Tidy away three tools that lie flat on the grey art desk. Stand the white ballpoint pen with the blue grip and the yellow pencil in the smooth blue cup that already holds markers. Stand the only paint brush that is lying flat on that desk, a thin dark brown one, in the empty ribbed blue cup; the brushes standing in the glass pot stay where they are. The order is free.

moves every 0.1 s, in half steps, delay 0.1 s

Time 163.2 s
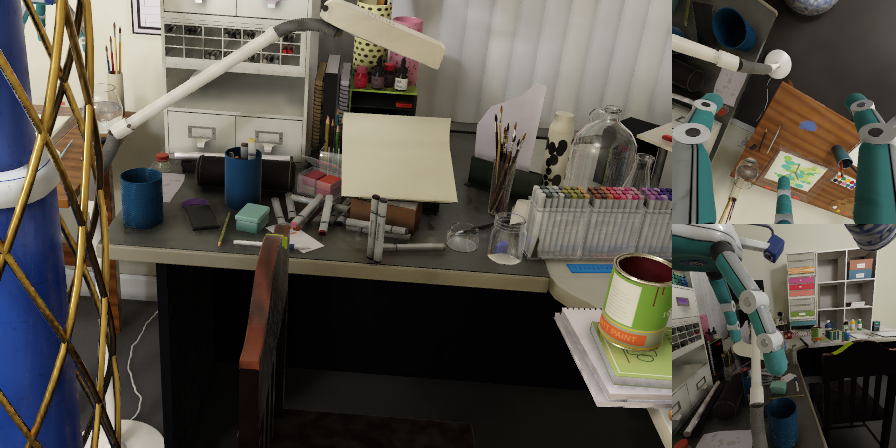C526 R357605665500600500400500504142t500418647i571541647m429541647e389537607

R500498497
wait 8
R501502496t500501500i499500500m501500500
R512514490500502500500t500512500i490494500m510494500
R528530482500506500500
R539540476499508501500t500511499i491495499m509495499e503538462
R546540471499508501500t500507499i491495499m509495499e488546451
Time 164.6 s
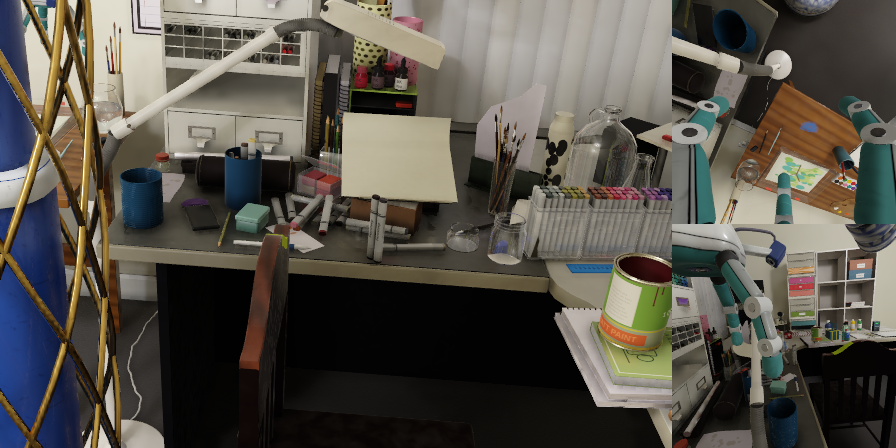C526 R358607664500600500400500505129t500428647i563536647m437536647e390538606

R550540467499508501500t500506500i490495500m510495500e472554442
R552540464499508499500t500505500i490494500m510494500e464556442
R559544457499508499500t500506500i489494500m511494500e465556441
R573544450499510499500t500507500i490494500m510494500e472552439
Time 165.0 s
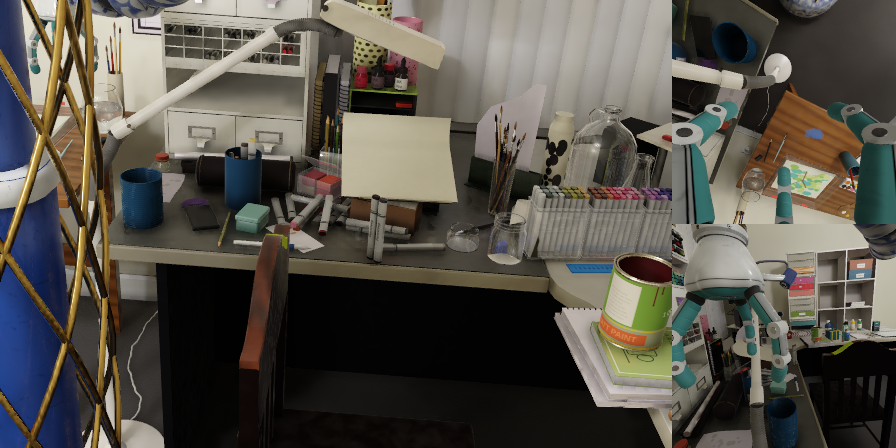C526 R365612660498600499400498509110t500435647i554531647m446531647e387546597

R588548443499510499500t500508500i490494500m510494500
R602546434499512499500t500508500i490494497m510494497
R609548426499512499500t500508500i490494493m510494493
R616546427500512497500t500509500i490494490m510494490
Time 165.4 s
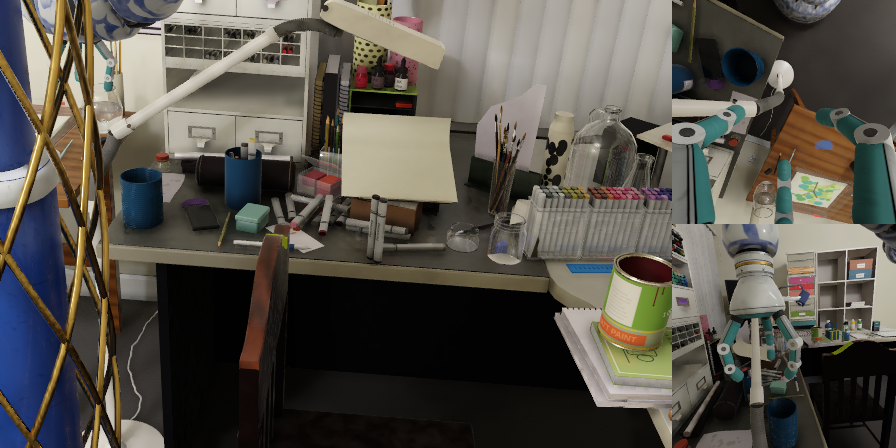C526 R379621651498600498401498515083t500445647i540523646m460523646e383554586

R619546427500512497500t500509500i489494489m511494489
R623544434500512497500t500512494i490494492m510494492e521528454
R625546436498512496500t500512490i491495495m509495495
R628546444498512496500t500512487i498499498m502499498
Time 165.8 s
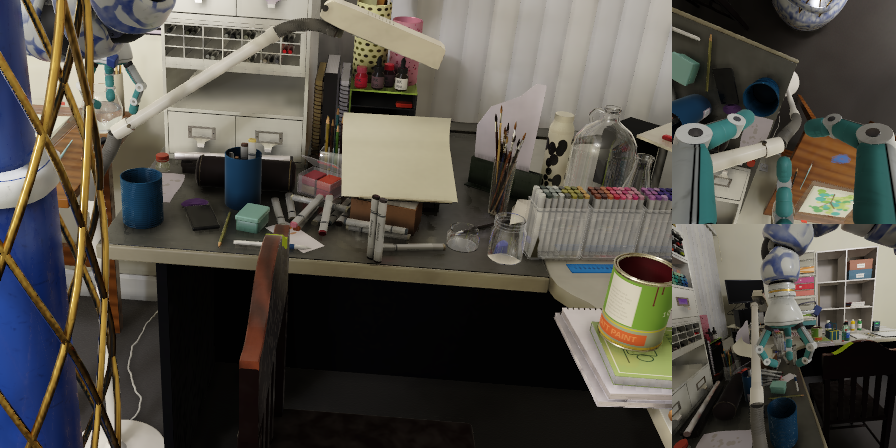C526 R397628639497600498402498522055t500456646i527516634m473516634e384560577

R627548448500512497500t500512491i496498500m504498500
R627554457500514497500t500509495
R629558464500514497500t500507498e559546498
R631560474500514497500t500502501i499499500m501499500
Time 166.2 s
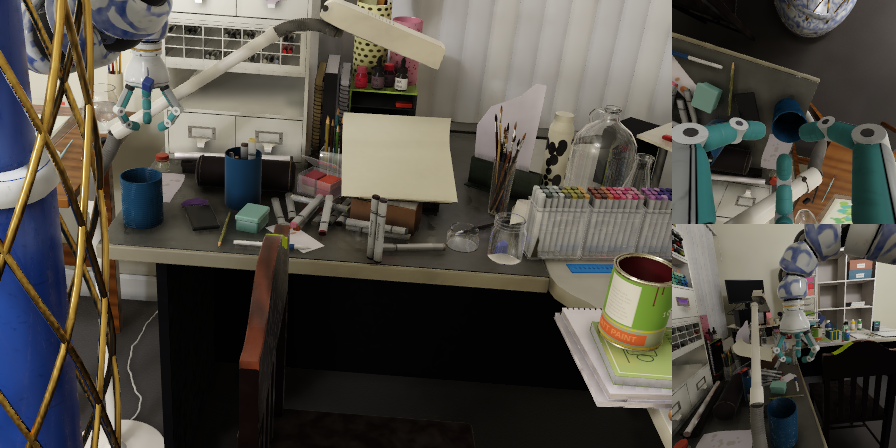C526 R417637630498600498404498528037t500472633i522513633m478513633e391566573

R628562476501514499500t500498501i494496496m506496496
R627566481501514499500t500502500i500500499m500500499
R628566485501514499500i501500500m499500500
R627568489501514499500e587550515
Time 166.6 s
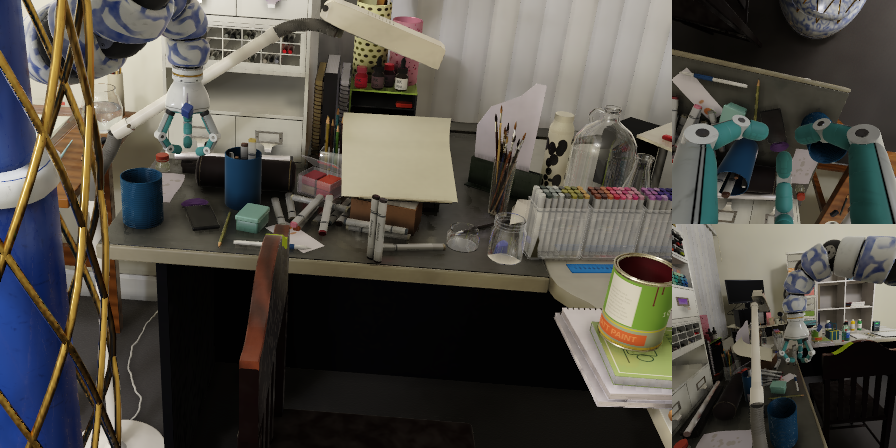C526 R438647626498600498407499536030t500473633i518510631m482510631e402574574

R628568491501514499500e590548515
R627570489503514497500e593548515
R624570489503514497500e594548513
R625570488503514497500
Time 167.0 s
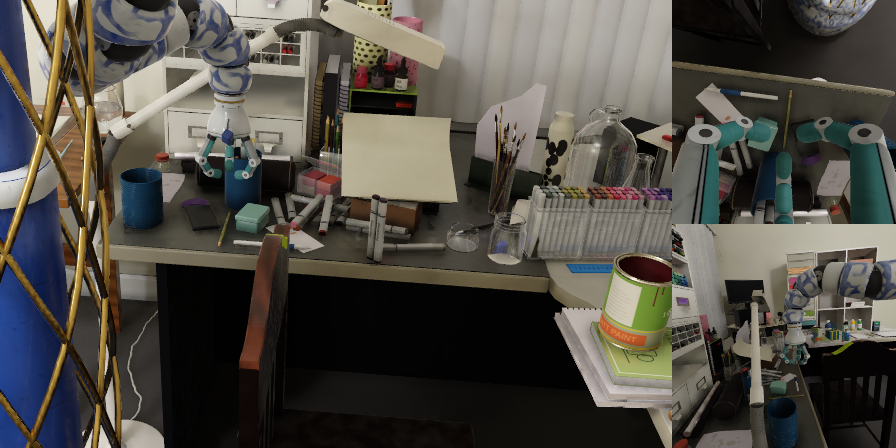C526 R459658625499600498410499543032t500476633i521512632m479512632e417582576

R625568488503514497500
R621562487501514499500
R610558484501512499500
R594548483503510500500
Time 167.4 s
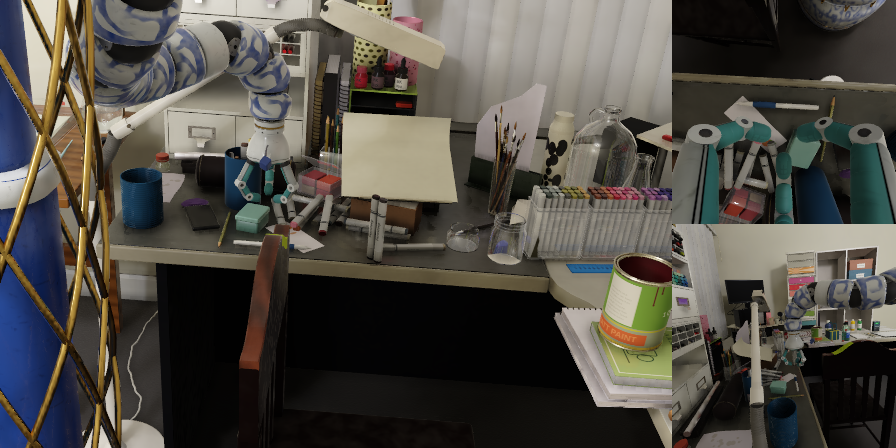C526 R479669623500600499413500550032t500476633i521512632m479512632e433590578

R579536486504508498500
R551522489
hold
hold
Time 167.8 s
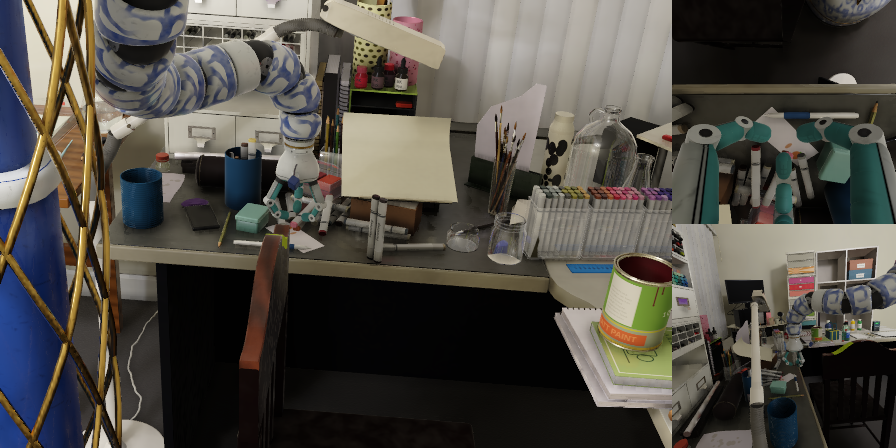C526 R493676621499600500416500554032t500476633i521512632m479512632e445595577

hold
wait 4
R496496499
Re497492506
hold
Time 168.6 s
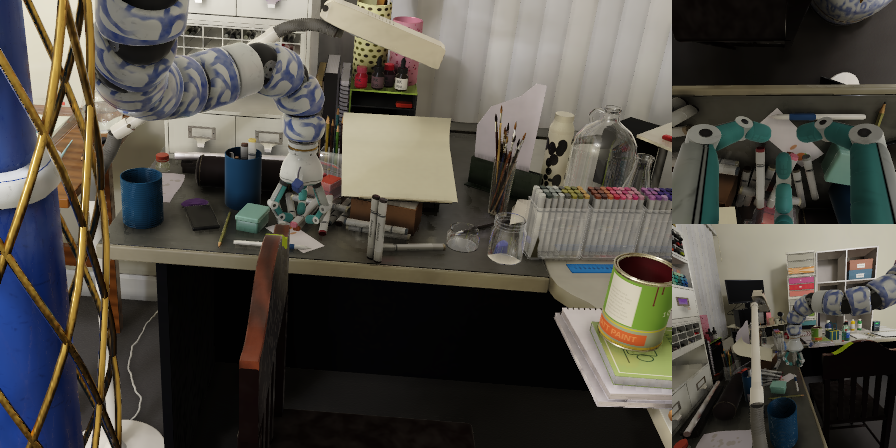C526 R494677621500600500416500554032t500476633i521512632m479512632e445595577

hold
hold
hold
R499522499
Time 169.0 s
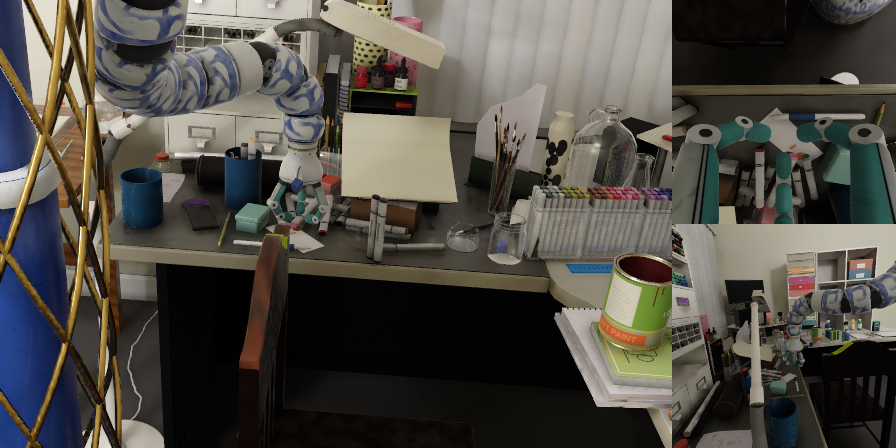C526 R494677621500600500416500554032t500476633i521512632m479512632e445594577

R500546500
R500568500500502500500
R503576500
R501572499
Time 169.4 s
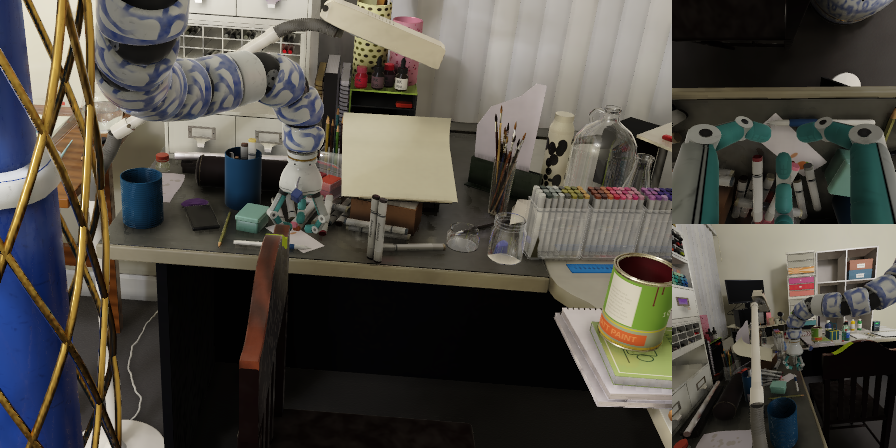C526 R494684621500600500416500554032t500476633i521512632m479512632e447597577

R500560497500500500500
R499544499
R499532499
R501518499
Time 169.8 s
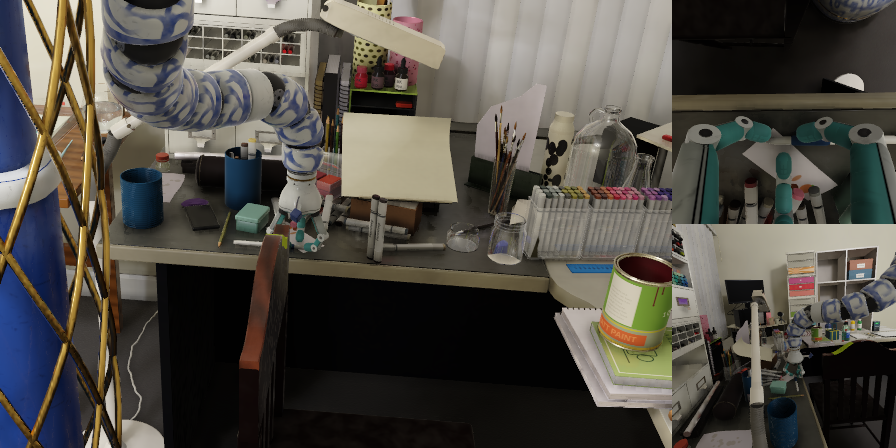C526 R494693621500600499416500555032t500476633i521512632m479512632e451602575

hold
hold
Rt500505500i496498500m504498500
hold
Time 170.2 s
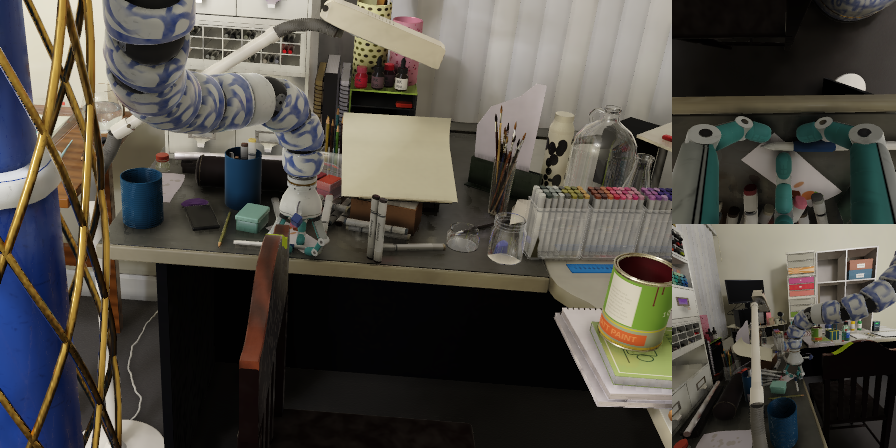C526 R494696621500600500416500555032t500476633i521512632m479512632e452603575

Ri496498500m504498500
Rt500503500i496498500m504498500
Rt500503500i496498500m504498500
Rt500503500i496498500m504498500
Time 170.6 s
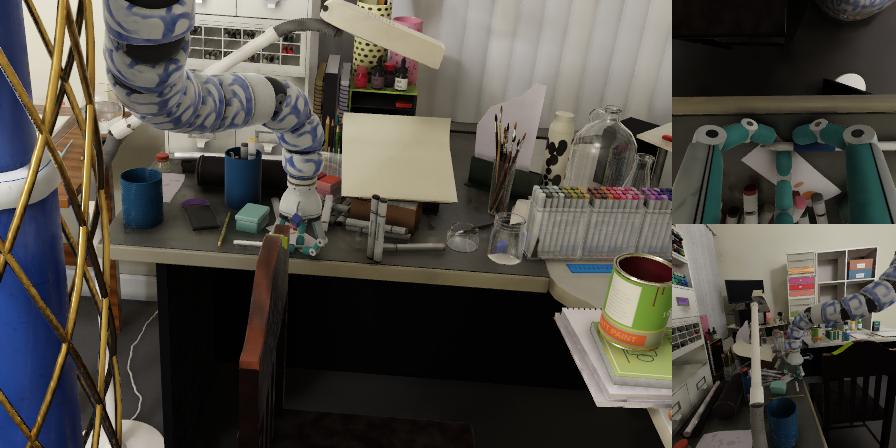C526 R494696621500600500416500555021t500481633i516509632m484509632e452603575

Rt500504500i496498500m504498500
Rt500504500i496498500m504498500
Rt500502500i496498500m499500500
Rt500499500i495498500m499500500
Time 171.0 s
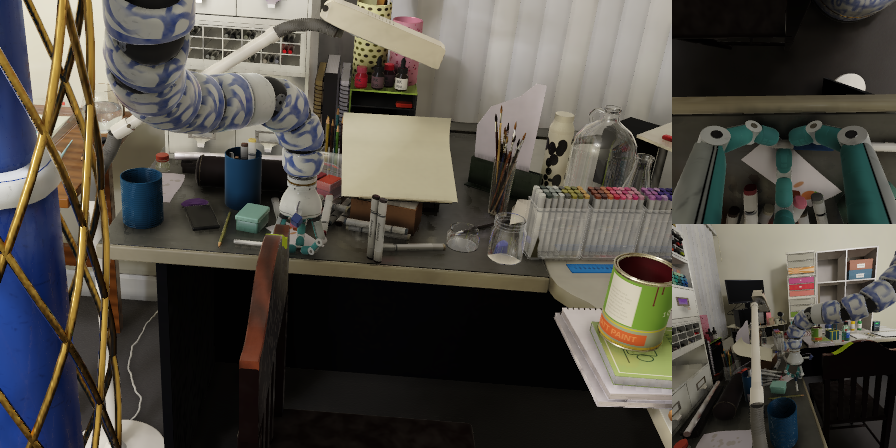C526 R494696621500600500416500555014t500485633i512507633m487508633e452603575

Ri495498500
Ri495498500
Ri495497500
Rt500503499i497499498m504499498
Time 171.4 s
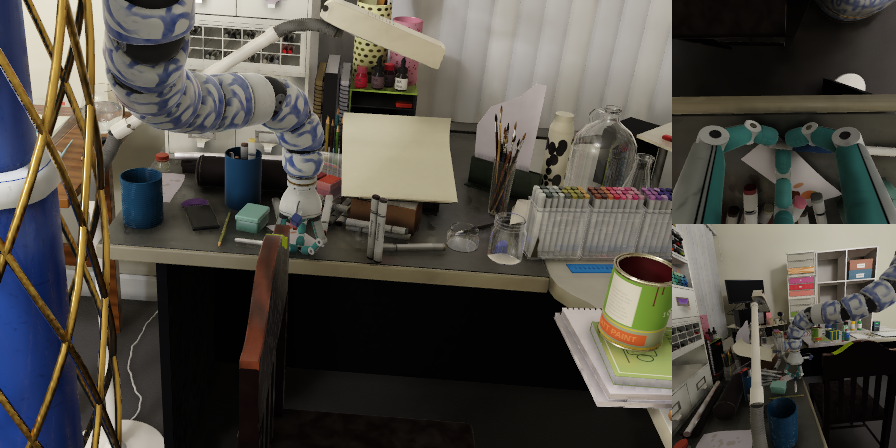C526 R494696621500600500416500555013t500484633i509505633m485508633e452603575

Rt500505497i495498495m507497496
hold
Ri496499497
Rt500502499
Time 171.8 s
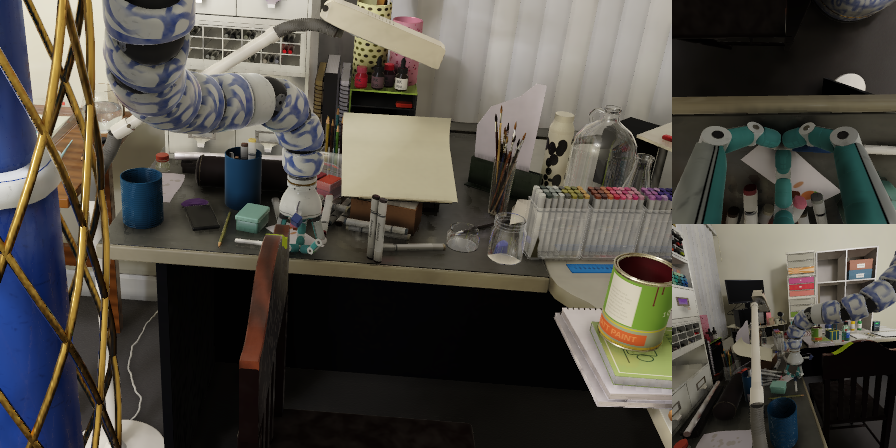C526 R494696621500600500416500555009t500487631i508502631m485508633e452603575

R499496499
R499490499
R499482499
R499472499
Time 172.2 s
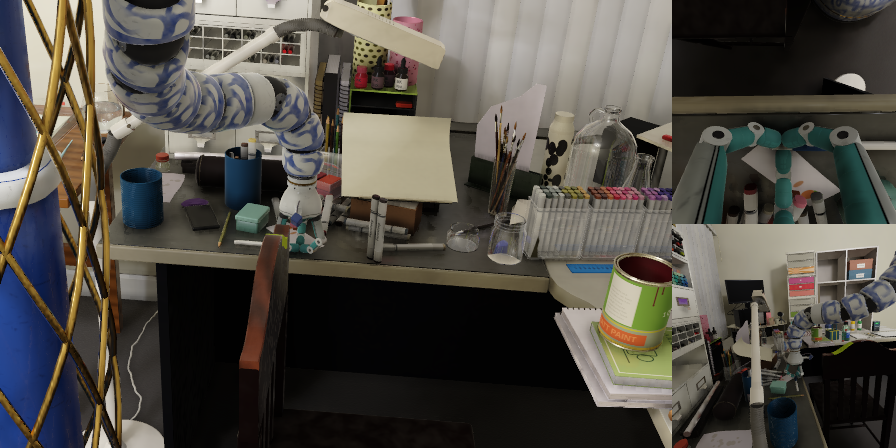C526 R494695621500600500416500555008t500488631i508502631m486508633e452603575

R499460499
R499448499e481476509
R499440499
R497454497
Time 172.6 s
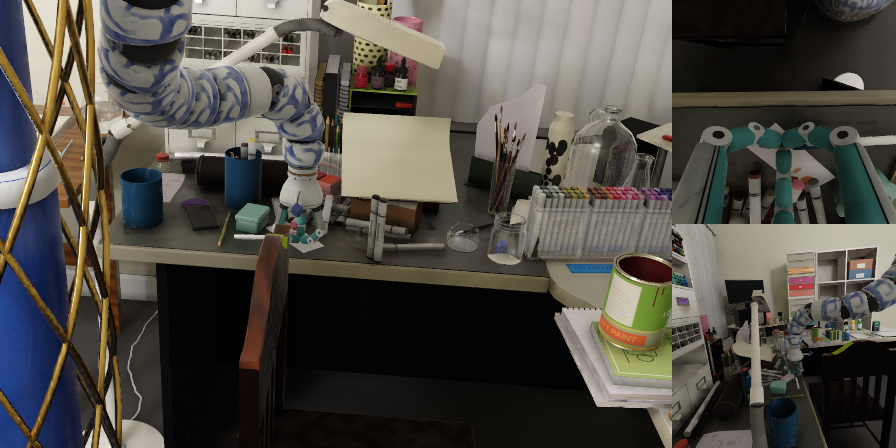C526 R494690621500600500416500555008t500488631i508502632m486508633e450601575

R497470500
hold
R499496499
hold
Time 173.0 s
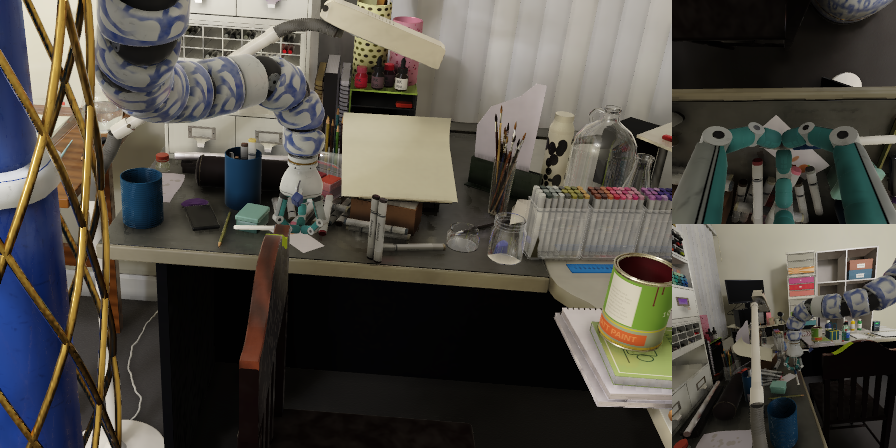C526 R494684621500600500416500555008t500488631i508502632m486508633e447598577

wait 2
R497468503504496496500
R495440509510492493500
R488422519518486487500
R484424526526480481500
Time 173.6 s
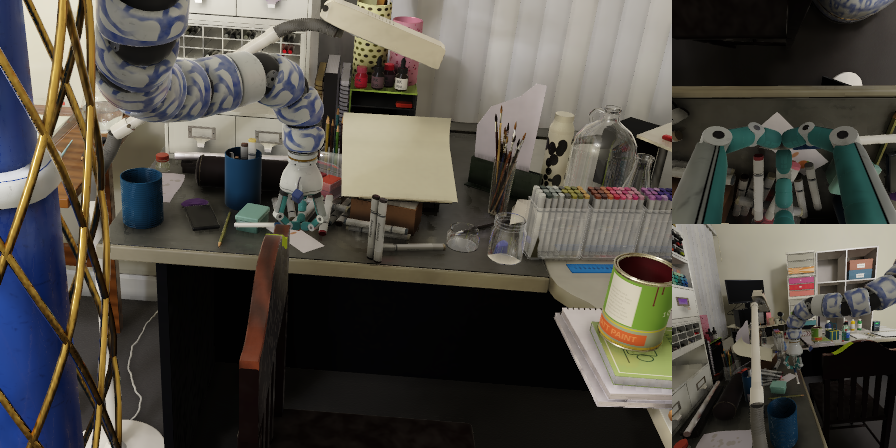C526 R494682621501600501416500554008t500488631i508502632m486508633e445597576

R483436530529474475500e422484466
R480444533531472472500
R479450535531472469500
R479454538533472468500
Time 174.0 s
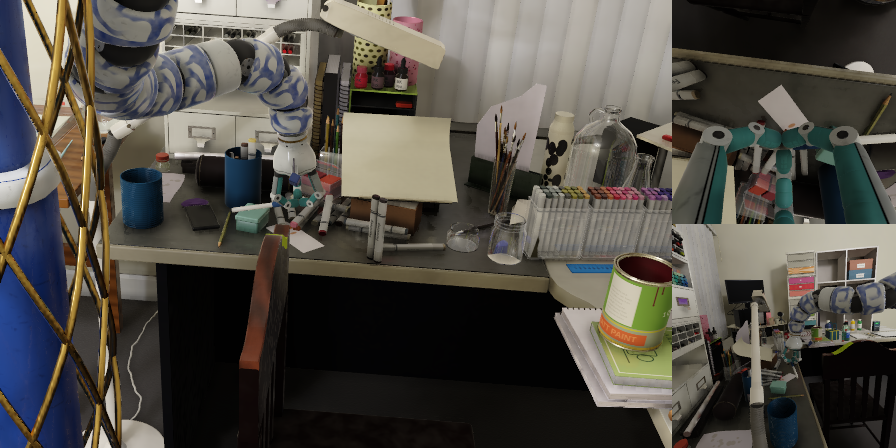C526 R492670627511598516410503543008t500488631i508502632m486508633e434594572

R479454535533472468500
R477452536533472468500
R476450538533474468500
R477450536534476466500e447512443
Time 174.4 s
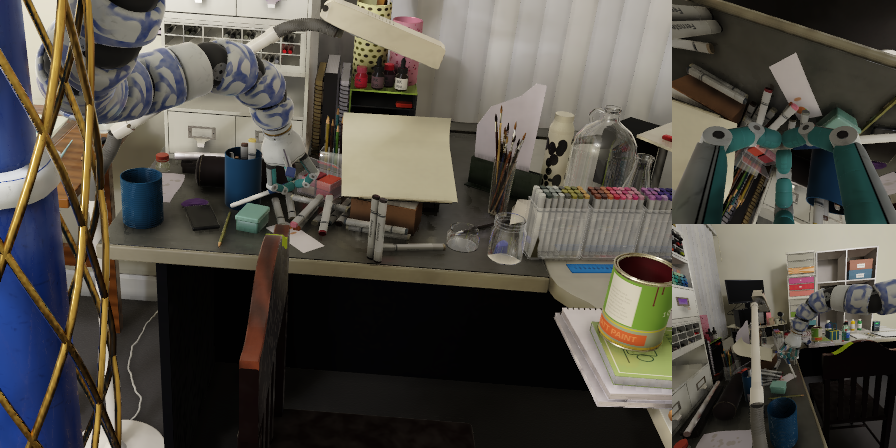C526 R490663634523591536405513530008t500488631i508502632m486508633e423594564

R477452533534476466500e452516440
R476456529534476466500
R478458526533478465500
R482462522534478463500
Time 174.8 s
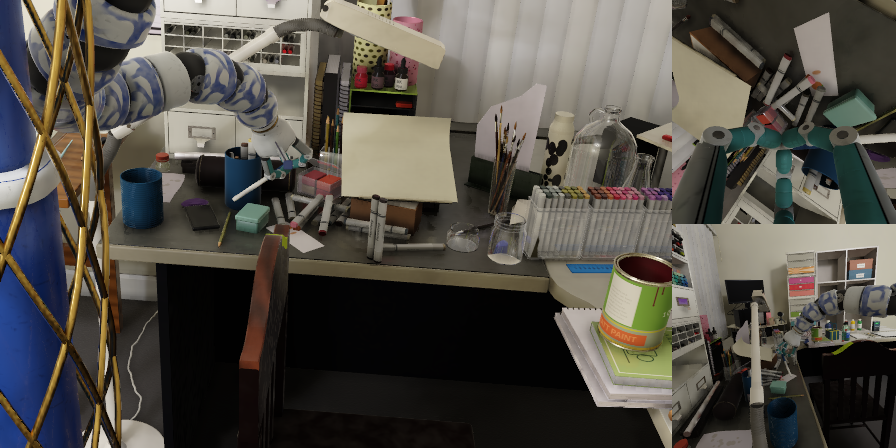C526 R487655640532578554405525520008t500488631i508502632m486508633e416597555

R482468516534478463500
R481474512534478463500
R482474511534478463500
R481470512534480463500
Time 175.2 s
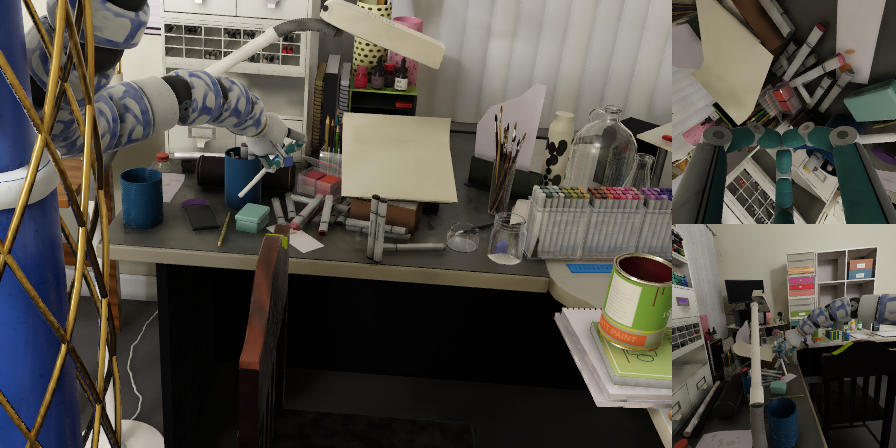C526 R485649644538560570410541514008t500488631i508502632m486508633e415604543

R478464515532480462500
R472458518532480462500
R467446524532480462500
R460434531532480462500
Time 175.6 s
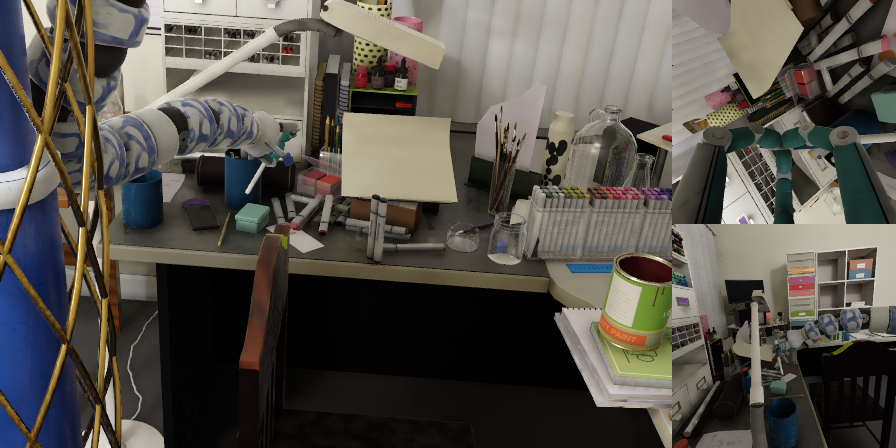C526 R482643647540539583418556513008t500488631i508502632m486508633e420614531

R451422539532482462500
R444416546531482461500
R437420551530484462500
R438428552527486465500
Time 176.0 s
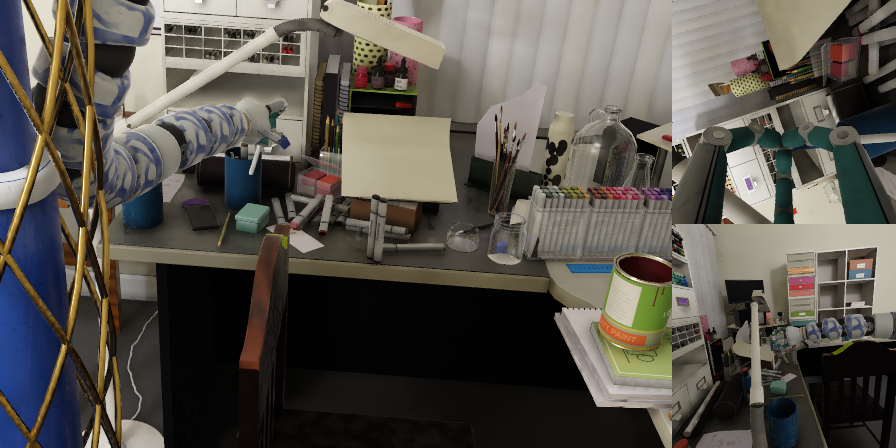C526 R475631653537516591430570516008t500488631i508502632m486508633e423618527

R445456547523488472500
R458486537518492481500
R471508522
hold
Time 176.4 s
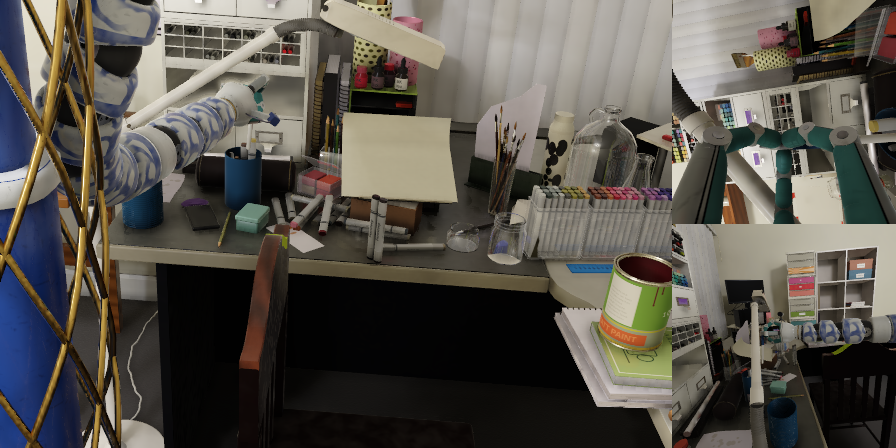C526 R467622661533500595441578521008t500488631i508502632m486508633e422619532

R493502502503498497500
hold
hold
R498516511500496500500
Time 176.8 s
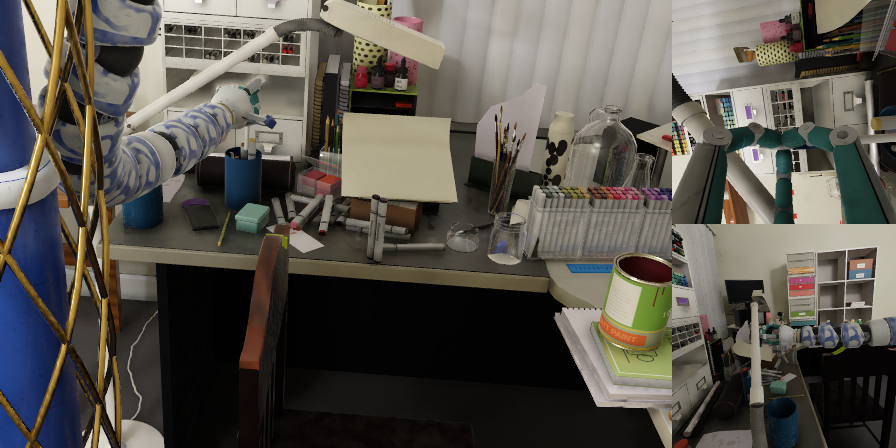C526 R465623663531496595443579522008t500488631i508502632m486508633e422620533

R499538521499492501500
R498562523
R498576517
R495582512499498501500e515520519
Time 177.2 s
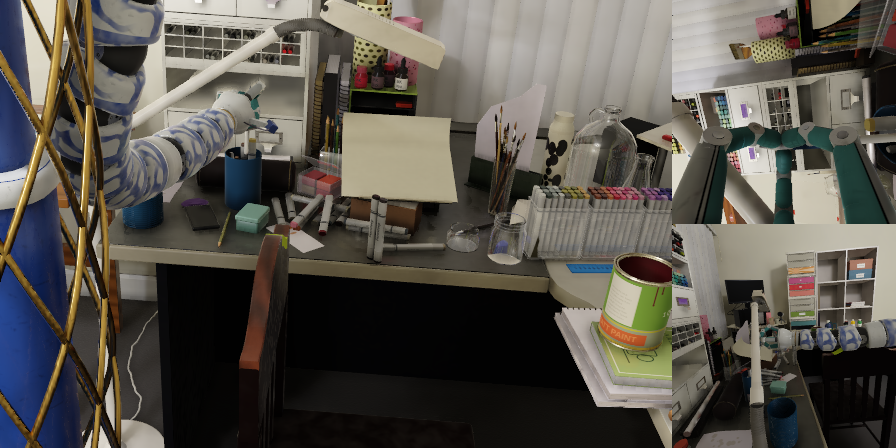C526 R465628665528496596442579520008t500488631i508502632m486508633e426622534

R493588507e514520521
R493588507e512520522
R495588506e512520525
R495574506e512516525
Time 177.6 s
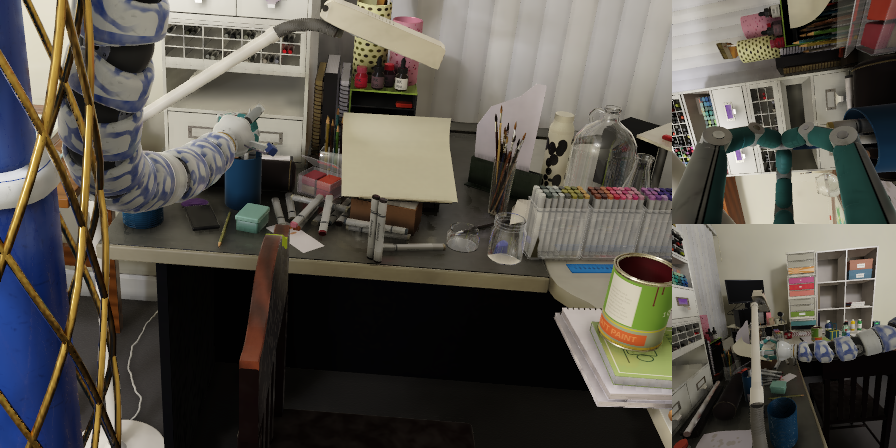C526 R464642667528496596442579520008t500488631i508502632m486508633e428625538

R493562505e512512522
R494538503e509506517
R496522499e505504507
Re503502503
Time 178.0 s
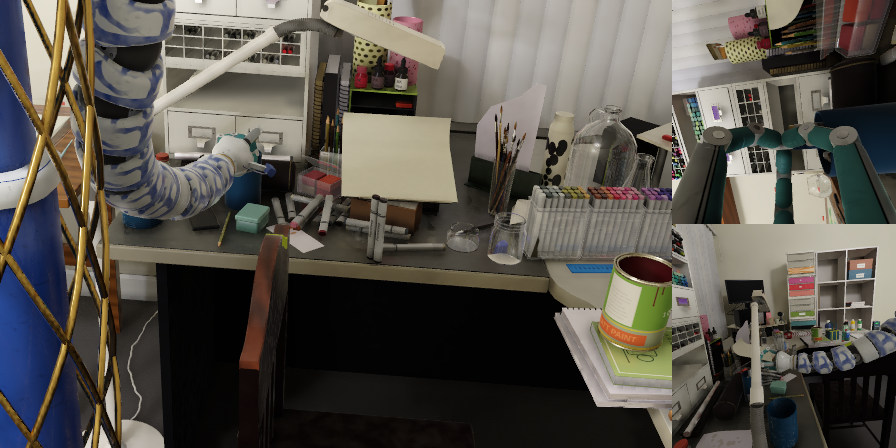C526 R464652668528496596442579520008t500488631i508502632m486508633e430627542

hold
hold
hold
Rt500501500i497501498m505497497
Rt500497501i502504500m502499499
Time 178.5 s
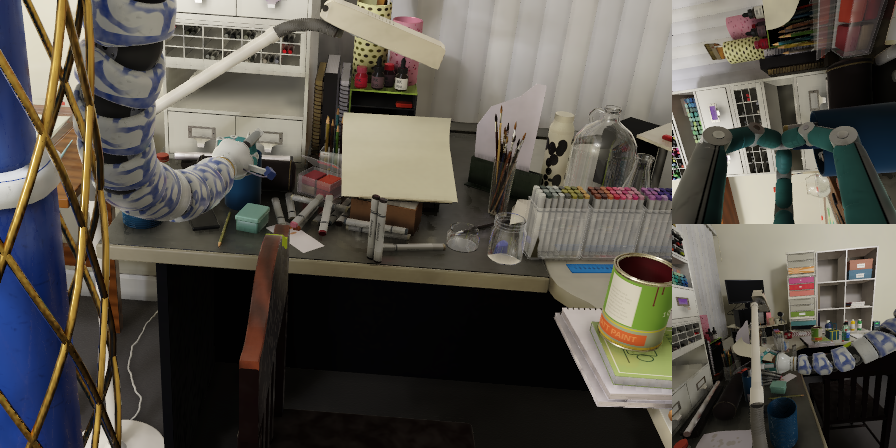C526 R464654668527497596441579519008t500488631i508502632m486508633e430627542

Rt500494502i507507501m499501500
Rt500493501i508508501m498501500
Rt500495501i508507501m497502500
Ri504503500m498501500
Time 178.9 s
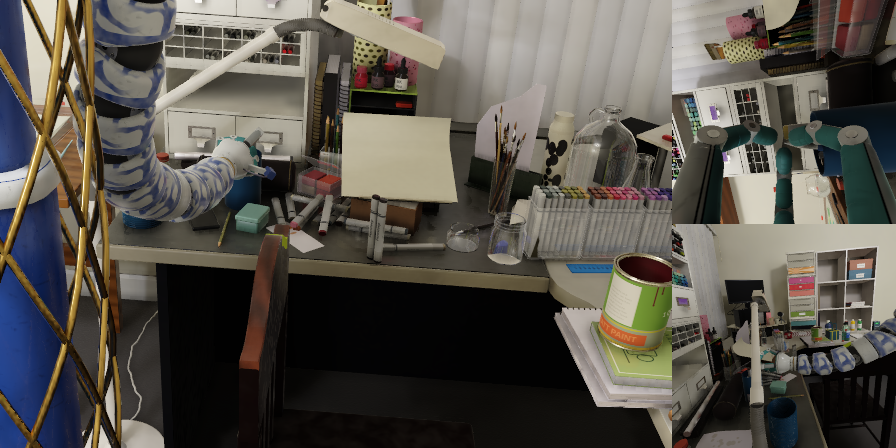C526 R464654668527497596441579519018t500482632i514508632m485509632e430627542

hold
hold
R490496488
R479492467
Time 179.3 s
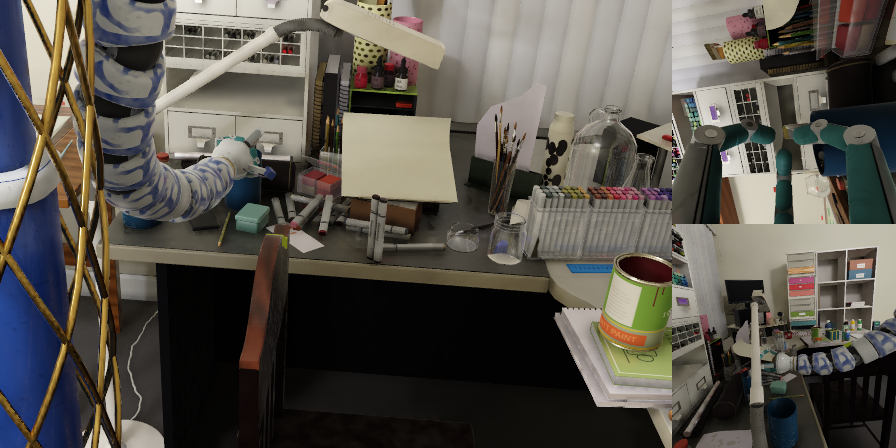C526 R464654668527497596441579519022t500481633i517510632m484510632e430627542

R464490439499502501500
R450488416493502505500
R451496414483504512500t500496500i503502501m496502500
R463512434474504519500
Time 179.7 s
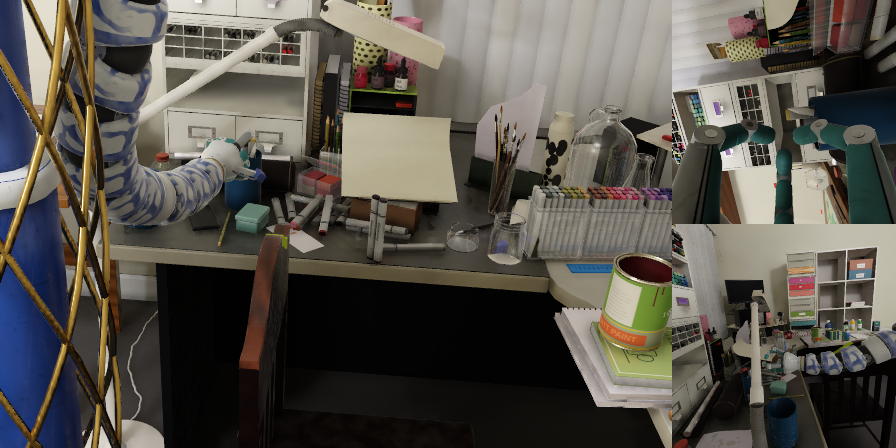C526 R458653659528499596440578518022t500481633i517510632m484510632e424627534

R483526460466506525500
R496532483463508528500
R502538491459510530500i501500500
R507534495459512530500
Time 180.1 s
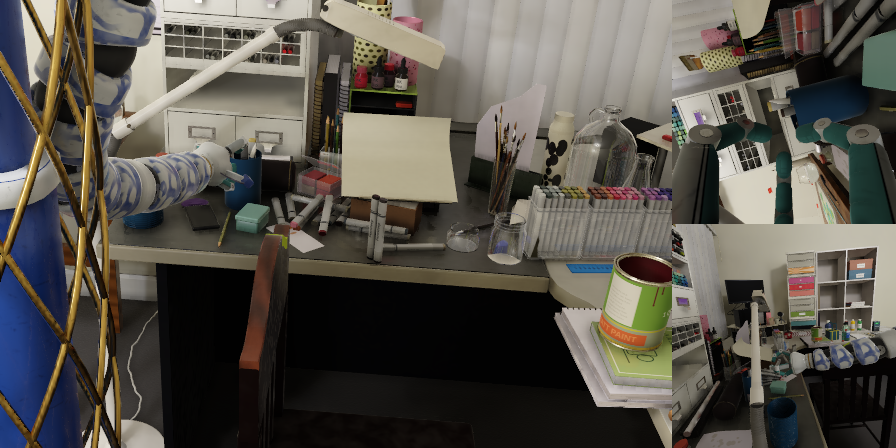C526 R455657653530520593430572507030t500477633i519512633m480511633e416623526

R503534494456514530500
R502530489457514529500
R499524480457514529500
R495522473457514529500
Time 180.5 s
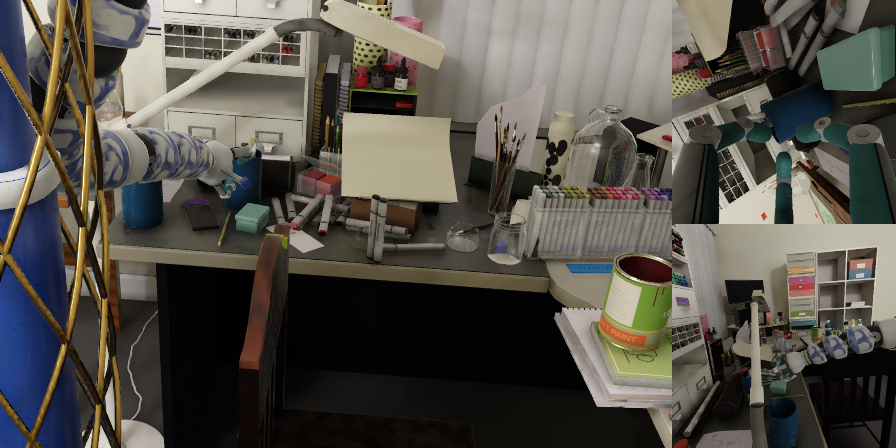C526 R456663651531545584420560497030t500477633i520511633m480511633e410615532

R492520465456516527500
R490516461456516527500
R490516455456516527500
R488516454456516527500e487438556
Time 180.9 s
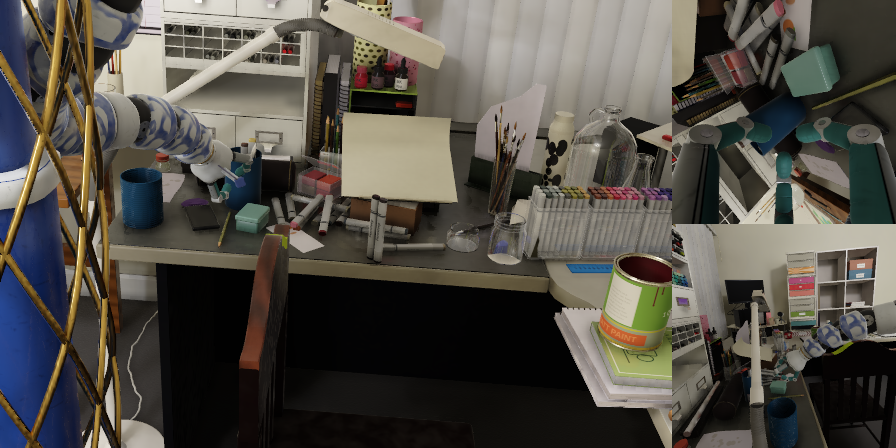C526 R455668646528567568411545492030t500477633i520511633m480511633e401604542

R488516454454516526500e502456548
R490516455454516526500
R493514458454516526500
R494514462456518524500
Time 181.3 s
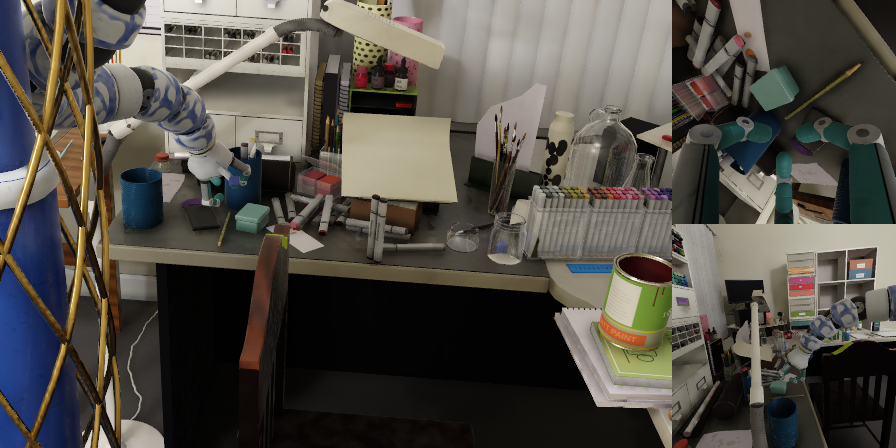C526 R453671639523583550405531491030t500477633i520511633m480511633e400595550

R494514462456518524500
R496516463456518524500
R497514465456516524500
R497514465457514523500
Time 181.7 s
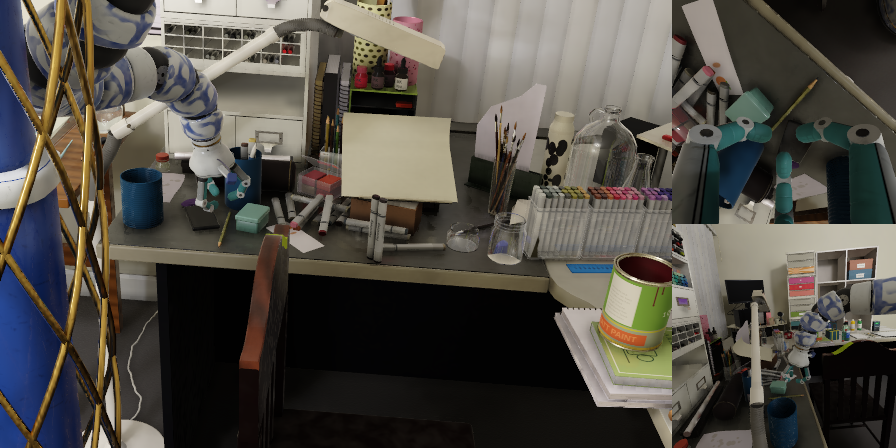C526 R452674631513596525401514496030t500477633i520511633m480511633e405592559

R496512466461512521500
R496510469467510518500
R498506479476508514500e531492540
hold
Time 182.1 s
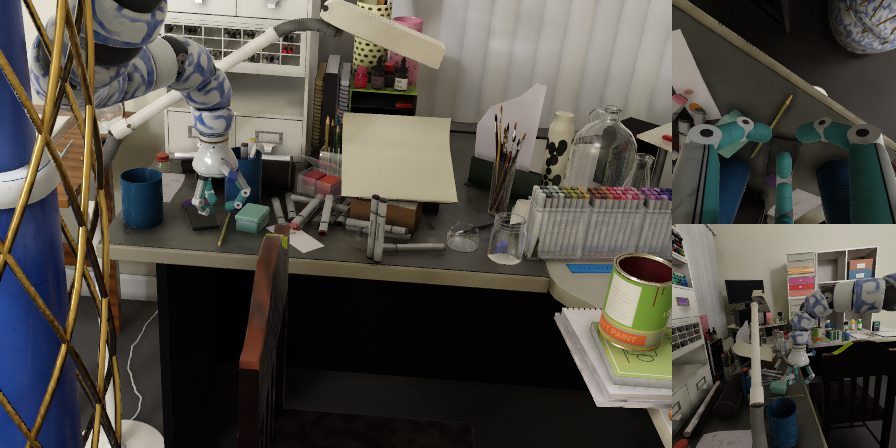C526 R451676626502600505400502501030t500477633i520511633m480511633e412591568

hold
R498500496
hold
R500498497499500499500
hold
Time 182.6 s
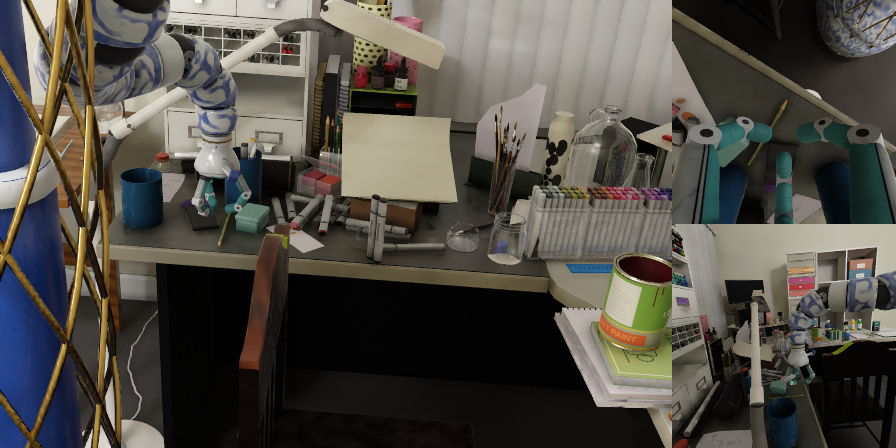C526 R451677625500600500400500502030t500477633i520511633m480511633e414590571

R499498499
hold
R497502497
R499522499
R499546499
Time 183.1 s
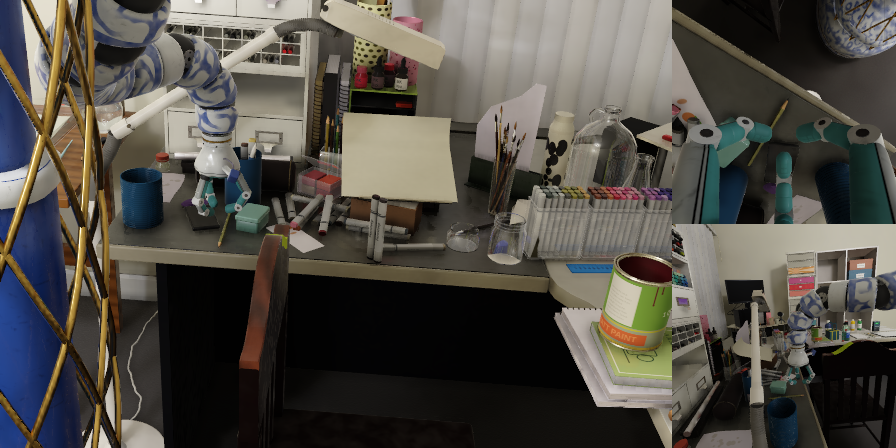C526 R451677625500600500400500503030t500477633i520511633m480511633e414590571

R499568499
R499578499501498501500
R499572499
R499564499
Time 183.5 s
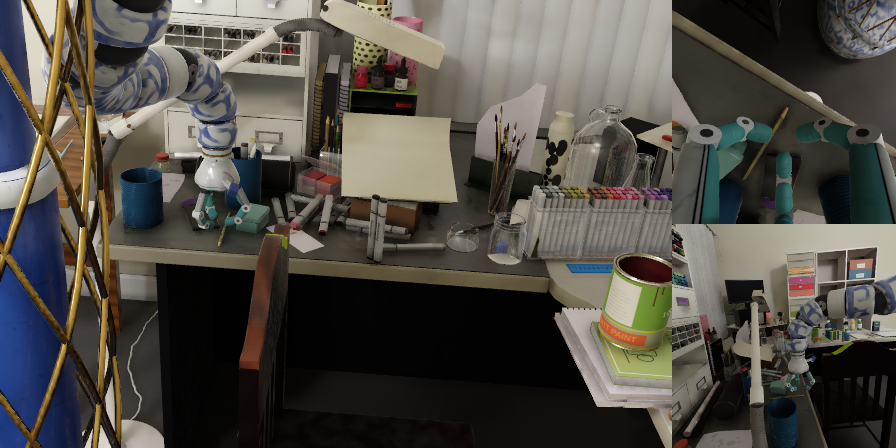C526 R451686625500600499400500502030t500477633i520511633m480511633e417595571

R499546499
R499532499
R499518499
R499508499
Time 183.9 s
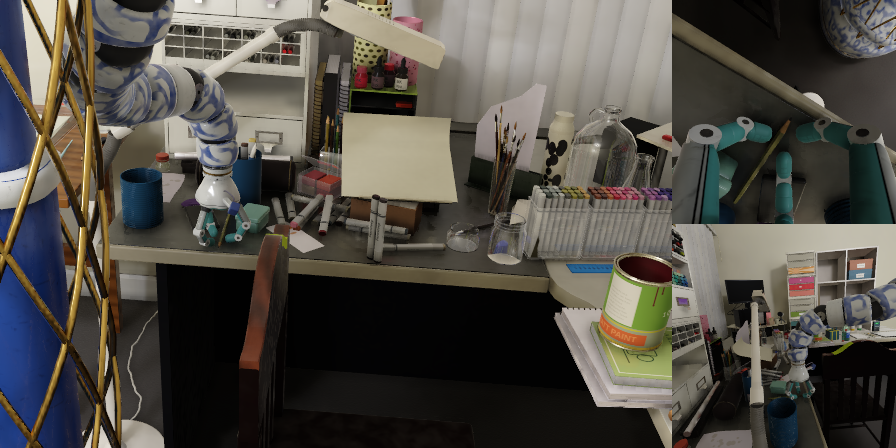C526 R451695625500600500400500502030t500477633i520511633m480511633e421600571

hold
Rt500505500i495498500m504498500
hold
Rt500505500i496498500m504498500
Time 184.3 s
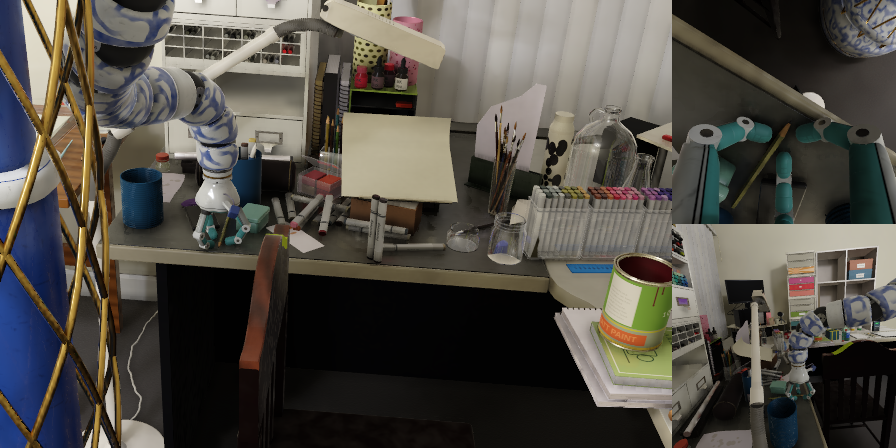C526 R451696625500600500400500502029t500478633i519511633m480511633e421601570

Rt500504500i496497500m504498500
Ri496497500m504497500
Rt500503500i496497500m504497500
Rt500504500i496498500m504497500
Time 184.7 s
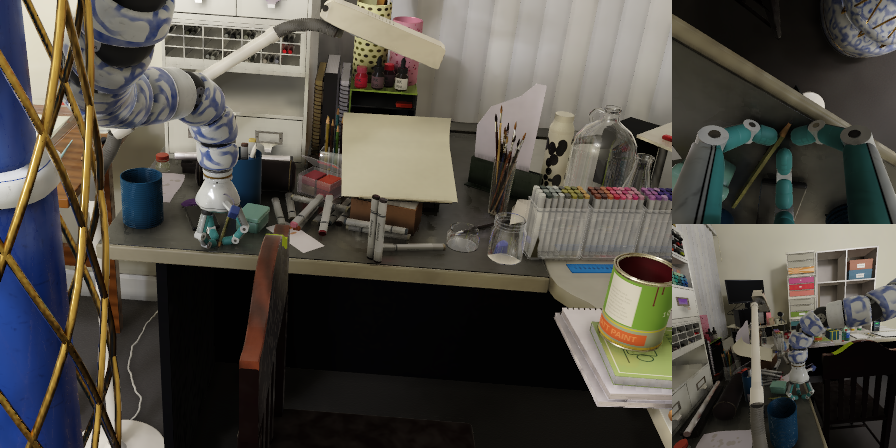C526 R451696625500600500400500502017t500484633i514508633m485509633e421601570

Rt500504500i496498500m504498500
Rt500504500i496498500m504498500
Rt500499500i496497500m505498500
Ri501500500m504497500
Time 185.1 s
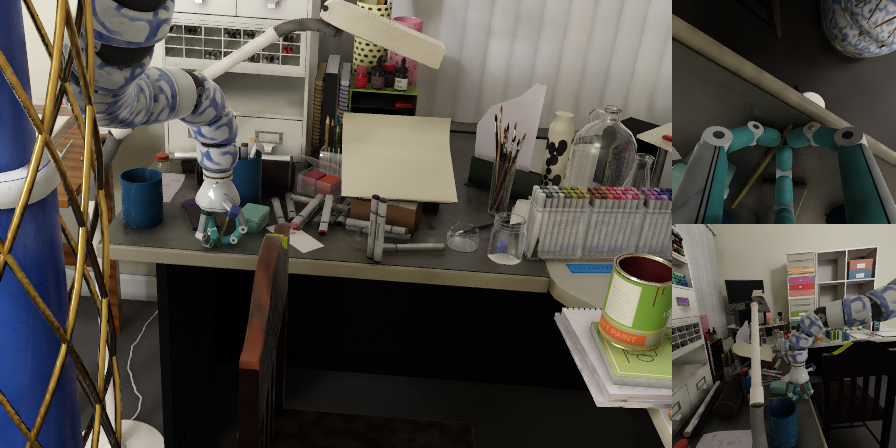C526 R451696625500600500400500502009t500487633i510506633m489506633e421601570

Rm505497500
Rm504497500
Rt500503499i496498498m502498498
Rt500505497i493496496m503497496
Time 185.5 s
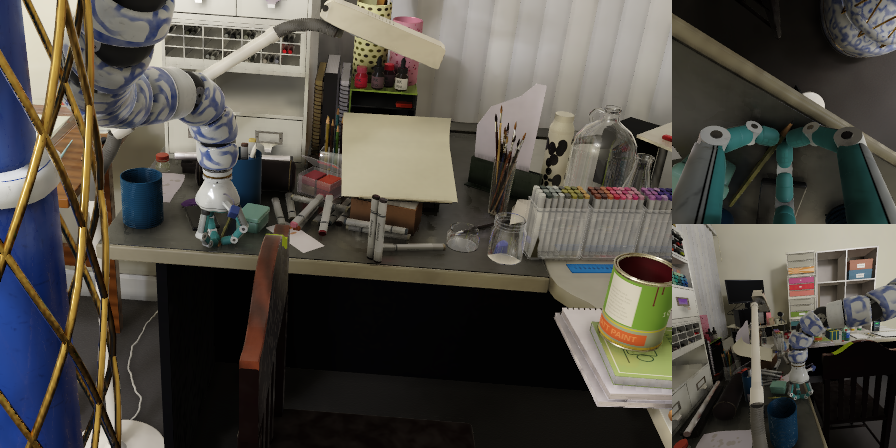C526 R451696625500600500400500502007t500485633i510506633m493505633e421601570

Rt500504498
R499498499t500504498i495497497
R499490499
R499482499
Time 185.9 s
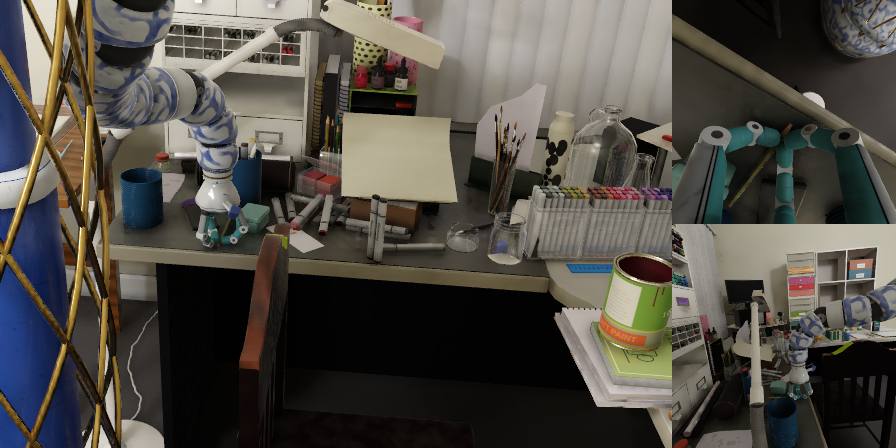C526 R451696625500600500400500502004t500486632i507505632m494504632e421601570

R499470499
R499460499e485476505
R499448499
R499440499
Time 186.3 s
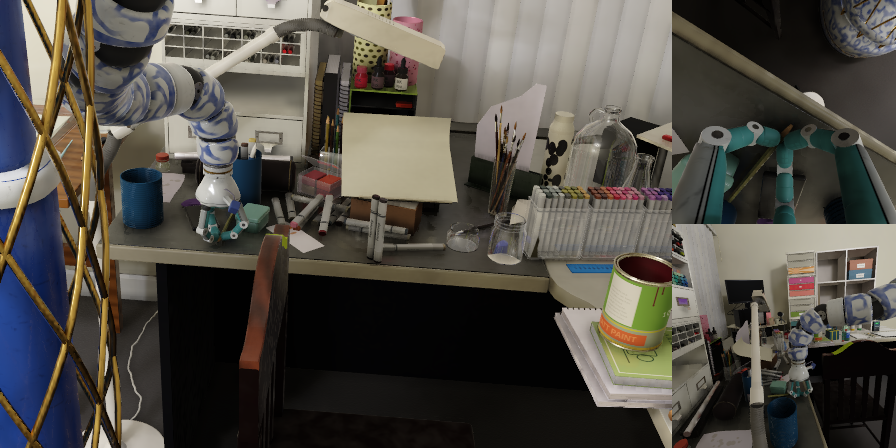C526 R451692625500600500400500501004t500487632i507505632m494504632e420599570

R499452499
hold
R497490497
hold
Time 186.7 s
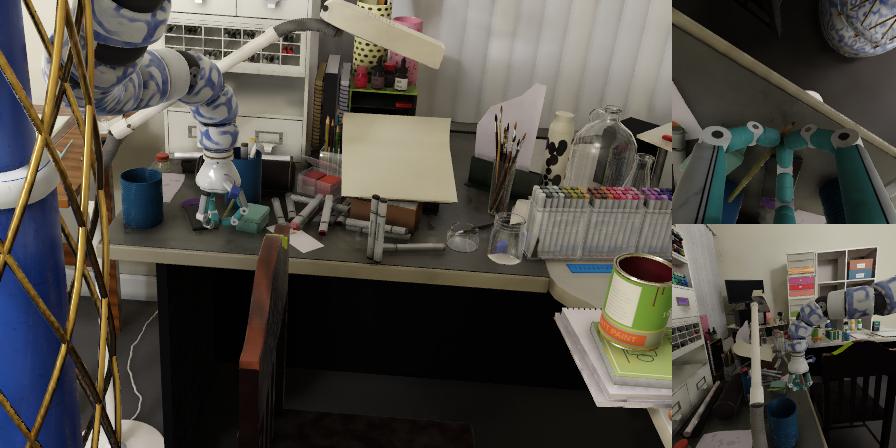C526 R451685625500600500400500502004t500487632i507505632m494505632e417595571

hold
R500470494501494496500
R498444490502488489500
R499430483503478481500
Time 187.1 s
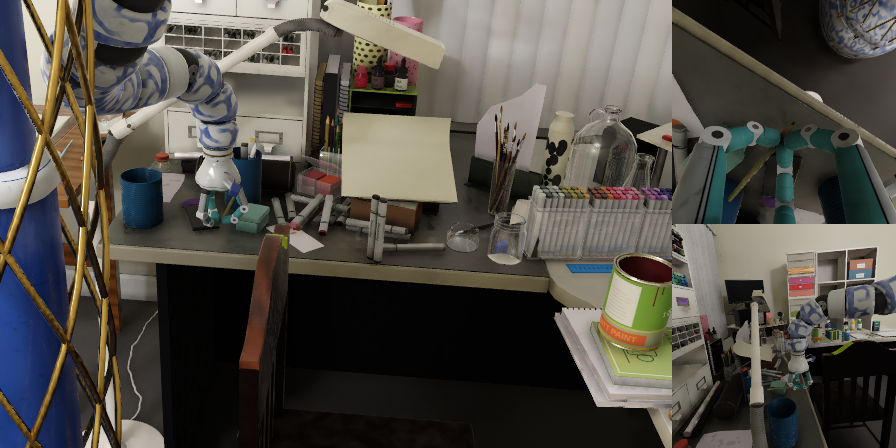C526 R451683625501600500400501500004t500487632i507505632m494505632e417594571

R501434479505470474500
R499446477503464470500e439488452
R502456480503462467500e443494447
R501462484503460465500
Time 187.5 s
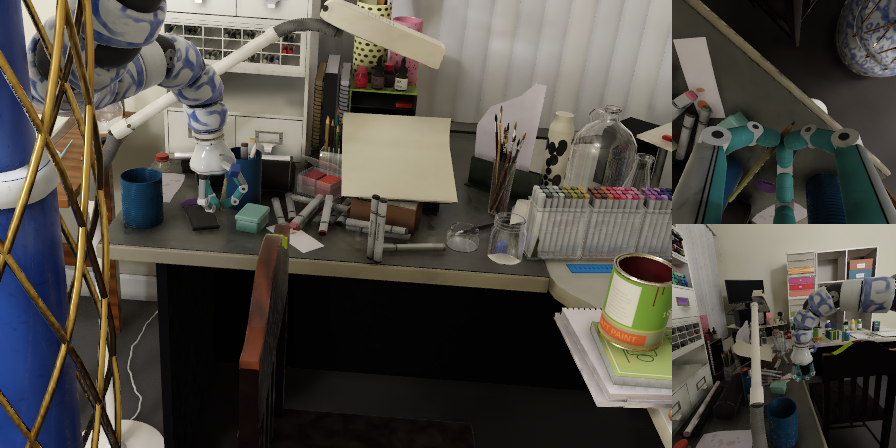C526 R452673622513599504402514485004t500487632i507505632m494505632e408591565

R502466489503460465500
R504468493503460465500
R504468496503462465500
R506468503501462463500
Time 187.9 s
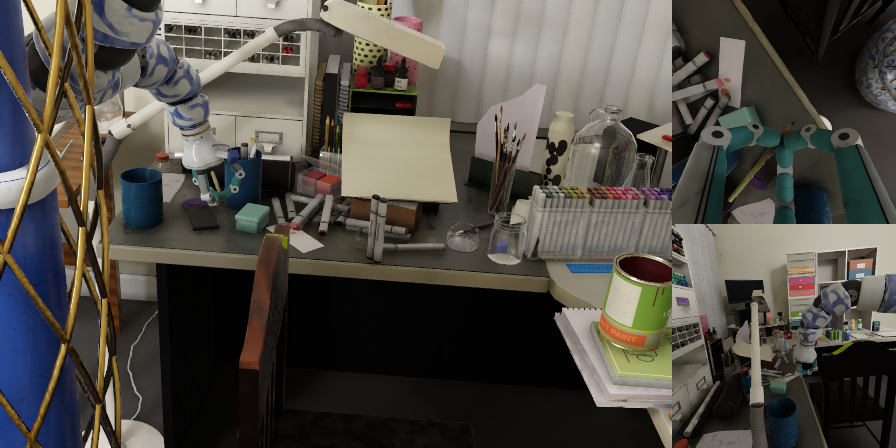C526 R453668620530595510412531464004t500487632i507505632m494505632e401592557

R505468510503462462500
R505466515503464462500e481520455
R508466518503464462500e486522457
R509466519503464462500e490522461
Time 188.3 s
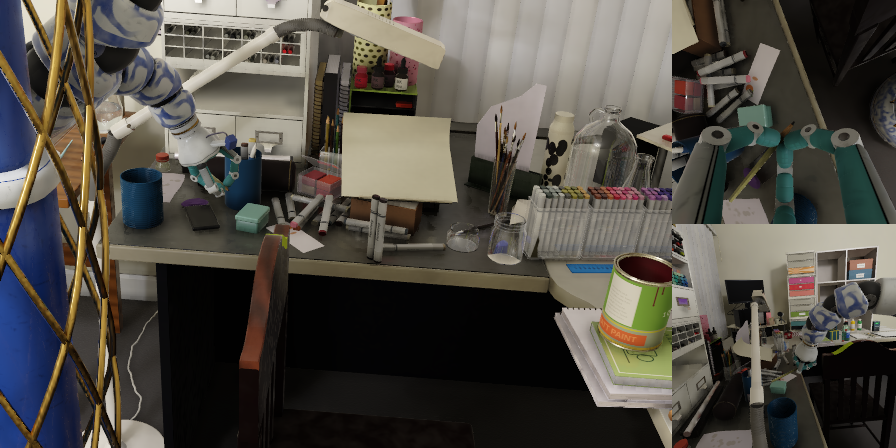C526 R454663622544588517427546450004t500487632i507505632m494505632e397596549

R509466522503464462500e498528460
R508464524503466462500
R508466524501466460500
R511466524503468459500
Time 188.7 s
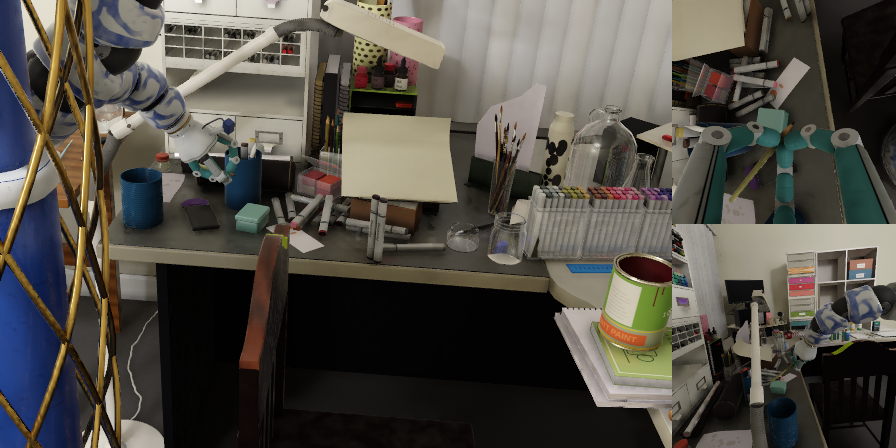C526 R457657626557578528449559438004t500487632i507505632m494505632e396599543

R511468524503468459500
R514470521501468457500
R512472517501468457500
R515474511501468457500
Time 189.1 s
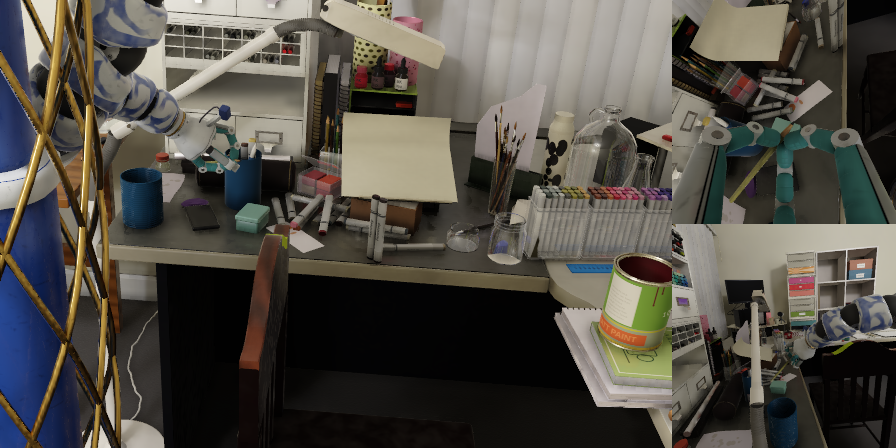C526 R459652630567564539475568431004t500487632i507505632m494505632e399605537

R514474508501470457500e534538455
R514474508501470457500
R514474508500470456500
R513474507500470456500
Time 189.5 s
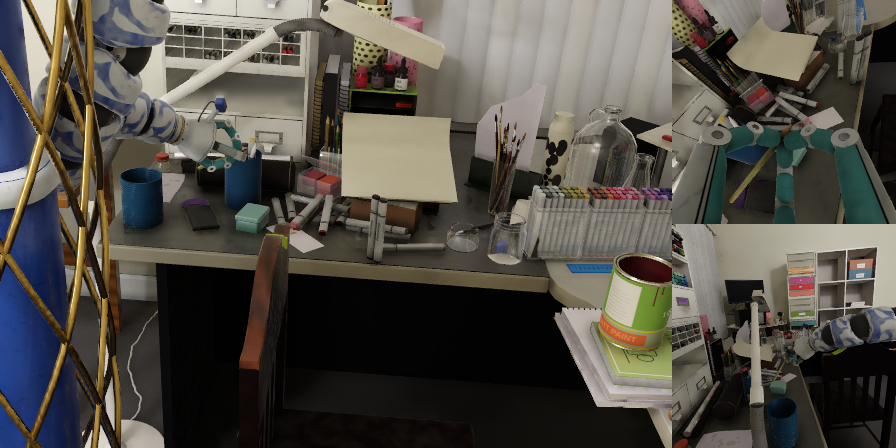C526 R462647632572545552506570429004t500487632i507505632m494505632e404611530

R513474507500472456500
R510470509500472456500
R510468512498474455500
R506466517498474455500
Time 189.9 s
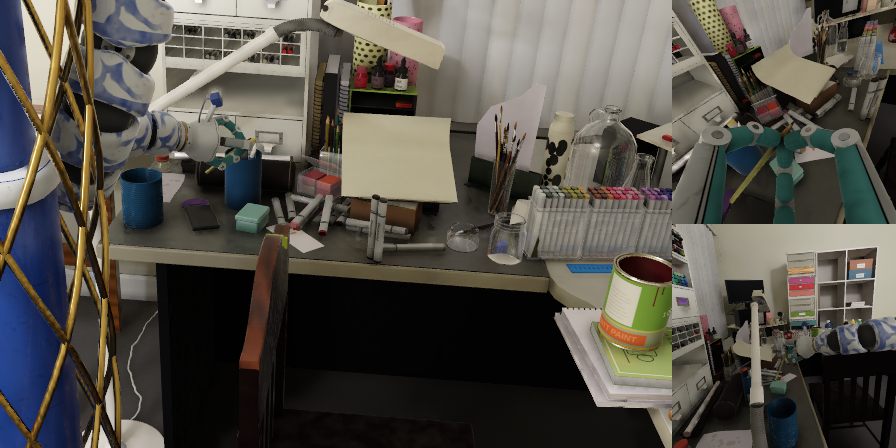C526 R464642634572529563534565432004t500487632i507505632m494505632e412617524

R505462518497474453500
R502458524497474453500
R501452528497476453500
R499448537497478453500e551514506
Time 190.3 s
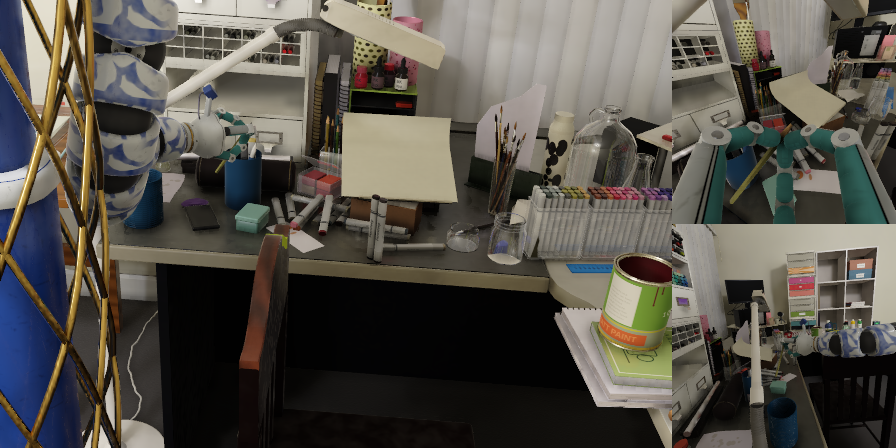C526 R465636638568512572558552437004t500487632i507505632m494505632e422622521

R496442545495478452500
R494442551495478452500
R491440557495480452500
R488448560497482456500
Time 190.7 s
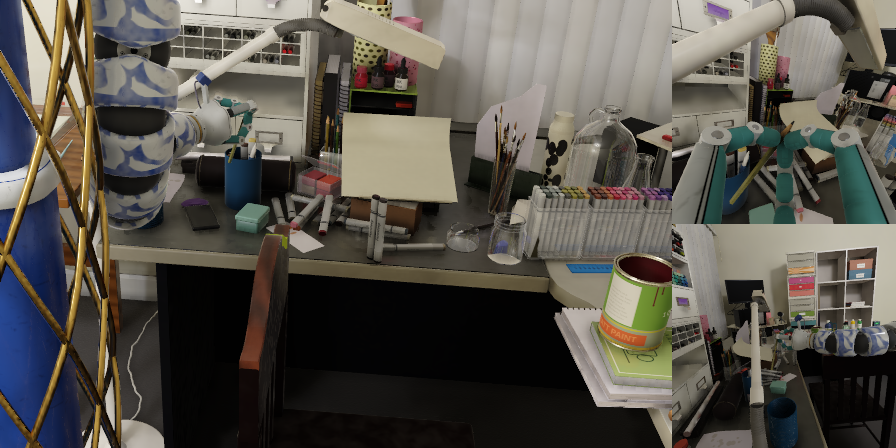C526 R465628644561500579574535443004t500487632i507505632m494505632e430623523

R488458560497484459500
R488482554497486468500
R488504546499490475500
R491514530
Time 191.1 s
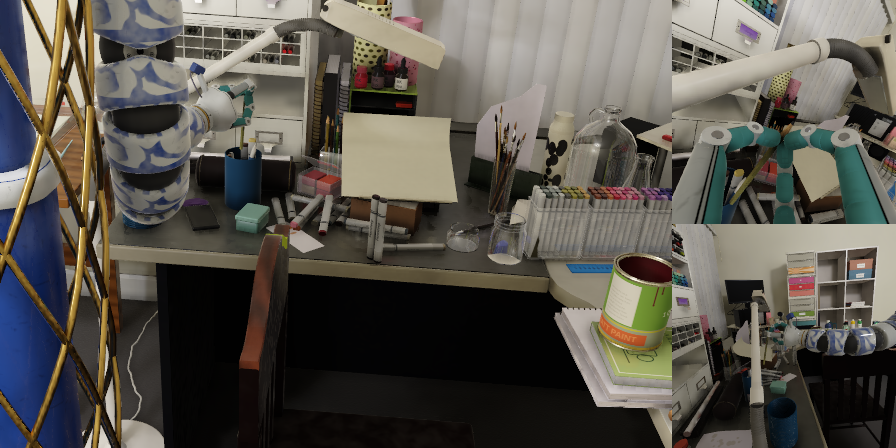C526 R463621655551487585586514450004t500487632i507505632m494505632e438624529

hold
hold
hold
hold
hold
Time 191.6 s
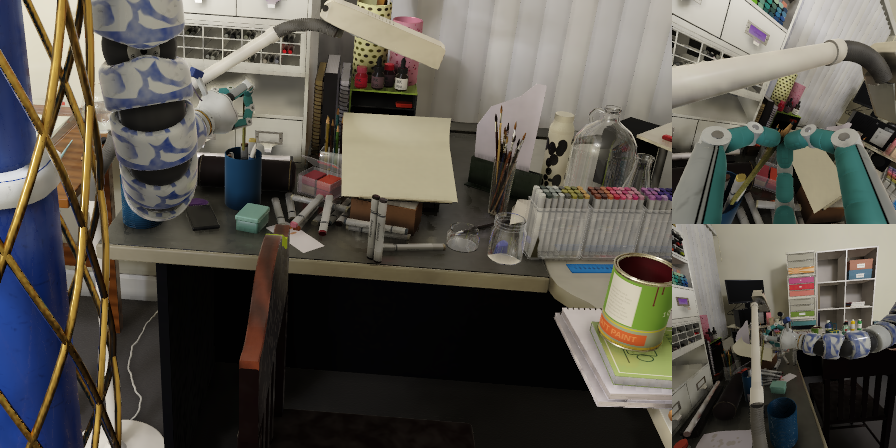C526 R463622658549485586587510452004t500487632i507505632m494505632e440625533

hold
R500500497
hold
hold
R497498497
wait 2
R492520506504500501500
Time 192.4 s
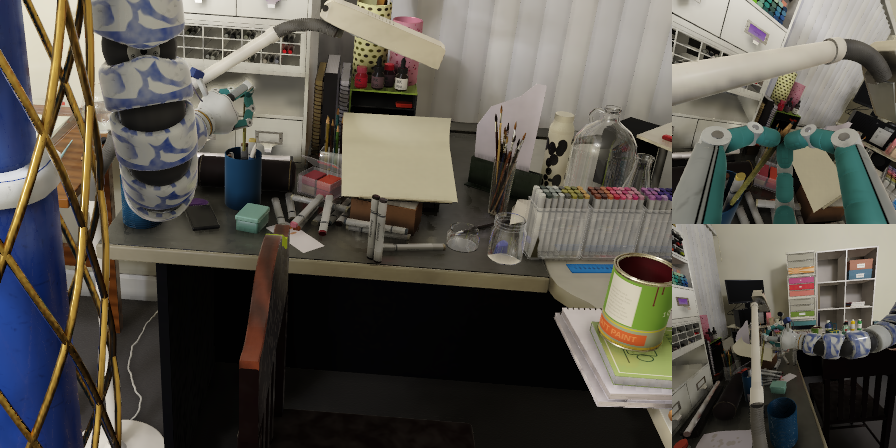C526 R463623658549485586587510452004t500487632i507505632m494505632e441625532

R486542515507500501500
R487564520
R487576523
R491580522501500501500
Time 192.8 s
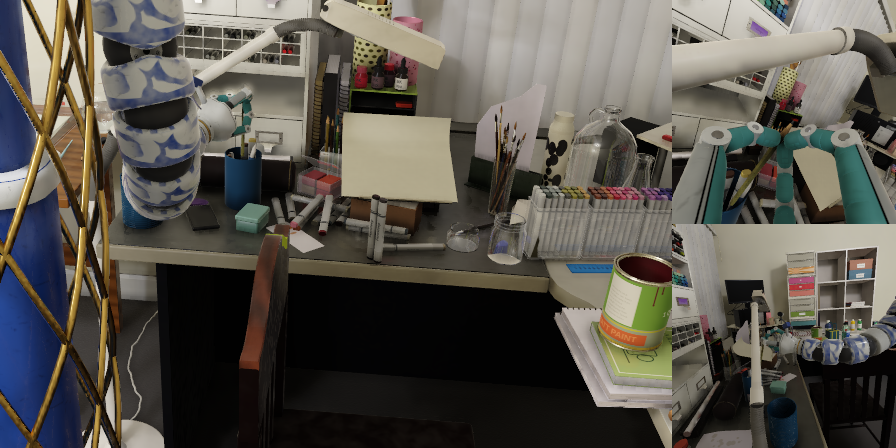C526 R462628659549483585587512452004t500487632i507505632m494505632e441626536

R491582522
R492586520
R494580519
R495572517
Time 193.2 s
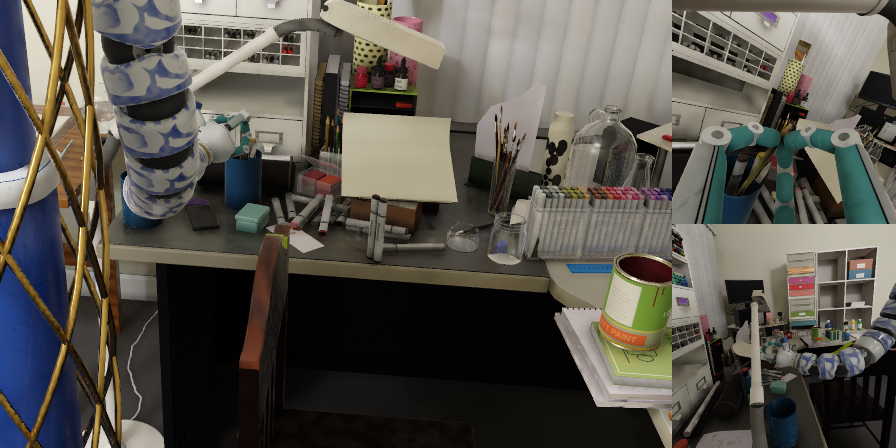C526 R461641663549482585587512452004t500487632i507505632m494505632e439628543

R493562513
R493542507
hold
hold
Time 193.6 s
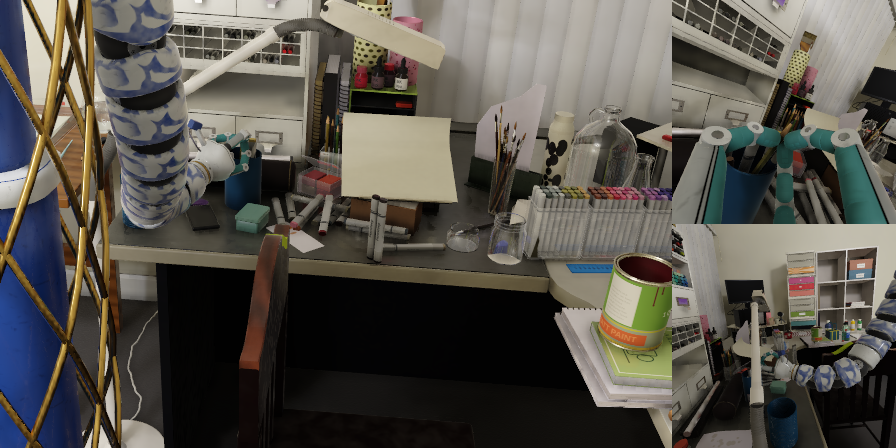C526 R460651666549482585587512452004t500487632i507505632m494505632e435629550

hold
hold
hold
Rt500501499i500498499m500499498
Rt500498500i505501500m495502500
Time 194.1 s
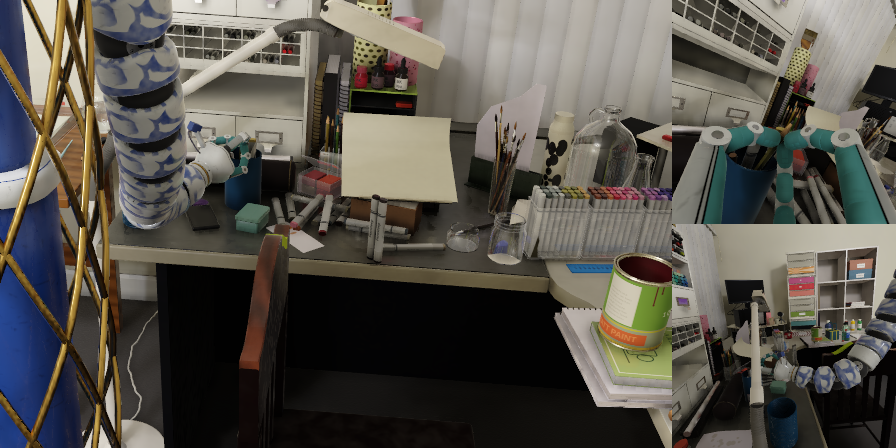C526 R460653666550483585587513452004t500487632i507505632m494505632e434629551

Rt500496501i508503501m492504501
Rt500496501i508504501m492504501
hold
hold
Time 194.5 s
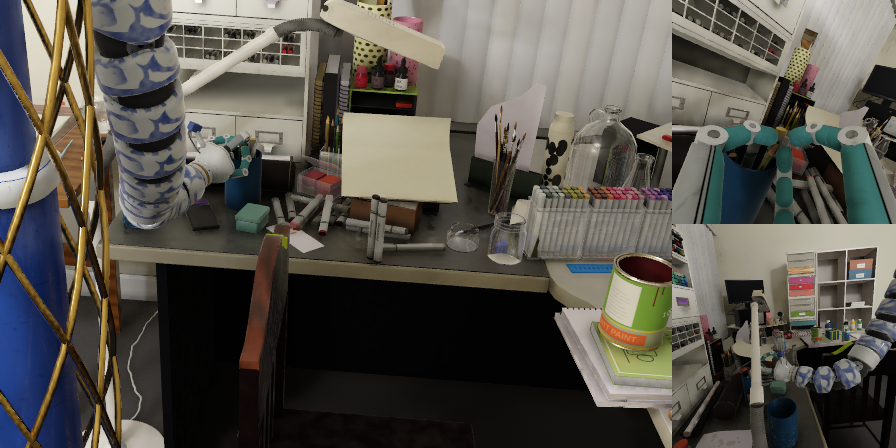C526 R460653666550483585587513452016t500483633i514508633m487508633e434629551

Ri501500500m499500500
R497498494
R492494473
R488490448
R490482420502500507500
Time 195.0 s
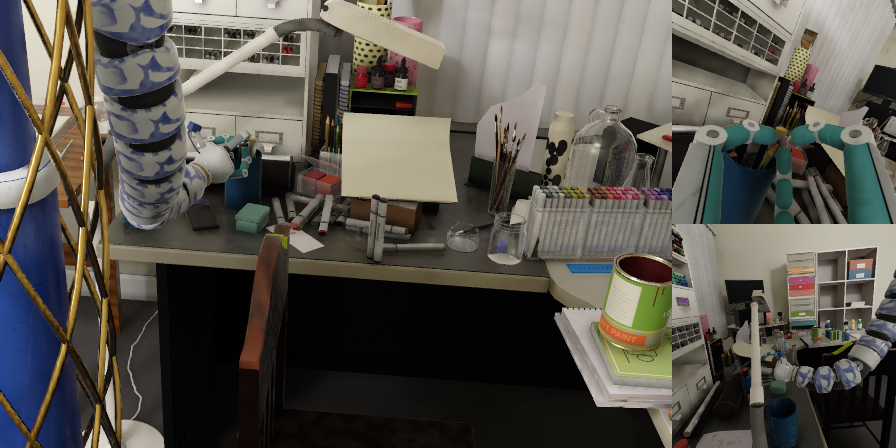C526 R460653666550483585587513452019t500482633i515509633m485509633e434629550

R500476405505502515500t500498500i502501500m498501500
R523476413510504528500e526506404
R544478435513506539500e525498425
R563482458515506546500i501501500e525494449
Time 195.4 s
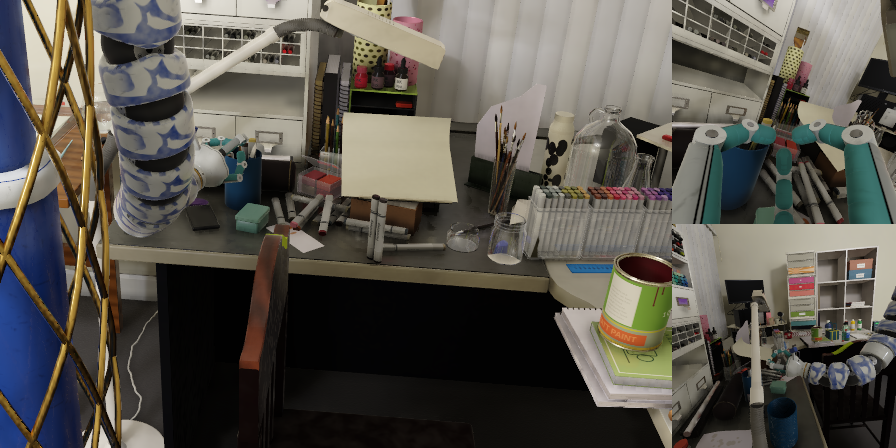C526 R459650652551486585585519451022t500481633i517509633m484509633e438630535

R570484477516506547500
R574484487518508549500
R575488490518510549500
R575488493516512550500
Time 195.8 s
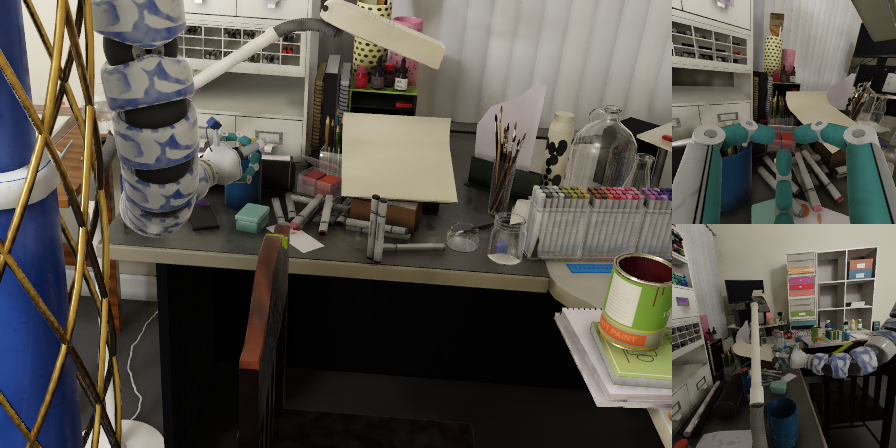C526 R470648647557493582575544451024t500480633i517510633m483510633e442629528

R573488497516512550500
R576488500516512547500
R576490500516514547500
R575488501516514547500
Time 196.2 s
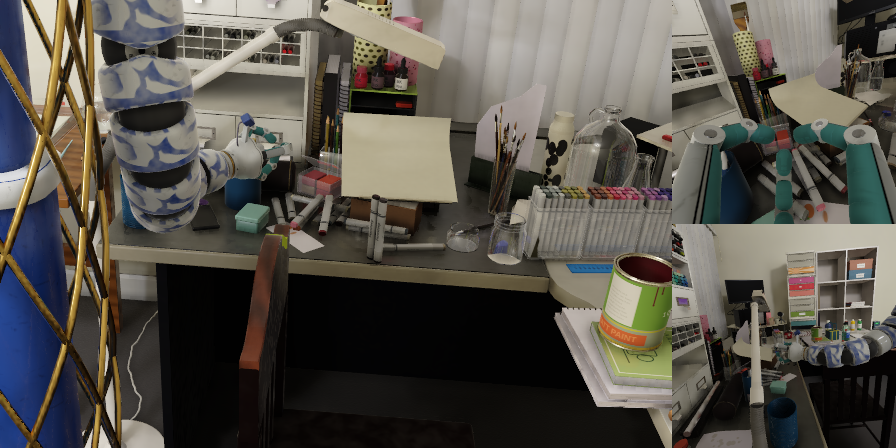C526 R483647646563502577556567452024t500480633i517510633m483510633e444627527

R575488501516516547500
R575488498516516547500
R574488500516518547500e492486520
R571486500516518547500e488484525
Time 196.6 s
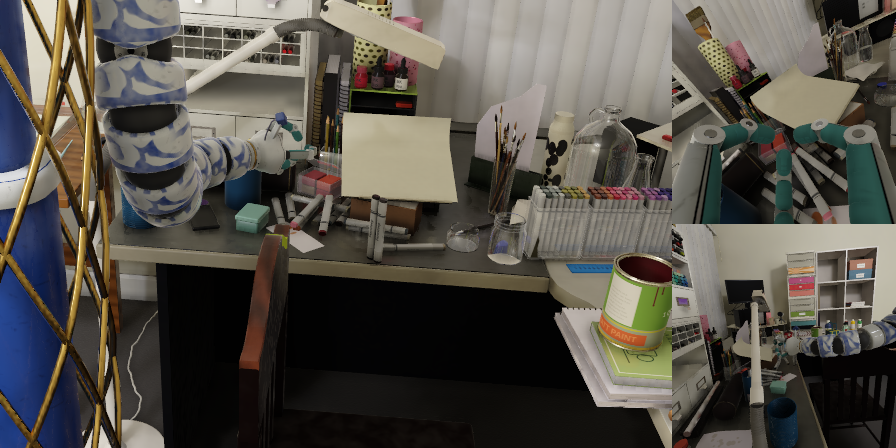C526 R495646646568513573533583455024t500480633i517510633m483510633e446625529

R574486500515520546500
R571490497515520546500
R572490496513520545500
R571488494513522545500
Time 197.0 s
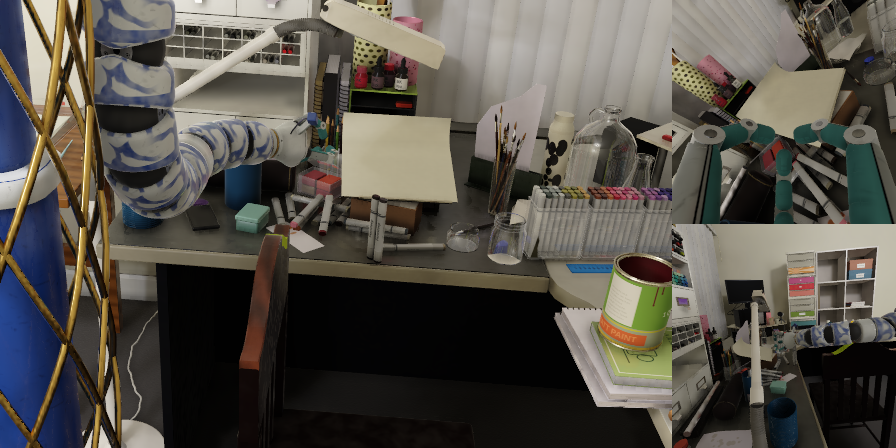C526 R507645646570525567505592460024t500480633i517510633m483510633e444622534

R571488494513524545500
R569488493513524545500e524476541
R568488494513524545500e529476543
R568486494512526543500e534474545
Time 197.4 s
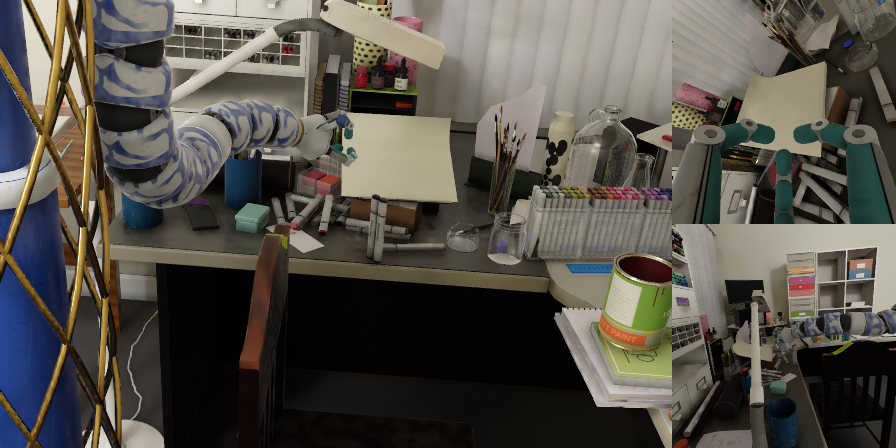C526 R519644645570538560478592469024t500480633i517510633m483510633e447619539

R568484494510526545500e539470549
R568484494510528545500
R568484494510528545500
R566488490509528544500
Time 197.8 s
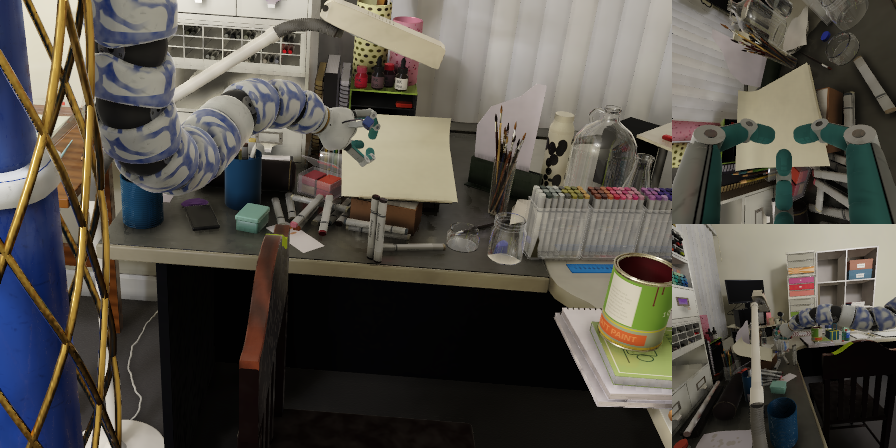C526 R529642644568549555455587478024t500480633i517510633m483510633e453614546

R566486490509528544500
R566484490507530542500
R566480493509530541500e553460563
R565482492507532542500e555456567
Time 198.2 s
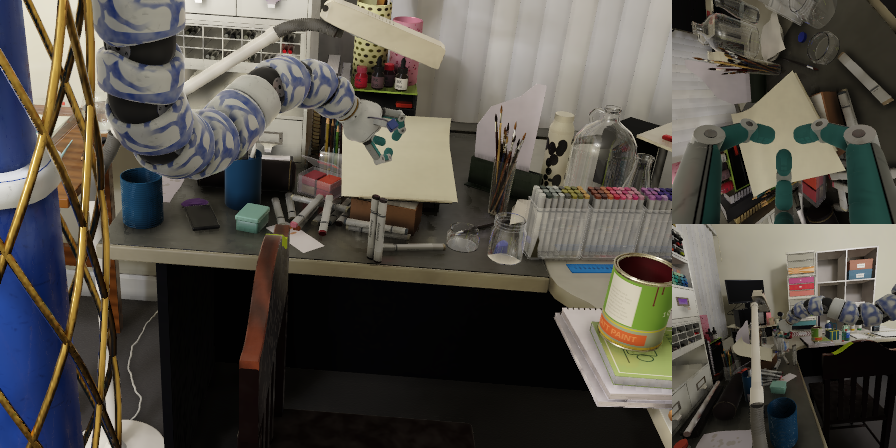C526 R541641642561563547431572494024t500480633i517510633m483510633e461609554

R568480492507532542500e559452566
R568478492507534542500
R569478493507534539500
R566478493504534539500
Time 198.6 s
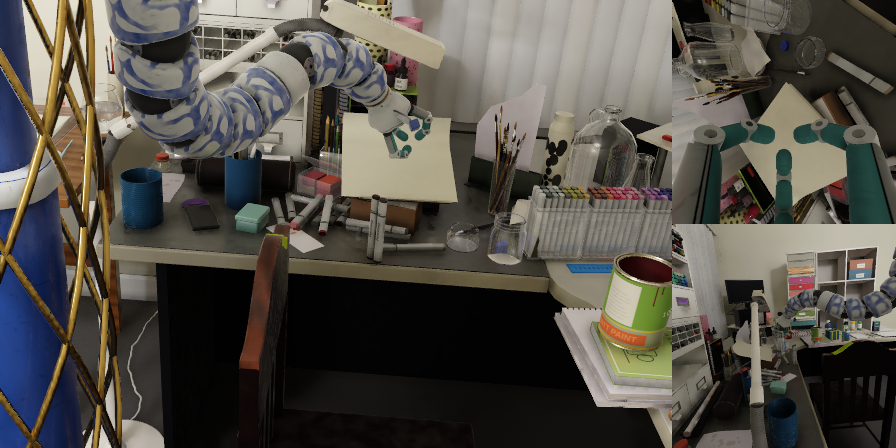C526 R552638641553575540417554510024t500480633i517510633m483510633e471602565

R568474497506534538500
R566472499504536539500
R565470500504536539500
R564468505503536538500
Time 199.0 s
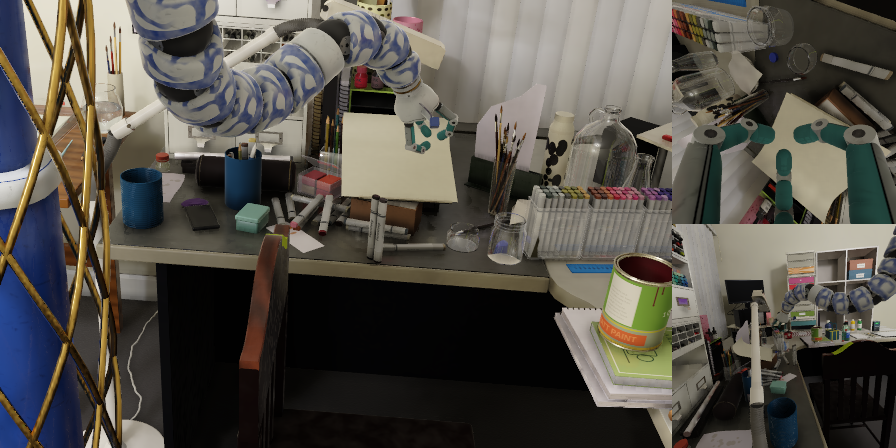C526 R562636640543584534411535528024t500480633i517510633m483510633e484594573

R563468506503536538500
R564462510501538537500
R561462513501538537500
R559460519500536535500
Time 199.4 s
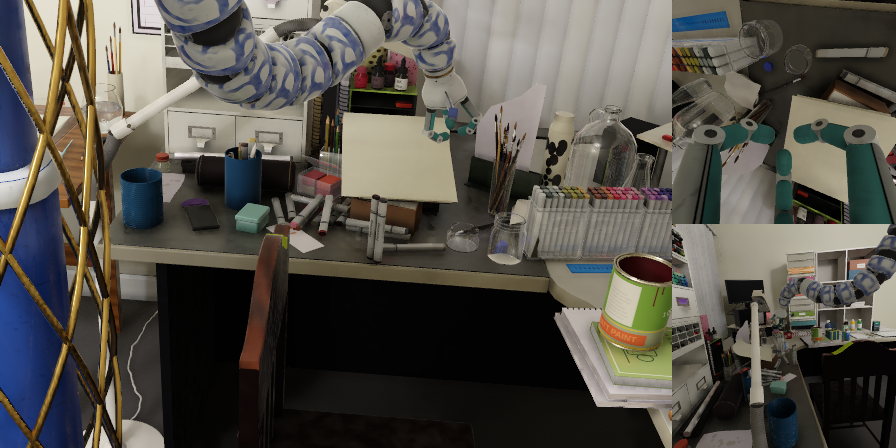C526 R571632641533590529412518545024t500480633i517510633m483510633e500582581

R556462519500536535500
R553458525500534533500
R548460525500532530500
R543460524498528526500
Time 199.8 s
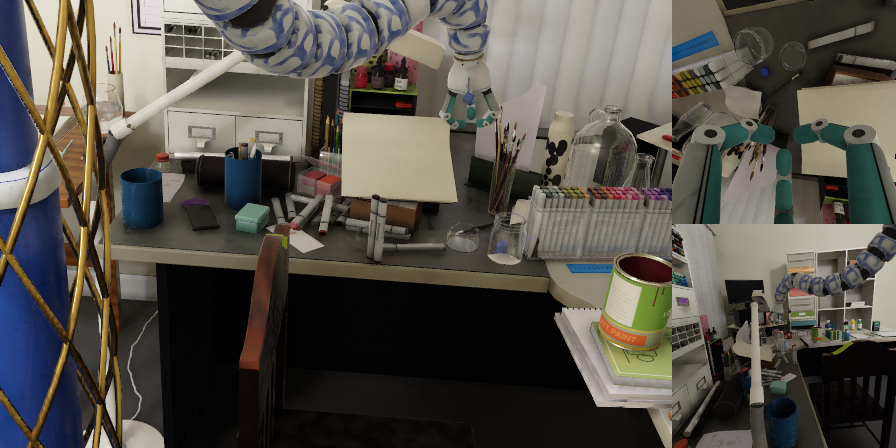C526 R581626645518596523423499564024t500480633i517510633m483510633e518568586

R536462523499524521500
R523472516499518518500
hold
R503490503
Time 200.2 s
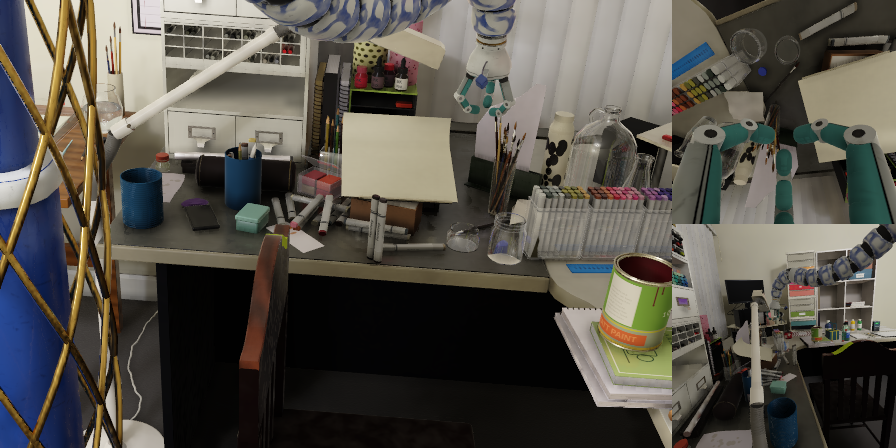C526 R588621648509598520434491574024t500480633i517510633m483510633e533554588

hold
hold
hold
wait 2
R497496497
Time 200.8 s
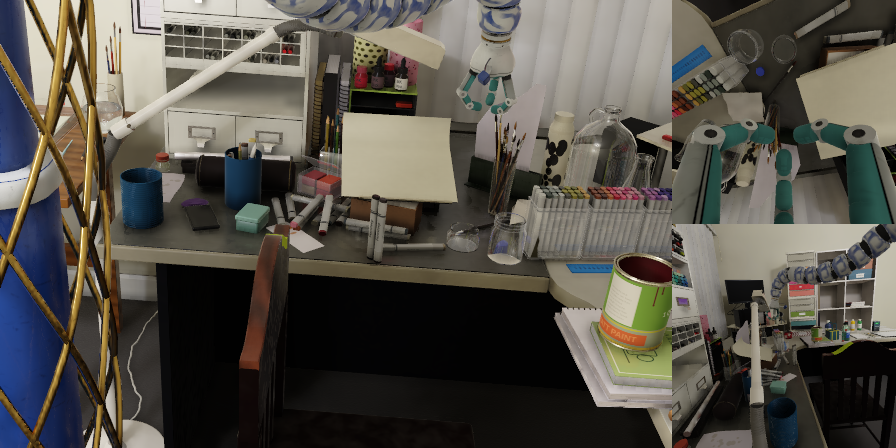C526 R589620649507598520435489576024t500480633i517510633m483510633e536552588

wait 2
R497498500
R497506500e504506501
R496516499e504518501
R497530497e503534500
R498544496e504544498
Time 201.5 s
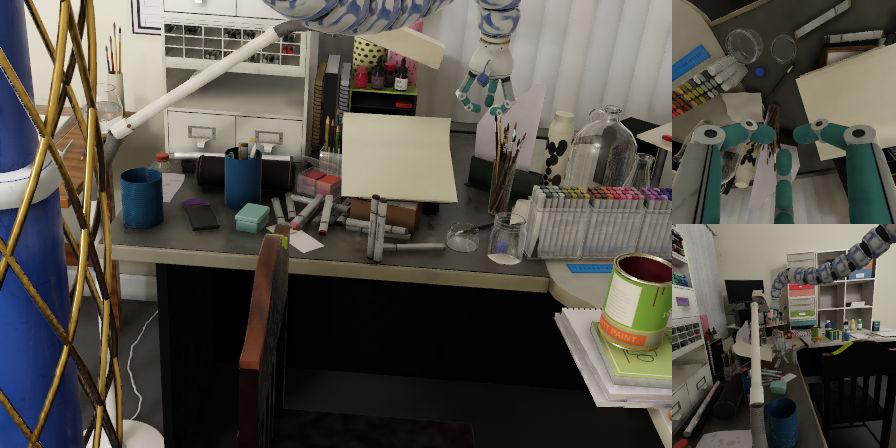C526 R588622649507598520435489575024t500480633i517510633m483510633e536553589

R500556497e508550500
R499562499e507552498
R497558497e506554500
R497550497e504550498
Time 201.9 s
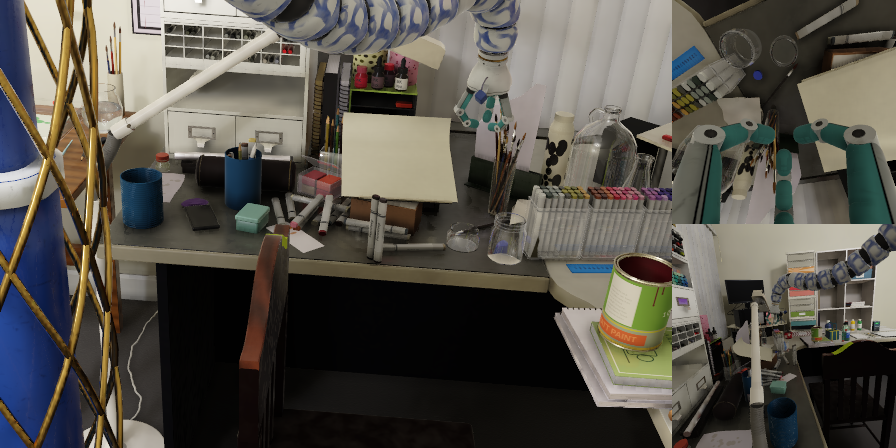C526 R588631649506598520435489575024t500480633i517510633m483510633e536561588

R497548497e506550500
R499550499e506550500
R499554499e506552500
R499552499e507552501
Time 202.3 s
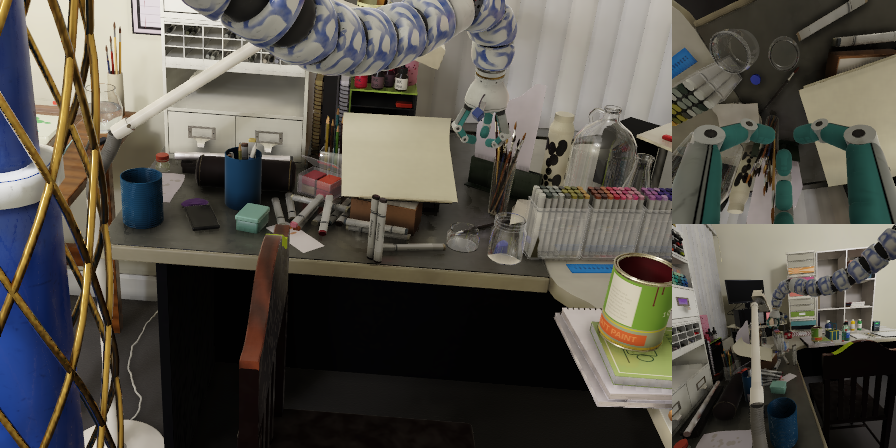C526 R588640649507598520435489575024t500480633i517510633m483510633e536569588

R497554497e506554500
R497552497e504554501
R497546497e504548501
R499542499e506542500
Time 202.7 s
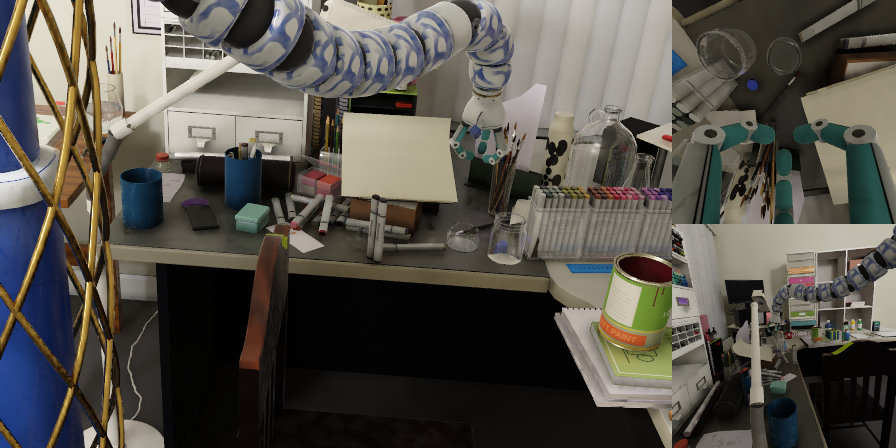C526 R588649649506598520435489575024t500480633i517510633m483510633e536578588

R499542499e506542500
R499544499e506544500
R499548499e506548500
R499550499e506550500
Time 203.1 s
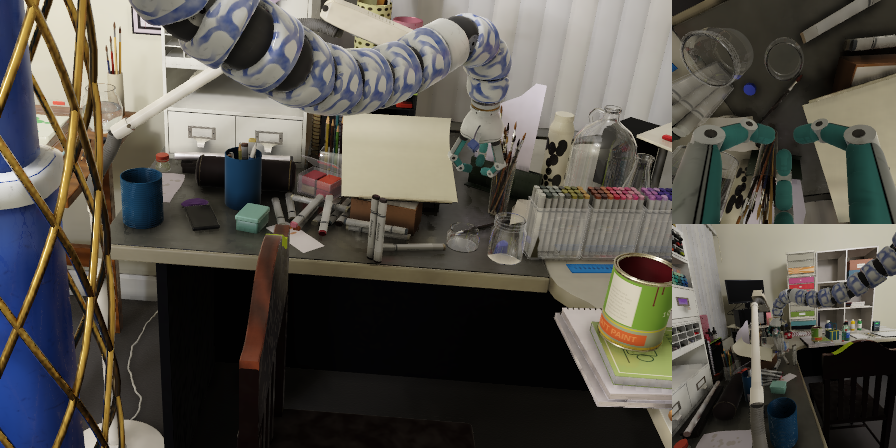C526 R588655649507598520435489575024t500480633i517510633m483510633e536586588

R497550497e506552500
R497554497e504554498
R497552497e503554500
R499548499e504550501
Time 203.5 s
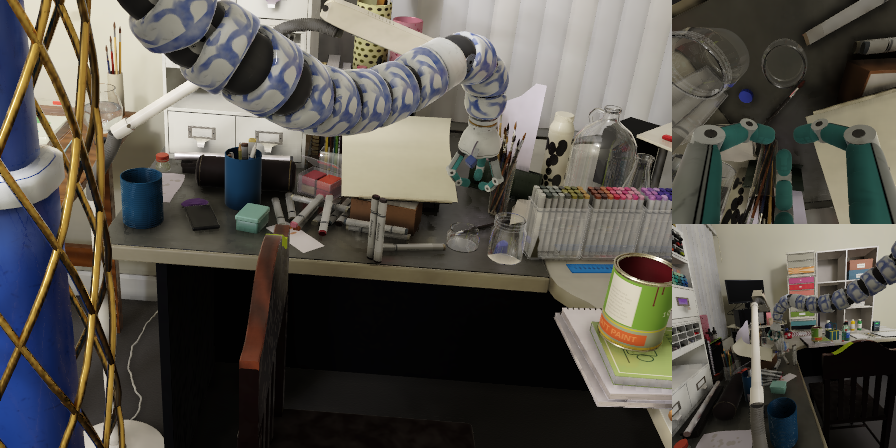C526 R588663649507598520435489576024t500480633i517510633m483510633e536594588

R499544499e504546501
R500542497e506542500
R497540497e506540500
R497532500e504538501
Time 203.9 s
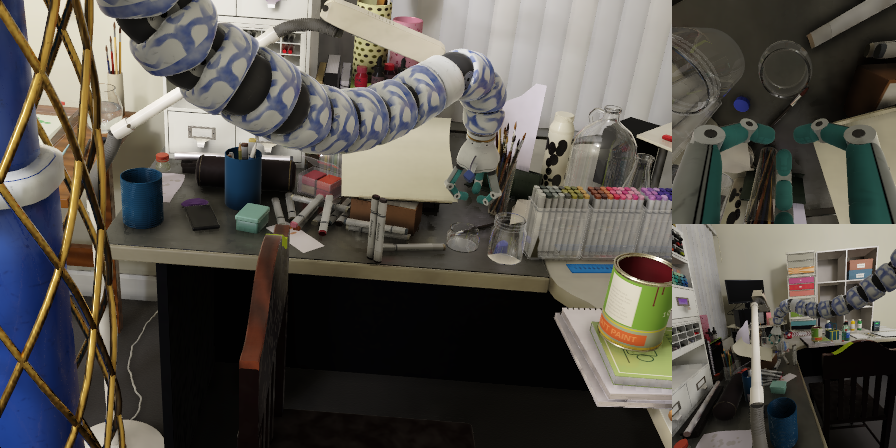C526 R589672649507598520435489576024t500480633i517510633m483510633e536602588

R499522499e504530501
R499510499e507516501
hold
hold
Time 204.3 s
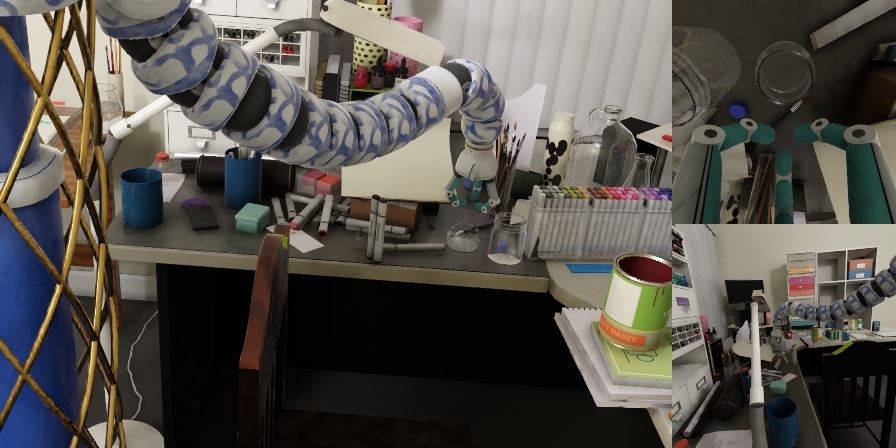C526 R588676649507598520435489575024t500480633i517510633m483510633e536608588

hold
hold
R497516503
R496534510
R494550516
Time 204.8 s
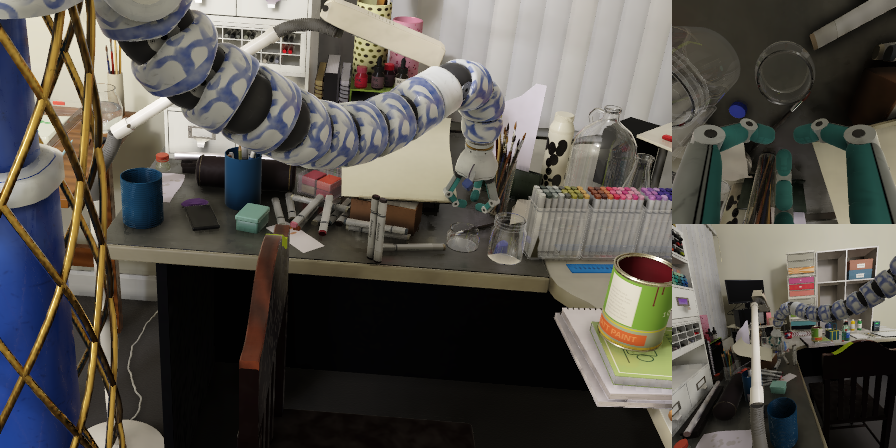C526 R588676649507598520435489575024t500480633i517510633m483510633e536608588

R494554519500502500500
R494556519
R492556517
R495550520
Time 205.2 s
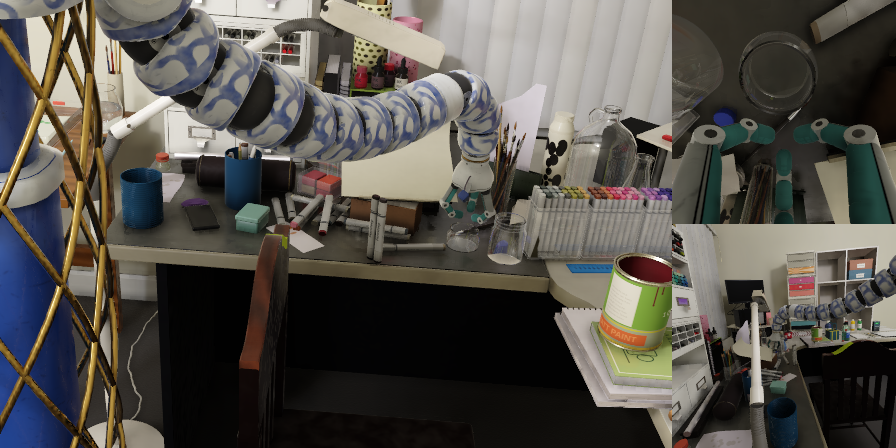C526 R588685652506598519436489576024t500480633i517510633m483510633e537608590

R492546520501500499500
R492536514
R493528505
R497516500
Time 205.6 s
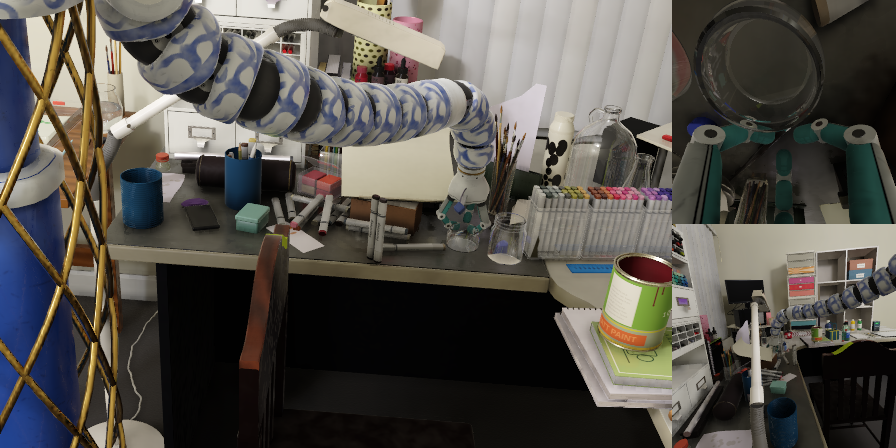C526 R587693655506598520436489576024t500480633i517510633m483510633e540606593

hold
hold
Rt500504500i496497500m505497499
R499500499
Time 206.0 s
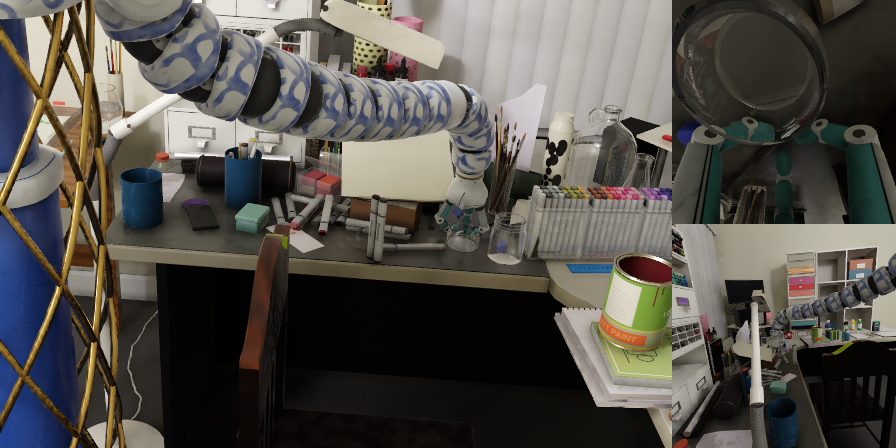C526 R587695656507598520436489576023t500481632i517510632m483510633e540605593

Rt500504501
Rt500503501i496498501m504498500
Rt500498501i496498501m504498501
Ri496497500m504498500
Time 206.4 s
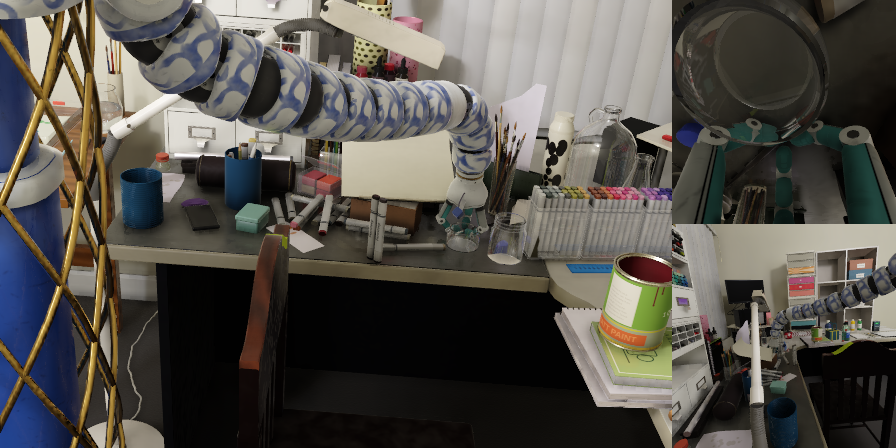C526 R587696656507598520436489576013t500485632i513508632m488507632e540605593

Ri496497500m504497500
Ri496497500m505497500
Ri496497500
Ri496497500m504498500
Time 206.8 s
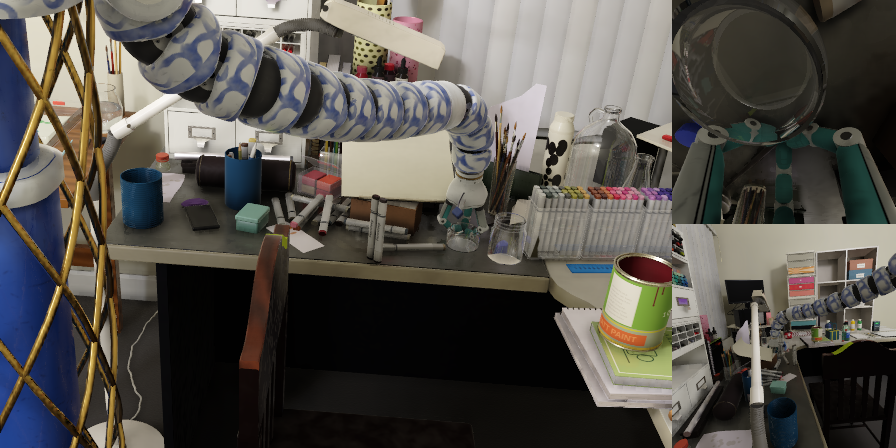C526 R587696656507598520436489576007t500484632i508506632m492504633e540605593

Rt500500501i500499500m501500499
Rt500502500i498498498m504498497
R500498497t500503498i496497496m505498495
R500490497t500503499
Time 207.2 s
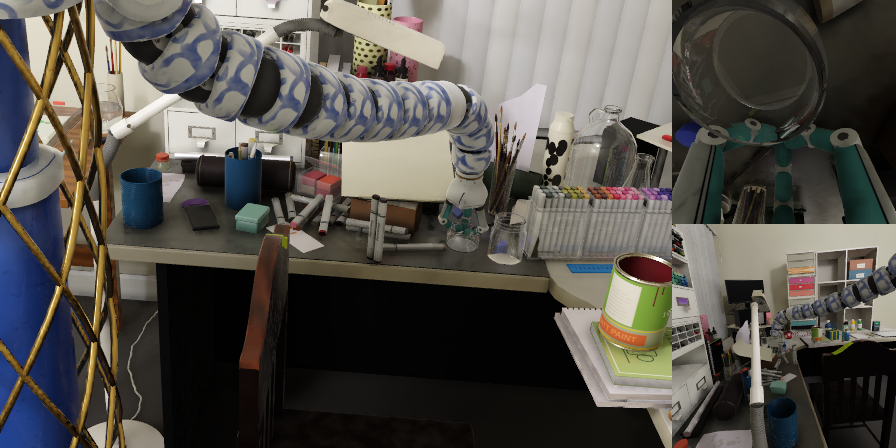C526 R587696656507598520436489576005t500484632i507505633m494503633e540605593

R500480494499500501500m505497496
R502466491496498502500
R501456487492496506500t500502500i497498499m504498498
R499446480488492510500
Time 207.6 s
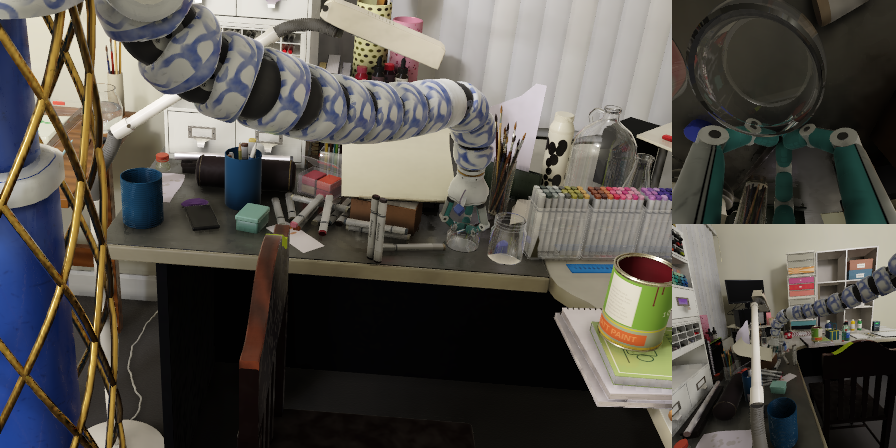C526 R587693655506598519436489576004t500485632i507504632m494503633e540605593

R498434473484490515500i497498498
R493426461479490516500t500503499i496498498m505497497
R490422452477490519500i495497497m506497496
R487426447478490518500t500504498
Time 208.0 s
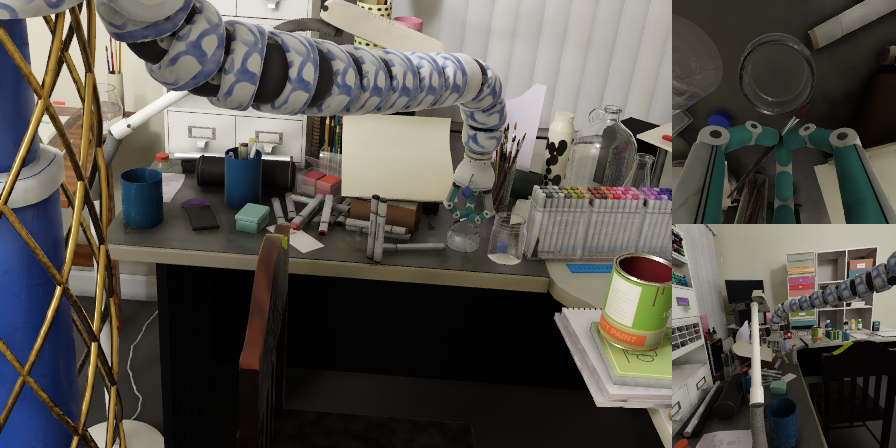C526 R587684651498599511433491574003t500485632i507504633m494503633e546592596

R485436448481490518500i495497496
R488454459486494512500
Rm506496495
R491488489
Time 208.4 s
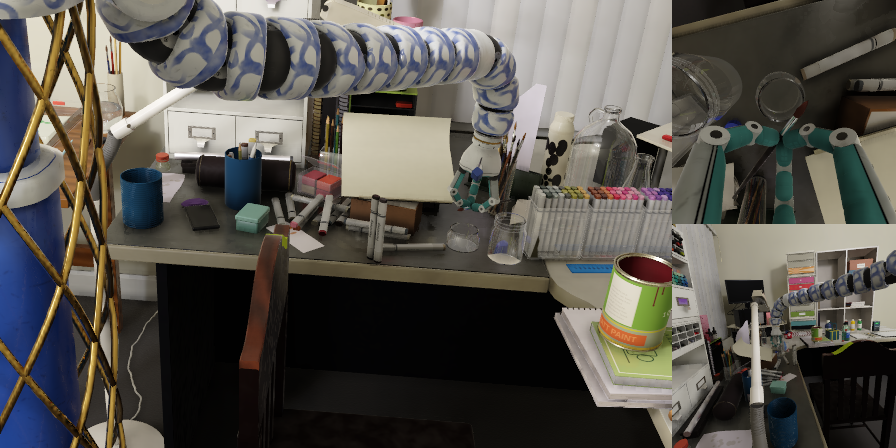C526 R586675644489599501430492571003t500486632i507504633m495503634e550581597

Rt500502499i496498498m505497497
hold
hold
Ri496498497
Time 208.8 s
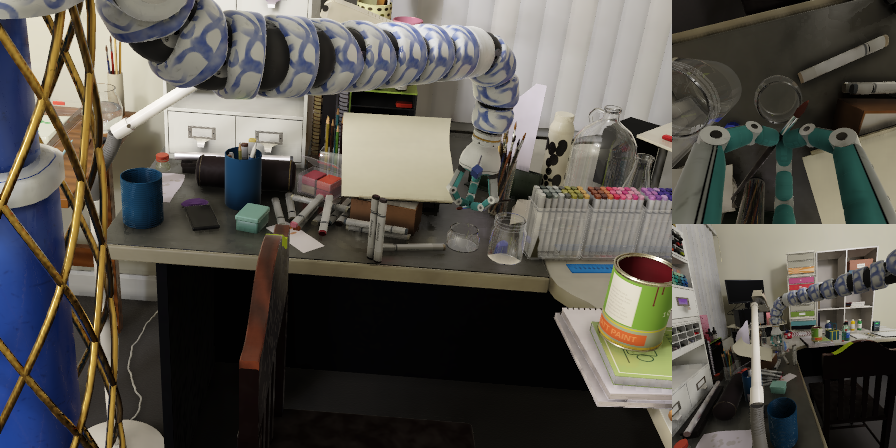C526 R585674643489599500430492571003t500485633i507504633m495503634e550580598

R497496494
R497496492
Re504492498
hold
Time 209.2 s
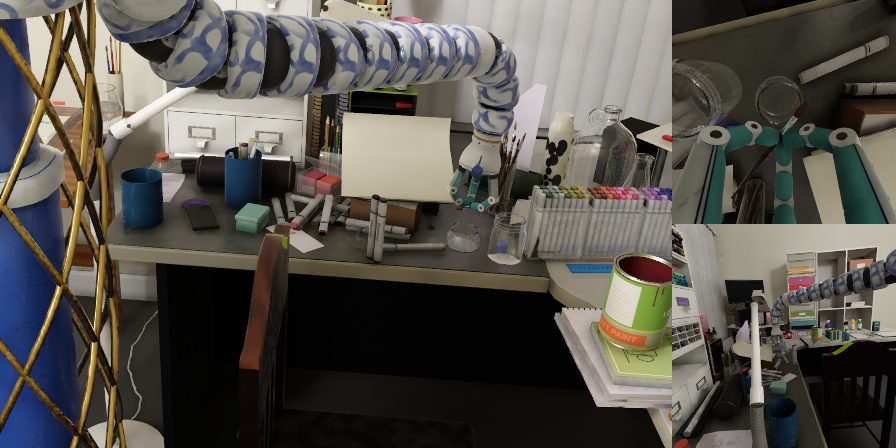C526 R585674643489599499430493571003t500485633i507504633m495503634e550580598

R496494496
hold
hold
hold
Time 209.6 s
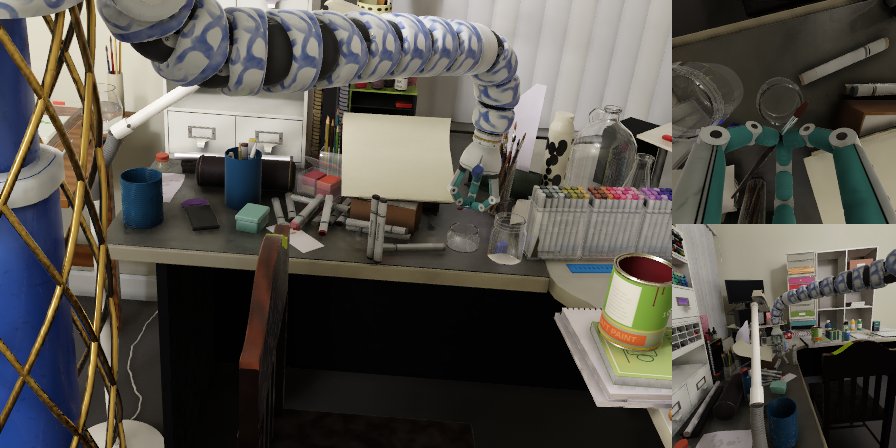C526 R585674642489599499430493571003t500485633i507504633m495503634e551577598

R496496499
R496488499e496510499
R496476499e497496500
R497460497e497478500
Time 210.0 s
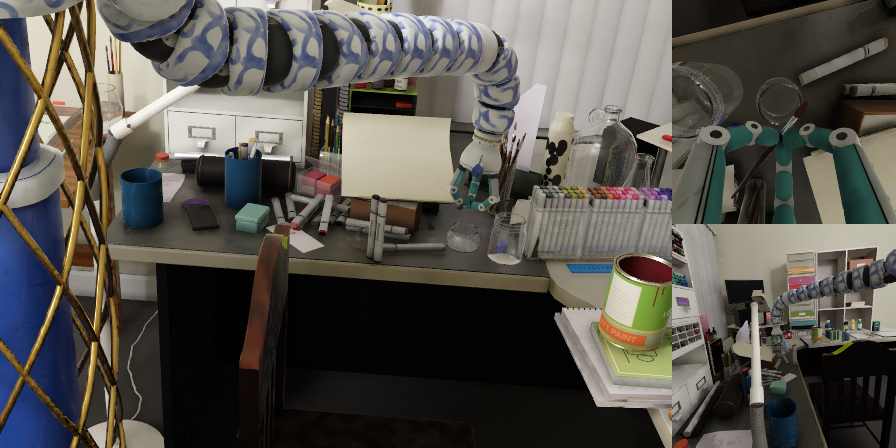C526 R585674642489599499430492571003t500485633i507504633m495503634e551577598

R497446497e499462501
R497434497e500446500
R496434499e500448500
R496440499e499456499
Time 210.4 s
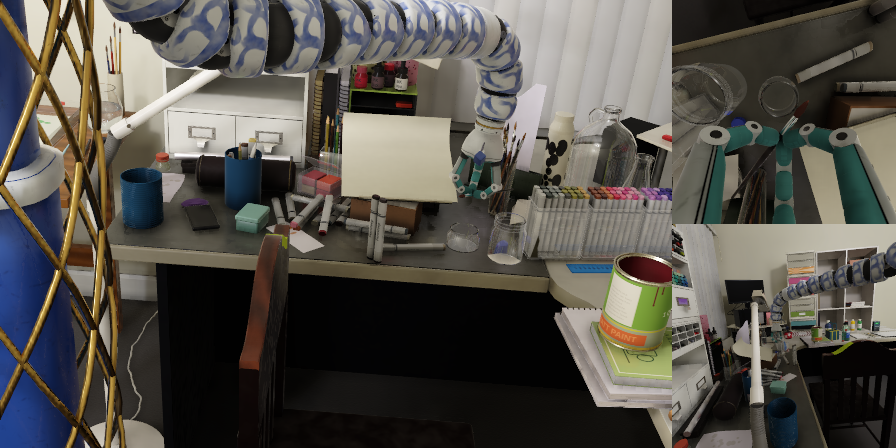C526 R585665642489599499430493571003t500485633i507504633m495503634e551569598

R494448497e499466499
R497448497e496466499
R497444497e497462500
R497442497e497464500
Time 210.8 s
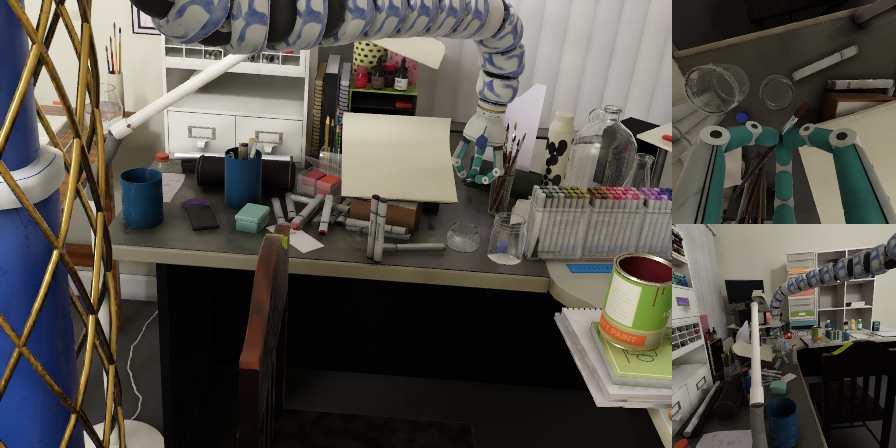C526 R585657642489599499430493571003t500485633i507504633m495503634e551560598

R497438497e499458499
R497442497e497464497
R497446497e499466499
R496448499e497468500
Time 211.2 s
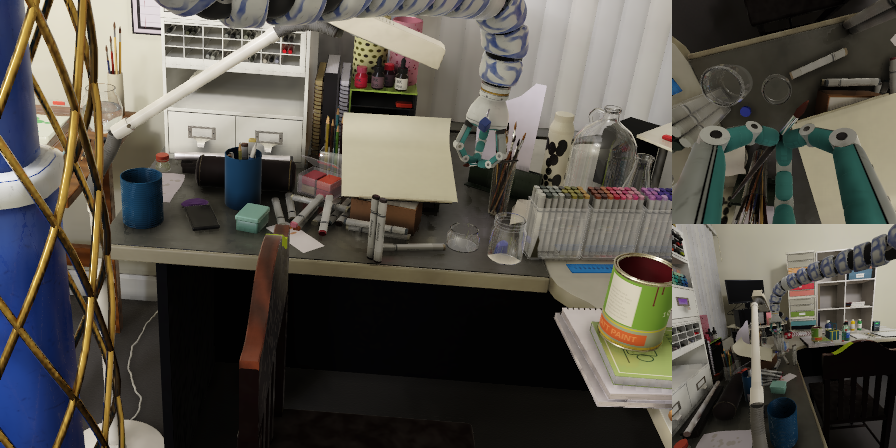C526 R585649642489599499430493571003t500485633i507504633m495503634e551551598

R496448499e497468500
R496448499e497468500
R497446497e499466499
R497450497e496470499
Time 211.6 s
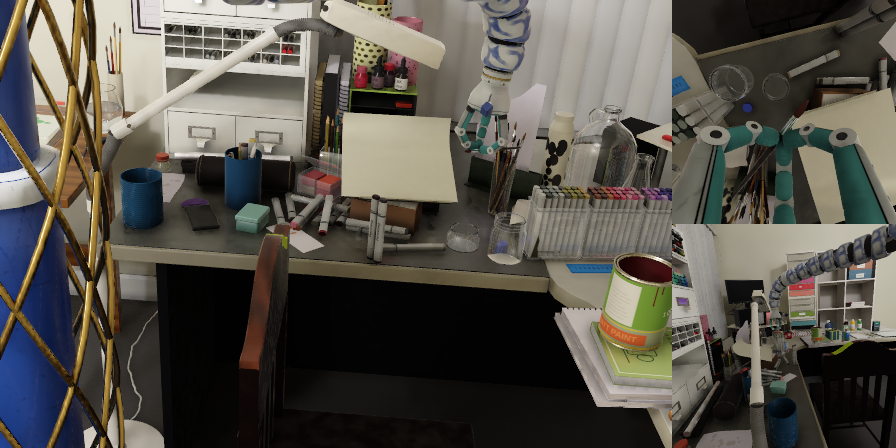C526 R585640643489599499430493571003t500485633i507504633m495503634e551543598

R497446497e499466499
R497448497e497468500
R497446497e497466500
R497446497e497466500
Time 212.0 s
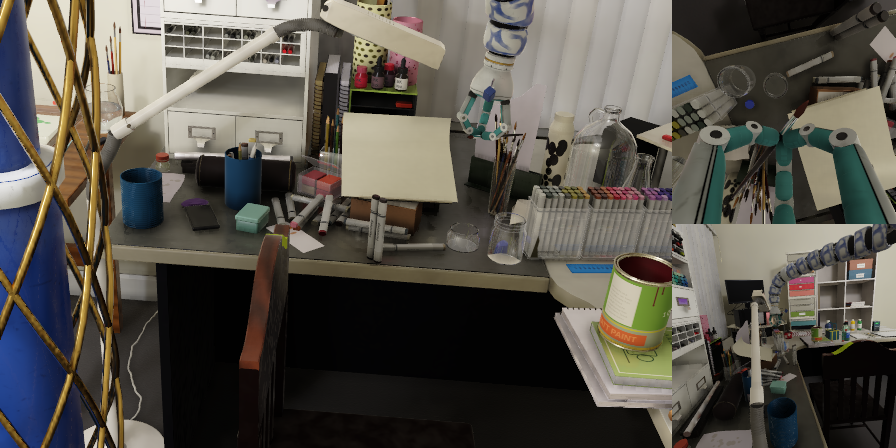C526 R585632642489599499430493571003t500485633i507504633m495503634e551535598

R496448499e496470499
R496456499e494482500
R496470499e490500499
hold
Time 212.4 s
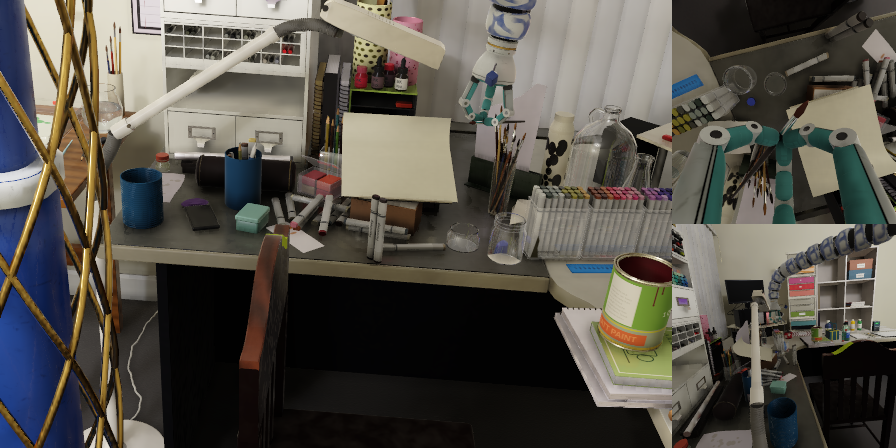C526 R585625643489599499430492571003t500485633i507504633m495503634e551528598

R496492496
hold
hold
hold
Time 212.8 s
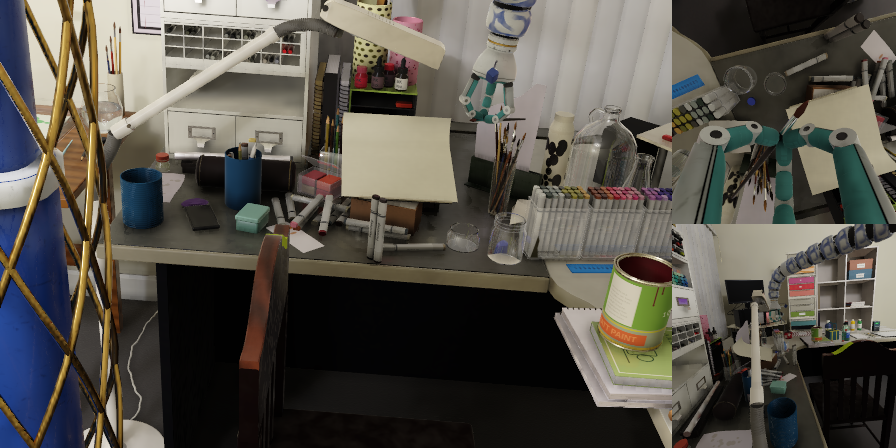C526 R585624642489599499430492571003t500485633i507504633m495503634e551527598

hold
R468500487502502510500
R440506474501504520500
R411508464500508530500
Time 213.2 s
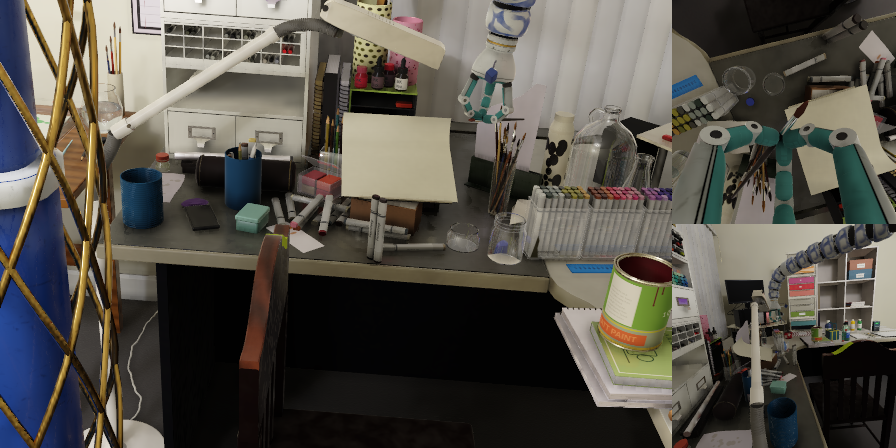C526 R583624642487599500431491571003t500485633i507504633m495503634e551526597

R396506459500512533500m505497496
R382502462500514535500t500503498i495497496m505497495
R371502460499514537500m506497495
R364498464499514537500
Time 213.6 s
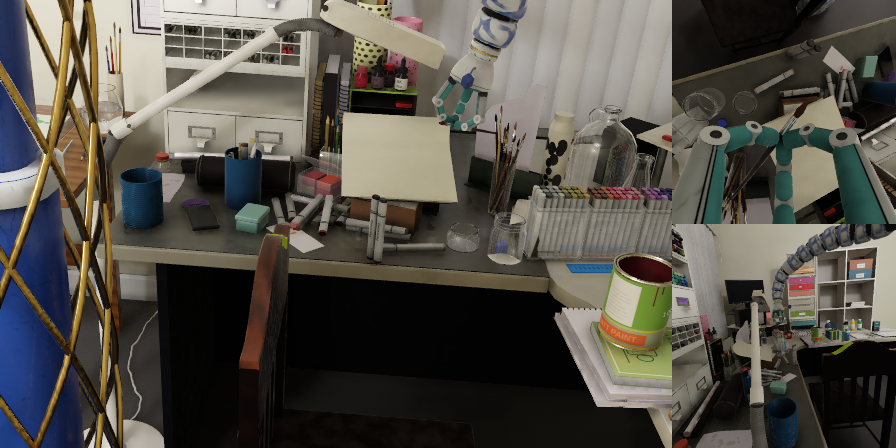C526 R567626636470595501438479575003t500485632i507504633m495503634e553518595

R356498465497514538500
R353496471497514538500
R356494476497514538500e484502494
R356498482497514538500e481522485
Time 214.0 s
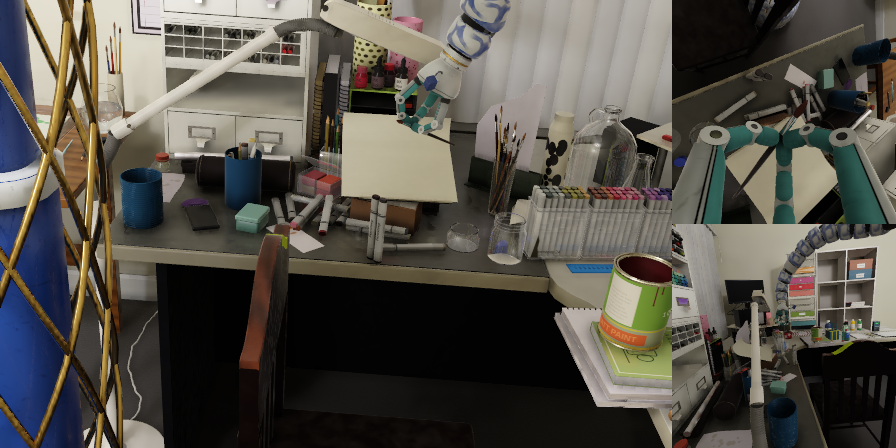C526 R544626631452588503449469580003t500485632i507504633m495503634e551513595

R358500483497514538500e479538478
R358502489497512538500e476554467
R357504493496512540500e476562473
R354506496496510543500e479576473
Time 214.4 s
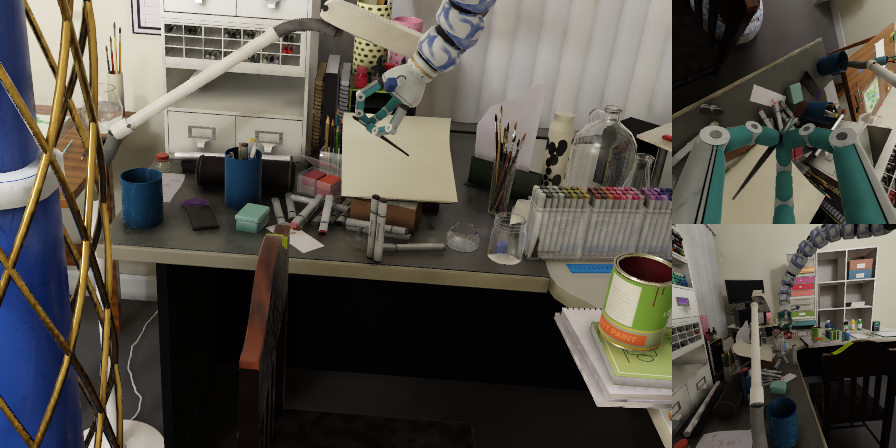C526 R522626629436577506462462584003t500485632i507504633m495503634e547516593

R351508499495510544500e479588470
R350508503496510545500
R349508505496510545500
R347506503493510546500
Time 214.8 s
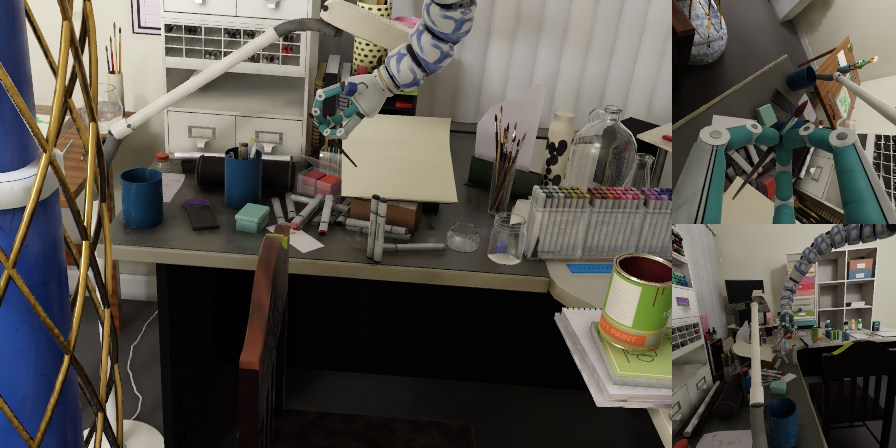C526 R499628629421561508476457587003t500485632i507504633m495503634e543527589

R346504502493510546500
R350500500493510543500
R350496498492510541500
R350490495492510539500
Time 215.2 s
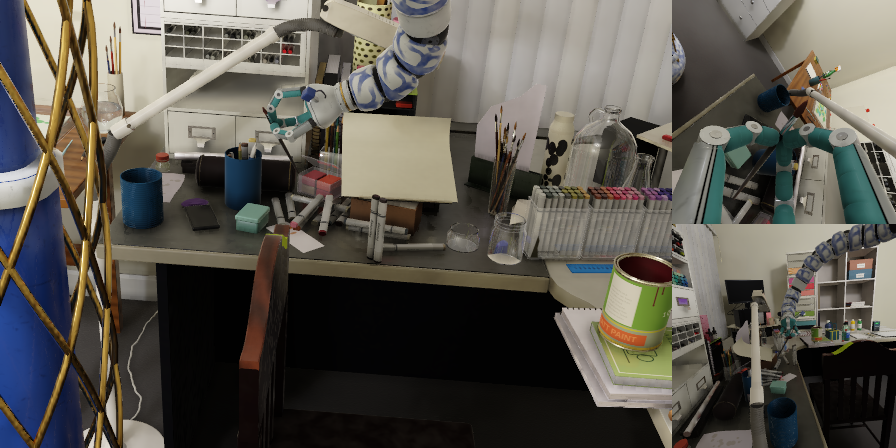C526 R474628630409540511492457590003t500485632i507504633m495503634e537541588

R350484492492510536500
R350480489492510536500
R352476489493510534500
R354474487491510533500
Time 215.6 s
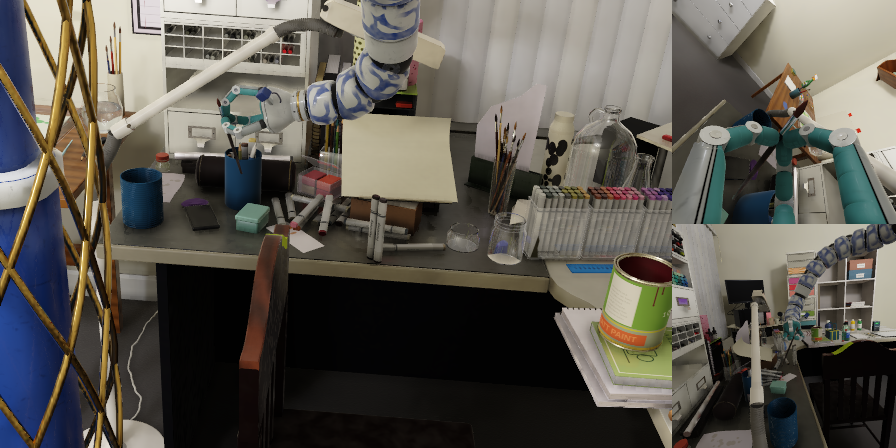C526 R450626629403522515505461592003t500485632i507504633m495503634e527552587

R354474485493510531500
R355476483491512530500
R364482486494510527500
R379494489494510524500
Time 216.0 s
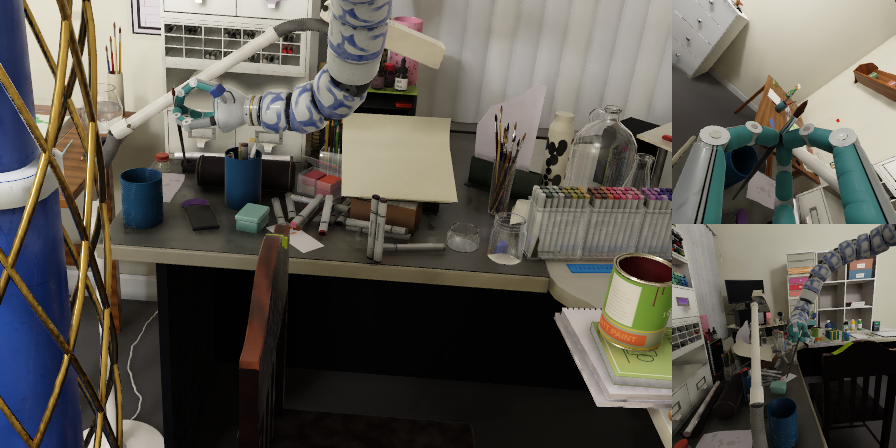C526 R428622628402506520517467593003t500485632i507504633m495503634e516561583

R407512498495506517500
R435522503496506510500
R462520503m505497496
Rt500502499i496498498
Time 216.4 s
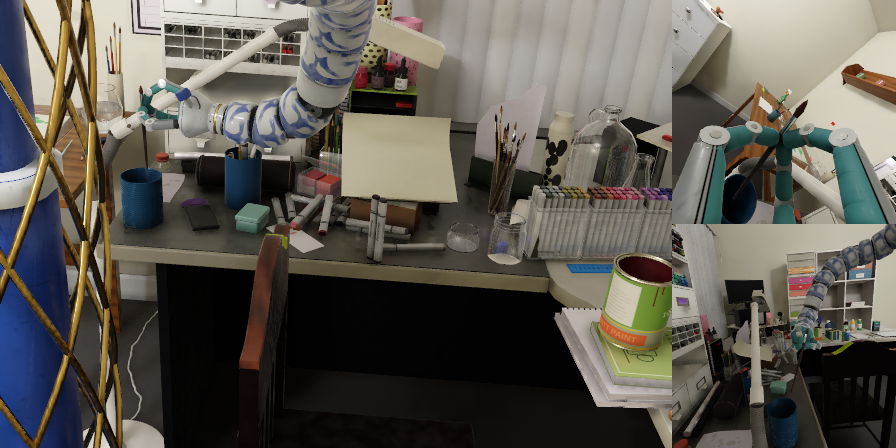C526 R413623628403496523523471593003t500485632i507504633m495503634e507571581

R494502497500500500500
hold
Ri496498497
hold
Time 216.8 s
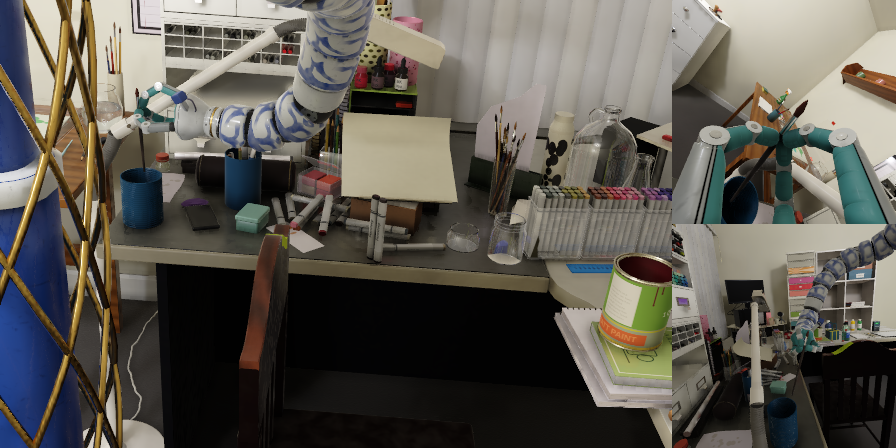C526 R412624628403496524524471593003t500485632i507504633m495503634e506573581

hold
hold
R497500500
hold
R497500500
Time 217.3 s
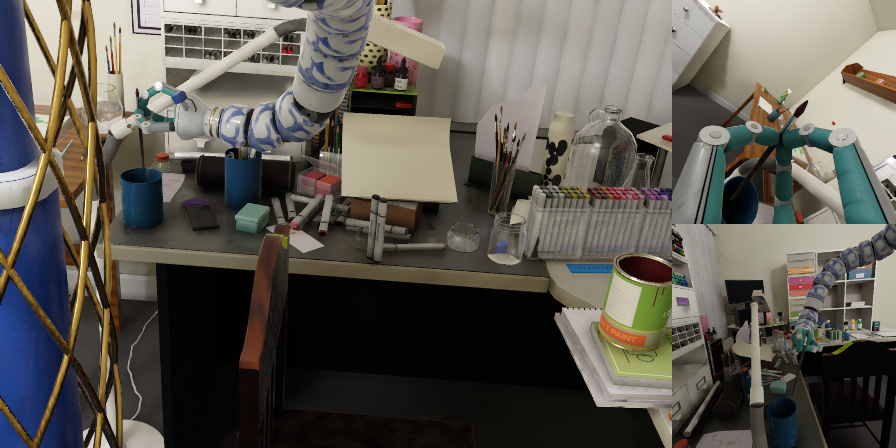C526 R412624628403496524524471593003t500485632i507504633m495503634e506573581

hold
hold
R493520505501500501500
R489542509502500504500
R486564515e486590498
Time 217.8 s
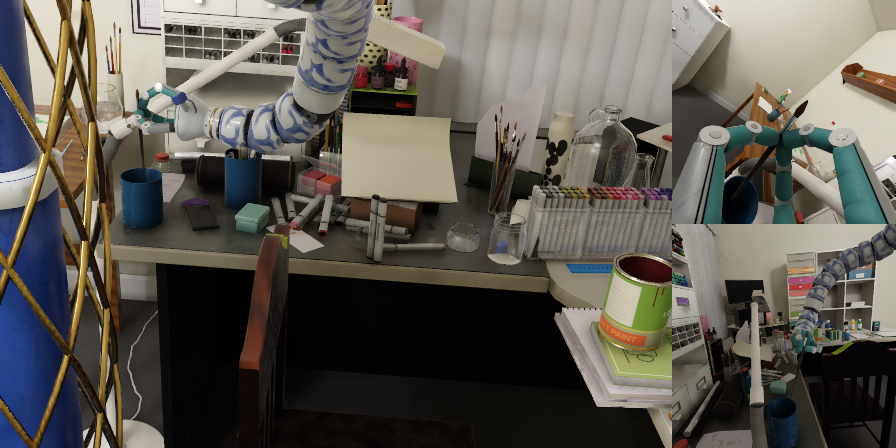C526 R412625629403496524524471593003t500485632i507504633m495503634e506574582

R487576518
R491582522
R491586522t500503499
R492588523t500503498i495497496
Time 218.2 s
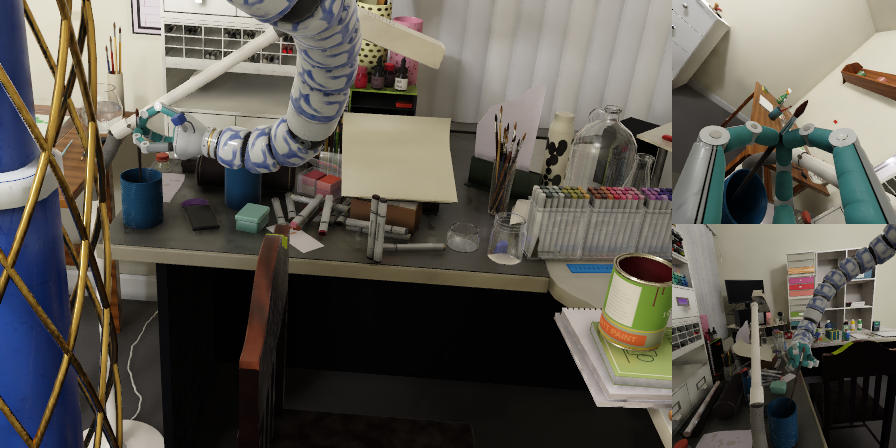C526 R410637632403493523524471593003t500485632i507504633m495503634e503588582

R492586523t500504498m506497495
R492578520
R491568516
R493548510
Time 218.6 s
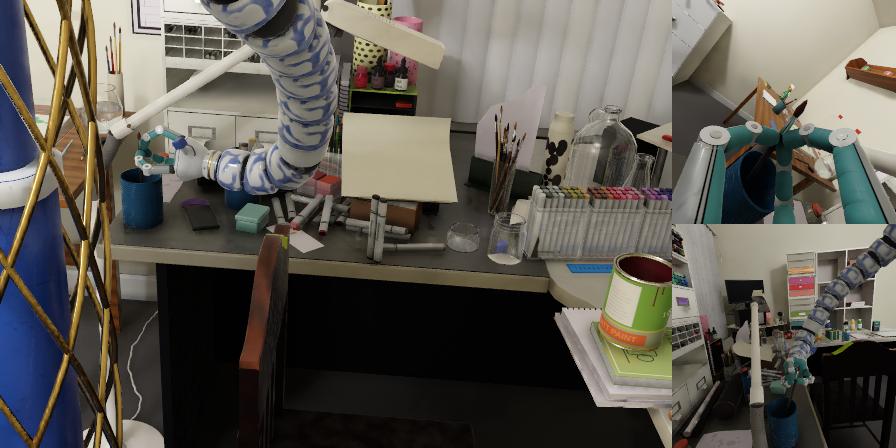C526 R409649636403493523524471593003t500486632i507504633m495503634e496602582

Rt500503499m505497496
R496510499i496498497
hold
hold
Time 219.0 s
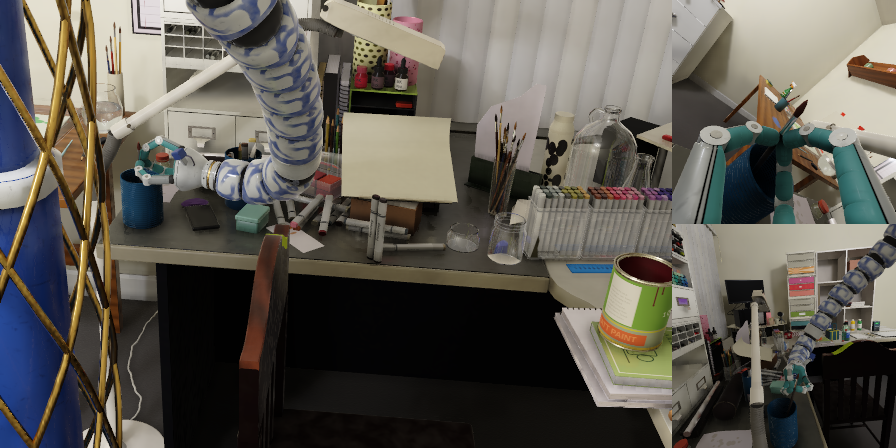C526 R409655637403494523524471593003t500486633i507504633m495503634e491609580

hold
Rm504497496
Rt500502498
Rt500501499i498499498m502498497
Rt500499500i503502499m496502499
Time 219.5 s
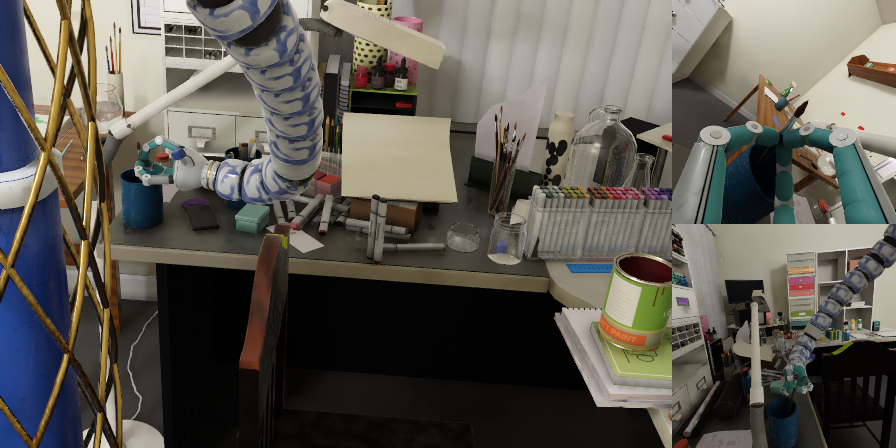C526 R409655637403494524524471593003t500486632i507504633m495503634e490609580

Rt500498500i507504500m492505499
Rt500498500i508504500m492505499
Rt500498500
hold
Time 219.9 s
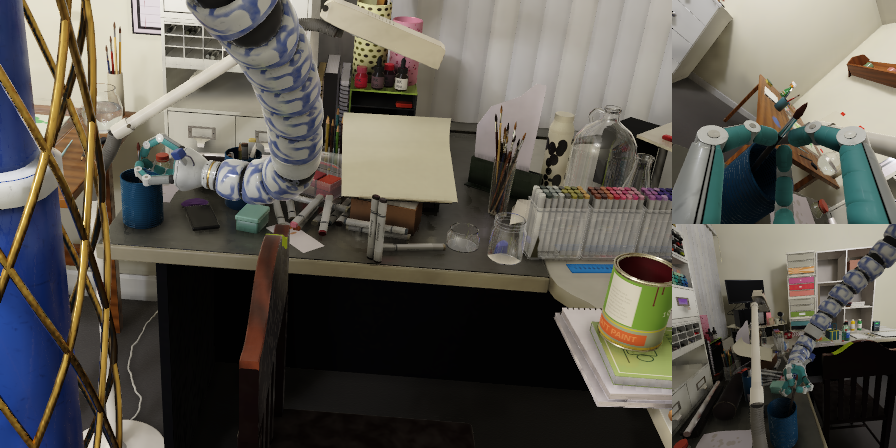C526 R409655637403494524524471593015t500484632i513507632m488507632e491609580

Ri501501500
R500498497
R515496489
R537490477
R566478463
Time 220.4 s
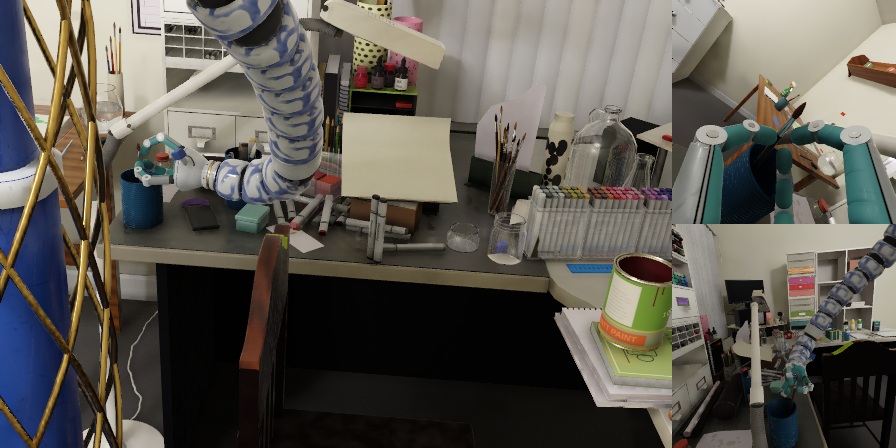C526 R409655637403494524524471593018t500483632i515509633m486508632e491608580

R584462453t500497500i503502500m496502500
R591446448t500485501i514508501m486508501
R591430451t500482507i523513514m476514514
R575428457t500474514i523513514m477513514
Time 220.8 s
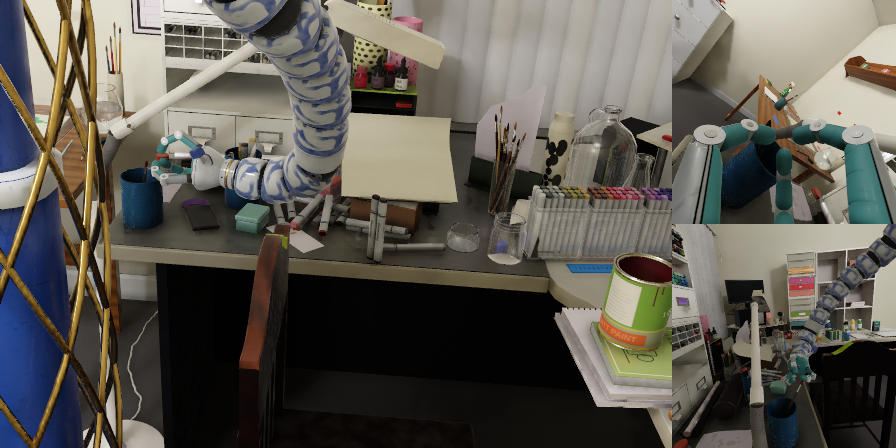C526 R419652632403494524525471592021t500481632i516509633m484509632e504601578

R561432464t500482512i516509510
R540452474m493504503
hold
hold
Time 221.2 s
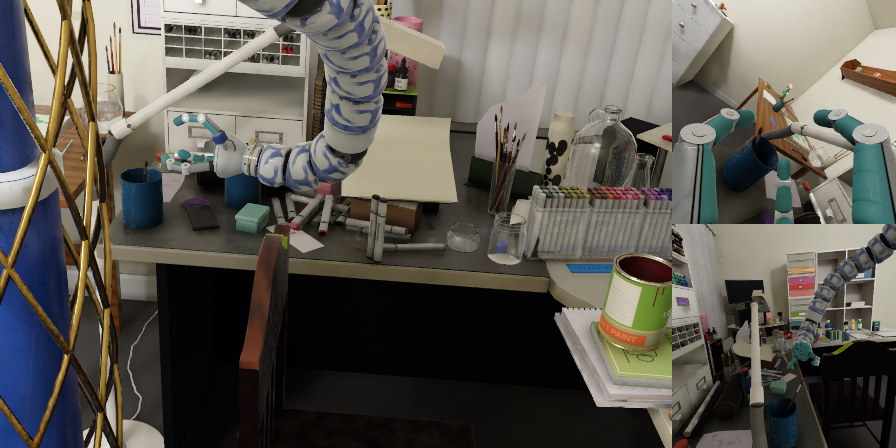C526 R432641625403495524525471593077t500454647i540523646m460523646e517588576

Rt500498499
Rt500499500
hold
hold
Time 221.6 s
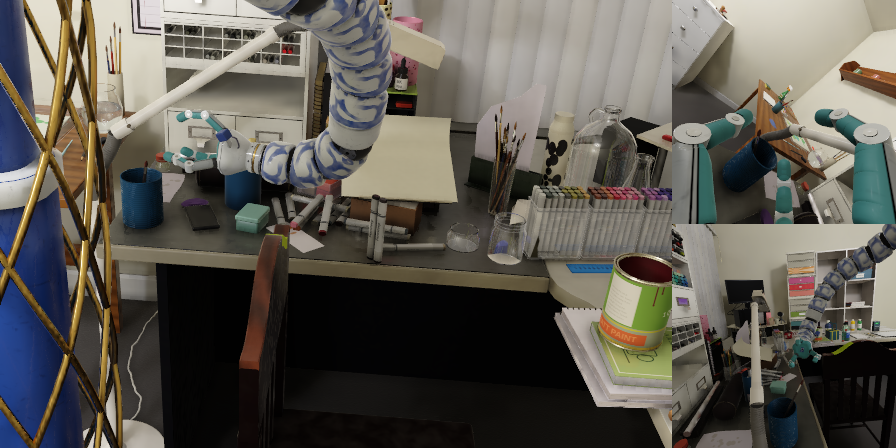C526 R433639624403494524524471593079t500452646i541524646m459524646e518587576

hold
hold
hold
hold
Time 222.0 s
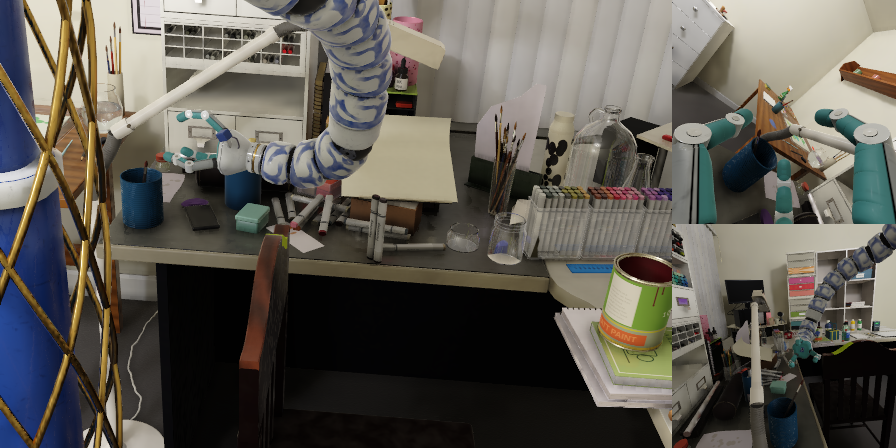C526 R433639624403494524524471593079t500452647i541524646m459524646e518588576

hold
hold
hold
hold
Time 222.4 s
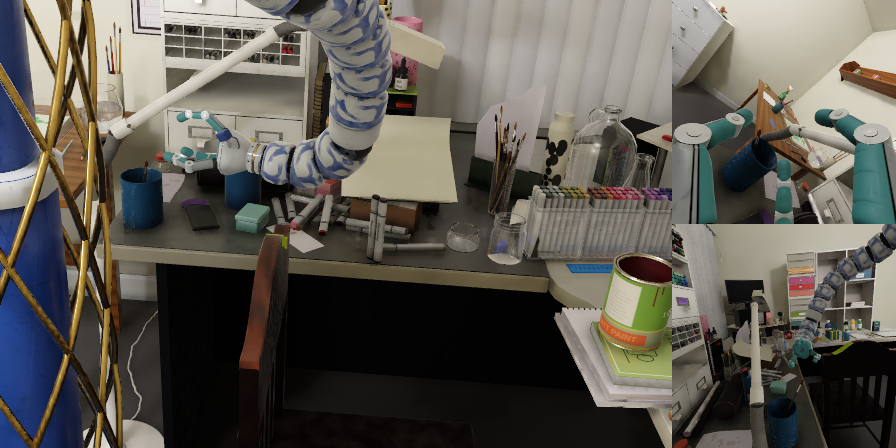C526 R433639624403494524524471593079t500452647i541524646m459524646e518588576

done
